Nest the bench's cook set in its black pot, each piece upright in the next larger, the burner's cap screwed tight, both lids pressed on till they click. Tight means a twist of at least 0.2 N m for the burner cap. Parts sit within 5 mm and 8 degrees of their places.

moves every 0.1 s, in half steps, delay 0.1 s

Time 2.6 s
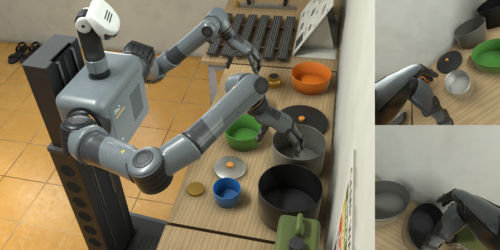C540 R548729493500600500594500465096t517487622i529606624m506607625r482607621e463693439 L534752626501600500406500535096t517513622i529394623m506393625r482393621e444760643

hold
Lt500501499i500498499
Lt500508497i501491496m500495498r500498499
Lt500516492i502484491m500490494r499492495
Lt500520488i502479485m500481487r498485490
Lt500517488i502483487m500481486r498483488
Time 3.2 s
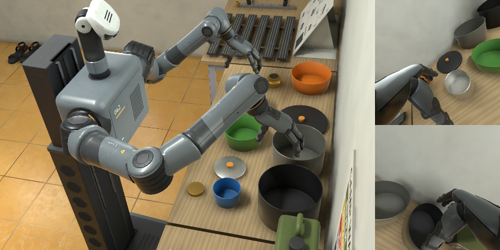C540 R548729493500600500594500465096t517487622i529606624m506607625r482607621e463693439 L534752626501600500406500535096t517520619i530388621m506389623r482391620e444760643

hold
Lt500505495i501495494m500493494r499492494
Lr499494495
Lt500501498
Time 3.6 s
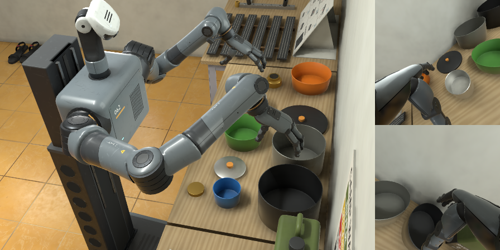C540 R548729493500600500594500465096t517487622i529606624m506607625r482607621e463693439 L534752626501600500406500535096t517536608i532371608m506370609r480374608e444760643

Li500500501m500501501r500500499
R489500490 L504500486t500494504i499506506m500507506r501508507
R473500476 L511502467t500491509i499512510m500512510r501512510
R455500457 L520502444t500488509i498514510m500512509r501511509
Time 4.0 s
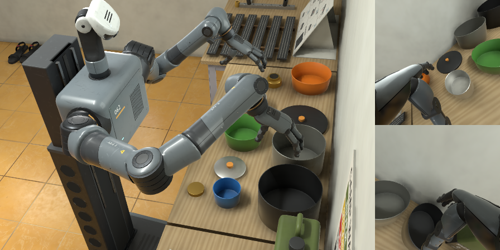C540 R547729493500600500594500465096t517487622i529606623m506607625r482607621e462693438 L535752625500600500406500535096t517536607i532371608m506371609r480372606e444760643

R442498441 L527500423500502500500t500487508i498514509m500513509r501512508
R433498432 L531500405t500489505i499506504m500505504r501506504
R427500427 L537504394502502500500i499504503m500505503r501505503
R423500427 L540506388500502502500i500503502m500504502r500503502
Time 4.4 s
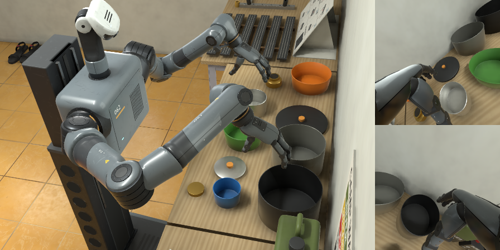C540 R535729481501600500594499465096t517487622i529606623m506607625r482607621e449693427 L541752609500600500407500536096t517521618i530387619m506385621r481386617e452758643

R423500427 L540504388500504502500t500507497i500503501m500503501
R423498427 L540504386t500494502i499510503m500507502
R422498424 L540504386t500501499i500501501m500501501
R422498424 L540504386498502500500t500501499i500499500
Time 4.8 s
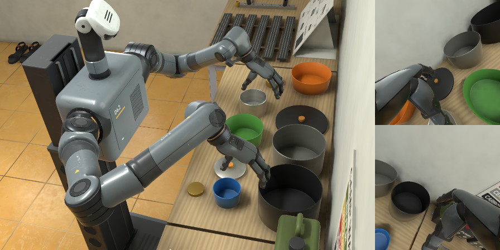C540 R516729463500600500594499465096t517487622i529606623m506607625r482607621e420691415 L551753581498600502408498538096t517518620i529394622m506391623r482389619e475753639

R423498427502500500500 L542504387498504500500t500500501
R423500427 L542504387500504500500t500498501
R423500427 L542504387500504500500
R430498434 L539504392
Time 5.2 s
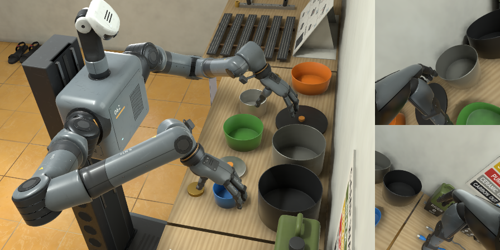C540 R501729448500600500594500465096t517487622i529606623m506607625r482607621e398686416 L559754559497600502408497540096t517518620i529391622m506390623r482389619e489751629

R440498441 L534504402498502500500
R452500453 L530504415
R466500467 L526502431
R480500481 L519502450
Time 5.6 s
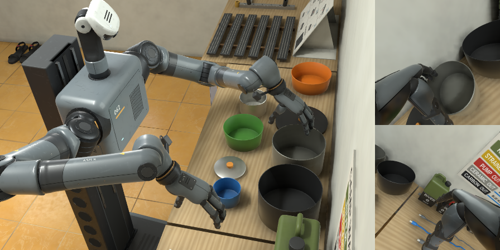C540 R488729436500600500594500465096t517487622i529606623m506607625r482607621e378677426 L567755538496600502409496541096t517516620i529391622m506390623r482389619e501748613

L513502465498502500500
R498500500498500500500 L507500481
L503500492
R500498500
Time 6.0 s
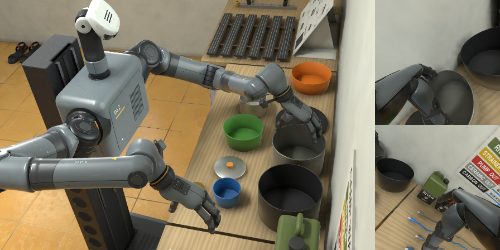C540 R485729433500600500594500465096t517487622i529606623m506607625r482607621e375675429 L570755529496600502409496542096t517516620i529391622m506390623r482389619e504747606

L500500500
hold
hold
L500502500
L500516500
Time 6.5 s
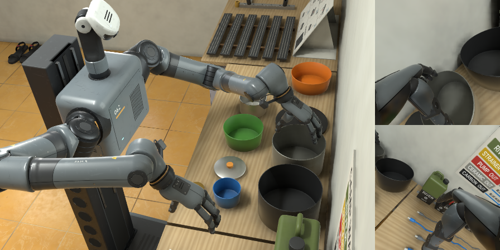C540 R485729433500600500594500465096t517487622i529606623m506607625r482607621e375675429 L570755529497600501409496542096t517516620i529391622m506390623r482389619e504747606

L502532500
L502548500
L500556500
L500556500
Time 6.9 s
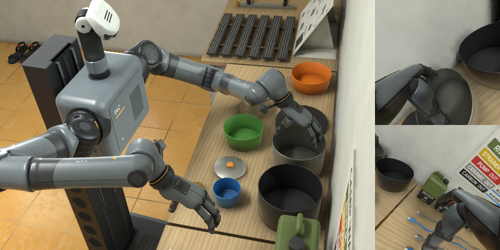C540 R485729433500600500594500465096t517487622i529606623m506607625r482607621e375675429 L571763529496600501409496542096t517516620i529391622m506390623r482389619e502750607

L498550500
L498538500500500498500
L500526500t500504498i500496498m500497498r500497498
L500514500t500510496i501491494m500491494r499492495
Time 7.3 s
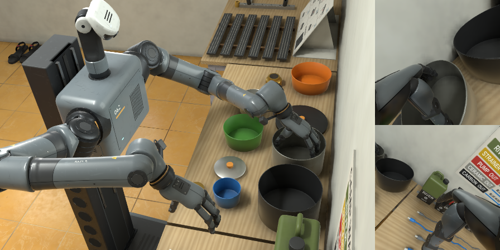C540 R485729433500600500594500465096t517487622i529606623m506607625r482607621e375675429 L571772529497600502409497542096t517516620i529391622m506390623r482389619e499753608

L500502500t500514493i502487491m500487491r499491494
L500496500t500514490i502487490m500489492r499489491
Lt500510491i501491493m500491493r499490492
Lt500511489m500491493r500495496
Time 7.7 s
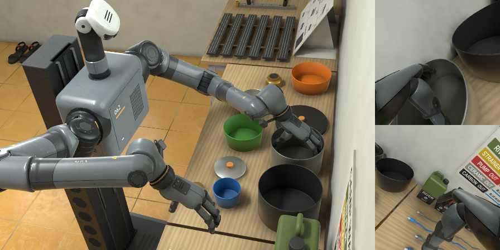C540 R485729433500600500594500465096t517487622i529606623m506607625r482607621e375675429 L571774529497600502409497542096t517523617i531377612m506380615r481380612e499754608

L500496500t501513487i500496498m500491494r499492495
Lt502515487m500489494r499492494
Lt502517487i501495498m500488494r499491494
Lt502520485i500496497m500488493r499491494
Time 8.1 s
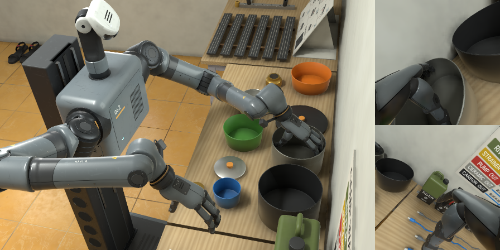C540 R485729433500600500594500465096t517487622i529606623m506607625r482607621e375675429 L571774529497600502409497542096t516521615i531376611m506378613r480378610e499753608

Lt502522483m500488493r499490494
Lt502524481i501496496r499490493
Lt502526480m500487493r499489493
Lt503528477i501495497m500486492r499489492
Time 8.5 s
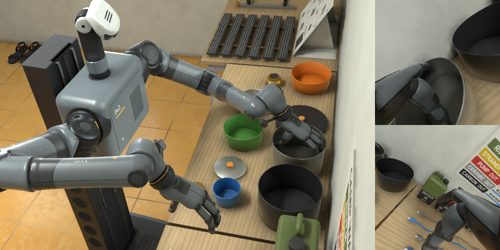C540 R485729433500600500594500465096t517487622i529606623m506607625r482607621e375675429 L571774529497600502409497542096t516521616i531375610m506377613r480377609e499753608

Lt503530475r499488492
Lm500485491r499487491
Lt504530475
Lt504530474i501494496m500484490r499486490
Lt505530474m500483490r498485489
Lm500483489
Lm500483489r498484489
Lt506531473i501494496r498484488
Lm500482488r498483488
Li501494496r498483487
Lt506532472m500482488
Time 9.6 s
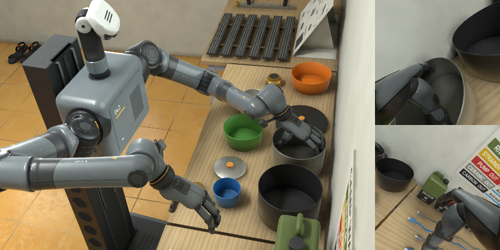C540 R485729433500600500594500465096t517487622i529606623m506607625r482607621e375675429 L571774529497600502409497542096t517521617i531374610m506374612r480376609e499753608

Lr498483486
Lt507533471m500482487r498482486
Lt507533470
Lr498482486
Lr498481485
L500496500t506534469
L498482500t506534468
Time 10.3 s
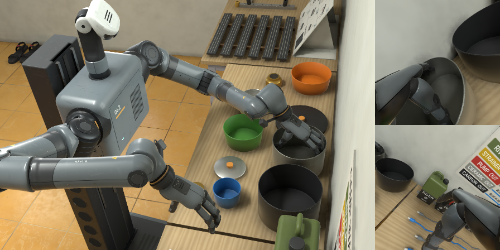C540 R485729433500600500594500465096t517487622i529606623m506607625r482607621e375675429 L571774529497600502409497542096t518520617i531373609m506373612r480375608e499753608

L498464502i500496497r498480484
L495442503t506535467
L492424503m500482487
L490402501t507535466i500497497r498480483
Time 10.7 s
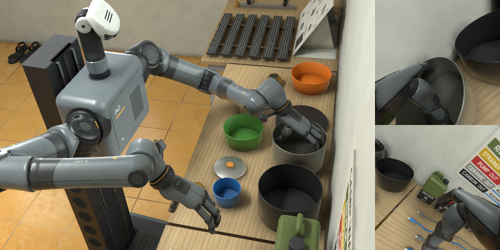C540 R485729433500600500594500465096t517487622i529606623m506607625r482607621e375675429 L570767529497600502409497542096t518520617i531373609m506373612r480375608e501751608

L490386501t507535466r498479483
L488382486t507535465m500482486
L483390465t507536464r498479482
L471422431t507536464r498478482
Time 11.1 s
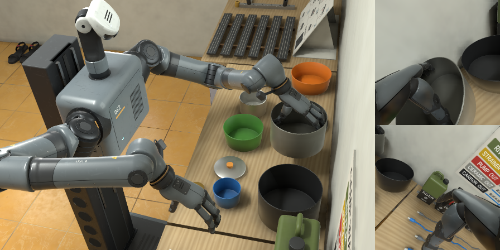C540 R485729433500600500594500465096t517487622i529606623m506607625r482607621e375675429 L568744528497600501409497542096t518520617i531373608m506373612r480375609e507743604

L463458402500498500500t507536464i500498499r498478481
L461488388t507536464
L464508384t507536464
L467516390t507536464i500499500r498478480
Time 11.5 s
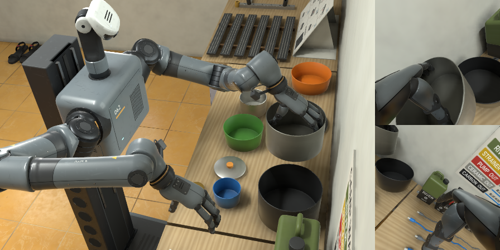C540 R485729433500600500594500465096t517487622i529606623m506607625r482607621e375675429 L561733509497600502409497541096t518520617i532373608m506373611r480375609e513736587

L471516401t507536464e499482435
L479514418t507536464r498477480
L485512435t507536464
L488508454t508536464r497477479
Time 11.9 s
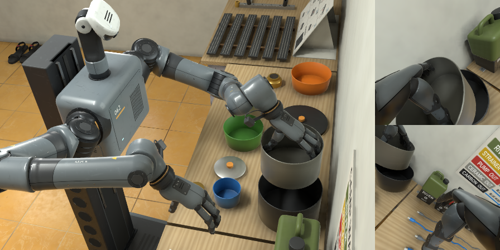C540 R485729433500600500594500465096t517487622i529606623m506607625r482607621e375675429 L555737487497600502409496541096t518520617i531373609m506373611r480375608e512733572

L492504471t508536464i500499500
L496500485t508536463i500500501r497476479
L499500494t508537463i500501500r497476478
Lt508537463m500482487
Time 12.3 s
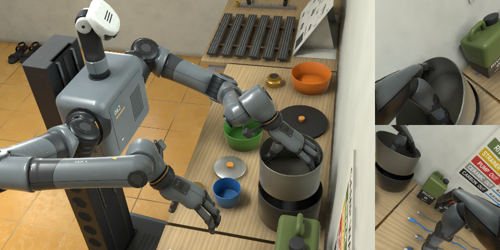C540 R485729433500600500594500465096t517487622i529606623m506607625r482607621e375675429 L553738479497600502409496541096t518519618i531373610m506373611r480375608e511732567

Lt508537463
Lt508537463r497476477
Lt508537463
L500500502t508537463r497475477
L504516503t508537463r497475476
L506536501t509537463
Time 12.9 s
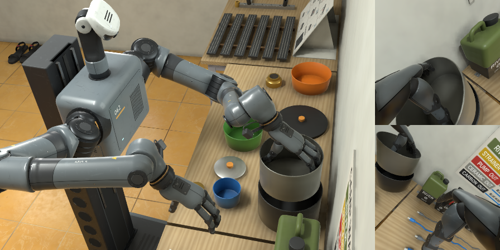C540 R485729433500600500594500465096t517487622i529606623m506607625r482607621e375675429 L553738479497600501409497541096t518519618i531374609m506373611r480375608e511732567

L506560501t509537463
L502578500t509537463
L500588500t508537463r497474475
L498586500500500502500t508537463
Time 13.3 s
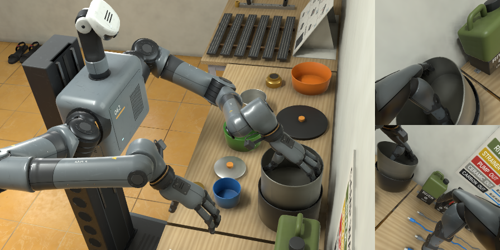C540 R485729433500600500594500465096t517487622i529606623m506607625r482607621e375675429 L554751479497600502409497541096t518519618i531374609m506373611r480375608e509738569

L498576502t508537463
L500560502t508537463m500482488r497474474e492518513
L498542500t508537463
L500526502t508537463
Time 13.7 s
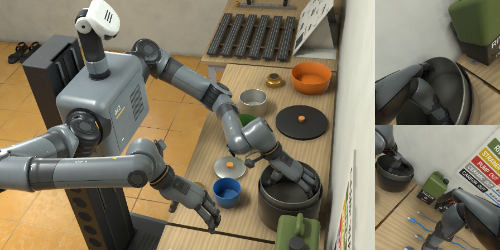C540 R485729433500600500594500465096t517487622i529606623m506607625r482607621e375675429 L554768479496600502409496541096t518519618i531374609m506373611r480374608e506744572

L500514502t508537463r497474474
L500504500t508537463
Lt509537463
Lt509537463m500484488
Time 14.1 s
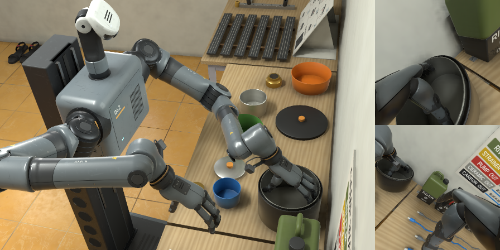C540 R485729433500600500594500465096t517487622i529606623m506607625r482607621e375675429 L554772479496600501409496541096t518519618i531374609m506372611r480374608e506746573

Lt509537462
Lt508537463
Lt508537463
L498504500t509537463m500484489
L496508497500500502500t509537463m500485489
L496510497t509537463
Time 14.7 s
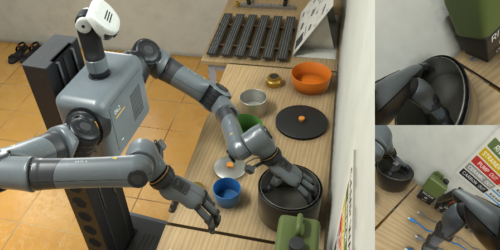C540 R485729433500600500594500465096t517487622i529606623m506607625r482607621e375675429 L554773479495600501409495541096t518518618i531374609m506372611r480374608e505746572

L498508500t505530478i500501501m500493496r498484488
L502504500t500513495i499507506m500505505r500501503
L504500499t499502500i499511509m500511509r501509508
L504502499t499499501i499512509m500512509r501511508
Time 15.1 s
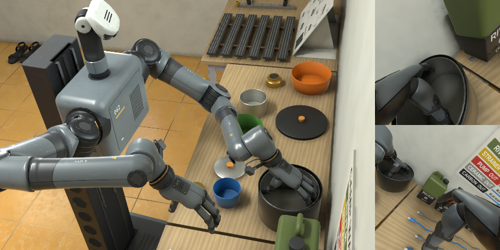C540 R485729433500600500594500465096t517487622i529606623m506607625r482607621e375675429 L554774478495600501409495541096t518522618i531379614m506377616r480377612e505746572

L504502499t499495501i499511507m500512507r501512507
L504496499t499495502r501507504
Lm500504502r500504502
L500496500
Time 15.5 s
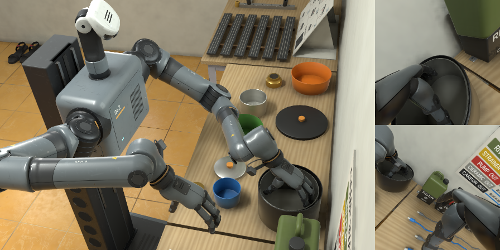C540 R485729433500600500594500465096t517487622i529606623m506607625r482607621e375675429 L555774478495600501409495541096t517517620i530389621m506388622r482388618e505746572

L500496500t500507497i500503502m500502501
Lt500493502i499511503m500506501
Lt500499500i500501500m500500499
Lm500498500
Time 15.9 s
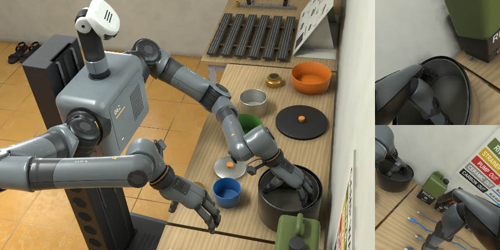C540 R485729433500600500594500465096t517487622i529606623m506607625r482607621e375675429 L555773478495600501409495541096t517514621i529397624m506393623r482389619e506745571

Li501493498
L500496500m500499500
L500478500
L500456500t500499501i500503502m500504502r500502501
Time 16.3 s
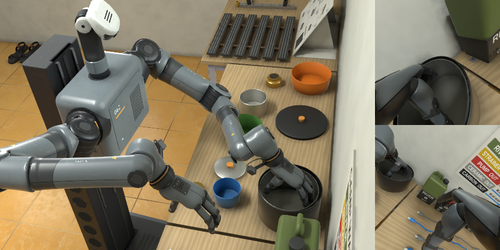C540 R485729433500600500594500465096t517487622i529606623m506607625r482607621e375675429 L555772478495600501409495541096t517516620i529390622m506389623r482389619e506745571

L500432502t500496502i499506502m500505501r500504502
L501416508i499506502m500505501
L514430544500498500500t500495502r500504501
L528460589m500503500r500503501e516498563
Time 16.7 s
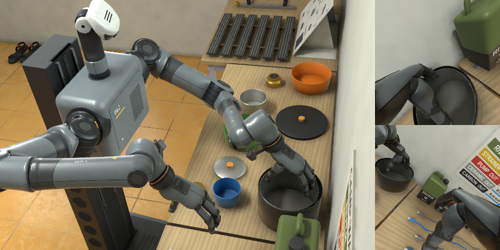C540 R485729433500600500594500465096t517487622i529606623m506607625r482607621e375675429 L555757479495600501409495541096t517513621i529396624m506394624r482393620e508741570

L537486614502496502500t500490503i500504502m500504501e510510584
L538500620t500499500i500500501m500500501
L538508618502496502500t500501500m500499500
L536510616502496502500
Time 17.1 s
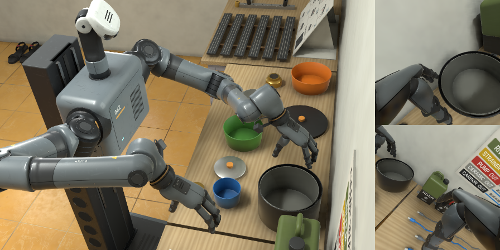C540 R485729433500600500594500465096t517487622i529606623m506607625r482607621e375675429 L563754504495600501408495539094t517508623i529397625m506396625r482395621e510743587

L536510616502496502500
L536510616502494502500
L536510618500494502500
L536510618500496502500
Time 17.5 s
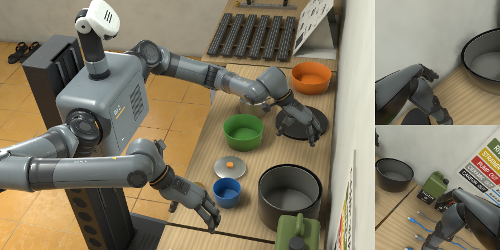C540 R485729433500600500594500465096t517487622i529606623m506607625r482607621e375675429 L571757530493600501407493535096t517511623i529398625m506396624r482395621e506746605

L536510618502494502500e476492569
L538510616502494500500e475488565
L538510616502494500500
L536510618502494502500
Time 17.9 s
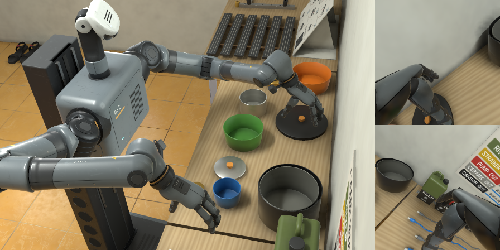C540 R485729433500600500594500465096t517487622i529606623m506607625r482607621e375675429 L579759557493600502405493532096t517511623i529398625m506396624r482395621e500745620

L536510618502494502500
L538510618502494500500
L538508616500494500500
L536508616500494500500
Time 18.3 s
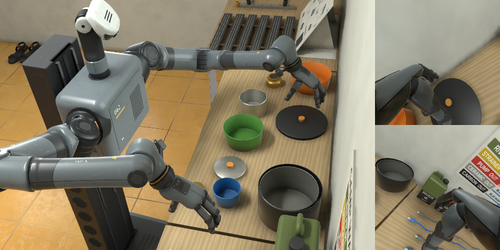C540 R485729433500600500594500465096t517487622i529606623m506607625r482607621e375675429 L587761583491600502404491527096t517511623i529398625m506396624r482395621e495742630

L536510616502496500500
L536510618502496502500
L538508618502494500500
L538508616
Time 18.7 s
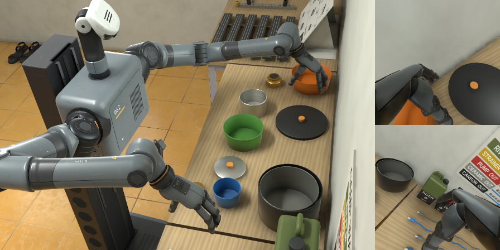C540 R485729433500600500594500465096t517487622i529606623m506607625r482607621e375675429 L596764612490599502403490523096t517511623i529398625m506396624r482395621e493737636

L533508608502496500500
L531506599
L527506582500496500500
L521504568
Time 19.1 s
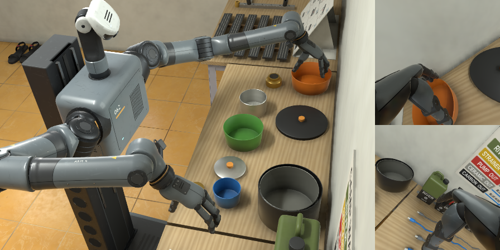C540 R485729433500600500594500465096t517487622i529606623m506607625r482607621e375675429 L603765634489599501403489521096t517511623i529398625m506396624r482395621e498731634

L514502546502498498500
L508502529
L504502517
L503498508
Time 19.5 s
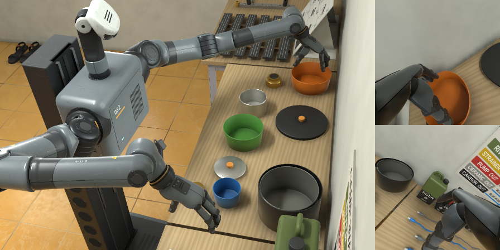C540 R485729433500600500594500465096t517487622i529606623m506607625r482607621e375675429 L605766642490599502403490520096t517511623i529398625m506396624r482395621e500728632

hold
L502500500
hold
hold
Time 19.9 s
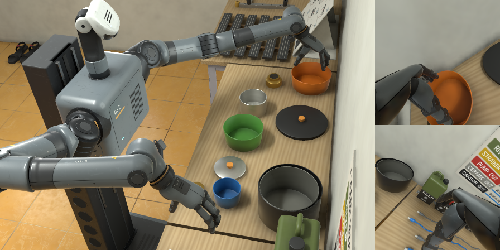C540 R485729433500600500594500465096t517487622i529606623m506607625r482607621e375675429 L605766642490599502403490520096t517511623i529398625m506396624r482395621e501728632

L499514494
L499532490
L501550494
L500560498
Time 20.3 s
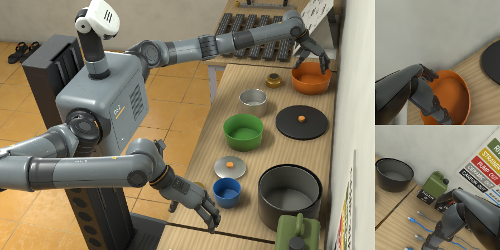C540 R485729433500600500594500465096t517487622i529606623m506607625r482607621e375675429 L605771641490599502403490520096t517511623i529398625m506396624r482395621e500730631

L500558500
L500550500
L500540500
L500528500t500502499i500495498m500497500r500498500
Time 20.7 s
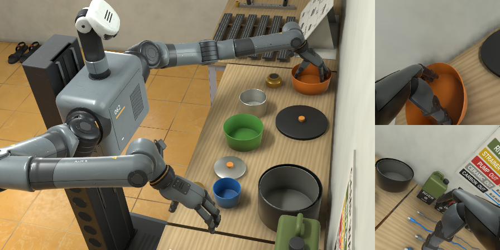C540 R485729433500600500594500465096t517487622i529606623m506607625r482607621e375675429 L606783641490599502403489520096t517511623i529398625m506396624r482395621e500734629

L500514500t500509496i501490495m500492497r499492497
L500502500t500514494i502485492m500486494r499488493
L500496502t500514494i502485492m500487493r499491494
Lt501516493i501489494m500487493r499491494
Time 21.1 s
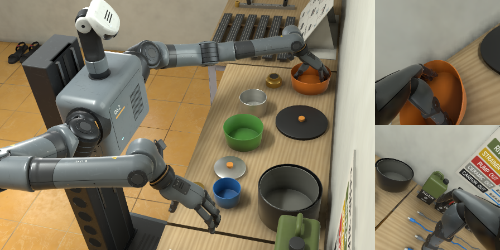C540 R485729433500600500594500465096t517487622i529606623m506607625r482607621e375675429 L606786641490599502403490520096t516512622i529390622m506390622r482391619e501735628

L500496500t501521490i501492494m500487492r499490495
Lt502525488i501492494m500486493r499488494
Lt502529485i501491493m500485493r499486493
Lt503533482i501494494m500483493r498485492
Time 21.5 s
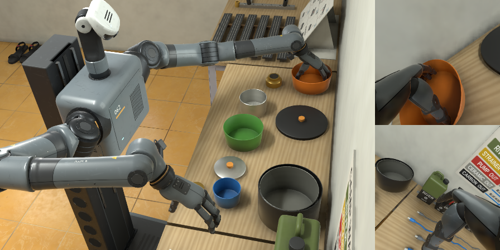C540 R485729433500600500594500465096t517487622i529606623m506607625r482607621e375675429 L606785641490599502403490520096t515507623i530384618m506388619r481387616e501734628

Lt503537479i501494494m500483492r498485491
Lt503540477i501494495m500482492r498484491
Lt504542475i501493496m500482491r498484490
Lt504543474m500482491r498484490
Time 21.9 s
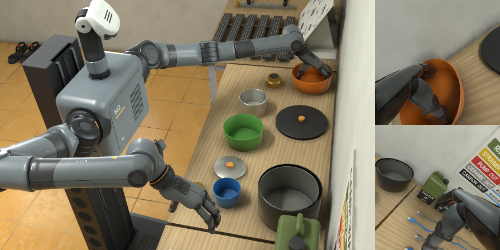C540 R485729433500600500594500465096t517487622i529606623m506607625r482607621e375675429 L606785641490599502403490520096t516505624i530382614m506385618r481384615e500734628

Lt505543475m500481491r498483490
Lt506543475i501493498m500480491r498483489
Lr498482489
Lt507545473m500480490
Lt508544475r498482488
Lt508546473m500480489r498482488
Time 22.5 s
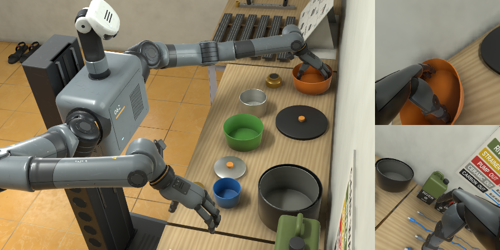C540 R485729433500600500594500465096t517487622i529606623m506607625r482607621e375675429 L606785641490599502403490520096t516503624i531381615m506382618r481383615e501734628

Lt509544475r498481488
Lt508546473r498481487
Lt509544475m500480488
Lt509546473m500480488r498480487
Lt510544475i500496498m500479488r498480486
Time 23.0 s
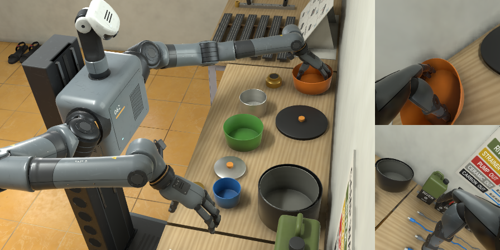C540 R485729433500600500594500465096t517487622i529606623m506607625r482607621e375675429 L606785641490599502403489520096t518503625i531380615m506382618r481383614e501734628

L500502500t509547472
Lt510545475m500479488r498480486
Lt509547473r498479485
Lt510545475i500498499
Lt509546474r498479485
Li500499499m500480487
Lt510546474r498478484
Lt509548472i500500499
L500496500t510546474i500501500
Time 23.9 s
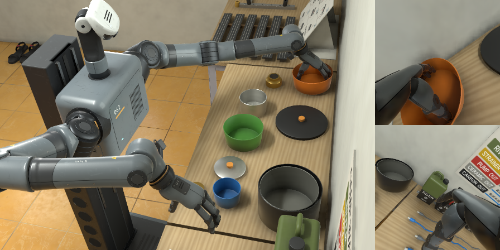C540 R485729433500600500594500465096t517487622i529606623m506607625r482607621e375675429 L605785641489599502403489520096t519502625i531379614m506381617r481382614e501734628

L500482498t510548472i500501501m500479488
L497462494500502500500t510546475r498477483
L491444479500506500500t509548472i500502501
L482436457500510500500
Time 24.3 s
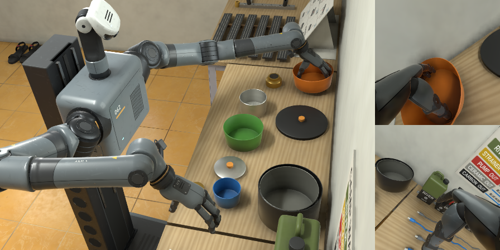C540 R485729433500600500594500465096t517487622i529606623m506607625r482607621e375675429 L605781640489599502403489521096t520501625i531379615m506380617r481382614e500734630

L471440431500514500500t508549472e473500533
L462450410500516500500e472508528
L456462395500520502500m500481488e475514517
L455472389500520502500r498477483
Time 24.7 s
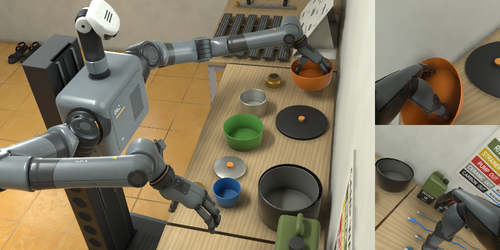C540 R485729433500600500594500465096t517487622i529606623m506607625r482607621e375675429 L598767624490599504406490532096t521501625i530381615m506379617r481381614e493735637

L455478387500522502500r497476482
L455480387500524502500t507549472
L455480385498524502500m500481489
L457480385498524502500
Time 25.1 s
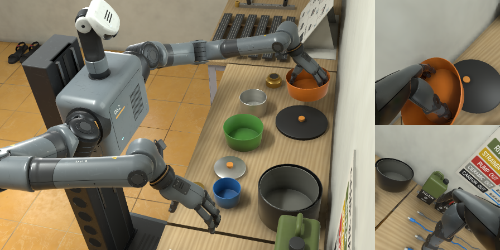C540 R485729433500600500594500465096t517487622i529606623m506607625r482607621e375675429 L590762602491599507412489545096t520501625i530381615m506380617r481381614e492738636

L457480385499524504500
L459480385500524502500
L461480386500526502500r497476481
L461480388500526502500m500482489
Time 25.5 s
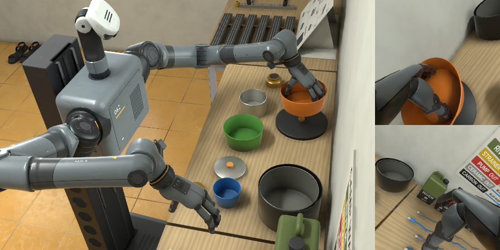C540 R485729433500600500594500465096t517487622i529606623m506607625r482607621e375675429 L580758574491599509423488563096t520501625i530381615m506379617r481381614e497740629

L461478388500526500500r497475481
L461478386500526500500t507549472
L463478386500524502500
L465478386500524502500m500482490
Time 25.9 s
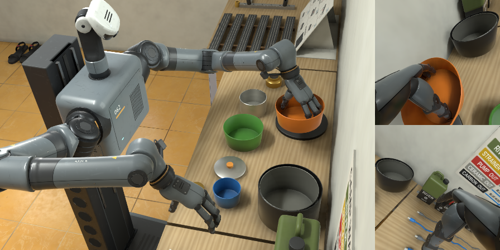C540 R485729433500600500594500465096t517487622i529606623m506607625r482607621e375675429 L571753548493599511437487577096t520500625i530381615m506379617r481381614e504739618

L465480386498524502500
L465480386498524500500t507549472m500483490
L465478386500524500500r497475480
L467478386500522500500t506549472
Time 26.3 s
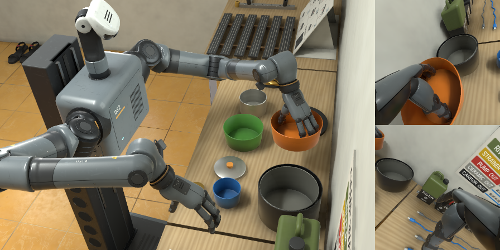C540 R485729433500600500594500465096t517487622i529606623m506607625r482607621e375675429 L564748523494599512453486587096t520500625i530381615m506379617r481381614e511736602

L468480384500520500500
L471484389498518500500
L474488397498516500500t507549472
L476496412498512500500m500484490r497474480
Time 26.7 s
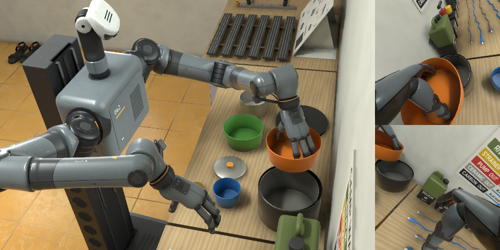C540 R485729433500600500594500465096t517487622i529606623m506607625r482607621e375675429 L558745501495599514465485593096t520500625i530381615m506379617r481381613e514732588

L482506429498508500500m500484491
L487514448498506500500
L492520471498504500500
L498518488500504498500
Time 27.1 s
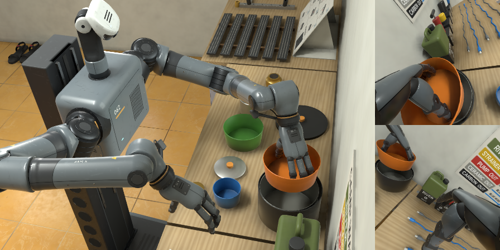C540 R485729433500600500594500465096t517487622i529606623m506607625r482607621e375675429 L553746483496599514473486595096t519500625i530381615m506379617r481381614e514730574

L499512496
L500502500498500500500t508549472m500485491
L500500500
hold
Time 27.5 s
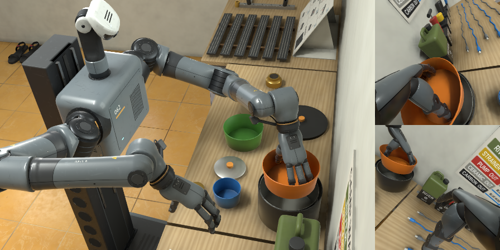C540 R485729433500600500594500465096t517487622i529606623m506607625r482607621e375675429 L553749482496599514474486595096t519500625i530381615m506379617r481381614e514730574

Lm500485492r497474479
hold
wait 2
L503518505502500500500
L505542507504500501500
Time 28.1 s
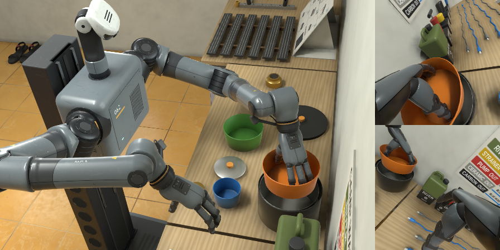C540 R485729433500600500594500465096t517487622i529606623m506607625r482607621e375675429 L553749482496599514474486595096t520500625i530381615m506380617r481381614e514730574

L503564505504500501500r497473479
L502576500504500501500m500486492
L500582500
L498584500m500486493r497473478
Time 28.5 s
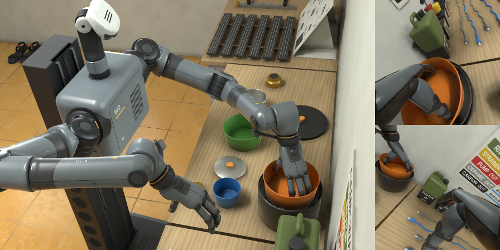C540 R485729433500600500594500465096t517487622i529606623m506607625r482607621e375675429 L554764483496598517474483595096t519500625i530381615m506380617r481381614e512735574

L498572500t509549472
L498556500
L500540502
L500526502
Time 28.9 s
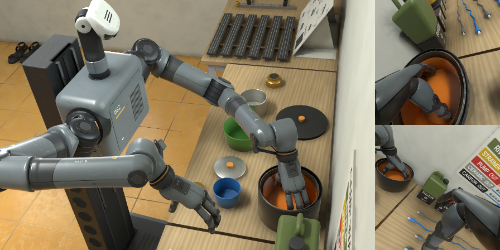C540 R485729433500600500594500465096t517487622i529606623m506607625r482607621e375675429 L554779483496598517474482595096t520500625i530381615m506379617r481381614e509742575

L500514500
Lm500487493
L500500500
hold
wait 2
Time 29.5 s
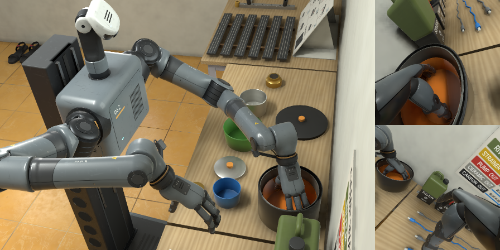C540 R485729433500600500594500465096t517487622i529606623m506607625r482607621e375675429 L554782483496598517474483595096t520500625i530381615m506379617r481381614e508743575

Lm500488493
hold
L500502500502500502500
L500506498
L500510498
L500510500t506533487m500493497r498482488
L500504498t500516496i499505504m500504504r500501502
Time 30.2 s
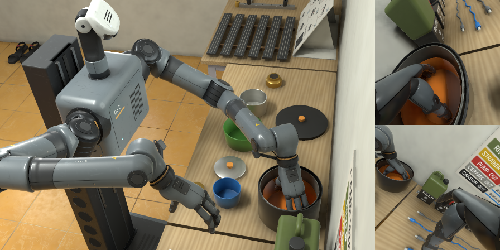C540 R485729433500600500594500465096t517487622i529606623m506607625r482607621e375675429 L554783482495598518474482595096t520500625i530381615m506380617r481381614e508742574

L501504494t498512497i499510507m500511507r501510507
L501502492t497510497i499511507m500513507r501512507
L503502494t498503499i499509505m500506502r501506503
L503500496t499486503i500506502m500504500r500504501
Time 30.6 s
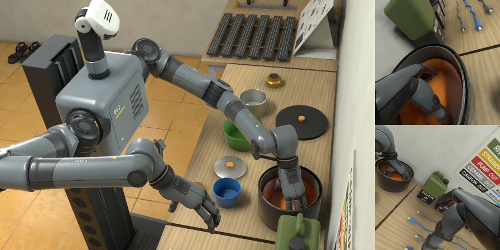C540 R485729433500600500594500465096t517487622i529606623m506607625r482607621e375675429 L554783481495598517474482595096t518510623i529391622m506390623r482391620e508742573

L500498498t500472504i500511502m500506500
L500496500t501464502i499515502m500508501
L500496500t500513497i500497500m500503502r500503501
Li501494500
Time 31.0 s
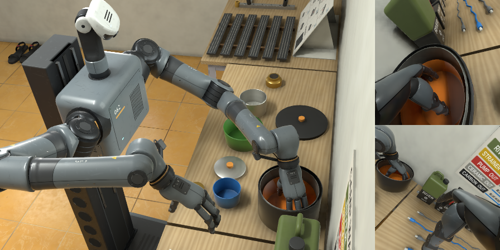C540 R485729433500600500594500465096t517487622i529606623m506607625r482607621e375675429 L554783481495598517474482595063t517481627i528404625m506397623r482393621e508742572

hold
Lr500501500
L500496500t500504499
L500478500
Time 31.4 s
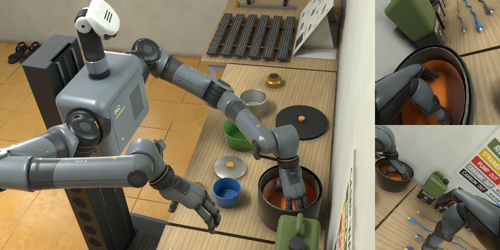C540 R485729433500600500594500465096t517487622i529606623m506607625r482607621e375675429 L554782481495598518474482595096t517509623i529396624m506396625r482395621e508742572

L500454500
L500428500
L500410502t500497501i500502501m500503500r500502500
L499394508t500495501i500505501m500505500r500505500
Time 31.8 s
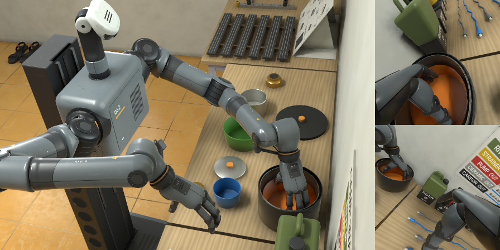C540 R485729433500600500594500465096t517487622i529606623m506607625r482607621e375675429 L554773481495598517474482595096t517511623i529396624m506396625r482396621e510738572

L493394523t500495501
L480424560498500500500t500495500i500504500m500505500r500505500
L470462597t500496501i500501500m500501500
L465494618498500502500t500487502i500506501m500504500
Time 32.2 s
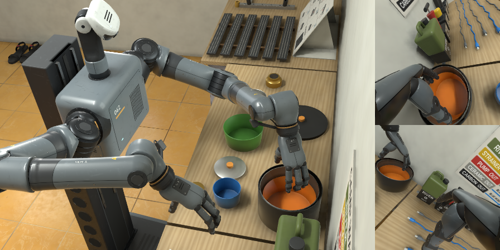C540 R485729433500600500594500465096t517487622i529606623m506607625r482607621e375675429 L551751490496599516474483595085t517504624i528402625m506402625r483401621e513736583

L463512622498502502500t500499500i500499500m500501500r500501500
L461522620t500492500i500504500m500503500
L462522616500502502500t500506498i500498499m500499500
L462522616498502502500t499500500i500500499m500501500
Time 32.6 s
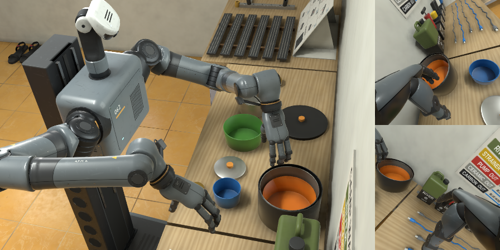C540 R485729433500600500594500465096t517487622i529606623m506607625r482607621e375675429 L544753513496599514474485595078t517498625i528404626m506403625r483403621e508743601

L461524618498500502500t500506499i500498499m500499500
L463524620498500500500
L463524618
L465522608500502502500t500502500
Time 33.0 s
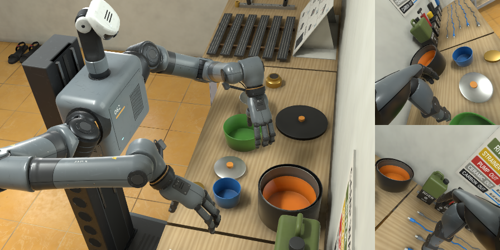C540 R485729433500600500594500465096t517487622i529606623m506607625r482607621e375675429 L536757539498599511474488596081t517502624i528404625m506403625r483403621e494749625

L468522597500502502500
L475522581500500502500
L481520564500500502500
L486518542
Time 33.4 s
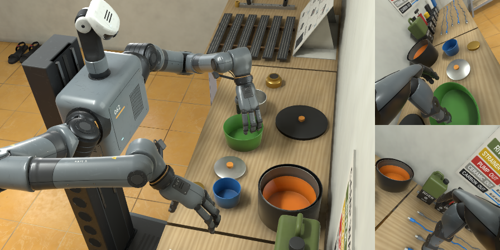C540 R485729433500600500594500465096t517487622i529606623m506607625r482607621e375675429 L529762560498599510475490596084t517504624i528403624m506403625r483403621e475751640

L492516525
L496510514
L499504506
L500502502
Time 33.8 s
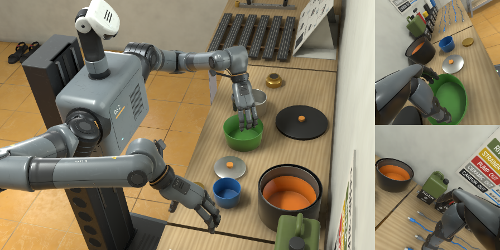C540 R485729433500600500594500465096t517487622i529606623m506607625r482607621e375675429 L527765567497599510475490596084t517504624i528403624m506403625r483403621e468751644

hold
hold
L502516500
L502534500
L500550500
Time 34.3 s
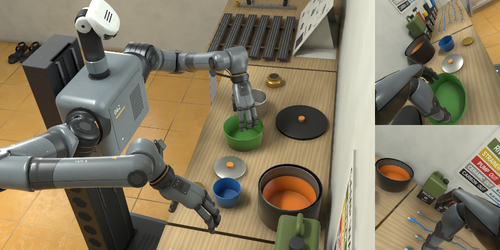C540 R485729433500600500594500465096t517487622i529606623m506607625r482607621e375675429 L527766567497599510475489596084t517504624i528403624m506403625r483403621e468752644

L500558500
L500556500e474518496
L500550500
L500540500
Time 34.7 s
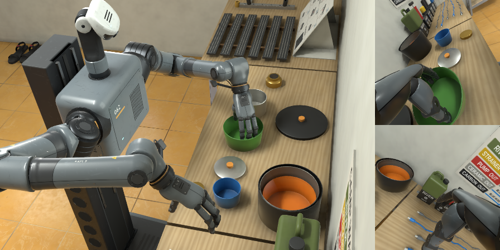C540 R485729433500600500594500465096t517487622i529606623m506607625r482607621e375675429 L527780567497599510475489596083t517503624i528403624m506403625r483403621e462755643

L498528500t500503500i500497500m500497500r500497500
Lt500509498i501492499m500490500r499493500
Lt500518494i501487497m500483497r499487498
L500498500t501523491i501489496m500481495r499486497
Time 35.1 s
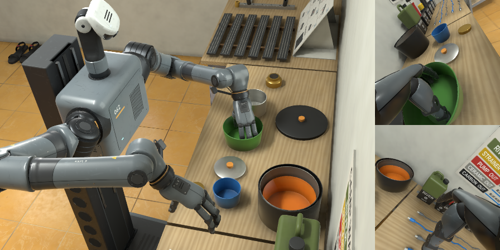C540 R485729433500600500594500465096t517487622i529606623m506607625r482607621e375675429 L527784567497599510475489596084t516501625i528400624m506401625r483401622e461756643

Lt502526490m500483494r498485495
Lt502530489m500483493r498484494
Lt503534487i500497499m500483493r498484493
Lt503538485i500497499m500483493r498482492
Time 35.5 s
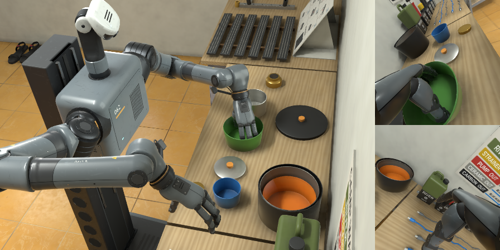C540 R485729433500600500594500465096t517487622i529606623m506607625r482607621e375675429 L527784567497599511475489596090t515499624i529391621m506393624r482395621e461756643

Lt504542482i500497499m500483493r498482492
Lt505546479i500497499m500482493r498481491
Lt506546478m500482492r498481491
Lt507547478i500497499r498480490
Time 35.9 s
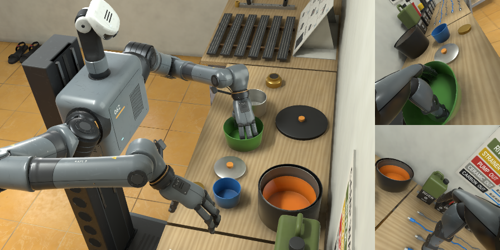C540 R485729433500600500594500465096t517487622i529606623m506607625r482607621e375675429 L527784567497599511475489596090t515497625i530390621m506392623r482393621e461756643

Lt508546478m500481491r498479490
Li500497498m500480491r498478489
Lt509547478i500497498m500480491r498478488
Lt510547477m500479491r498478488
Lt511548477r498477487
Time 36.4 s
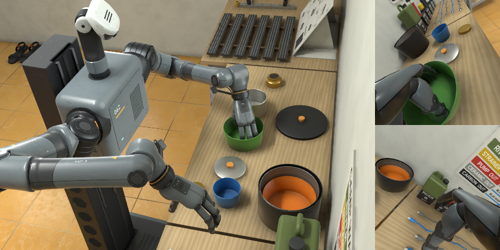C540 R485729433500600500594500465096t517487622i529606623m506607625r482607621e375675429 L527784567497599511475489596089t515496626i530389620m506391622r482392620e461756643

Lt511548477m500479491
Lt511549477m500479491r498476486
L500500500t511549477
Lt512549476i500499500m500479490r497475486
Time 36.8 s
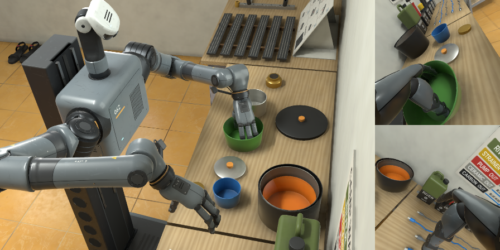C540 R485729433500600500594500465096t517487622i529606623m506607625r482607621e375675429 L527784567497599511475489596089t517495626i530388620m506390622r482392620e461755643

Lr497474485
Li500502501
L500502500498500500500t511550476m500479491r497474485
Lr497474484
Lr497473484
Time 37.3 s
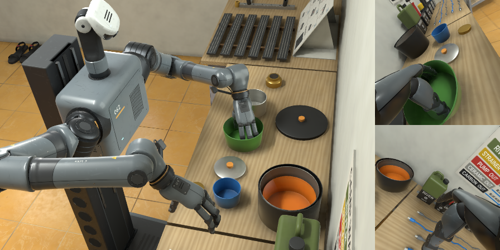C540 R485729433500600500594500465096t517487622i529606623m506607625r482607621e375675429 L527784567497599511475489596089t519494626i530388620m506389622r482391620e461755643

hold
Lr497473483
Lr497472483
hold
Lr497472482
Lr497472482
L500496498m500481492r497471482
L500480498
L500460498m500482492r497471482
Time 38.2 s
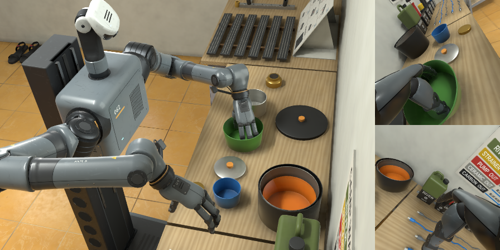C540 R485729433500600500594500465096t517487622i529606623m506607625r482607621e375675429 L527784567497599510475489596088t519492627i530389620m506387622r482390619e461755643

L501438494m500483492
L503424480500502500500m500484492
L508416457502504500500
L514418431502504500500m500485493
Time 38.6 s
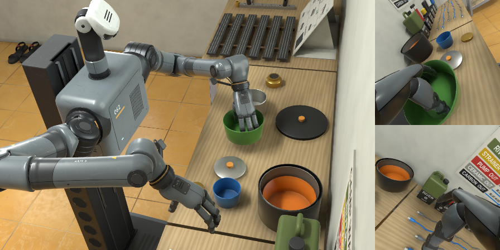C540 R485729433500600500594500465096t517487622i529606623m506607625r482607621e375675429 L528771565498599510476490596088t519492627i530389620m506386622r482389619e467753643

L519430410500504500500
L520444398500506500500m500485493
L523454392500506500500m500486493r497471481e592482416
L528462389498506500500e582484406
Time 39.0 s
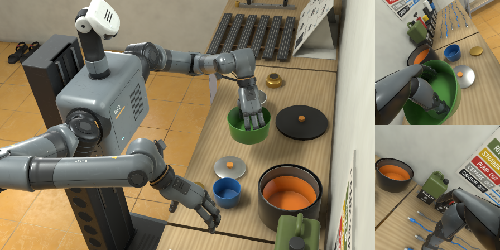C540 R485729433500600500594500465096t517487622i529606623m506607625r482607621e375675429 L531755546498599512480488597088t519492627i530389620m506386622r482389619e489748631

L530466387498506500500m500486494
L534466388500504500500m500486494
L536466390500504498500m500487494
L539468390498506498500
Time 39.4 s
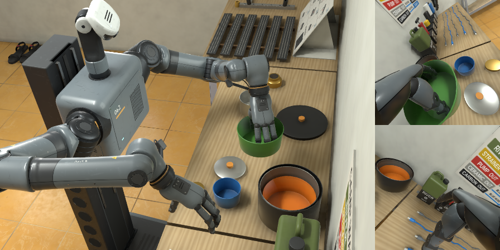C540 R485729433500600500594500465096t517487622i529606623m506607625r482607621e375675429 L539746519497599513484487598088t519492627i530389620m506386621r482389619e509739604

L541470391498506500500m500487495
L543476395498504498500m500487495
L544488403498504498500m500488495
L540504419
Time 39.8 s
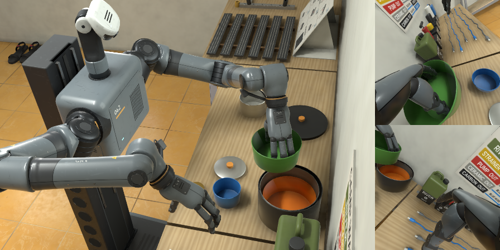C540 R485729433500600500594500465096t517487622i529606623m506607625r482607621e375675429 L547740498498599513488486598088t519492627i530389620m506386622r482389619e515731587

L529522439496502497500m500489495
L520534460496502497500m500489496
L511534481
L505526495
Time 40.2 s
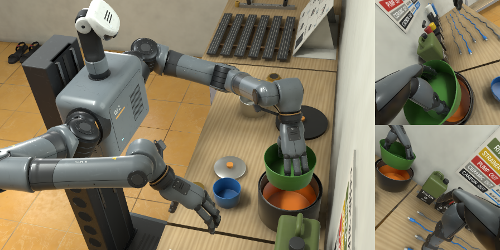C540 R485729433500600500594500465096t517487622i529606623m506607625r482607621e375675429 L554744484498599513490487599088t519492627i530389620m506387621r482389619e515727574

L502514498
L500506500m500490496
hold
hold
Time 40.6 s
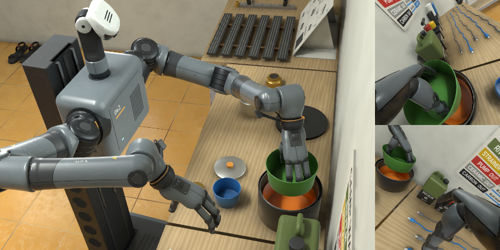C540 R485729433500600500594500465096t517487622i529606623m506607625r482607621e375675429 L554747483499599512490488599088t519492627i530389620m506386622r482389619e514728574

Lm500491496r497470481
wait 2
Lm500491497
hold
L500512502502500502500t510551476
L502532502504500503500
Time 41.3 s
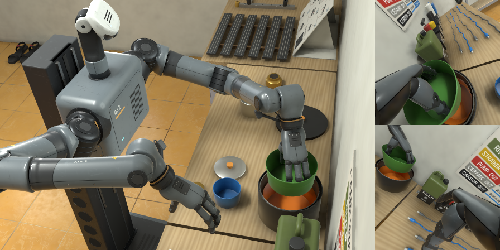C540 R485729433500600500594500465096t517487622i529606623m506607625r482607621e375675429 L554748483499599512490487599088t519493627i530389620m506387622r482390620e514728574

L502554502
L500570500502502502500
L500580500
L500582500
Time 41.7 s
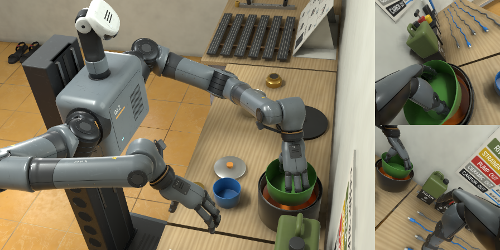C540 R485729433500600500594500465096t517487622i529606623m506607625r482607621e375675429 L555761483497599515491485598088t519493627i530389620m506388622r482390620e513732574

L500572502m500491496r497470480
L500560502
L498544500
L500528500
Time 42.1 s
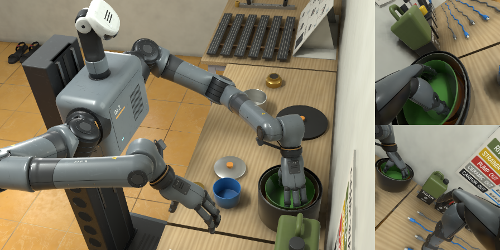C540 R485729433500600500594500465096t517487622i529606623m506607625r482607621e375675429 L555777483497599515491485598088t519493627i530389620m506389622r482391620e510740575

L500516502
L500506500r497469480
hold
hold
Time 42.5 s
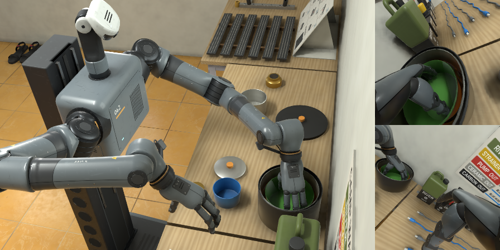C540 R485729433500600500594500465096t517487622i529606623m506607625r482607621e375675429 L555779483497599515491485598088t519493627i530389620m506389622r482391620e509741575

hold
hold
hold
L500498502
Lm500489496r497468480
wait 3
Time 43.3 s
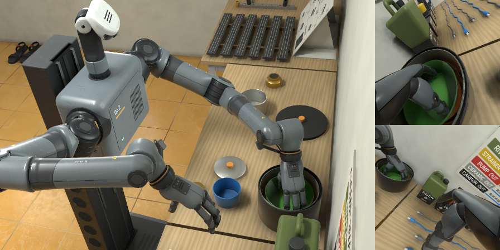C540 R485729433500600500594500465096t517487622i529606623m506607625r482607621e375675429 L555779483497599515491485598088t519493627i530389620m506388622r482390620e509740575

hold
hold
L499506496
L497510494r497469480
L497510495
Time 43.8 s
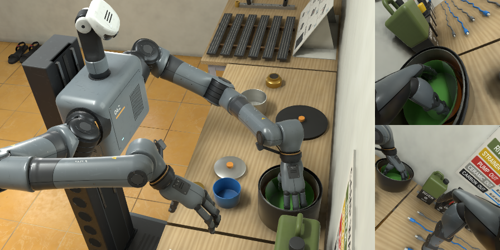C540 R485729433500600500594500465096t517487622i529606623m506607625r482607621e375675429 L555780483497599515491485598088t519493627i530389620m506388622r482390620e509741575

L498508498t504528491i500502501m500497500r499486494
L500506498t500510496i499507504m500506502r500503500
L501506496t498503497i499510504m500511502r501510501
L501504492t498504497i499512503m500512501r501511500
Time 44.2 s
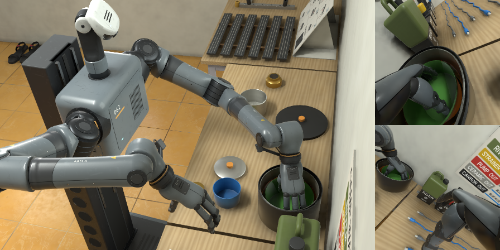C540 R485729433500600500594500465096t517487622i529606623m506607625r482607621e375675429 L554781482497599514490486599085t518496625i529394623m506394624r482396621e509741574

L501500492t499512497i499512501m500510501r501511500
Lt500522493i499509499m500511500r501512500
L498494500t500515496m500506500r501506500
Lt500506500i500501499m500505500r500504500
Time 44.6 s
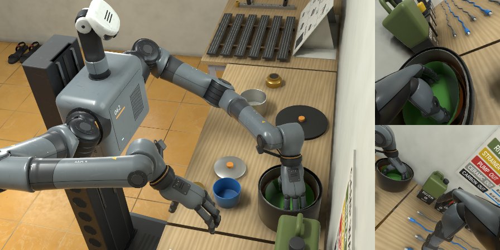C540 R485729433500600500594500465096t517487622i529606623m506607625r482607621e375675429 L555781481497599514491485598079t517504623i528408625m506408625r483409621e509740573

L500496500t500502501i500503500m500502500
Lt501500500m500501500
Lt501496499
Lt500491499
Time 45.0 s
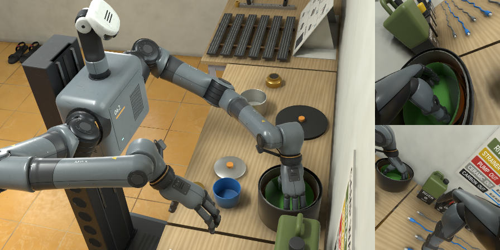C540 R485729433500600500594500465096t517487622i529606623m506607625r482607621e375675429 L554780481497599514491485598075t517503624i527412625m506411625r484411621e509740573

Lt500495501i500504500m500502500
Lt500481501i499511500m500506499
Lt500498500i500499500m500499500
L500496500t500495500i500501500m500501500
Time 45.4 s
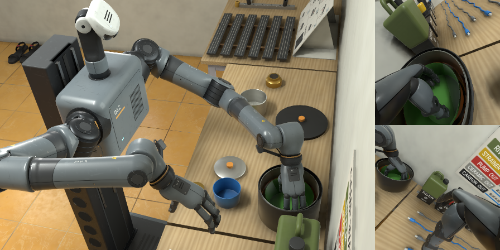C540 R485729433500600500594500465096t517487622i529606623m506607625r482607621e375675429 L554780481497599515491485598058t517491625i527418625m506415624r484411621e509740572

L500476500t500506499i501493500m500497501
L500454500
L500430500m500498500
L498412502t500504500i500496500m500496500r500498500
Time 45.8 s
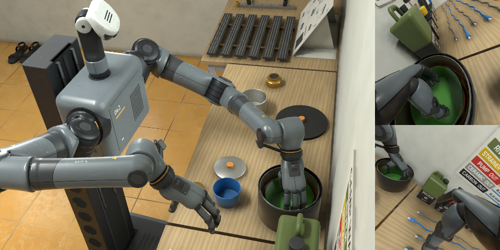C540 R485729433500600500594500465096t517487622i529606623m506607625r482607621e375675429 L554773481497599515491485598065t517494624i527412625m506412625r484411621e510738572

L479406507t500509500i501491500m500491500r499492500
L453416516498500500500t500514499i501487500m500486500r499487500
L420450525494500499500t500514498m500486499r499486500
L392484535492500499500i501493499e489544567
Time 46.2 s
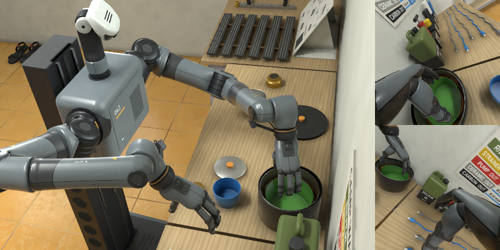C540 R485729433500600500594500465096t517487622i529606623m506607625r482607621e375675429 L547754483498599513490487599088t517506624i528400625m506401625r483401621e512734575

L381504540490502501500i500496499e478554570
L381514540490502501500
L392526535492502501500
L407536529494502501500
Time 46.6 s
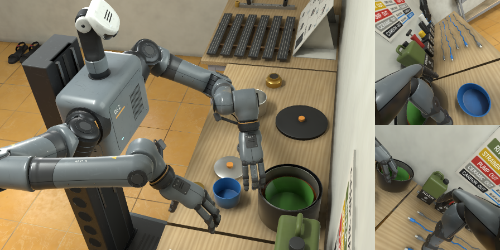C540 R485729433500600500594500465096t517487622i529606623m506607625r482607621e375675429 L522755491500600505491495599096t517512622i529396624m506395624r482395621e508745590

L432546521494500501500
L456548514496500501500
L475540509
L490530503498502500500
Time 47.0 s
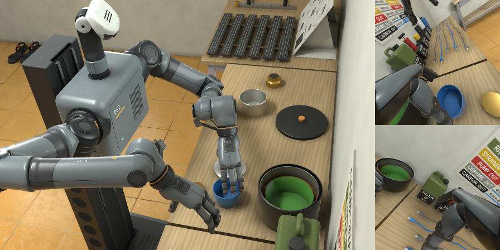C540 R485729433500600500594500465096t517487622i529606623m506607625r482607621e375675429 L509765495500600501491499600096t517512622i529396624m506394624r482395621e500754599

L498518500
L500508500500500500500
hold
hold
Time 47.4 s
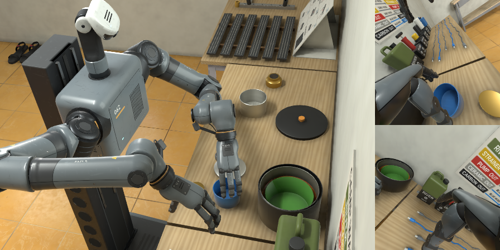C540 R485729433500600500594500465096t517487622i529606623m506607625r482607621e375675429 L509768495500600500492500600096t517512622i529396624m506394624r482395621e498756601

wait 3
Lr500503501
Lm500499501r502522499
Lt500501500i500498500r505556481
Li500498499m500499500r504559456
Lr503539451
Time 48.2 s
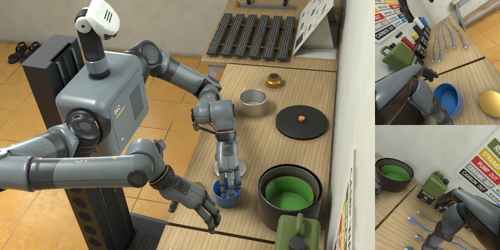C540 R485729433500600500594500465096t517487622i529606623m506607625r482607621e375675429 L509768495500600500492500600096t517513622i529395624m506393625r486436613e498756601

hold
hold
Lr500500494
L500506502t500499500i500501500m500501500r500500496
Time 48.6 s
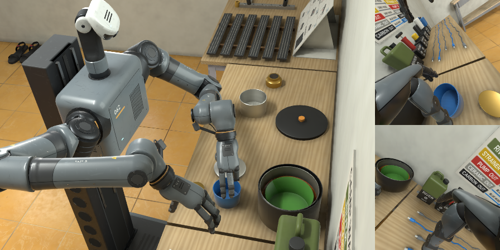C540 R485729433500600500594500465096t517487622i529606623m506607625r482607621e375675429 L509768495500600500492500600096t517513622i529394623m506393624r487460570e498756601

L502524502
L504538503
L504538503
L502528502
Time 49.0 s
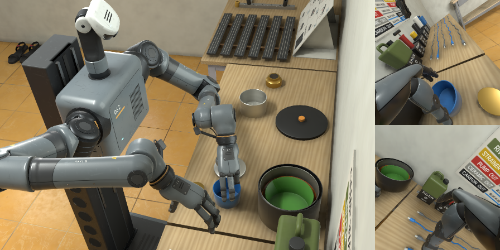C540 R485729433500600500594500465096t517487622i529606623m506607625r482607621e375675429 L509775496500600500492500600096t517512622i529395623m506394624r487460567e496758603

L500514500
hold
hold
Lt500494501i499509501m500505500
Lt500488501i499510501m500510500
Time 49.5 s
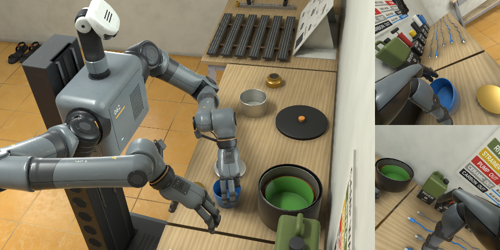C540 R485729433500600500594500465096t517487622i529606623m506607625r482607621e375675429 L509777496500600500492500600096t517512622i529395623m506394624r487460567e496758603

Lt500487501i499509501m500513500
Lt500495502i500502501m500501501
Li500504501m500500501r500500499
Lt500492504i499507502m500503501r500500497
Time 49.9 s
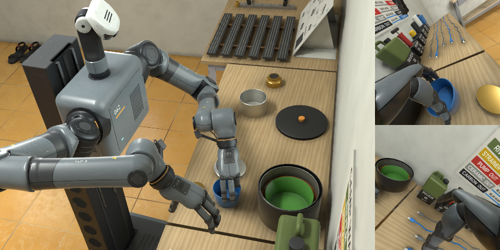C540 R485729433500600500594500465096t517487622i529606623m506607625r482607621e375675429 L509776496500600500492500600086t516504623i528403625m506401625r487460567e496758603

Lt500488503i499510501m500507500
Lt501487502r500500497
L500500502r500500497
Lt501486502r500500497
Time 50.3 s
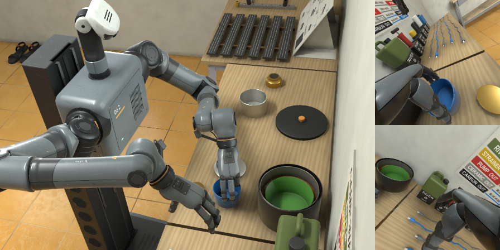C540 R485729433500600500594500465096t517487622i529606623m506607625r482607621e375675429 L509776495500600500492500600083t516504624i528405625m506403625r487460564e496758603

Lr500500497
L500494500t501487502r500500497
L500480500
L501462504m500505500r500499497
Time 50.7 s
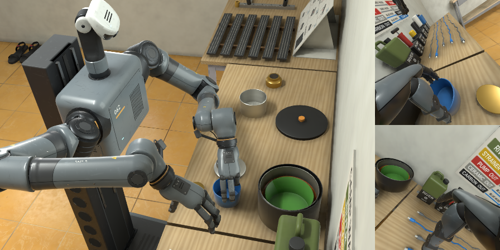C540 R485729433500600500594500465096t517487622i529606623m506607625r482607621e375675429 L509776496500600500492500600083t516504624i528405625m506403625r487460560e496758603

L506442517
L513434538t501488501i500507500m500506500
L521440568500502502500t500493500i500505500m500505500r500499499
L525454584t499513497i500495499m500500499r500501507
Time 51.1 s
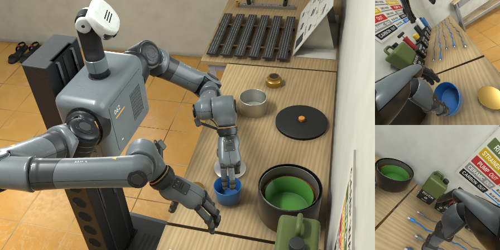C540 R485729433500600500594500465096t517487622i529606623m506607625r482607621e375675429 L511763502500600500492500600062t517490626i527414625m506409625r487459557e499754608

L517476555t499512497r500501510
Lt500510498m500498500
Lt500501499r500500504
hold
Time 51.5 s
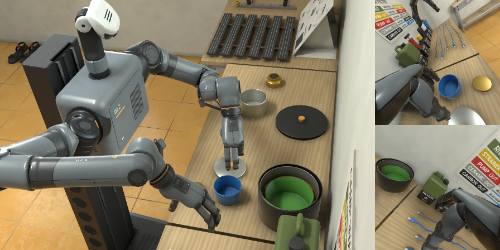C540 R485729433500600500594500465096t517487622i529606623m506607625r482607621e375675429 L514758512500600499492501600074t517500624i528409625m506408624r487460566e498752613

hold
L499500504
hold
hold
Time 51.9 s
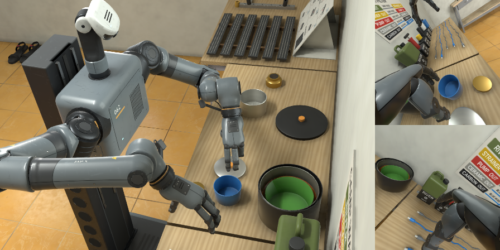C540 R485729433500600500594500465096t517487622i529606623m506607625r482607621e375675429 L514759511499600500492500600074t517499624i528408625m506408625r487460567e498752613

L500500498
L497506492500502500500t500505500i500495500m500495500
L493518477500508500500t500510499i501489500m500489500
L489528462500512500500t500513498i501489500m500485500
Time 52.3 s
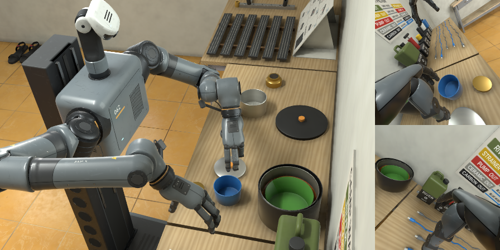C540 R485729433500600500594500465096t517487622i529606623m506607625r482607621e375675429 L513760510499600500494500600079t517501624i528406625m506406625r487460567e498753611

L487534452500516498500
L488532454498516498500i500496499
L490524468498510500500
L494514483500504500500
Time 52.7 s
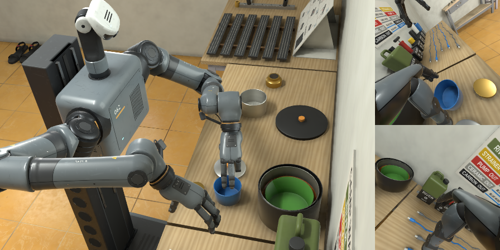C540 R485729433500600500594500465096t517487622i529606623m506607625r482607621e375675429 L511767500500600500505500600096t517512622i529396624m506393625r487460567e499754605

L497506492500502500500
hold
hold
hold
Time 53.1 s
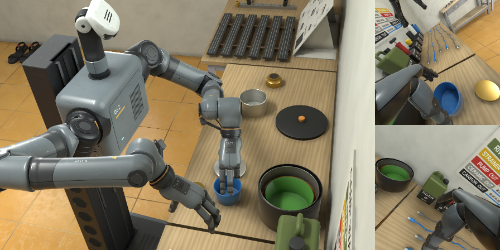C540 R485729433500600500594500465096t517487622i529606623m506607625r482607621e375675429 L510768498500600500506500600096t517513622i529394623m506393625r487460567e499754604

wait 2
L500514498t500498501i500502501m500502500
L499528494t500499501i500501501
L499534496
L500532500
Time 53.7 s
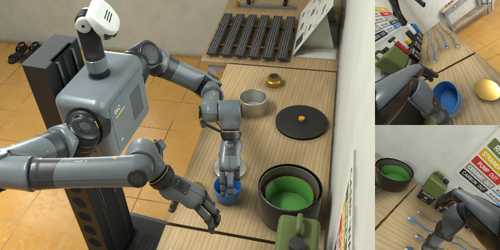C540 R485729433500600500594500465096t517487622i529606623m506607625r482607621e375675429 L510771498500600500506500600096t517512622i529395624m506394625r487460567e499755604

L498526502498500500500
L500518500
L500508500
hold
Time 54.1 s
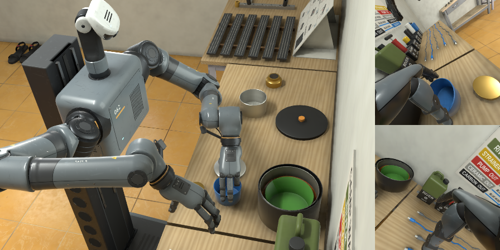C540 R485729433500600500594500465096t517487622i529606623m506607625r482607621e375675429 L510777498500600499506501600096t517512622i529397624m506395625r487460567e497757605

hold
Lt500495502i500502501m500502500
Lt500490501i499507500m500508500
Lt500488501i499511500m500512500
Lt500495500m500511500
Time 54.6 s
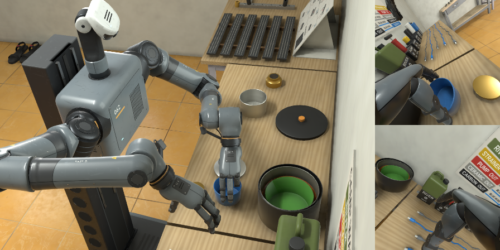C540 R485729433500600500594500465096t517487622i529606623m506607625r482607621e375675429 L510777498500600499506501600087t517505624i528402625m506399625r487460567e496757605

Lt500498501i500498500m500499500
L500500500t501490502i500499501m500499500r500500498
Lt501482503i500503502m500502501r500500497
Li500507502m500506500
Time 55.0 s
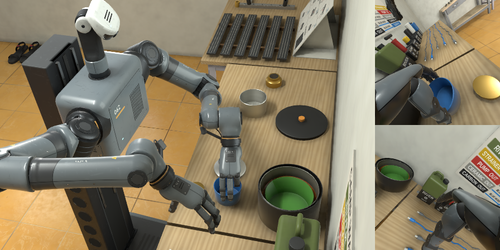C540 R485729433500600500594500465096t517487622i529606623m506607625r482607621e375675429 L510777498500600499506501600085t517503624i528402625m506401625r487460567e496757605

L500500500t500486501i499510502m500509500r500500497
Lt500487501r500500497
Lr500500497
Lt501486501r500500497
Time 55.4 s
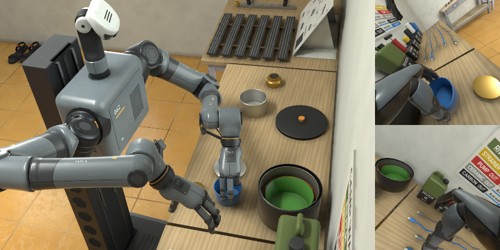C540 R485729433500600500594500465096t517487622i529606623m506607625r482607621e375675429 L510777498500600499506501600083t516501624i528402625m506401625r487460562e496757605

hold
L500498500r500499497
L500484500
L502464502
L504444513r500499498
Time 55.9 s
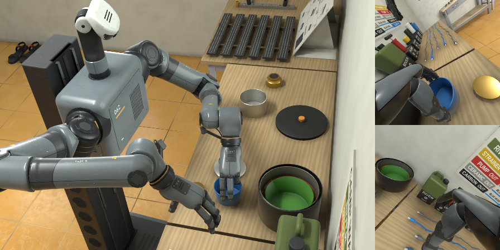C540 R485729433500600500594500465096t517487622i529606623m506607625r482607621e375675429 L510775498500600499506501600083t516502624i528403625m506402625r487459558e498756605

L507430525
L517430555500502500500
L525438582
L532458603502502502500e482484572
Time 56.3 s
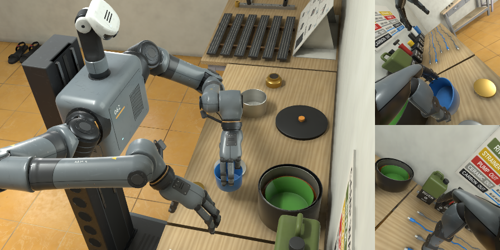C540 R485729433500600500594500465096t517487622i529606623m506607625r482607621e375675429 L512762504500600499507501600083t516502624i528403625m506402625r487458557e500752608

L534476616502504502500e467490580
L534488618e456490583
L534494618502504500500e451490578
L536498618502504500500
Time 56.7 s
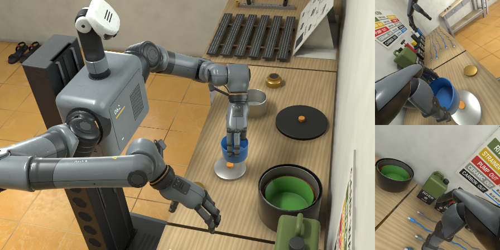C540 R485729433500600500594500465096t517487622i529606623m506607625r482607621e375675429 L519755529500600499509501600083t516502624i528403625m506402625r487458556e493749625

L536498618
L536498618502504500500
L536498618
L538496620502502502500e461496531
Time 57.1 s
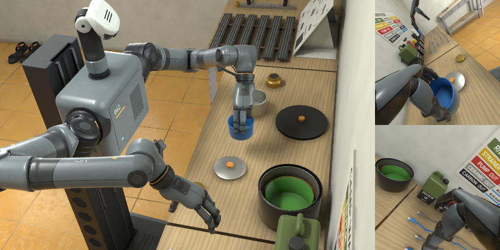C540 R485729433500600500594500465096t517487622i529606623m506607625r482607621e375675429 L528755558501600499512501599083t516502624i528403625m506402625r487458556e479746642

L538496620502504502500
L536498618
L536500618502502500500e475464537
L533500612502502500500e479454537
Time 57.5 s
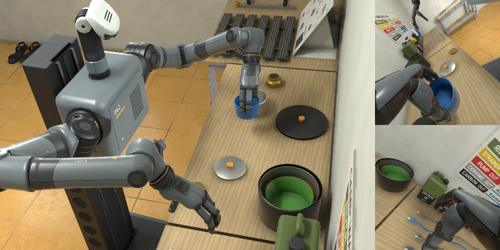C540 R485729433500600500594500465096t517487622i529606623m506607625r482607621e375675429 L534754581500600499514501599083t516502624i528403625m506402625r487458556e474745645

L531500599502502500500e485450532
L525502580e491460523
L519504563e494468517
L512506544e494472513
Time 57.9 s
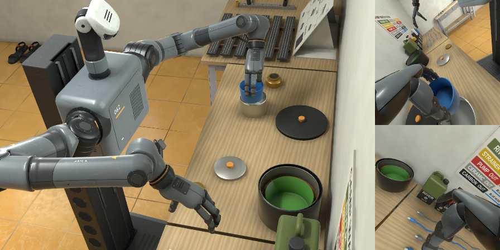C540 R485729433500600500594500465096t517487622i529606623m506607625r482607621e375675429 L541754603500600499515501599083t516502624i528403625m506402625r487458556e470736652

L508508527e497478510
L504506515e497488506
L501504506t502486501r500499500
hold
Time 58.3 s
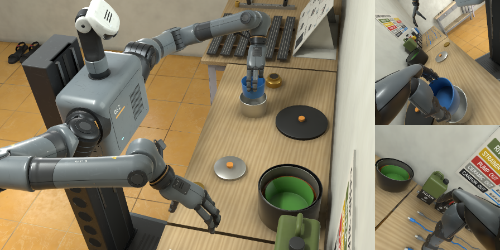C540 R485729433500600500594500465096t517487622i529606623m506607625r482607621e375675429 L543756610500600500515500599083t516502624i528403625m506402625r487458556e469731655

hold
hold
hold
L500522500
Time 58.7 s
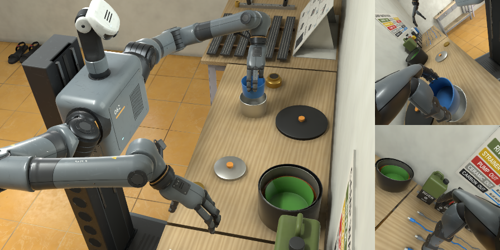C540 R485729433500600500594500465096t517487622i529606623m506607625r482607621e375675429 L543756610500600500515500599082t517502624i528403625m506402625r486457556e469731655

L498546502
L498558502
L500558500
L500548500
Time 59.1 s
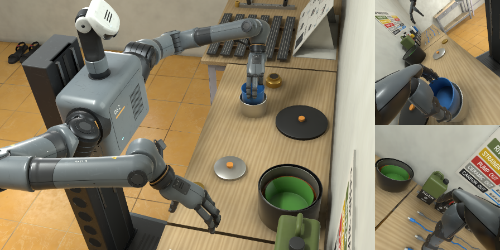C540 R485729433500600500594500465096t517487622i529606623m506607625r482607621e375675429 L543766610500600500515500599082t517502624i528403625m506402625r486457556e467734654

L500532500t501489501i500506501m500505500
L500516502t500496500i500502500m500502500
Lt500501500i500499500m500499500
Lt500501500i500498500m500499500
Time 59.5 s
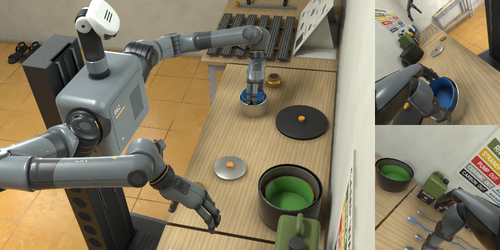C540 R485729433500600500594500465096t517487622i529606623m506607625r482607621e375675429 L543772610500600500515500599084t517503624i528402625m506401624r486457556e466737653

Lt500502501i500501501m500498500
Li500498500m500497500
Lt500501500
Li500499500
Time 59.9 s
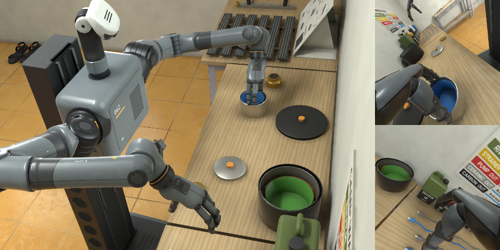C540 R485729433500600500594500465096t517487622i529606623m506607625r482607621e375675429 L543772610500600500515500599089t517505624i528400625m506400624r486457556e466737653

L500500498i500502500
L500492498
L500484500500502500500i500501500m500499500
L500480500t500502500i500498500r500501504
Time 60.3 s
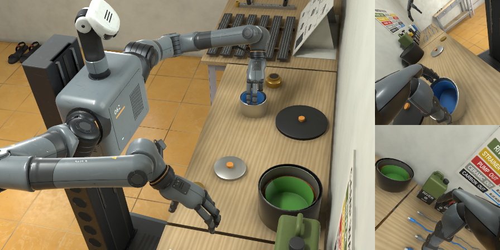C540 R485729433500600500594500465096t517487622i529606623m506607625r482607621e375675429 L543771610500600500515500599089t517505624i528402625m506398624r486457556e466737653

L500478500r500501505
L500484500i500498499r500501505
L500492500t500501500r500501505
Lr500501505
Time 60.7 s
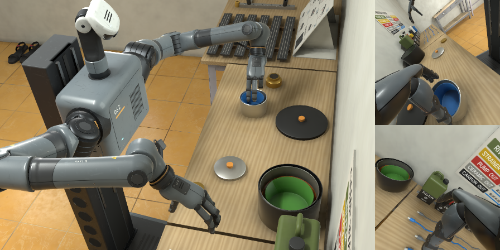C540 R485729433500600500594500465096t517487622i529606623m506607625r482607621e375675429 L543767610500600500516500599091t517507624i528401626m506398624r487458562e467736654

Lr500501504
hold
hold
Lr500500501
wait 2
L500502500
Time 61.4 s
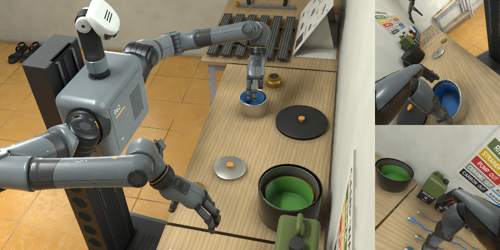C540 R485729433500600500594500465096t517487622i529606623m506607625r482607621e375675429 L543767610500600500516500599091t517508623i528403626m506398624r487460567e467736654

hold
hold
hold
Lt500494500i500500498m500506500
Lt500488500i500506498m500512500
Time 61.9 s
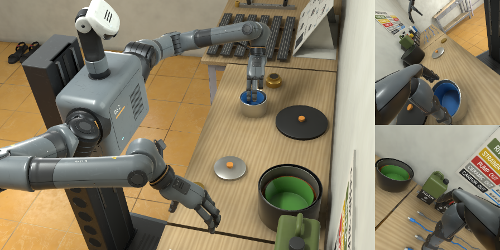C540 R485729433500600500594500465096t517487622i529606623m506607625r482607621e375675429 L543767610500600500516500599091t517508623i528403626m506398624r487460567e467736654

Lt500488500i499507499m500512500
Lt500495500i499508499m500505500
Lt500496500m500505500
Lt500496500i500502500m500502500r500500499
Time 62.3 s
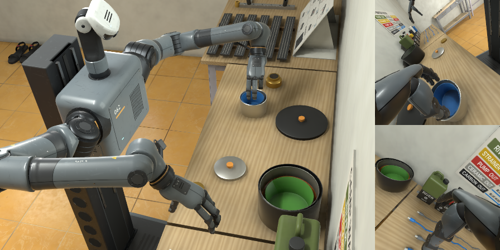C540 R485729433500600500594500465096t517487622i529606623m506607625r482607621e375675429 L543767610500600500516500599068t517496624i527412625m506410624r487460567e467736654

Lt500499500i500501500r500501500
Lt500497500i500503500m500502500r500500499
L499500490t500493500i499507500m500504500r500500498
L500500474t500496500i500504500m500505500r500499500
L502502456t500501500i500501500m500501500r500500501
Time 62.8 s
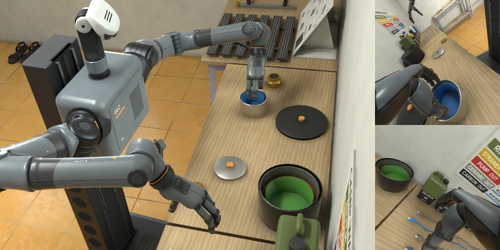C540 R485729433500600500594500465096t517487622i529606623m506607625r482607621e375675429 L543767608500600500516500599058t517490624i527417625m506414624r487460565e467736653

L502506440t500495500i500503500m500503500r500500501
L502514442t500499500i500501500r500500501
L500526456t500495500i500503500r500500499e509506493
L500532474t500501500i500499500r500500501
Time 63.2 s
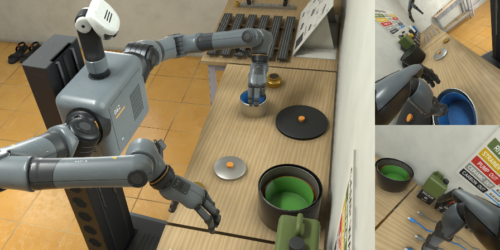C540 R485729433500600500594500465096t517487622i529606623m506607625r482607621e375675429 L543769596500600500516500599053t517488624i527419625m506417624r487460567e471737651

L499530490
L501522494i500499500r500500501
L502510488
L502502486
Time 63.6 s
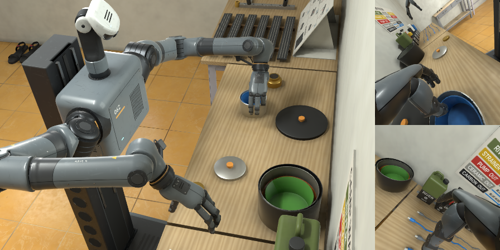C540 R485729433500600500594500465096t517487622i529606623m506607625r482607621e375675429 L543775594500600500516500599053t517488624i527418625m506418624r487460567e470739651

L501498490
L501500494
L500500498
L499490504
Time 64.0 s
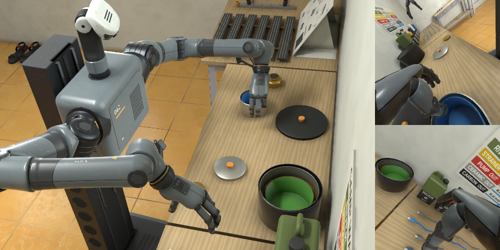C540 R485729433500600500594500465096t517487622i529606623m506607625r482607621e375675429 L544775591500600500516500599054t517488624i527418625m506418624r487460567e471739650

L498474512
L498466528
L499466548
L500474559
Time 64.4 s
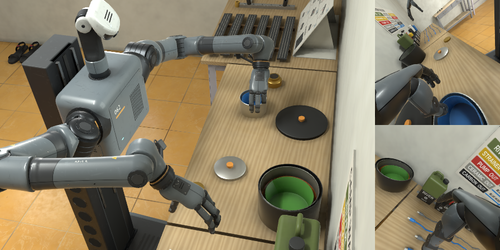C540 R485729433500600500594500465096t517487622i529606623m506607625r482607621e375675429 L544770596500600500516500599054t517488624i527418625m506418624r487460567e470737652

L502488557
L502496545
L500500530502500500500
L500500518
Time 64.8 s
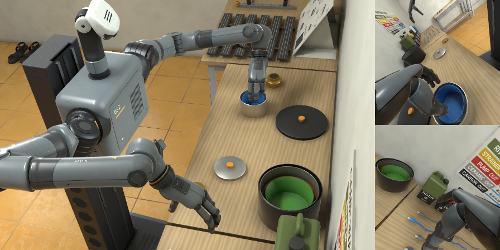C540 R485729433500600500594500465096t517487622i529606623m506607625r482607621e375675429 L544767607500600499516501599054t517488624i527418625m506418624r487460567e468735653

L501500510
hold
hold
hold
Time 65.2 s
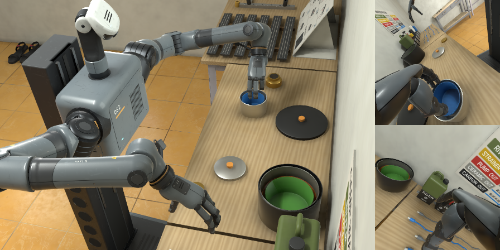C540 R485729433500600500594500465096t517487622i529606623m506607625r482607621e375675429 L544767609500600500516500599054t517488624i527418625m506418624r487460567e468735653

L489496480500504500500t500506500i501494500m500494500
L475492460500508500500t500510500i501491500m500491500
L462494440500514500500
L452500423500520500500
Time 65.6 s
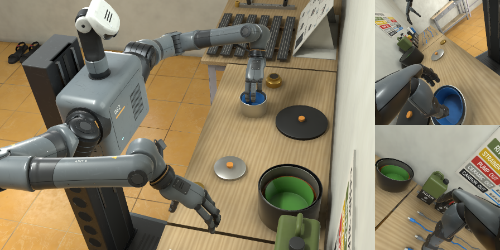C540 R485729433500600500594500465096t517487622i529606623m506607625r482607621e375675429 L539766601500600500522500598069t517496624i527410625m506410625r487460567e467736653

L446504408500526500500e509504495
L441506399500530502500
L438508396498534502500
L436510396498536500500
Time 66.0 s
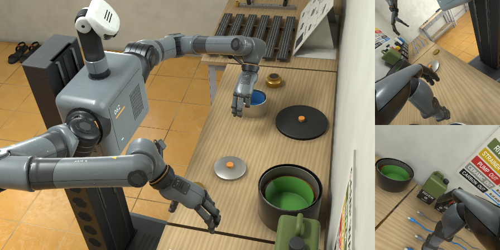C540 R485729433500600500594500465096t517487622i529606623m506607625r482607621e375675429 L528767582500600501540499591072t517498624i528409625m506409624r487460567e470737652

L436510396498536500500
L438510394498538502500
L438510394498540502500
L438510394498540500500
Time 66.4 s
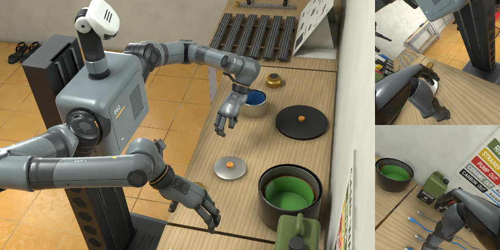C540 R485729433500600500594500465096t517487622i529606623m506607625r482607621e375675429 L514770559500600501565500576073t517498624i528409625m506409624r487460567e479740645

L438508394498538500500
L438508394498538500500
L438510394498536500500
L438510396498534500500
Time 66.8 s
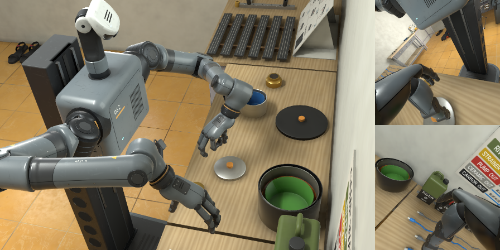C540 R485729433500600500594500465096t517487622i529606623m506607625r482607621e375675429 L500772535500600501585500553073t517498624i528409625m506409624r487460567e493747628

L443512403498530500500
L447514414500524500500
L457518429498518500500
L469520447498514500500
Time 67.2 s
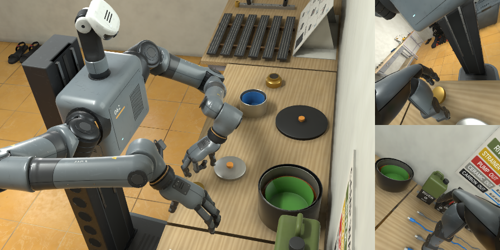C540 R485729433500600500594500465096t517487622i529606623m506607625r482607621e375675429 L487775513500600501594499533073t517498624i528409625m506409624r487460567e502751602

L480520467498508500500
L489518480498504500500
L495512491
hold
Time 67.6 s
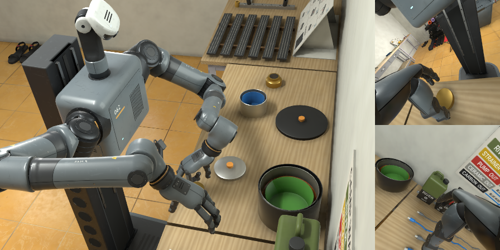C540 R485729433500600500594500465096t517487622i529606623m506607625r482607621e375675429 L484779508500600501596499528073t517498624i528409625m506409624r487460567e502753597

hold
L500500500
hold
hold
L501514496t500498500i500503500m500503500
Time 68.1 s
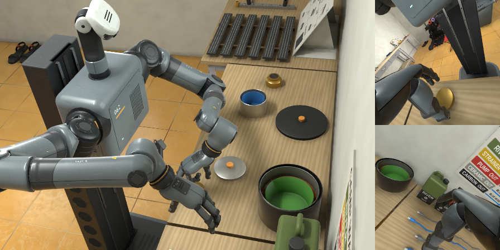C540 R485729433500600500594500465096t517487622i529606623m506607625r482607621e375675429 L484779508500600500596500529073t517498624i528409625m506409624r487460567e502753596

L501528494t500496500
L499534496500500502500
L500534498t500496500i500503500m500502500r500500499
L500528500t500499500i500501500m500501500
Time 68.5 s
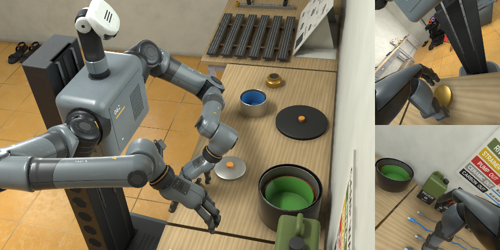C540 R485729433500600500594500465096t517487622i529606623m506607625r482607621e375675429 L484785507500600500596500529067t517495624i527412625m506412624r487460567e501754596

L500520500t500496500i500502500m500503500
Lt500500499i500499500m500499500
L500504500m500499500
Lt500498500i500503500m500503500
Lt500493500i499509500m500508500
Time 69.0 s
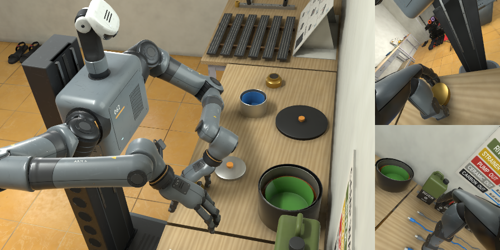C540 R485729433500600500594500465096t517487622i529606623m506607625r482607621e375675429 L484789507500600500596500529064t517494623i527413625m506413624r487460566e500755597

Lt500487501i499512500m500512501
Lt500495500i500501500m500501500
Lt500488500i500503500m500502500r500500498
Lt501481498i500506499m500504499r500500497
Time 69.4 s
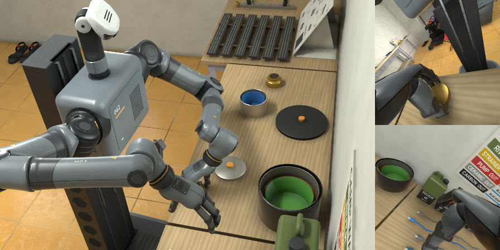C540 R485729433500600500594500465096t517487622i529606623m506607625r482607621e375675429 L484788507500600500596500529053t517490624i527420625m506420625r487460566e500755597

Lt501479498i499510499m500507499
Lt502479497i499511499m500509499r500500497
Lt502479497i499512499m500509498r500500497
hold
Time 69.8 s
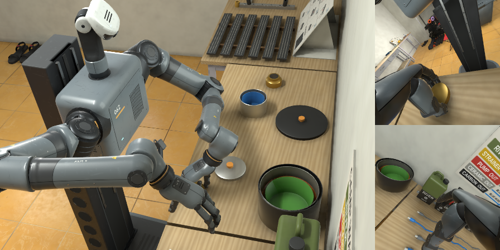C540 R485729433500600500594500465096t517487622i529606623m506607625r482607621e375675429 L484788507500600500596500529050t516487624i527420625m506420624r487460563e500755597

Lr500500497
L500502500
L500488500
L502468502500494500500r500499498
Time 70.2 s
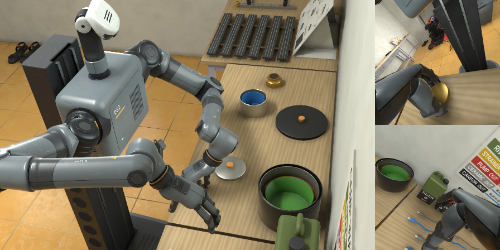C540 R485729433500600500594500465096t517487622i529606623m506607625r482607621e375675429 L484788507500600500596500529050t516487624i527421625m506420624r487459560e500755597

L511446512500480500500
L521434523500468500500
L540438544500458500500r500499499
L560448565500450502500e482490582
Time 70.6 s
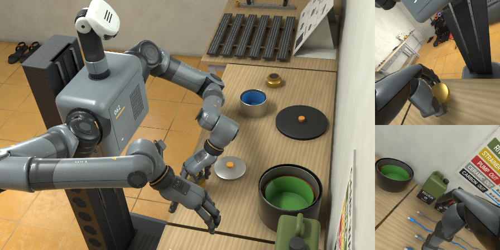C540 R485729433500600500594500465096t517487622i529606623m506607625r482607621e375675429 L486778509500600500591500542050t517487624i527421625m506420624r487459558e501753601

L570464576500448502500
L573480583500448500500
L573490585502448500500
L573494587502448500500
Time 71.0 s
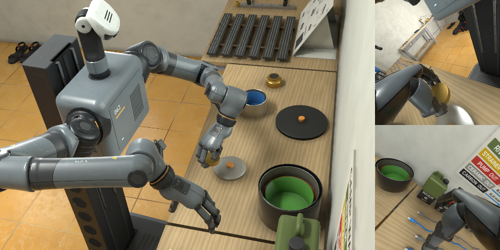C540 R485729433500600500594500465096t517487622i529606623m506607625r482607621e375675429 L501769525500600499568501574050t517487624i527421625m506420624r487458557e495750621

L570496589502448500500
L568496588502448500500e440484568
L568496588500448498500e440488556
L566496590500448498500e441486550
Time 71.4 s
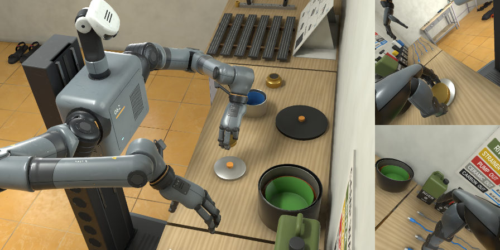C540 R485729433500600500594500465096t517487622i529606623m506607625r482607621e375675429 L519768548499600499528501596050t517487624i527421625m506420624r487458557e479745642

L564494592502448500500e444486543
L564494594502448500500e449490533
L563496596502448498500
L559496595502448500500
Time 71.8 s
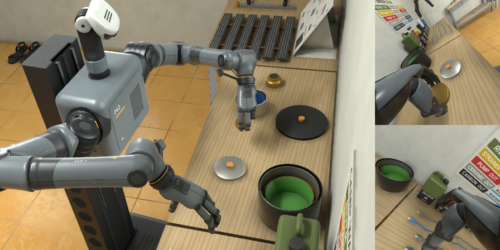C540 R485729433500600500594500465096t517487622i529606623m506607625r482607621e375675429 L531767566500600499493501600050t517487624i527421625m506420624r487458557e470743648

L557496595502448500500
L557496597502448498500
L555496599502448498500
L553494598500448500500
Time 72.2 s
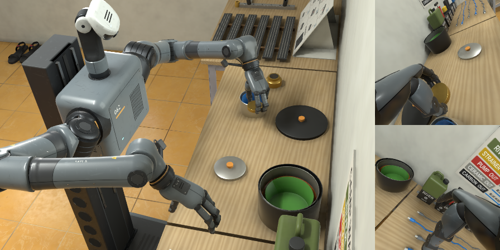C540 R485729433500600500594500465096t517487622i529606623m506607625r482607621e375675429 L544766588500600499454501589050t517487624i527421625m506420624r487458557e461742652

L553494600500448500500
L550496602502446500500
L548496602502446500500
L546496601502448498500
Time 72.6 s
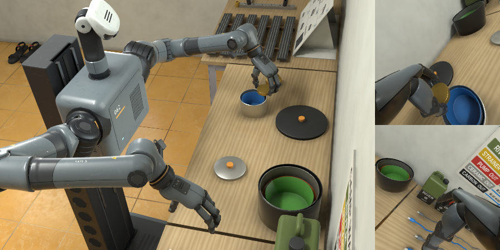C540 R485729433500600500594500465096t517487622i529606623m506607625r482607621e375675429 L557764613500600499419500559050t517487624i527421625m506420624r487458557e457742654

L544498603502448498500
L542502603502448500500
L541506599502450500500
L536514590502454498500
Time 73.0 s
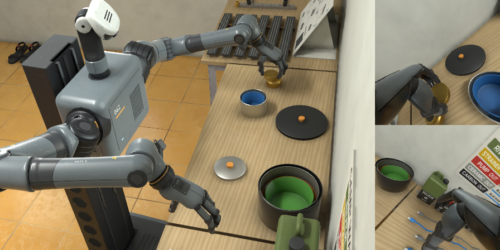C540 R485729433500600500594500465096t517487622i529606623m506607625r482607621e375675429 L565764634500600499404500528050t517487624i527421625m506420624r487458557e457741654

L527524570502460498500
L517532551502468500500
L510532528502478500500
L507526511502488498500t503479497m500508499r500499499
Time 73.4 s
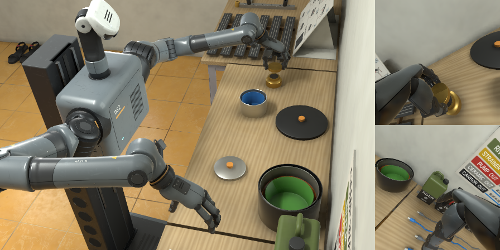C540 R485729433500600500594500465096t517487622i529606623m506607625r482607621e375675429 L571769650500600499400500497050t517487624i527421625m506420624r487458557e459742653

L502516502500494498500
L500508498
hold
hold
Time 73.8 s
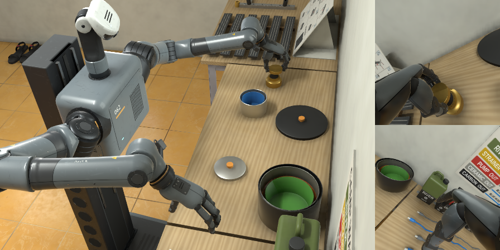C540 R485729433500600500594500465096t517487622i529606623m506607625r482607621e375675429 L572773652501600500400501491050t517487624i527420625m506420624r486457556e459744652

hold
L493516493t503470493i499517497m500513497r500500501
L486532488t503464491i498519496m500516496
L489536492t503463490i498521496m500517496
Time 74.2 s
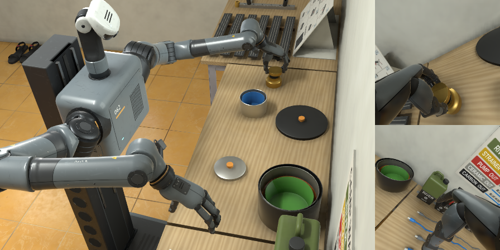C540 R485729433500600500594500465096t517487622i529606623m506607625r482607621e375675429 L570776650501600500400501491049t517486624i527420625m506420624r486457557e457745652

L496530497
L500522500i498520496r500500499
L500518500t504466491i498519496m500516496
L500512500t504468493i499518497m500514497
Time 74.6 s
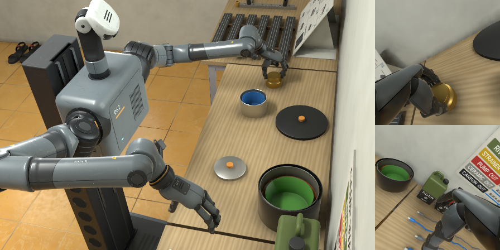C540 R485729433500600500594500465096t517487622i529606623m506607625r482607621e375675429 L570780650501600500400501491049t517486624i526421625m506421624r486457556e456747651

Lt504470493i499517497m500513497
Lt504472494i499516498
Lt503473495i499515498m500512498
L500512500t503474495m500511498
L500514500
L500514500500506502500
L500516502499544504500t503472494m500512497
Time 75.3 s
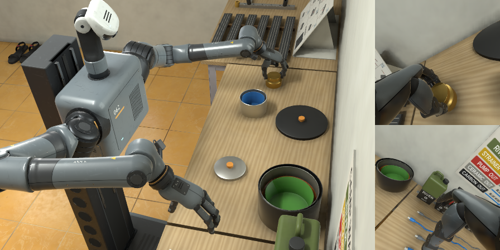C540 R485729433500600500594500465096t517487622i529606623m506607625r482607621e375675429 L570780650502600500400502492049t517487623i526421625m506421624r486457556e456747651

L500516502499584504500t503470494i499516498m500513497
L500514502499602504500t503469493i499517497
L500514502499604504500m500513497
L500514502500608502500
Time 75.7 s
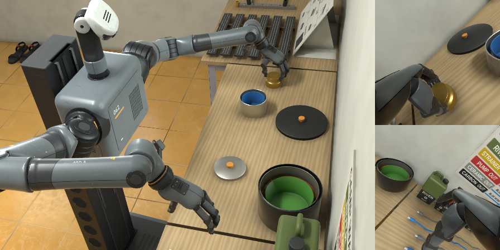C540 R485729433500600500594500465096t517487622i529606623m506607625r482607621e375675429 L570781650501600500419500559049t517487623i526421624m506421624r486457556e465739653

L499514504500614502500
L499512504500604502500
L501512504499584504500
L501512504501574504500
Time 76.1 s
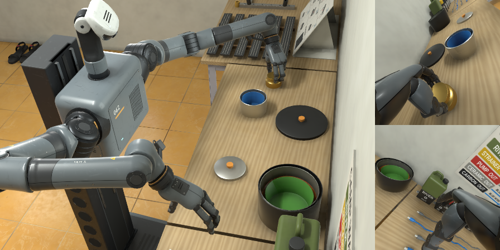C540 R485729433500600500594500465096t517487622i529606623m506607625r482607621e375675429 L570781650501600499482501598049t518486623i527421624m506421624r486457556e488731643

L499508504502560502500t501481497i499511499m500508499
L499500504502532502500t500497500i500502500m500502500
L500496502t500501500i500499500m500499500
L498494502t500501500i500499500m500499500
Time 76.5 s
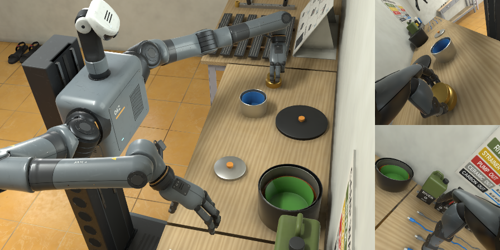C540 R485729433500600500594500465096t517487622i529606623m506607625r482607621e374675429 L570781650500600499510501600051t518488624i527420625m506420624r486457556e499726635

L498496502500488500500t500501500i500498500m500498500
L500498500500460500500t500502500i500498500m500498500
L500498498500436498500t500507500i501493500m500493500r500501503
L498500500500422498500i501493500m500493500r500502506
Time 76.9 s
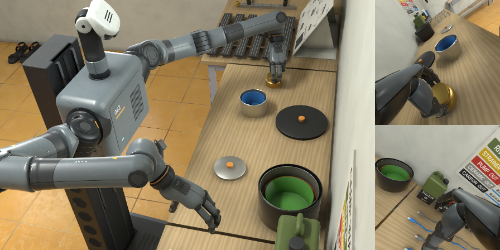C540 R485729433500600500594500465096t517487622i529606623m506607625r482607621e375675429 L570780650499600500489500599056t518490624i527417625m506418624r486457556e493729640

L498500500500404500500t499504500i500496500m500496500r500502507
L500500498498392498500r500502507
L501498496498394498500t499499500
L498498498498398498500t500498500i500502500m500501500r500500503e421520519
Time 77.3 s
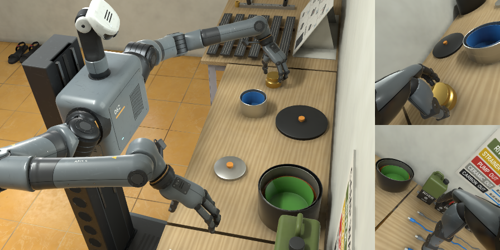C540 R485729433500600500594500465096t517487622i529606623m506607625r482607621e375675429 L570780650499600500419499559066t517495624i527412625m506412624r487460565e465737654

L500500498500400498500t500495500i500502500m500502500r500500501
L502502498500400498500t500499500i500501500m500501500r500500501
L502500498501426496500
L502500498501468496500t500501500
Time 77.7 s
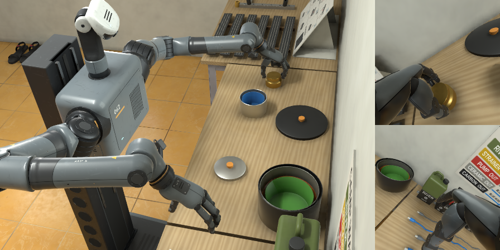C540 R485729433500600500594500465096t517487622i529606623m506607625r482607621e375675429 L570780650499600499400499498062t517492624i527413625m506414624r487460566e457740655

hold
L500500500
hold
hold
L500502502502500502500t500497500i500504500m500503500
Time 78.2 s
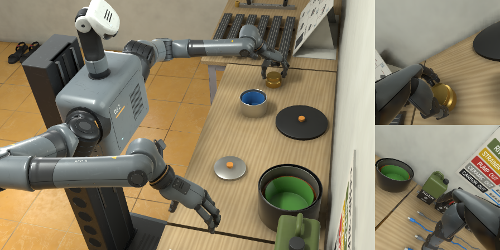C540 R485729433500600500594500465096t517487622i529606623m506607625r482607621e375675429 L570780650501600500400501491063t517493624i527413625m506414624r487460567e456742654

L499502504t500491500i499509500m500509500
Lt500497500i500502500m500501500
Lt501486499i500506500m500506499r500500498
Lt502474496i499511499m500511498r500500497
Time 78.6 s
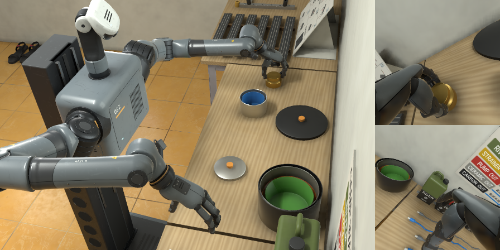C540 R485729433500600500594500465096t517487622i529606623m506607625r482607621e375675429 L570780651500600500400500491054t517488624i527418625m506418624r487460566e456741654

L500502500t503465492i499518498m500517496
L500510500t502468492r500500497
L500518500500506500500t503465491i498521497m500519496r500500497
L498518502500542502500m500518496
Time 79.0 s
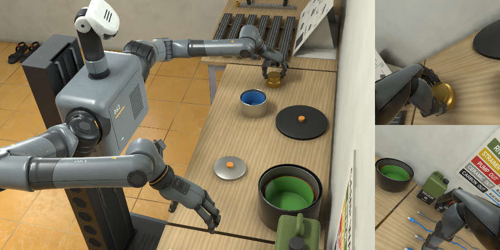C540 R485729433500600500594500465096t517487622i529606623m506607625r482607621e375675429 L570780651500600501400501491049t517485623i527419625m506420624r487460563e456742654

L497518504499580504500r500500497e517478508
L499518504499596504500t504466491i498520496e536480501
L497518504499600504500t503467492i499519497m500517496r500499497e558484490
L499518506499604504500
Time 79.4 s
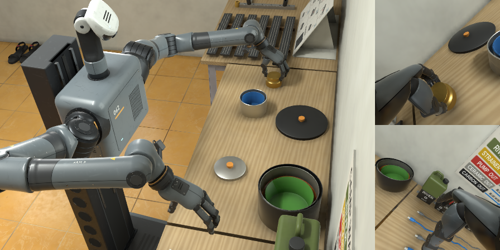C540 R485729433500600500594500465096t517487622i529606623m506607625r482607621e375675429 L570781651501600501412500548049t516485624i527420625m506420624r487460560e460738655

L499516506499608504500t503469492i499517497m500516496r500499498
L499516506500602502500t503470493r500499498
L499516506500586502500m500515497r500499499
L499514506501572504500i499517498r500499499
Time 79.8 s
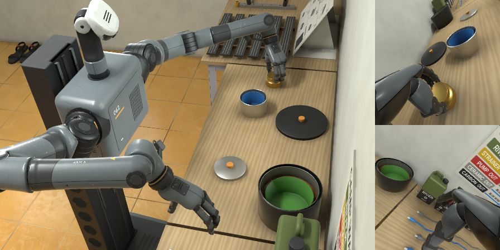C540 R485729433500600500594500465096t517487622i529606623m506607625r482607621e374675429 L570781650502600500471500596049t517485624i527420624m506420624r487458557e481733648

L499514508501564504500t502474494i499515498m500513497
L499506506502544502500t501489499i500506500m500506499
L497498504t500501500i500501500m500501500r500501500
R501498504 L497496506t500501500i500499500m500499500
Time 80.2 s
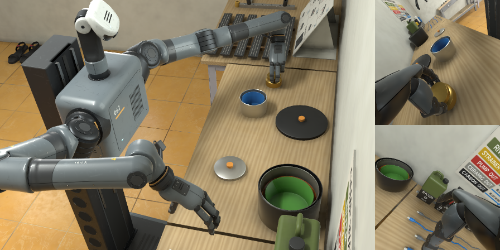C540 R485730433500600500594500465096t517487622i529606623m506607625r482607621e374675429 L570781650501600500510500600050t517486624i527419625m506419624r486458556e499725635

L500496502t500501500i500498500m500498500
L503498496500476500500t500501500i500498500m500498500
L503498494500446500500t500504500i500496500m500496500r500500501
L498498500500432500500t500509500i501493500m500492500r500501505
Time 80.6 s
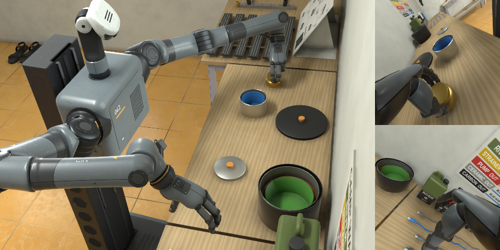C540 R485729433500600500594500465096t517487622i529606623m506607625r482607621e375675429 L570781651500600501496499600055t517489624i527417625m506417624r487458556e496727638

L498498502500418500500t500506500i500495500m500495500r500502506
L498500500500402498500t500503500i500499500m500498500r500502506
L499500496498394498500i500501500r500500505
L499500496498394498500t500499500r500499504
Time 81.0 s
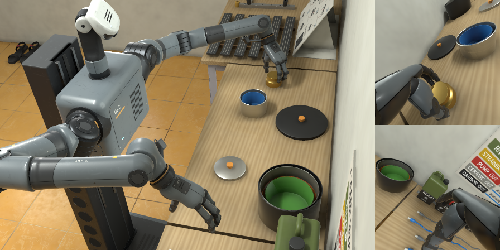C540 R485729433500600500594500465096t517487622i529606623m506607625r482607621e375675429 L570781651499600502435498576067t517495624i527412625m506411624r487461563e474734651

L501500496500396498500t500498500i500501500r500499503e428528512
R500500500 L500500498500398498500t500494500i500503500m500503500r500500501
L502500498501406496500t500499500i500501500m500501500r500500501e471534492
L502498498501442496500m500501500
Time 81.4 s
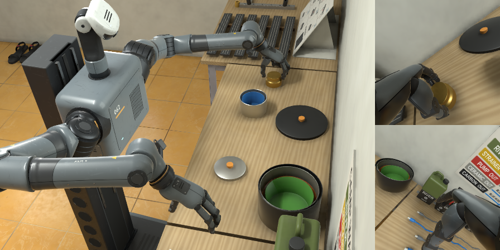C540 R485729433500600500594500465096t517487622i529606623m506607625r482607621e375675429 L570781651499600500400499500061t517491624i527414625m506413624r487460566e457740655

hold
L500500498500496500500
hold
hold
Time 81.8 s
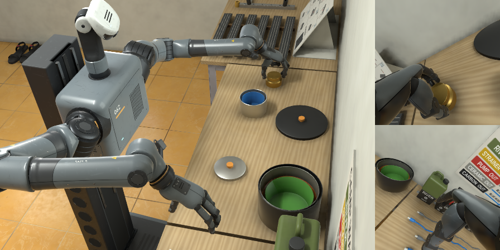C540 R485729433500600500594500465096t517487622i529606623m506607625r482607621e375675429 L570780651499600500400499490063t517493624i527413625m506413624r487460567e457742654

L500500502t500498500i500503500m500503500
L500500502500500498500t500492500i499509500m500508500
Lt500488500i499511500m500511500
Lt500491500i500504500m500504500r500500499
Lt501480497i499507499m500507498r500500497
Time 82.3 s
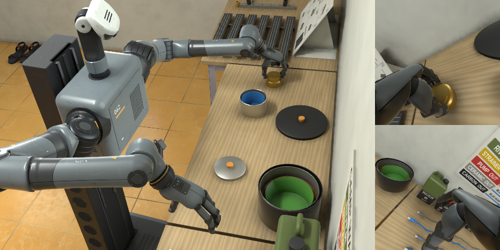C540 R485729433500600500594500465096t517487622i529606623m506607625r482607621e375675429 L570780651500600500400500490052t516489624i527420625m506420625r487460567e456742654

Lt503467493i499514498m500513496
Lt503466492i499516498m500515496r500500497
L500502500t504465491i498520497m500519495r500500497
L500510500r500500497
L500518500500508500500r500500497
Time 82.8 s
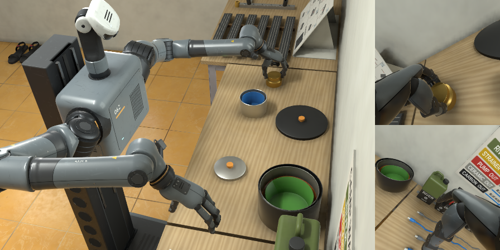C540 R485729433500600500594500465096t517487622i529606623m506607625r482607621e375675429 L570780651500600500400500490049t516486624i527420625m506419624r487460563e456742654

L498520502500542502500r500500497
L498518502499576504500
L497518504499594504500t504467492i499518497m500517496r500499497
L497518506500600502500t504468492i499517497
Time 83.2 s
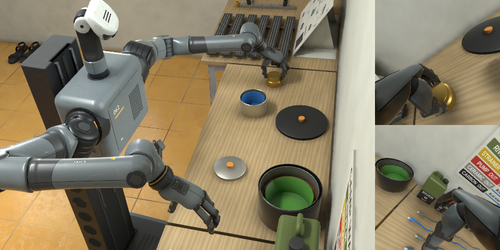C540 R485729433500600500594500465096t517487622i529606623m506607625r482607621e375675429 L570781651501600501402500521049t516486624i527420625m506420624r487459559e458738655

L497516506500602502500t503469493m500516497
L499516506499606504500t503470493i499516498r500499499
L499516506499602504500m500515497
L499514506500580502500
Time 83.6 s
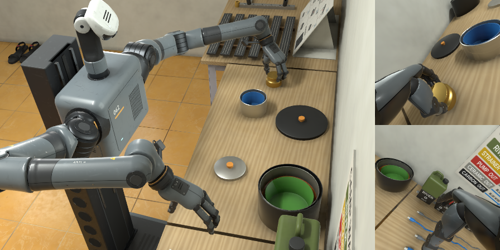C540 R485729433500600500594500465096t517487622i529606623m506607625r482607621e375675429 L570781651501600501445500584049t517486624i527420624m506420624r487458557e474734651

L499514504500562502500
L499514504502554502500
L499514506502550502500t501474495i499514498m500513497r500499500
L499506506501534504500t500489499i500506500m500506499
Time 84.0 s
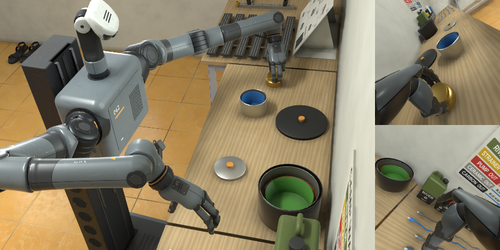C540 R485729433500600500594500465096t517487622i529606623m506607625r482607621e375675429 L570781651502600499494501600049t517486624i527420625m506420624r486458557e493728640

L500498502501514504500t500501500i500499500m500500501r500501500
L500496502t501501500m500499500r500501500
L500496502t501501500i500498500m500498500
L500498500502480498500t500501500i500498500m500498500
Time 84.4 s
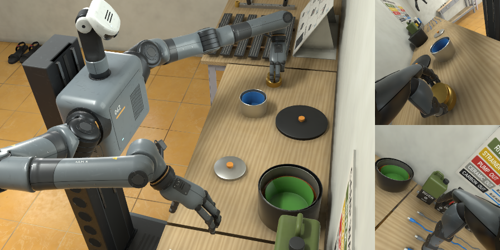C540 R485729433500600500594500465096t517487622i529606623m506607625r482607621e375675429 L570781651500600499510501600053t517488624i527418625m506418625r487458557e501723633

L501500496502456498500t500504500i500496500m500496500
L498498500500444500500t500508500i501493500m500493500r500501505
L500498500498438500500t500506500i500495500r500502506
L500500498498422498500t500503500i500498500m500498500r500502506
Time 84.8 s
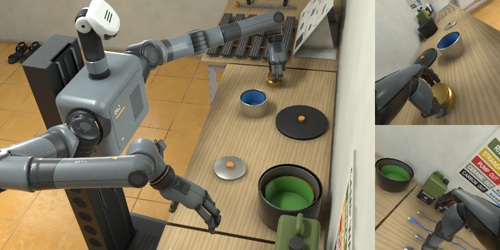C540 R485729433500600500594500465096t517487622i529606623m506607625r482607621e375675429 L570781652500600501477499597064t517494624i527413625m506412625r487459559e484731646

L501502496498406498500m500501500r500500505
L498500498498398498500r500500504
L498500498500396498500e409516530
L498500498500396498500t500498500m500501500r500500502e430530510
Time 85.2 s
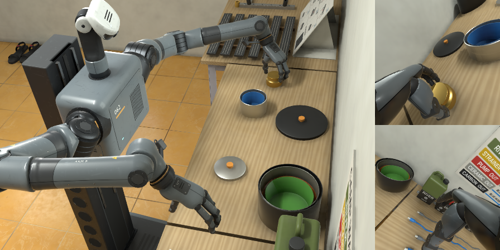C540 R485729433500600500594500465096t517487622i529606623m506607625r482607621e375675429 L570781652499600501419499558066t517495624i527412625m506412625r487460565e463735655

L501498496498398498500t500493500i500503500m500503500r500500499
L503498496499412496500t500498500i500501500m500501500r500500501
L502500498501450496500t499500500
Lr500500501
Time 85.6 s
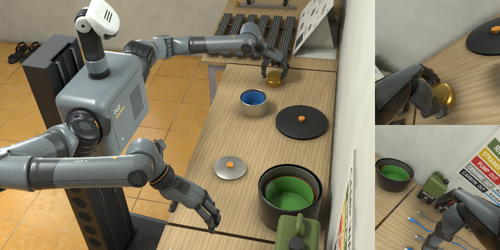C540 R485729433500600500594500465096t517487622i529606623m506607625r482607621e375675429 L570780651500600500400500493061t517491624i527414625m506414625r487460566e456741655

hold
Lt500501500
hold
hold
L502500502500500502500t500497500i500503500m500504500
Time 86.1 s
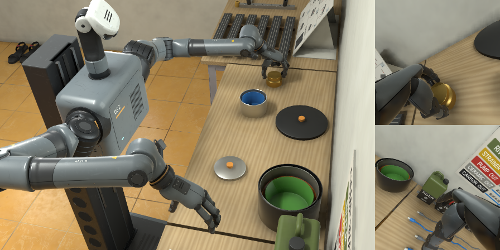C540 R485729433500600500594500465096t517487622i529606623m506607625r482607621e375675429 L570780651501600500400501491063t517493624i527413625m506413625r487460567e456741654

L503498505t500491500i499509500m500510500
Lt500489500i499511500m500511500
Lt500496500i500501500m500502500
Lt501485498i500504499m500505498r500500498
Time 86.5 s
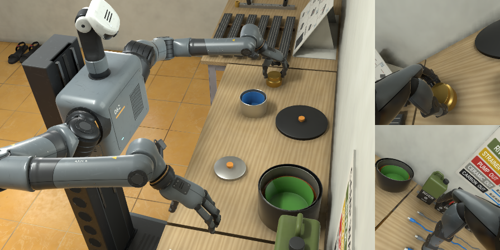C540 R485729433500600500594500465096t517487622i529606623m506607625r482607621e375675429 L571780652500600500400500491052t517489624i527420625m506420625r487460567e457740654

Lt502471494i499511498m500511496r500500497
Lt503466492i499516498m500516496
L500502500t503469493m500516496r500500497
L500510500t503466491i498520497m500520495r500500497
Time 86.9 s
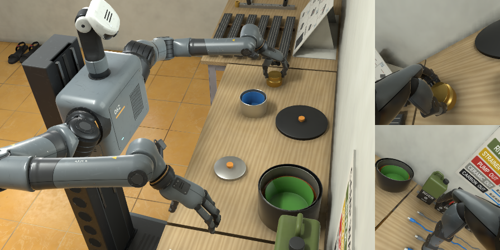C540 R485729433500600500594500465096t517487622i529606623m506607625r482607621e375675429 L571780652500600500400500491049t517485623i527419625m506419624r487460564e457740654

L500516500500506500500r500500497
L498518502500542502500r500500497
L497518504499580504500e520480505
L497516504499596504500t504468492i499517497m500518496r500499497e539482497
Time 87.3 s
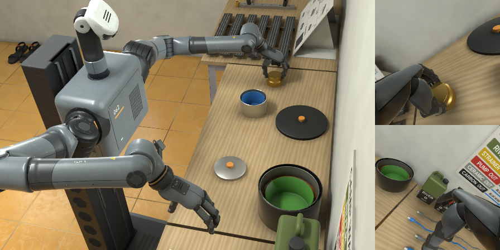C540 R485729433500600500594500465096t517487622i529606623m506607625r482607621e375675429 L571781652500600501402500522049t516485623i527420625m506420624r487460560e459738655

L497516504500598502500t504469492m500517496
L497516506500600502500t504470493i499516498r500499498
L497514506499604504500i499515498m500516496r500499498
L497510506499592504500t502481497i499510499m500511498r500499499
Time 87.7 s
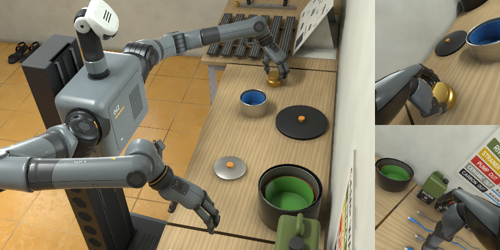C540 R485729433500600500594500465096t517487622i529606623m506607625r482607621e375675429 L571781652501600501445500583049t517485623i527420624m506420624r487459557e476734650

L497502504500552502500t500495500i500503500m500503500r500500501
L497496504t499501500i500499500m500499500
L498496502t499501500r500501501
L500496500502488502500t500501500i500498500m500498500
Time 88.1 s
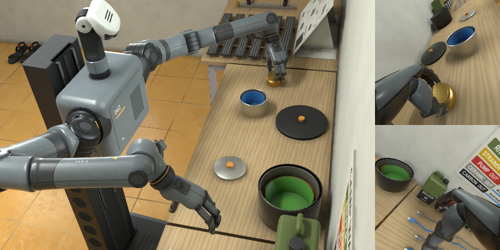C540 R485729433500600500594500465096t517487622i529606623m506607625r482607621e375675429 L571781652500600500465500594053t516488624i527419625m506419625r487458558e483731647

L502498498502448500500t500501500i500498500m500498500
L500500498500412500500t500507500i501493500m500493500r500500502
L496500499500398500500t501507500i501493500m500493500r500501505
L498500498500396498500t501505500m500496500r500501506e416528521
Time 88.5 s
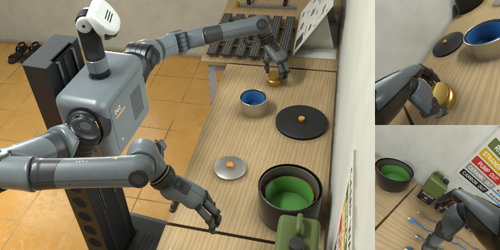C540 R485729433500600500594500465096t517487622i529606623m506607625r482607621e375675429 L571781653498600501420498560064t516493624i527412625m506413625r487459560e467734654

L501500496500398498500i500499500r500501506e437542503
L503500496500398498500i500501500m500501500r500500504
L503500496500398498500t500499500i500502500
L500500498502394498500
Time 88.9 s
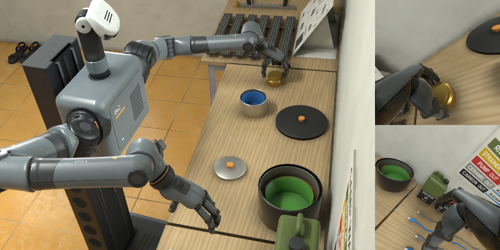C540 R485729433500600500594500465096t517487622i529606623m506607625r482607621e375675429 L571780652498600500400498496067t517495624i527411625m506412625r487460566e458740655

L500500500502390498500t500498500m500501500
L502500500502388498500t500494500i500503500m500503500r500500499
L502500500502408498500t500499500i500501500m500501500r500500501
L502498498502452500500
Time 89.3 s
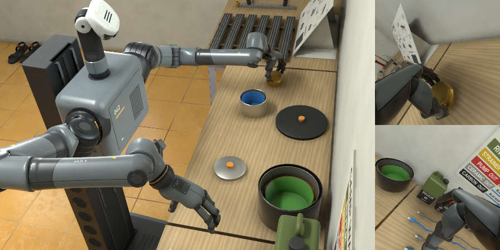C540 R485729433500600500594500465096t517487622i529606623m506607625r482607621e375675429 L571780652500600499440499420060t517491624i527414625m506414625r487460566e467748647

Lr500500501
L498500502502498500500
hold
hold
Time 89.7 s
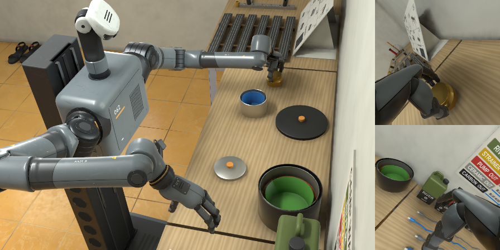C540 R485729433500600500594500465096t517487622i529606623m506607625r482607621e375675429 L571780652500600500445500417063t517493624i527414625m506413625r487460567e468749646

hold
Lt500495500i499505500m500505500
L499500504t500490500i499511500m500511500
Lt500496500i500502500m500502500
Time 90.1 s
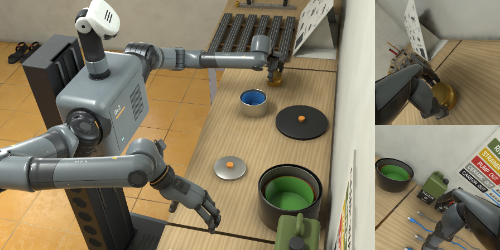C540 R485729433500600500594500465096t517487622i529606623m506607625r482607621e375675429 L571780653500600500445500417054t517489624i527418625m506418625r487460567e468749646

Lt501486499i500506500m500505499r500500498
Lt502473495i499511498m500510497r500500497
L500502500t503465492i499517498m500516496
L500510500t503468492i499518497r500500497
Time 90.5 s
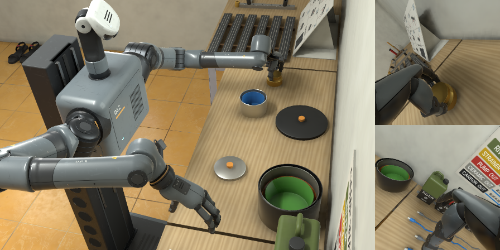C540 R485729433500600500594500465096t517487622i529606623m506607625r482607621e375675429 L571781653500600500445500417049t517485623i527418625m506419624r487460564e468749646

L498518500500508500500t503466491i498521497m500519496r500500497
L498518500500550502500r500500497
L498518500497592504500r500500497
L496518499497610504500r500500497
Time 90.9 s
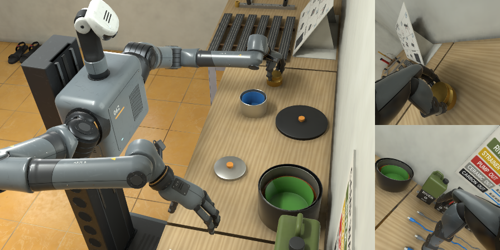C540 R485729433500600500594500465096t517487622i529606623m506607625r482607621e375675429 L571781653500600501425501434049t516485623i527419624m506420624r487460561e465748648

L496518499498610502500t504468492i498519497m500517496
L496518499498604502500t504469492r500499498
L496518501497600504500t504470493r500499498
L496518501499596504500t504471493i499518497m500516496
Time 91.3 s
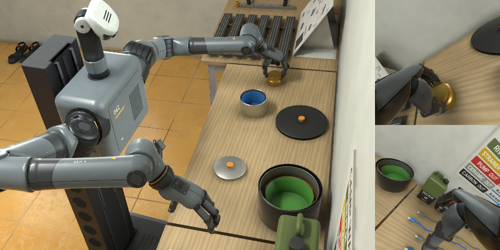C540 R485729433500600500594500465096t517487622i529606623m506607625r482607621e375675429 L571781653501600501400501509049t516485623i527419624m506419624r487459558e457740655

L496516501499596504500r500499499
L496516501497598504500i499517498m500515497
L495516503497598504500
L495514503499596504500t503474495i499514499m500513498r500499499
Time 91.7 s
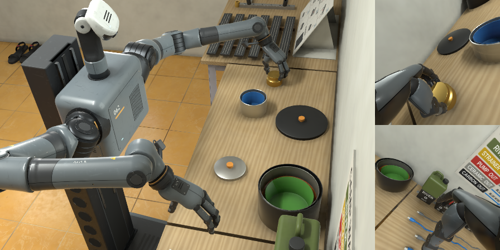C540 R485729433500600500594500465096t517487622i529606623m506607625r482607621e375675429 L571781653501600501432500573049t516485623i527419624m506420624r487458557e468734654

L496508501499568504500t501489499i499506500m500506499
L496500501t500501500i500500499m500501500r500501500
L496496501502506502500t500501500i500499500m500499500r500501501
L498496502t500501500i500498500m500498500
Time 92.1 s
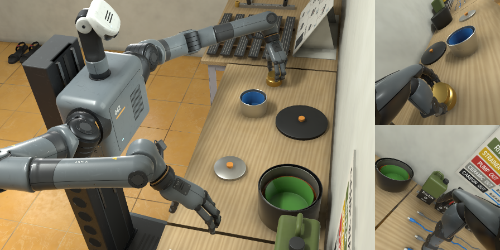C540 R485729433500600500594500465096t517487622i529606623m506607625r482607621e374675429 L571781653500600500465500594052t516488624i527418624m506419624r487458557e483731647

L502482498t500501500i500498500m500498500
L503468496500496500500t501496500i500502500m500501500r500501507
L501474496500464500500t502482498i499509500m500508499r500501508e459514521
L498492498500424500500t503469494i499515499m500515497r500500504e419540531
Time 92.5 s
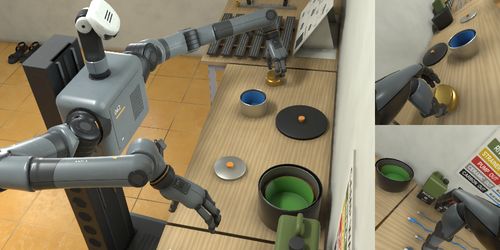C540 R485729433500600500594500465096t517487622i529606623m506607625r482607621e375675429 L571777653500600501461499592052t516487624i527418624m506418624r487459561e483730648

L498500502498402498500t500501500i500502500m500501500r500500504e403540533
L498500502498396498500t499506501i500502500m500501501
L500500498500398498500t499504501i500502500m500501501
L503500496501400496500t501484497i499510499m500509499r500500498e447524505
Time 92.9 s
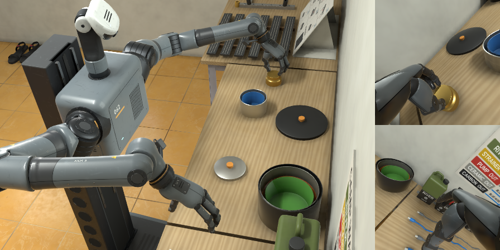C540 R485729433500600500594500465096t517487622i529606623m506607625r482607621e375675429 L570776654500600500406499533034t517477623i526426624m506426624r487460566e461737655

L501500496501400496500t500501501i500502501m500502501r500500501
L500502498500398498500i500498501m500499501r500500501
L502502498503402496500
L502500498503436496500
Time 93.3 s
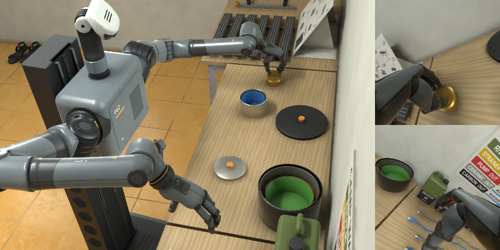C540 R485729433500600500594500465096t517487622i529606623m506607625r482607621e375675429 L570776653501600500406501467030t517476623i526429625m506428625r487460567e457742654

Lt500502500
hold
hold
hold
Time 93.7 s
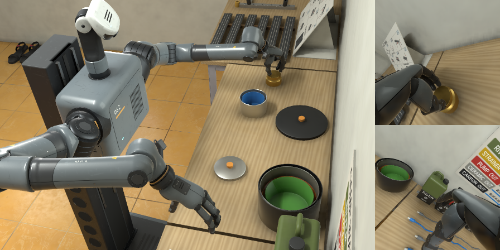C540 R485729433500600500594500465096t517487622i529606623m506607625r482607621e375675429 L571776653502600501414502450034t517478624i526428625m506428625r487460567e460745651

hold
L499508504
L495516505
L495522503
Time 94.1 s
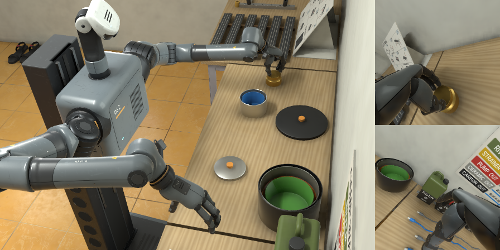C540 R485729433500600500594500465096t517487622i529606623m506607625r482607621e375675429 L570777654502600501414502450035t517479624i526428625m506428625r487460567e459745651

L498526502500506502500
L498532502499538504500
L498536502497572504500t500499500
L497540504497588504500i500501500
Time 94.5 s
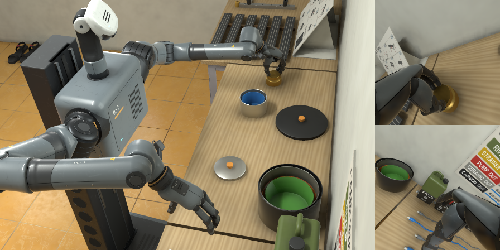C540 R484729432501600500594500465096t517487622i529606623m506607625r482607621e375675429 L570778653503600502403503476035t516479623i526427625m506428624r487460567e457743653

L495542505497592504500i500502499
L497544508499592504500t500498500
L497544508499590506500
L497546508497592506500i500504500m500500502
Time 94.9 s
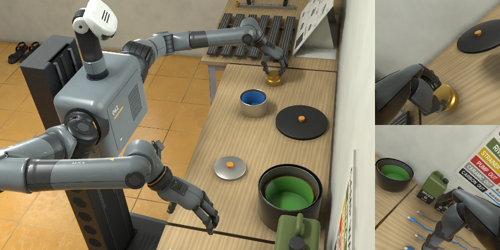C540 R484729432501600500594499465096t517487622i529606623m506607625r482607621e375675429 L570778653503600501407503536036t519480623i526426624m506428623r487460567e458736656

L499546508497594504500
L499546508497594504500t496497501
L499546508497588504500
L499546506499556504500t495496500i500504500m500498503
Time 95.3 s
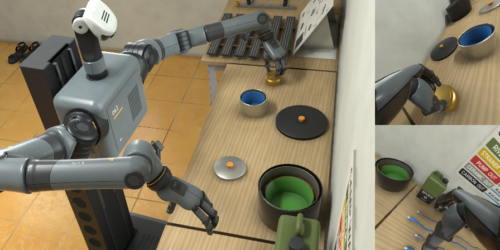C540 R484729432501600500594499465096t517487622i529606623m506607625r482607621e375675429 L570778654503600499450502587035t520480624i526427625m506429624r487460567e475732651

L499546504t494496500
Lt494495499i500503499m500497503
Lt493494499i500503499m500496503
L499542506t493494499m500496503
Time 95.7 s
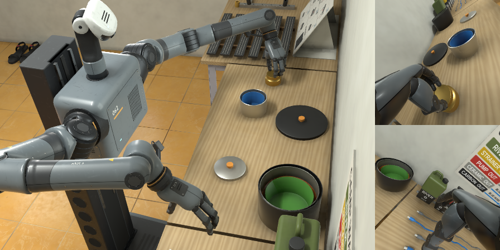C540 R484729432501600500594499465096t517487622i529606623m506607625r482607621e375675429 L570778654503600499464502593035t519481624i526428625m506430624r487460567e483730647

L499520506t493494499m500495503
L499496504
L500488502t497494499
L500484500t501500499i500498500m500495501
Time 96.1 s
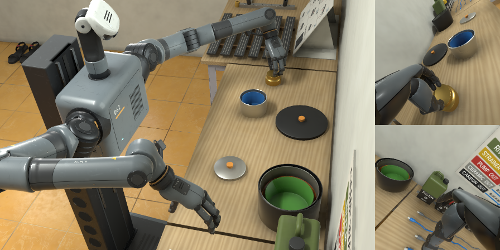C540 R485729433500600500594500465096t517487622i529606623m506607625r482607621e375675429 L570777654501600499465502594031t512476623i526430624m506426626r487460567e482730648

L498482498502502500500t504510500i501491501m500493499
L498488498504500503500t504516501i501485501m500490498
L500496498504500503500t503520500i502482500m500487498
L502500500t501514500
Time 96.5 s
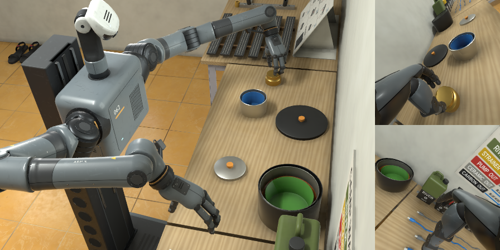C540 R485729433500600500594500465096t517487622i529606623m506607625r482607621e375675429 L570774654500600500465500594051t516486624i527419625m506417625r487460567e483728648

L500500502
Li500498500
hold
hold
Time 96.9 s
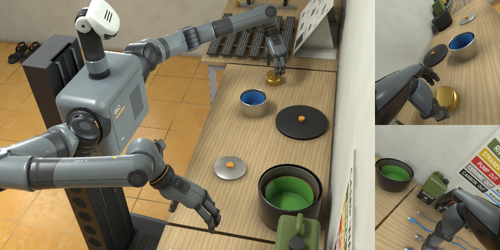C540 R485729433500600500594500465096t517487622i529606623m506607625r482607621e375675429 L570774654500600501465499594070t516497623i528410624m506410624r487460567e483728648

L500518500t500497500i500503500m500503500
L500534500498500500500t501494500m500502500
L500534500t500497500m500502500
L500524500i500501500m500501500
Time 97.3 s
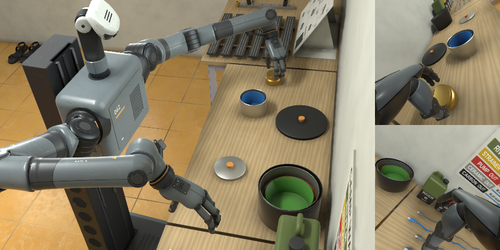C540 R485729433500600500594500465096t517487622i529606623m506607625r482607621e375675429 L570779654500600500465500594065t517493623i527412625m506412624r487460567e483730647

L500512500t500501500
L498504500
hold
L500500500t500497500i500503500m500503500
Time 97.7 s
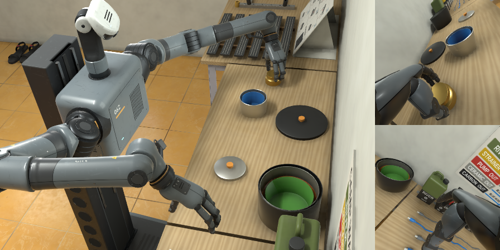C540 R485729433500600500594500465096t517487622i529606623m506607625r482607621e375675429 L570781654500600500465500594064t517493623i527412625m506412624r487460567e483731647

Lt500491500i499509500m500508500
Lt500488500i499512500m500512500
Lt500496500i500502500m500501500
Lt501491500i500503500m500502500r500500498
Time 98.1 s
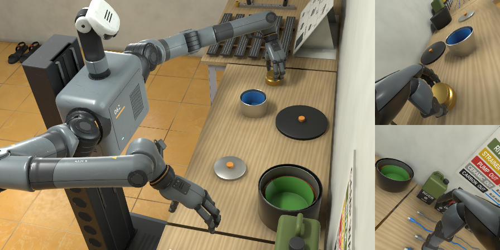C540 R485729433500600500594500465096t517487622i529606623m506607625r482607621e375675429 L570781654500600500465500594053t517488624i527419625m506418625r487460567e483731647

Lt501483498i500506499m500505498r500500497
Lt501480497i499509499m500508498
Lt501480497i499511499m500511498r500500497
Li499512499r500500497
hold
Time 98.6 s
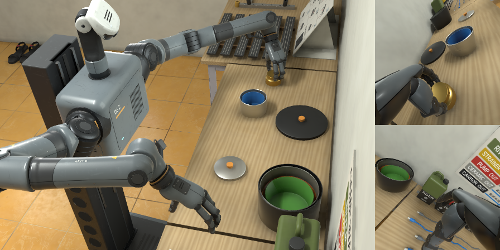C540 R485729433500600500594500465096t517487622i529606623m506607625r482607621e375675429 L570781654500600500465500594050t516486623i527419625m506418624r487460564e483731647

Lt502480497r500500497
L500498500
L500486500
L498468498i499511499r500499497
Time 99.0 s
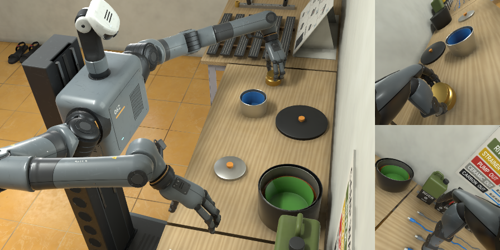C540 R485729433500600500594500465096t517487622i529606623m506607625r482607621e375675429 L570781654500600500465500594050t516486624i527419625m506419624r487459560e483731647

L492452487500502500500
L483442473500504500500
L470440451500506500500
L459442432500508500500r500499499
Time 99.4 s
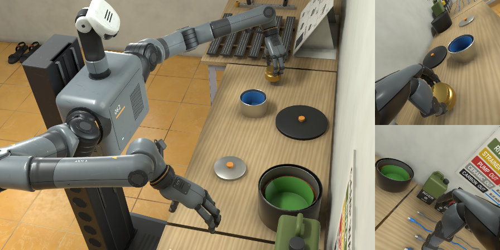C540 R485729433500600500594500465096t517487622i529606623m506607625r482607621e375675429 L568772651500600500467500594050t516486624i527419625m506419624r487459557e480729650

L451448418498508502500
L448454412498510502500
L446462410498510502500e462504515
L446468410498510502500e466504511
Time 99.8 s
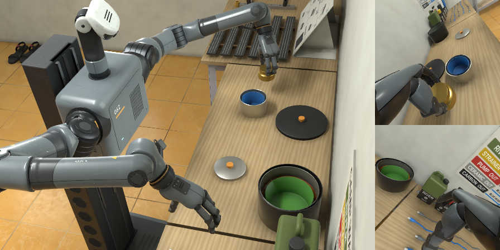C540 R485729433500600500594500465096t517487622i529606623m506607625r482607621e375675429 L558760635501600501473499596050t516486624i527419625m506419624r486458556e469729655

L451478416498508502500e473508506
L456488427498508502500e479510503
L464504442
L474516456498504500500
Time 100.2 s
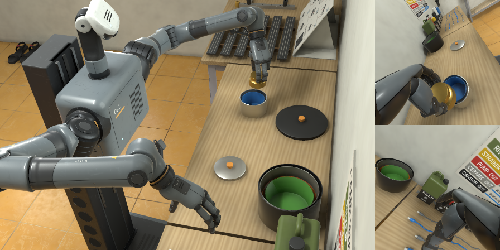C540 R485729433500600500594500465096t517487622i529606623m506607625r482607621e375675429 L546755615500600501480499598050t516486624i527419625m506419625r486458556e461731657

L485520474
L493520489
L498514498
L500506500
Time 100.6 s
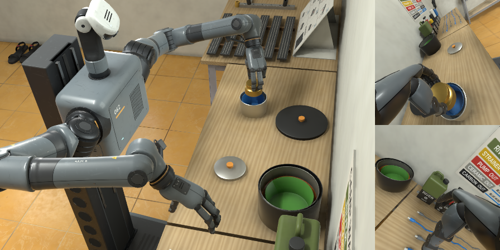C540 R485729433500600500594500465096t517487622i529606623m506607625r482607621e375675429 L544759610500600500481500598050t516486624i527419625m506419625r486458556e460733657

hold
hold
L498518498
L496540497
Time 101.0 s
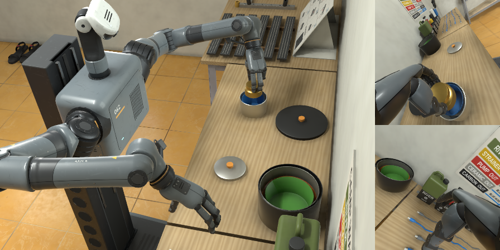C540 R485729433500600500594500465096t517487622i529606623m506607625r482607621e375675429 L544760610500600500481500598050t516486624i527419625m506419625r486458556e460733657

L498550498
L500550498
L500540500
L498528500t502485498i499508499m500508499
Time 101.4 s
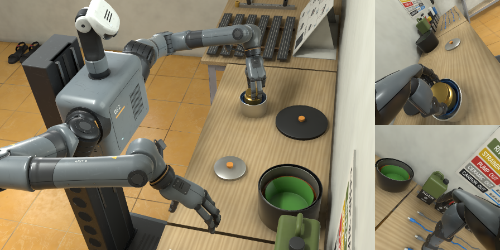C540 R485729433500600500594500465096t517487622i529606623m506607625r482607621e375675429 L543771609500600500481500598050t516486624i527419625m506419625r486458556e458737656

L498514500t501495500i500503500m500503500
Lt500501500i500499500m500499500
Li500498500m500498500
Lt500501500i500498500m500498500
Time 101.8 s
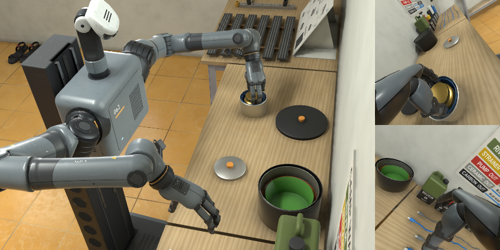C540 R485729433500600500594500465096t517487622i529606623m506607625r482607621e375675429 L543773609500600500481500598053t516488624i527419625m506419625r486458556e457738656

Li500498500m500497500
hold
L500498500m500497500
L500490502t501497500i500503500m500503500r500502510
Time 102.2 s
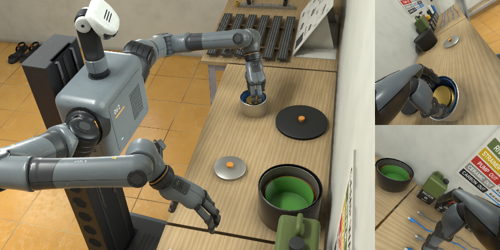C540 R485729433500600500594500465096t517487622i529606623m506607625r482607621e375675429 L543773609500600500481500598056t516489624i527416625m506416625r486458556e457737656

L502478502t501491500i499509500m500510500
L500474500t501490500i499512500m500512500
L498480498t501495500i500502500m500502500
L500486500t500501500i500501500m500501500r500500501
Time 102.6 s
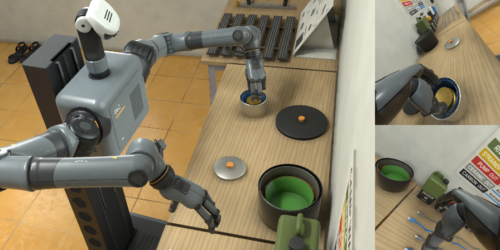C540 R485729433500600500594500465096t517487622i529606623m506607625r482607621e375675429 L543770610500600500481500598042t517482624i526424625m506424625r487460566e458737656

Lt500498500i500502500m500503500
L500498500t500494499i500506499m500506499r500500499
Lt500499500i500502500m500502500r500500501
Lt500497500i500502500m500502500r500500501
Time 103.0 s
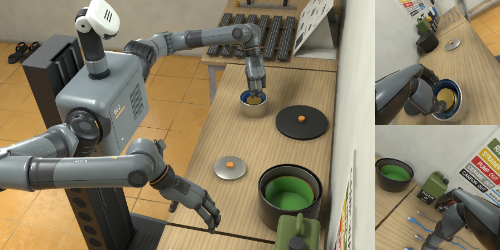C540 R485729433500600500594500465096t517487622i529606623m506607625r482607621e375675429 L543768609500600500481500598035t517479624i526427625m506428625r487460566e458736656

Lt500492499i500504500m500504499r500500498
Lt500498500i500501500m500501500r500500499
L502502500i500501500m500501500r500500501
L504514501r500500501
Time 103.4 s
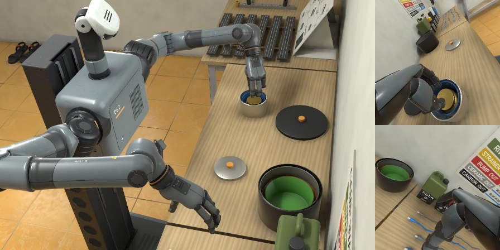C540 R485729433500600500594500465096t517487622i529606623m506607625r482607621e375675429 L543768609500600500481500598026t517474623i526431624m506431624r487460565e458736656

L506526501r500500501e504498501
L506532499
L502532500
L500526500
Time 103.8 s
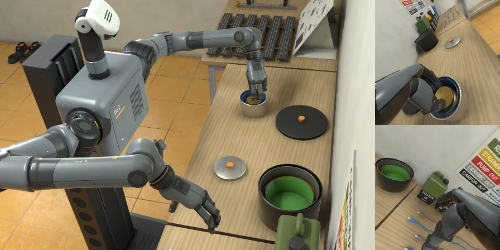C540 R485729433500600500594500465096t517487622i529606623m506607625r482607621e375675429 L544774609500600500481500598029t517476623i526430624m506430624r487460567e458737656

L498518500
L496512499
L494512499t500499500
L492510499
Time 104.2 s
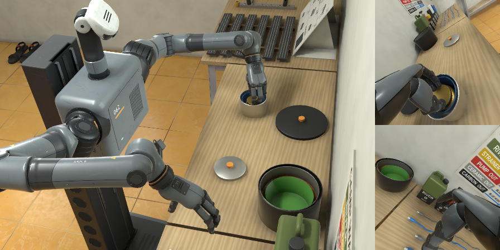C540 R485729433500600500594500465096t517487622i529606623m506607625r482607621e375675429 L544775609501600500481500598030t517477623i526431624m506431624r487460567e458737656

L492510499
Lm500499501
L494510501i500499501
L496504501t502498501
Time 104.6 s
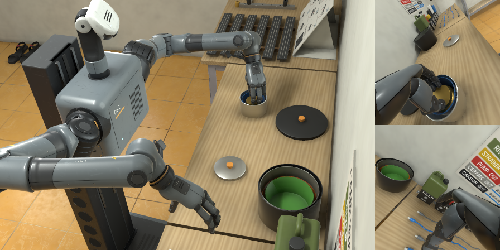C540 R485729433500600500594500465096t517487622i529606623m506607625r482607621e375675429 L544775609501600500481500598030t516477623i526431624m506431624r487460567e457738656

L498494502
L500482502t502498500
L502472500t501499500
L504472499t500501500
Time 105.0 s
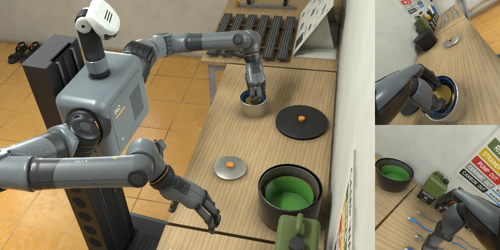C540 R485729433500600500594500465096t517487622i529606623m506607625r482607621e375675429 L543774609500600500481500598029t517475624i526430625m506430625r487460567e457737656

L502480498t499501500
L502488500
hold
hold
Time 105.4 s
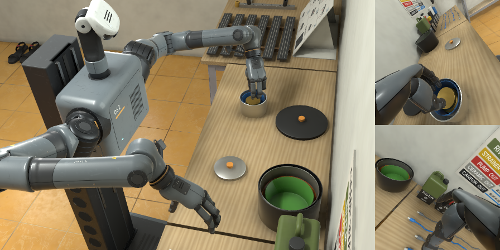C540 R485729433500600500594500465096t517487622i529606623m506607625r482607621e375675429 L544769609500600500481500598029t517476624i526430625m506430625r487460567e458736656

hold
L494490485500502500500t500502500i500499500m500499500
L487480466500504500500t500505500i500496500m500496500
L480484443500506500500
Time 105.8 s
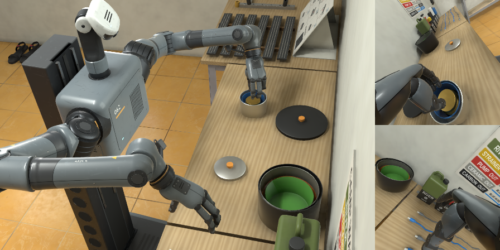C540 R485729433500600500594500465096t517487622i529606623m506607625r482607621e375675429 L542767606500600500482500598032t517477624i526429625m506429625r487460567e459736656

L472496423500508500500
L464506408500512500500
L462510398500514500500
L460512394500516500500e532496490
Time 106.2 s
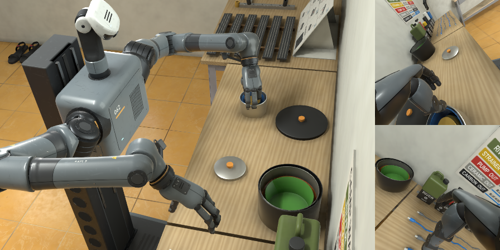C540 R485729433500600500594500465096t517487622i529606623m506607625r482607621e375675429 L535767586500600501491499600038t517481624i526426625m506426625r487460567e462736655

L459514391500518502500
L459516391498518500500
L460516394498516500500
L460516394498516500500
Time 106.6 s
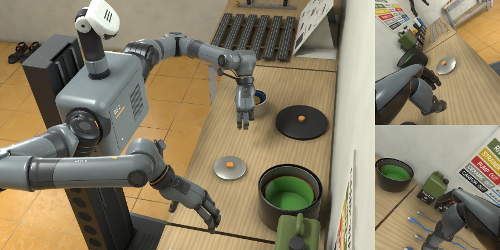C540 R485729433500600500594500465096t517487622i529606623m506607625r482607621e375675429 L528770565500600501503499600038t517481624i526426625m506426625r487460567e469736652

L460516394498516500500
L463514402498514500500
L468512413498510500500
L474510428498508500500
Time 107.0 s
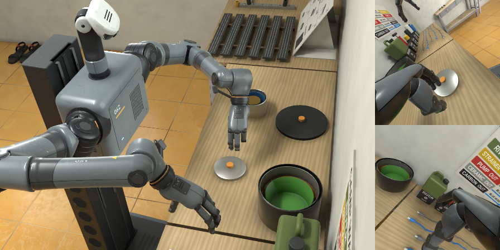C540 R485729433500600500594500465096t517487622i529606623m506607625r482607621e375675429 L519774542500600501514499599038t517481624i526426625m506426625r487460567e482741643

L480508443498506500500
L485506462498504500500
L489504474
L494502485
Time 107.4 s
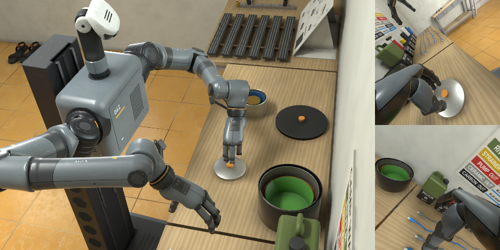C540 R485729433500600500594500465096t517487622i529606623m506607625r482607621e375675429 L515775530500600501518499598038t517481624i526426625m506426625r487460567e488746634

hold
hold
L500500500
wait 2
L499514496t500494499i499506499m500506499
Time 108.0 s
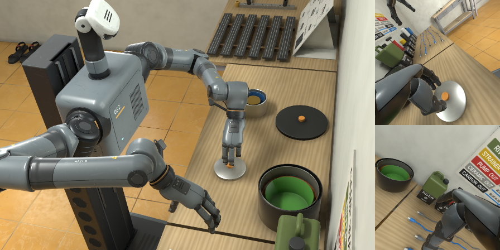C540 R485729433500600500594500465096t517487622i529606623m506607625r482607621e375675429 L515775530500600500518500598038t517481624i526426625m506426625r487460567e489746633

L497528492t501489498m500505498r500500499
L499536494t500496500i500503500m500503500r500501500
L500536498t500496500i500502500m500502500r500500499
L500530500t501487497i499507498m500507498r500500498
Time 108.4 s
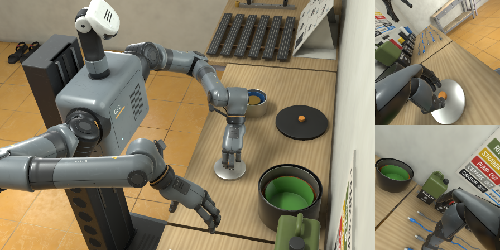C540 R485729433500600500594500465096t517487622i529606623m506607625r482607621e375675429 L515782528499600500518500598026t517474623i526431625m506430624r487460566e488748633

L498518500t500499500i500502500m500501500r500499500
L498510502t500504501i500499501r500500501
Lt500508502
Lt500505501
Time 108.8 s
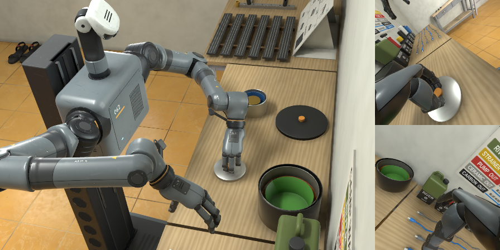C540 R485729433500600500594500465096t517487622i529606623m506607625r482607621e375675429 L514785528500600500518500598024t517473624i525433625m506432624r487460567e486749633

Lt500499500i500503500m500502500
Lt500495500i499506500m500505500
hold
Lt500495500i500501499m500505500
Lt499500500m500505500
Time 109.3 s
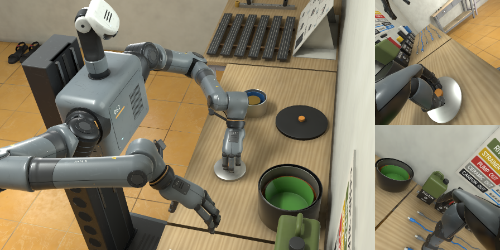C540 R485729433500600500594500465096t517487622i529606623m506607625r482607621e375675429 L514785528500600500518500598018t517471624i525436625m506436625r487460567e486749633

Lt500494498i500506498m500502499
Lt501481494i499513497m500508496r500500498
Lt503469487i499518495m500513493r500500497
Lt504466485i498518494m500515493
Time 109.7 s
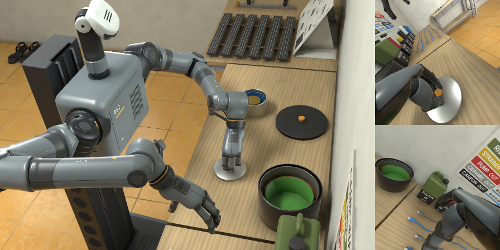C540 R485729433500600500594500465096t517487622i529606623m506607625r482607621e375675429 L514785528500600500518500598014t516469623i525438625m506438624r487460565e486749633

L502502500r500500497
Li498518493r500500497
Lm500515493
Lr500500497
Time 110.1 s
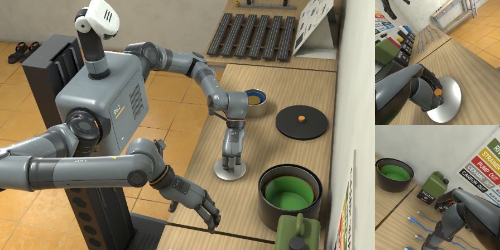C540 R485729433500600500594500465096t517487622i529606623m506607625r482607621e375675429 L514785528500600500518500598013t516468623i525438625m506438624r487460562e486749633

L502500500
L502484500
L503466506t505468486r500499498
L511454526
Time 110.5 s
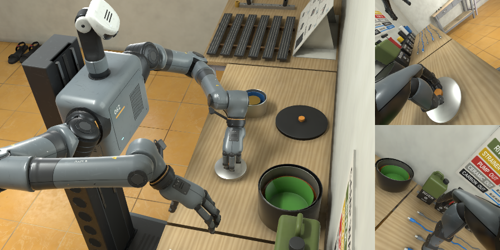C540 R485729433500600500594500465096t517487622i529606623m506607625r482607621e375675429 L515783529500600500518500598013t516468623i525438625m506438624r487460559e487749633

L521448549502500498500
L532450577t506468486i498519493r500499498
L541458597504500501500e473458551
L546466607506500501500e467460548
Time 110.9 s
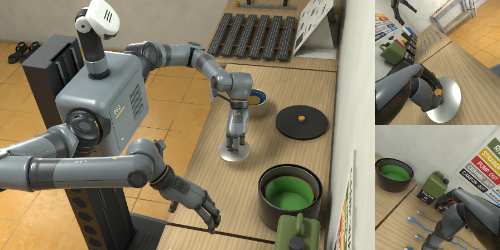C540 R485729433500600500594500465096t517487622i529606623m506607625r482607621e375675429 L520772542501600501518499598013t516468623i525438625m506438624r487458557e486741640

L547470612506500501500e466462544
L547472612506500499500
L547472614506500499500
L549472614506498501500
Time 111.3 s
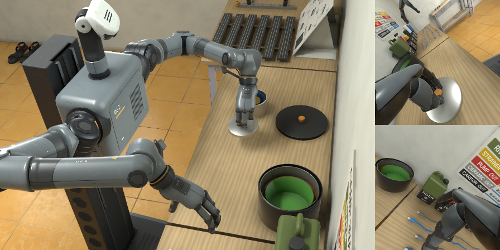C540 R485729433500600500594500465096t517487622i529606623m506607625r482607621e375675429 L532764570502600505517495598013t517468623i525438625m506438624r487458556e476732651

L549474612506498501500
L546478605506500501500
L541484597506500501500
L535492582
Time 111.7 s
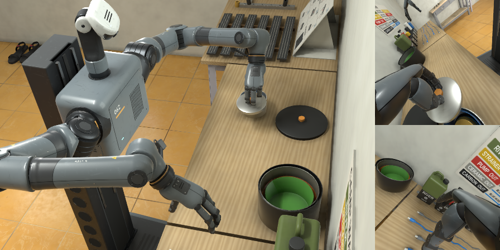C540 R485729433500600500594500465096t517487622i529606623m506607625r482607621e375675429 L540760590502600508517492598013t517468623i525438625m506438624r487458556e473728654

L527498566504500499500
L518506545
L511510526
L505510511
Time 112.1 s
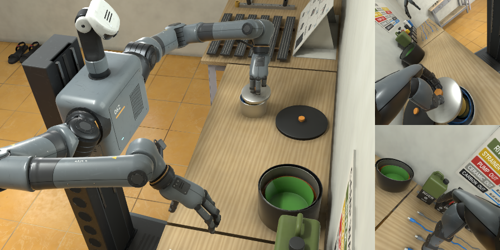C540 R485729433500600500594500465096t517487622i529606623m506607625r482607621e375675429 L545760603502600510517490598013t517468623i525438625m506438624r487458556e472727654

L501506504
hold
hold
hold
L490512513501500504500
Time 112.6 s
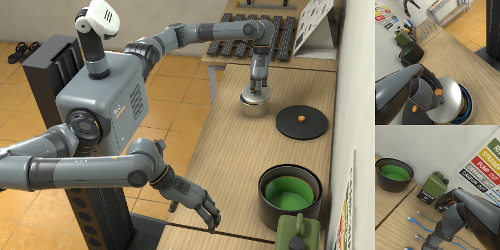C540 R485729433500600500594500465096t517487622i529606623m506607625r482607621e375675429 L546761604502599510517490598013t517468623i525438625m506438624r487458556e472727654

L483524524503500506500
L485530518503498505500
L495528507501500504500
L499518508
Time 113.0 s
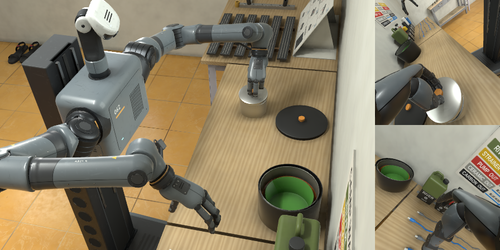C540 R485729433500600500594500465096t517487622i529606623m506607625r482607621e375675429 L543767608498599512516489598013t517468623i525438625m506438624r487458556e470728655

L503506510t506468486i498520492m500514494r500499500
L502502512
L502500512
L501502510496498501500
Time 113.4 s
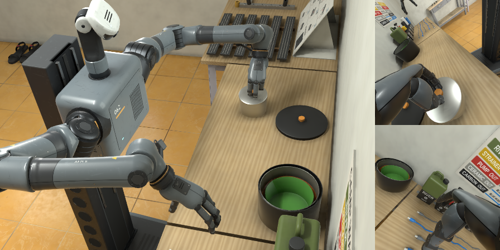C540 R485729433500600500594500465096t517487622i529606623m506607625r482607621e375675429 L543768610498599512517489598013t517468623i525438625m506438624r486457556e470729655

L501506506490498501500
L501510504488500502500
L500512502488500502500
L500514500492500501500
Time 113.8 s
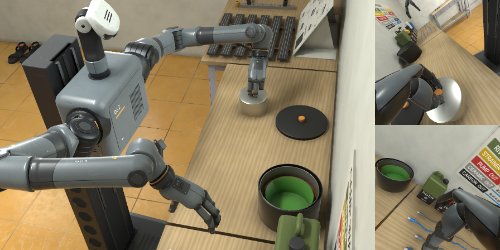C540 R485729433500600500594500465096t517487622i529606623m506607625r482607621e375675429 L543770611496600504517497599013t517468623i525438625m506438624r486457556e469731655

L500518500
L498522500
L500528500
L500530500t504467485i499518493m500514493
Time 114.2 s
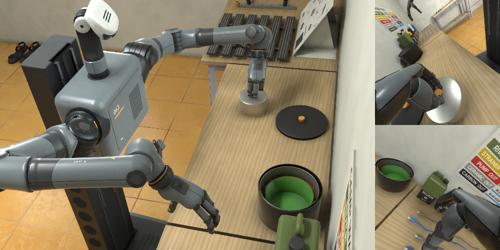C540 R485729433500600500594500465096t517487622i529606623m506607625r482607621e375675429 L543771611497600501516499599013t517469623i525439625m506439624r486457556e468732654

L500532500
hold
L500530502
L500516502
L500502502
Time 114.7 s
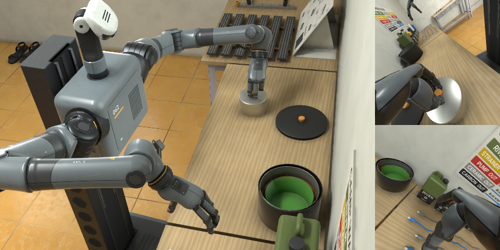C540 R484729433500600500594500465096t517487622i529606623m506607625r482607621e375675429 L543771611497600501516499599013t517469623i525439624m506439623r486457556e468733654

L500488500e501488504
L500476500
L498478498
L498488498
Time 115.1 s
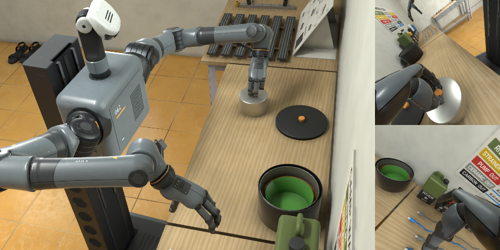C540 R485729433500600500594500465096t517487622i529606623m506607625r482607621e375675429 L544769611496600502517499599013t516469623i525439625m506439624r486457556e469731655

hold
hold
hold
hold
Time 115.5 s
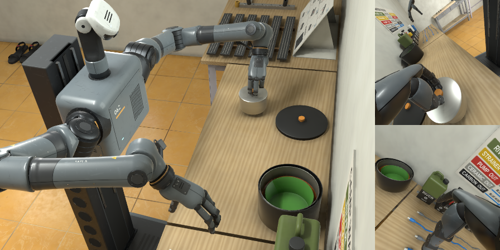C540 R485729433500600500594500465096t517487622i529606623m506607625r482607621e375675429 L544768611496600502517499599013t516469623i525439625m506439624r486457556e469731655

L498498500
hold
hold
L500496500
L500482498
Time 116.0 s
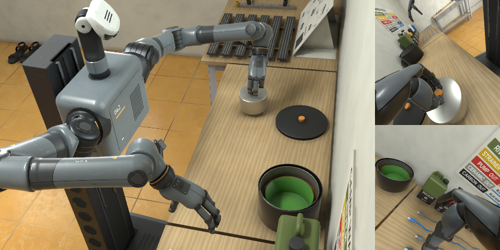C540 R485729433500600500594500465096t517487622i529606623m506607625r482607621e375675429 L543768611496600502517499599013t516469623i525439625m506439624r486457556e469731655

L501464494
L502452474
L503446448
L505448418500498500500
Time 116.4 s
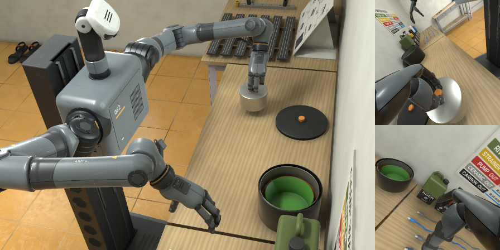C540 R485729433500600500594500465096t517487622i529606623m506607625r482607621e375675429 L544761608496600502517499599013t516469623i525439625m506439624r486457556e470729655

L508454396
L510462386498498498500
L510466382498496498500
L509468380
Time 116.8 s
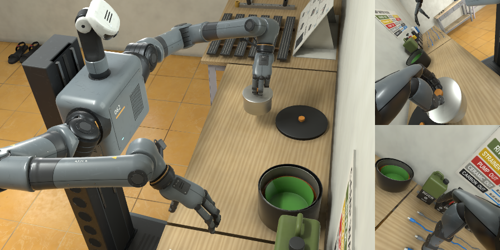C540 R485729433500600500594500465096t517487622i529606623m506607625r482607621e375675429 L546750584497600502515499599013t516469623i525439625m506439624r486457556e483726648

L509468380498498498500
L511468380498496498500
L511470380498496498500
L509470378
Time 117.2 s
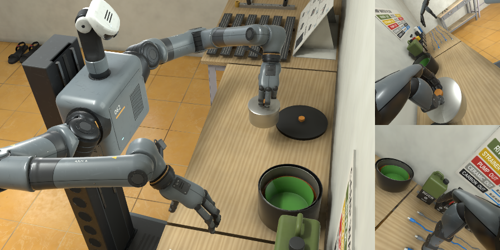C540 R485729433500600500594500465096t517487622i529606623m506607625r482607621e375675429 L548744558497600502513498599013t516469623i525439625m506439624r486457556e498727635

L509468378496498497500
L511468378496496497500
L511468380498496498500
L509468380499496496500
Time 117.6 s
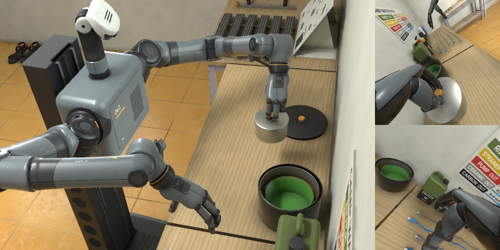C540 R485729433500600500594500465096t517487622i529606623m506607625r482607621e375675429 L551737531497600501511499599013t516469623i525439625m506439624r486457556e511725616

L509470378
L509470378498498498500
L511472380498498498500e522466400
L510480386e513464405
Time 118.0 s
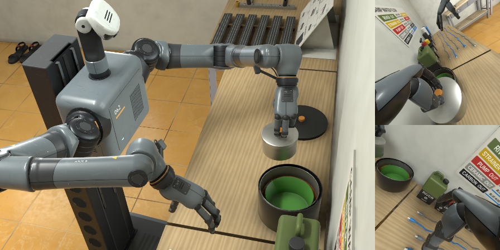C540 R485729433500600500594500465096t517487622i529606623m506607625r482607621e375675429 L553731508498600501509499600013t516469623i525439625m506439624r486457556e517721599

L508490398498498498500
L505506418t506467486
L504520440499498496500
L505524466
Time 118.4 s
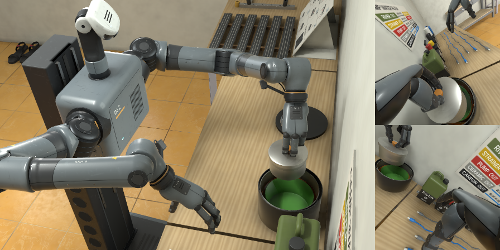C540 R485729433500600500594500465096t517487622i529606623m506607625r482607621e375675429 L554729486498600501508499600013t516469623i525439625m506439624r486457556e518715580

L502522486
L501514496
L500506500
L500502500498500500500
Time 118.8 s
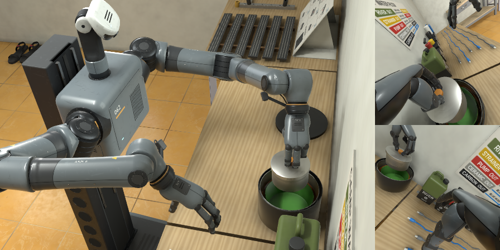C540 R485729433500600500594500465096t517487622i529606623m506607625r482607621e375675429 L555734481500600501508499600013t517469623i525439625m506439624r486457556e518716577

hold
hold
hold
hold
L498496500
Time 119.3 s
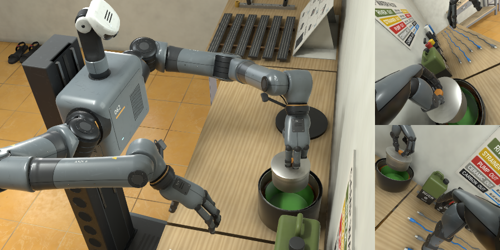C540 R485729433500600500594500465096t517487622i529606623m506607625r482607621e375675429 L555735481500600500508500600013t517469623i525439625m506439624r486457556e518717577

hold
L498496502
hold
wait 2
L504516501
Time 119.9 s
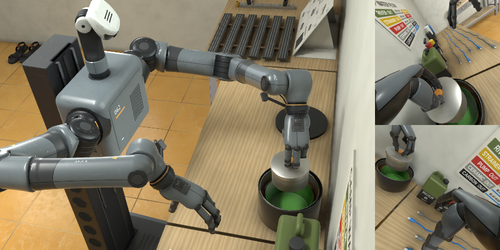C540 R485729433500600500594500465096t517487622i529606623m506607625r482607621e375675429 L555734481500600500508500600013t517469623i525439625m506439624r486457556e518717577

L506536501
L504556501500500502500
L502570500
L500576502500500502500
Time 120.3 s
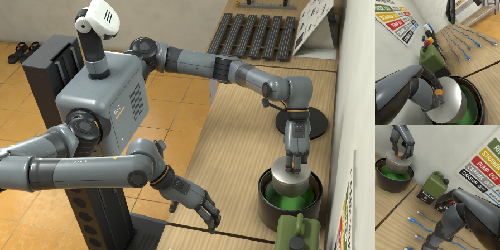C540 R485729433500600500594500465096t517487622i529606623m506607625r482607621e375675429 L556742481499600500508500600013t517469623i525439625m506439624r486457556e517720577

L498574502
L498564500498500502500
L500550500
L500534502
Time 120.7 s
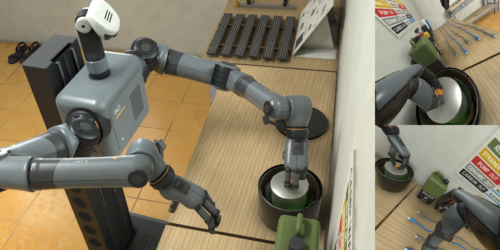C540 R485729433500600500594500465096t517487622i529606623m506607625r482607621e375675429 L556758481497600499507501600013t517469623i525439625m506439624r486457556e515728579

L498522500
L498510500
hold
L500498502
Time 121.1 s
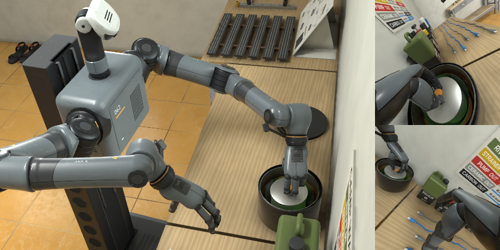C540 R485729433500600500594500465096t517487622i529606623m506607625r482607621e375675429 L556764481497600499507501600013t517469623i525439625m506439624r486457556e514731579

hold
L500498500
hold
hold
hold
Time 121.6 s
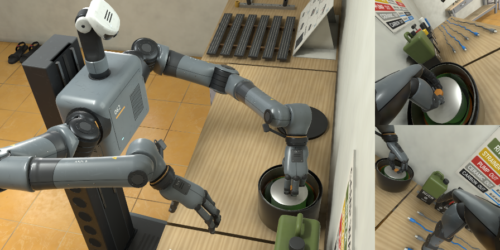C540 R485729433500600500594500465096t517487622i529606623m506607625r482607621e375675429 L556764481497600499507501600013t517469623i525439625m506439624r486457556e514731579

hold
L500504500500500502500
L500508500
L500510500498500502500
L500508502t503475491i499514495m500511495
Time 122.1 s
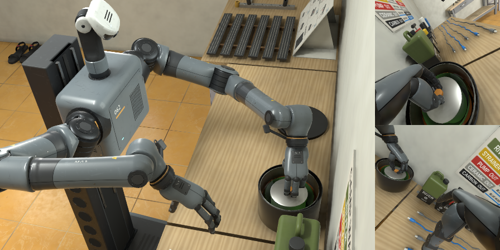C540 R485729433500600500594500465096t517487622i529606623m506607625r482607621e375675429 L556766481496600499507501600013t517469623i525439625m506439624r486457556e514731579

L498504502t501491498i500505499m500504499
Lt500501500i500499500m500499500
Lt500501500i500499500m500499500
Lt500501500i500498500m500498500
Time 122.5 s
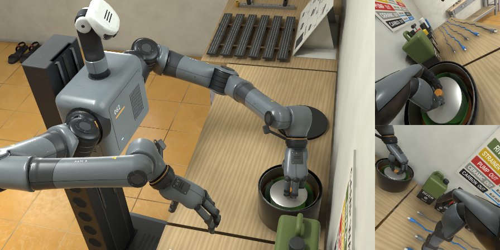C540 R485729433500600500594500465096t517487622i529606623m506607625r482607621e375675429 L556766481496600498507502600017t517471623i525436625m506437624r486457556e514732579

Lt500502500i500498500m500498500
Lt500504500i500496500m500496500
Lm500497499
Lt501504500i500498500
Lt501504500m500501500
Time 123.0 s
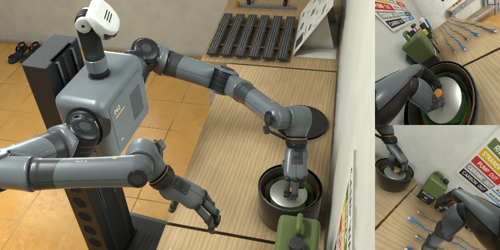C540 R485729433500600500594500465096t517487622i529606623m506607625r482607621e375675429 L556767481496600498507502600022t517472623i525433625m506433624r486457556e514732579

Lt501507500i500497500m500498501r500501502
L502492500t500512500i501492500m500494501r500502506
L500482500t500512500i501491499r500503507
L500468500t499505500i500495499m500495500r500502506
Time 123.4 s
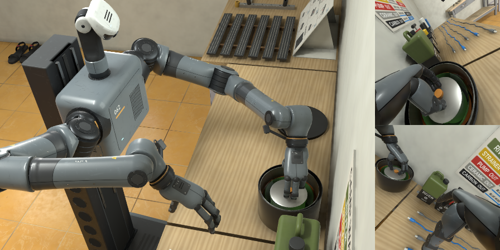C540 R485729433500600500594500465096t517487622i529606623m506607625r482607621e375675429 L556766481496600498507502600035t518481623i526428625m506430624r487459560e514732579

L500464500t499499501i500499500r500500505e508478501
L500472500t499496500i500501500
L500486500t500497500
L500494500t500498500i500501500r500500501
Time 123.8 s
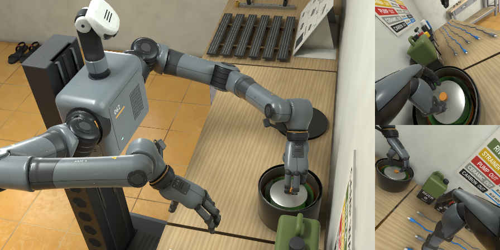C540 R485729433500600500594500465096t517487622i529606623m506607625r482607621e375675429 L556759481496600498507502600038t517481623i526426624m506426624r487459566e515728579

hold
hold
L499476504
L503456510500498500500
L511454536
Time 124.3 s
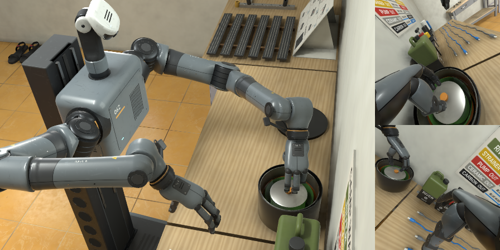C540 R485729433500600500594500465096t517487622i529606623m506607625r482607621e375675429 L556757481496600498507502600037t517480623i526426625m506426624r487460567e515727579

L521464566502496500500
L529484593502494500500
L533508610500494500500
L534524616500494500500
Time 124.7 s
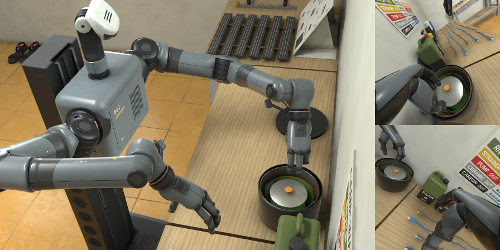C540 R485729433500600500594500465096t517487622i529606623m506607625r482607621e375675429 L561750497497600499504502600037t517480623i526426625m506426624r487460567e516727594

L533530614502494500500
L533534610502494500500
L535534610502494498500e478504572
L533534612502492498500
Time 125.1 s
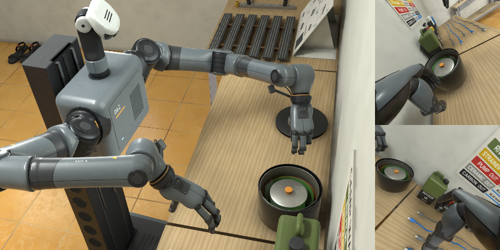C540 R485729433500600500594500465096t517487622i529606623m506607625r482607621e375675429 L569757522498600499499501600037t517480623i526426625m506426624r487460567e511730611

L533532612502492500500
L535534612500494500500
L535534612500494498500
L535534612502492498500
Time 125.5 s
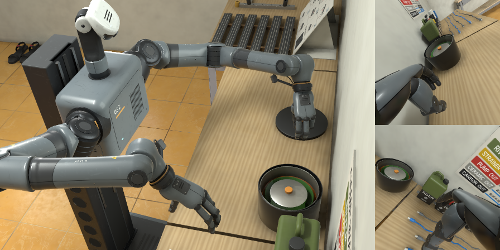C540 R485729433500600500594500465096t517487622i529606623m506607625r482607621e375675429 L576764547499600499493501600037t517480623i526426625m506426624r487460567e505731623

L533532610502492500500
L530530603502494500500
L527528593502496498500
L524522576
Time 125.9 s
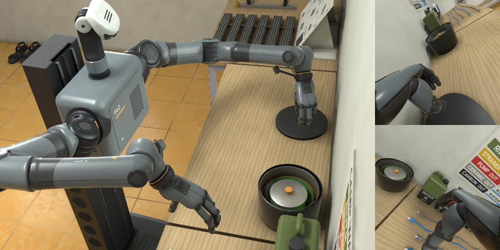C540 R485729433500600500594500465096t517487622i529606623m506607625r482607621e375675429 L582771569499600500489500599037t517480623i526426625m506426624r487460567e502731628

L520516559502498500500
L512512542
L506508527500498500500
L504504515
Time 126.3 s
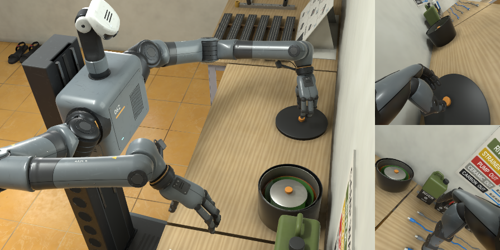C540 R485729433500600500594500465096t517487622i529606623m506607625r482607621e375675429 L587775582499600500487500599037t517480623i526426625m506426624r487460567e502730629

hold
hold
L500500500
hold
L500500500
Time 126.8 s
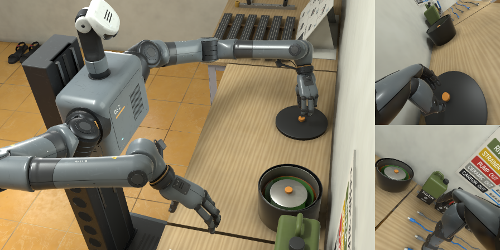C540 R485729433500600500594500465096t517487622i529606623m506607625r482607621e375675429 L587775584500600500486500599037t517480623i526426625m506426624r487460567e502730629

hold
hold
hold
L500500498
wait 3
L498514498t500496500i500505500m500505500e497498504
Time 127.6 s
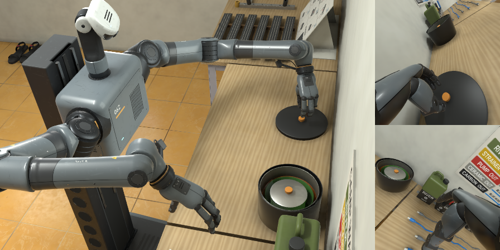C540 R485729433500600500594500465096t517487622i529606623m506607625r482607621e375675429 L587775584500600500486500599037t517480623i526426625m506426624r487460567e502730629

L496530497
L498536498t500496500i500505500
L498536498i500501500m500501500
L500528500500500498500t501489498i500505499m500505499r500500498
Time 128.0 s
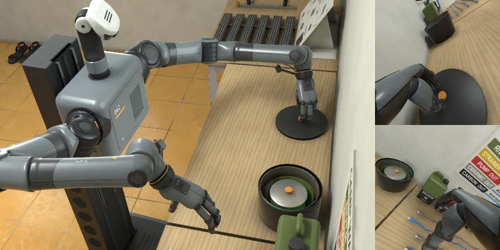C540 R485729433500600500594500465096t517487622i529606623m506607625r482607621e375675429 L587783583499600500486500599028t517476624i525431625m506431624r487460567e501732628

L500518502t500499500i500501500m500501500r500501500
L500508500t501492498i500505499m500504499r500500499
Lt499504501i500498501m500498501r500500501
Lt500503501
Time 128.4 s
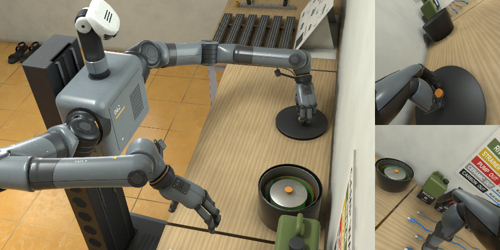C540 R485729433500600500594500465096t517487622i529606623m506607625r482607621e375675429 L587785584500600500486500599020t517471623i525435624m506434624r487460566e501733628

Li500501501m500501501
Li499505500m500505500
Li499506500
Li499507500m500506500
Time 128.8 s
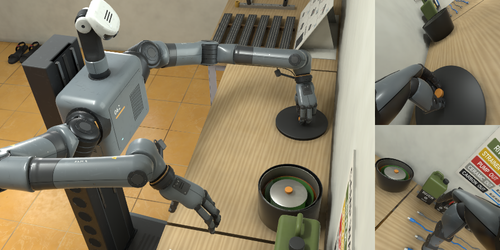C540 R485729433500600500594500465096t517487622i529606623m506607625r482607621e375675429 L587785583500600500486500599021t517475624i525436625m506437625r487460566e501733628

Li500501500m500505500
Lm500505500
Lt500493499i500505499m500502499
Lt501482496i499511497m500506497r500500498
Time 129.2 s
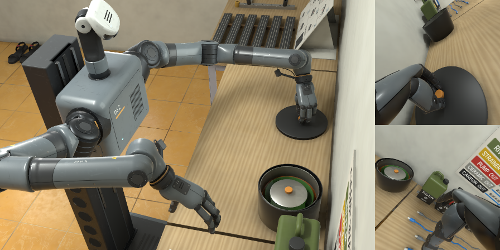C540 R485729433500600500594500465096t517487622i529606623m506607625r482607621e375675429 L587785583500600500486500599018t517475624i525439625m506441625r487460566e501733628

Lt501482495m500506496r500500497
Lt502480494i499511496m500508496
Lt503478492i499512495m500509495r500500497
Lt503477492i499514495m500510495r500500497
hold
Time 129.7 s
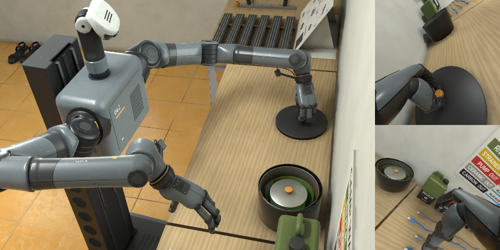C540 R485729433500600500594500465096t517487622i529606623m506607625r482607621e375675429 L587785584500600500486500599014t517472623i525440625m506441624r487460563e501733628

L498496500r500500497
L498482500
L500464500
L497440494r500499498
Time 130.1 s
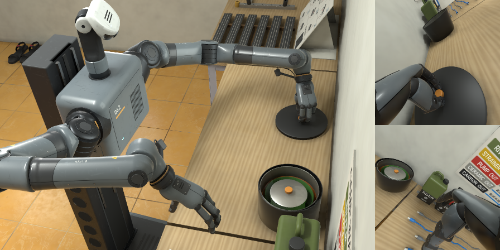C540 R485729433500600500594500465096t517487622i529606623m506607625r482607621e375675429 L587783584500600500486500599014t517472623i525440625m506441624r487460560e501732629

L490422484t503476491i499515494m500510495r500499498
L475414460502500500500t504472490i499516493m500512494
L460418436t504469488i499518492m500513493r500499499
L451432414502502502500t504468487i498519492m500514493r500499499
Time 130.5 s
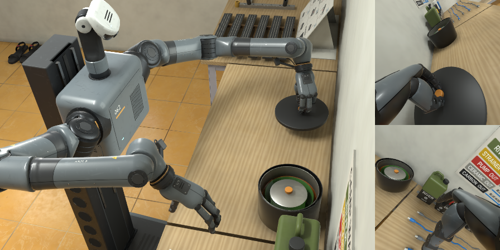C540 R485729433500600500594500465096t517487622i529606623m506607625r482607621e375675429 L584768579501600501486499599014t517471623i525441625m506441624r487459558e501728632

L447448400r500499499e506488497
L448464392502502500500r500499499
L451472390
L453474386
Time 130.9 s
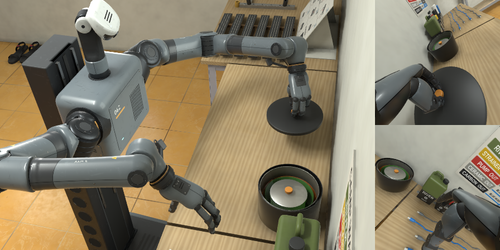C540 R485729433500600500594500465096t517487622i529606623m506607625r482607621e375675429 L573756558500600503487497599013t516471623i525441625m506441624r486458557e502726631

L457472385500502500500
L464472382502502500500
L468472380
L472474381
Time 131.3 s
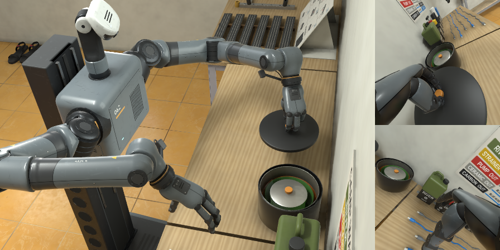C540 R485729433500600500594500465096t517487622i529606623m506607625r482607621e375675429 L564750533500600504488496599013t516471623i525441625m506441624r486457556e509727620

L478474382500502500500
L482474380502502500500
L486476381
L492484386500500498500
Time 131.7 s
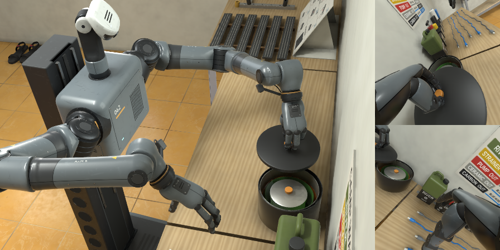C540 R485729433500600500594500465096t517487622i529606623m506607625r482607621e375675429 L559745506499600506489494599013t516471623i525441625m506441624r486457556e516724600

L496494396e506474410
L499510417
L500522439
L503526466
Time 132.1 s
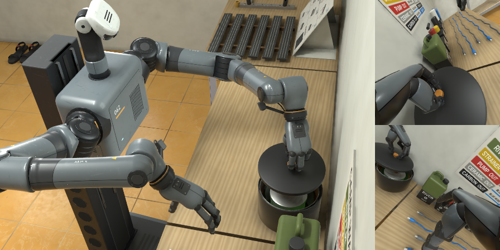C540 R485729433500600500594500465096t517487622i529606623m506607625r482607621e375675429 L557743483499600507490493599013t516471623i525441625m506441624r486457556e518719580

L504522486
L500516498500500500500
L500508502
hold
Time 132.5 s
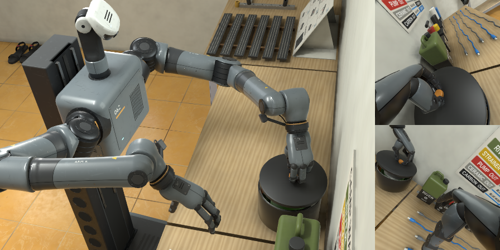C540 R485729433500600500594500465096t517487622i529606623m506607625r482607621e375675429 L558748478499600506490493599013t516471623i525441625m506441624r486457556e517721575

hold
hold
L496514499
L494528499500500502500t506468487m500513494
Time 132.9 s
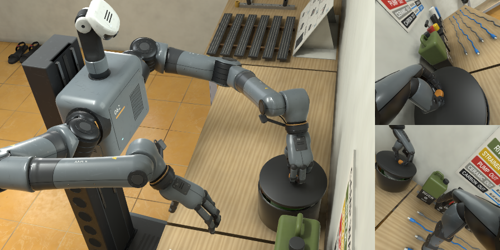C540 R485729433500600500594500465096t517487622i529606623m506607625r482607621e375675429 L558749478499600506489494599013t516471623i525441625m506441624r486457556e517721575

L496530499499500504500
L498524502499500504500
L497514506
L498504512
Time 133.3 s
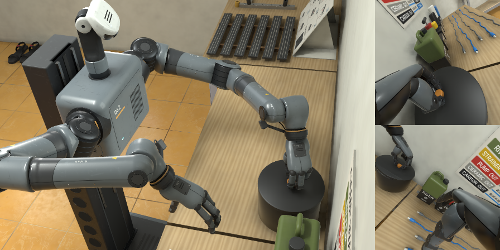C540 R485729433500600500594500465096t517487622i529606623m506607625r482607621e375675429 L557755478497600506490493599013t518471623i525440625m506442624r486457556e516724576

L498500514
L498500512
L501502510498500500500
L499504508494500499500
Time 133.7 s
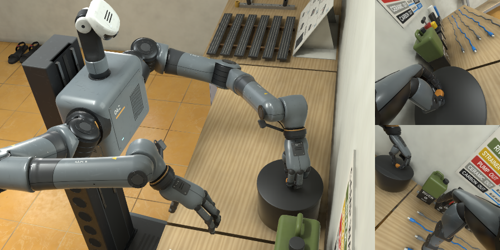C540 R485729433500600500594500465096t517487622i529606623m506607625r482607621e375675429 L556756480497600505490495599013t518471623i525440625m506441624r486457556e516726579

L499508506492500499500
L500510502494500499500
L500514502
L500518500
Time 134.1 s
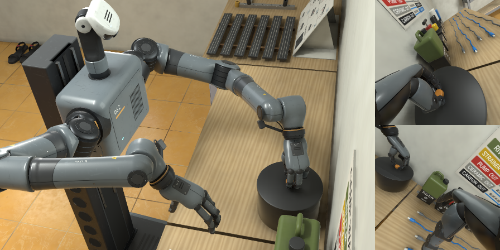C540 R485729433500600500594500465096t517487622i529606623m506607625r482607621e375675429 L556758480498600501490499599013t518471623i525440625m506442624r486457556e516728581

L500524500500500502500
L500530502
L500532502t503468486i499518492m500513493
L500532502
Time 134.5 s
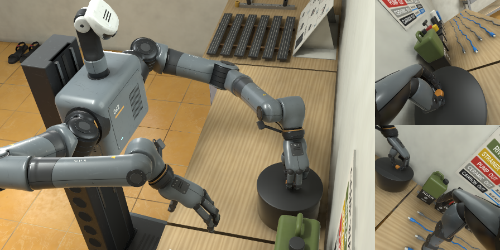C540 R485729433500600500594500465096t517487622i529606623m506607625r482607621e375675429 L556758480498600499490501599013t518471623i525441625m506442624r486457556e515729581

L500534502
L502530502
L502518502
L502504502
L500502502
L500502502
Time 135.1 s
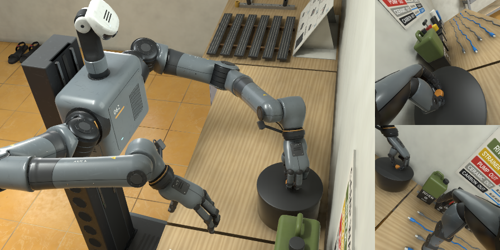C540 R485729433500600500594500465096t517487622i529606623m506607625r482607621e375675429 L556758480497600500490500599013t518471623i525440624m506442623r486457556e515729581

hold
hold
L500500500
hold
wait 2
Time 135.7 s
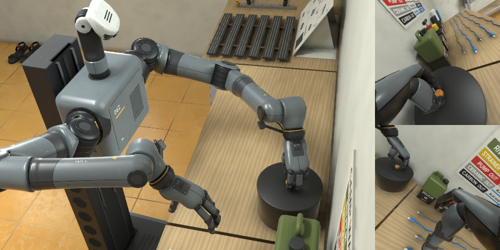C540 R485729433500600500594500465096t517487622i529606623m506607625r482607621e375675429 L556758480497600500490499599013t517471623i525440624m506442623r486457556e515728581

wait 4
Lt503469488i499517493
Lt501485495i499508497m500506497
Lt500501500i500499500m500501500
Lm500499500
Lt500501500i500499500m500499500
Lt500501500i500499500m500498500
Lt500503500i500497500m500497500
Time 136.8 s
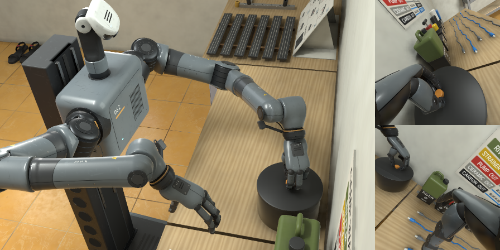C540 R485729433500600500594500465096t517487622i529606623m506607625r482607621e375675429 L556758480497600500490499599018t518473623i525438625m506440624r486457556e515728581

Lt500503500i500497500m500496500
Lt500501500i500498500m500498500
L500490500t500505500i501491500m500493500r500501503
L500472502t500509500i502484499m500488500r500501505
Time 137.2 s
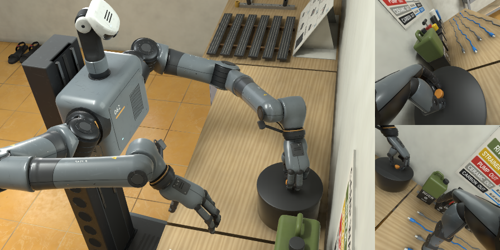C540 R485729433500600500594500465096t517487622i529606623m506607625r482607621e375675429 L556757480497600501490499599025t518476623i525434625m506435624r486457557e515728581

L495452505t499514501i502482500m500483501r500501505
L490438511t499517501i502483500m500481501r500501505
L481430518t500515500i501487500m500483500r500501505
L470426528t500509500i501492500r500501505
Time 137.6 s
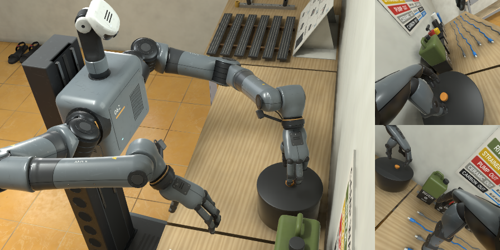C540 R485729433500600500594500465096t517487622i529606623m506607625r482607621e375675429 L555746482497600500490499599059t517492624i527415625m506416625r487459563e516725582

L460436539m500495500
L453448546t500501500
L453464546
L458478543
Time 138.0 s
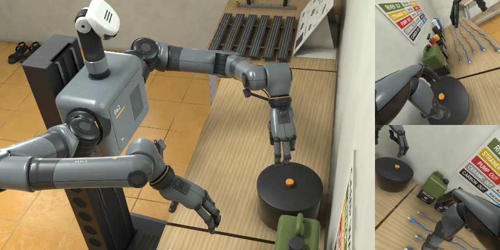C540 R485729433500600500594500465096t517487622i529606623m506607625r482607621e375675429 L546733491498600500490500599072t517498624i528409625m506409625r487460567e517722590

L465490534
L474494525
L484498516
hold
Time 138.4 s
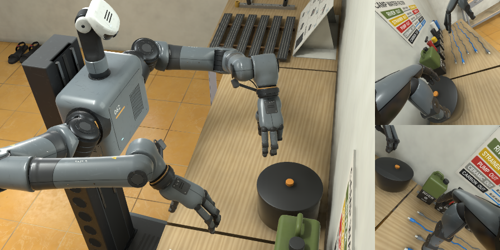C540 R485729433500600500594500465096t517487622i529606623m506607625r482607621e375675429 L539731498498600500490500599072t517498624i528409625m506409625r487460567e516723598

hold
hold
hold
hold
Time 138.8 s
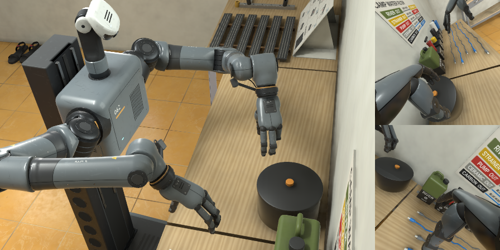C540 R485729433500600500594500465096t517487622i529606623m506607625r482607621e375675429 L539731498497600500490499599072t517498624i528409625m506409625r487460567e516724598

hold
hold
hold
hold
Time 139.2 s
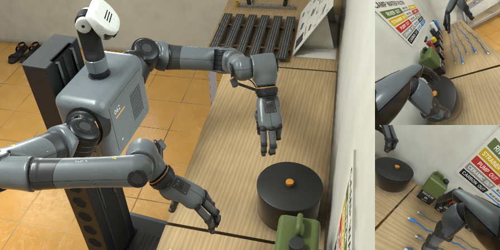C540 R485729433500600500594500465096t517487622i529606623m506607625r482607621e375675429 L539731498497600500490499599072t517498624i528409625m506409625r487460567e516724598

hold
hold
hold
hold
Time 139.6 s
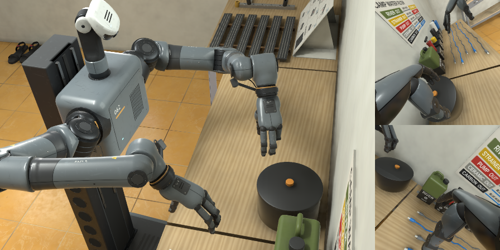C540 R485729433500600500594500465096t517487622i529606623m506607625r482607621e375675429 L539731498497600501490499599072t517498624i528409625m506409625r487460567e516724598

done
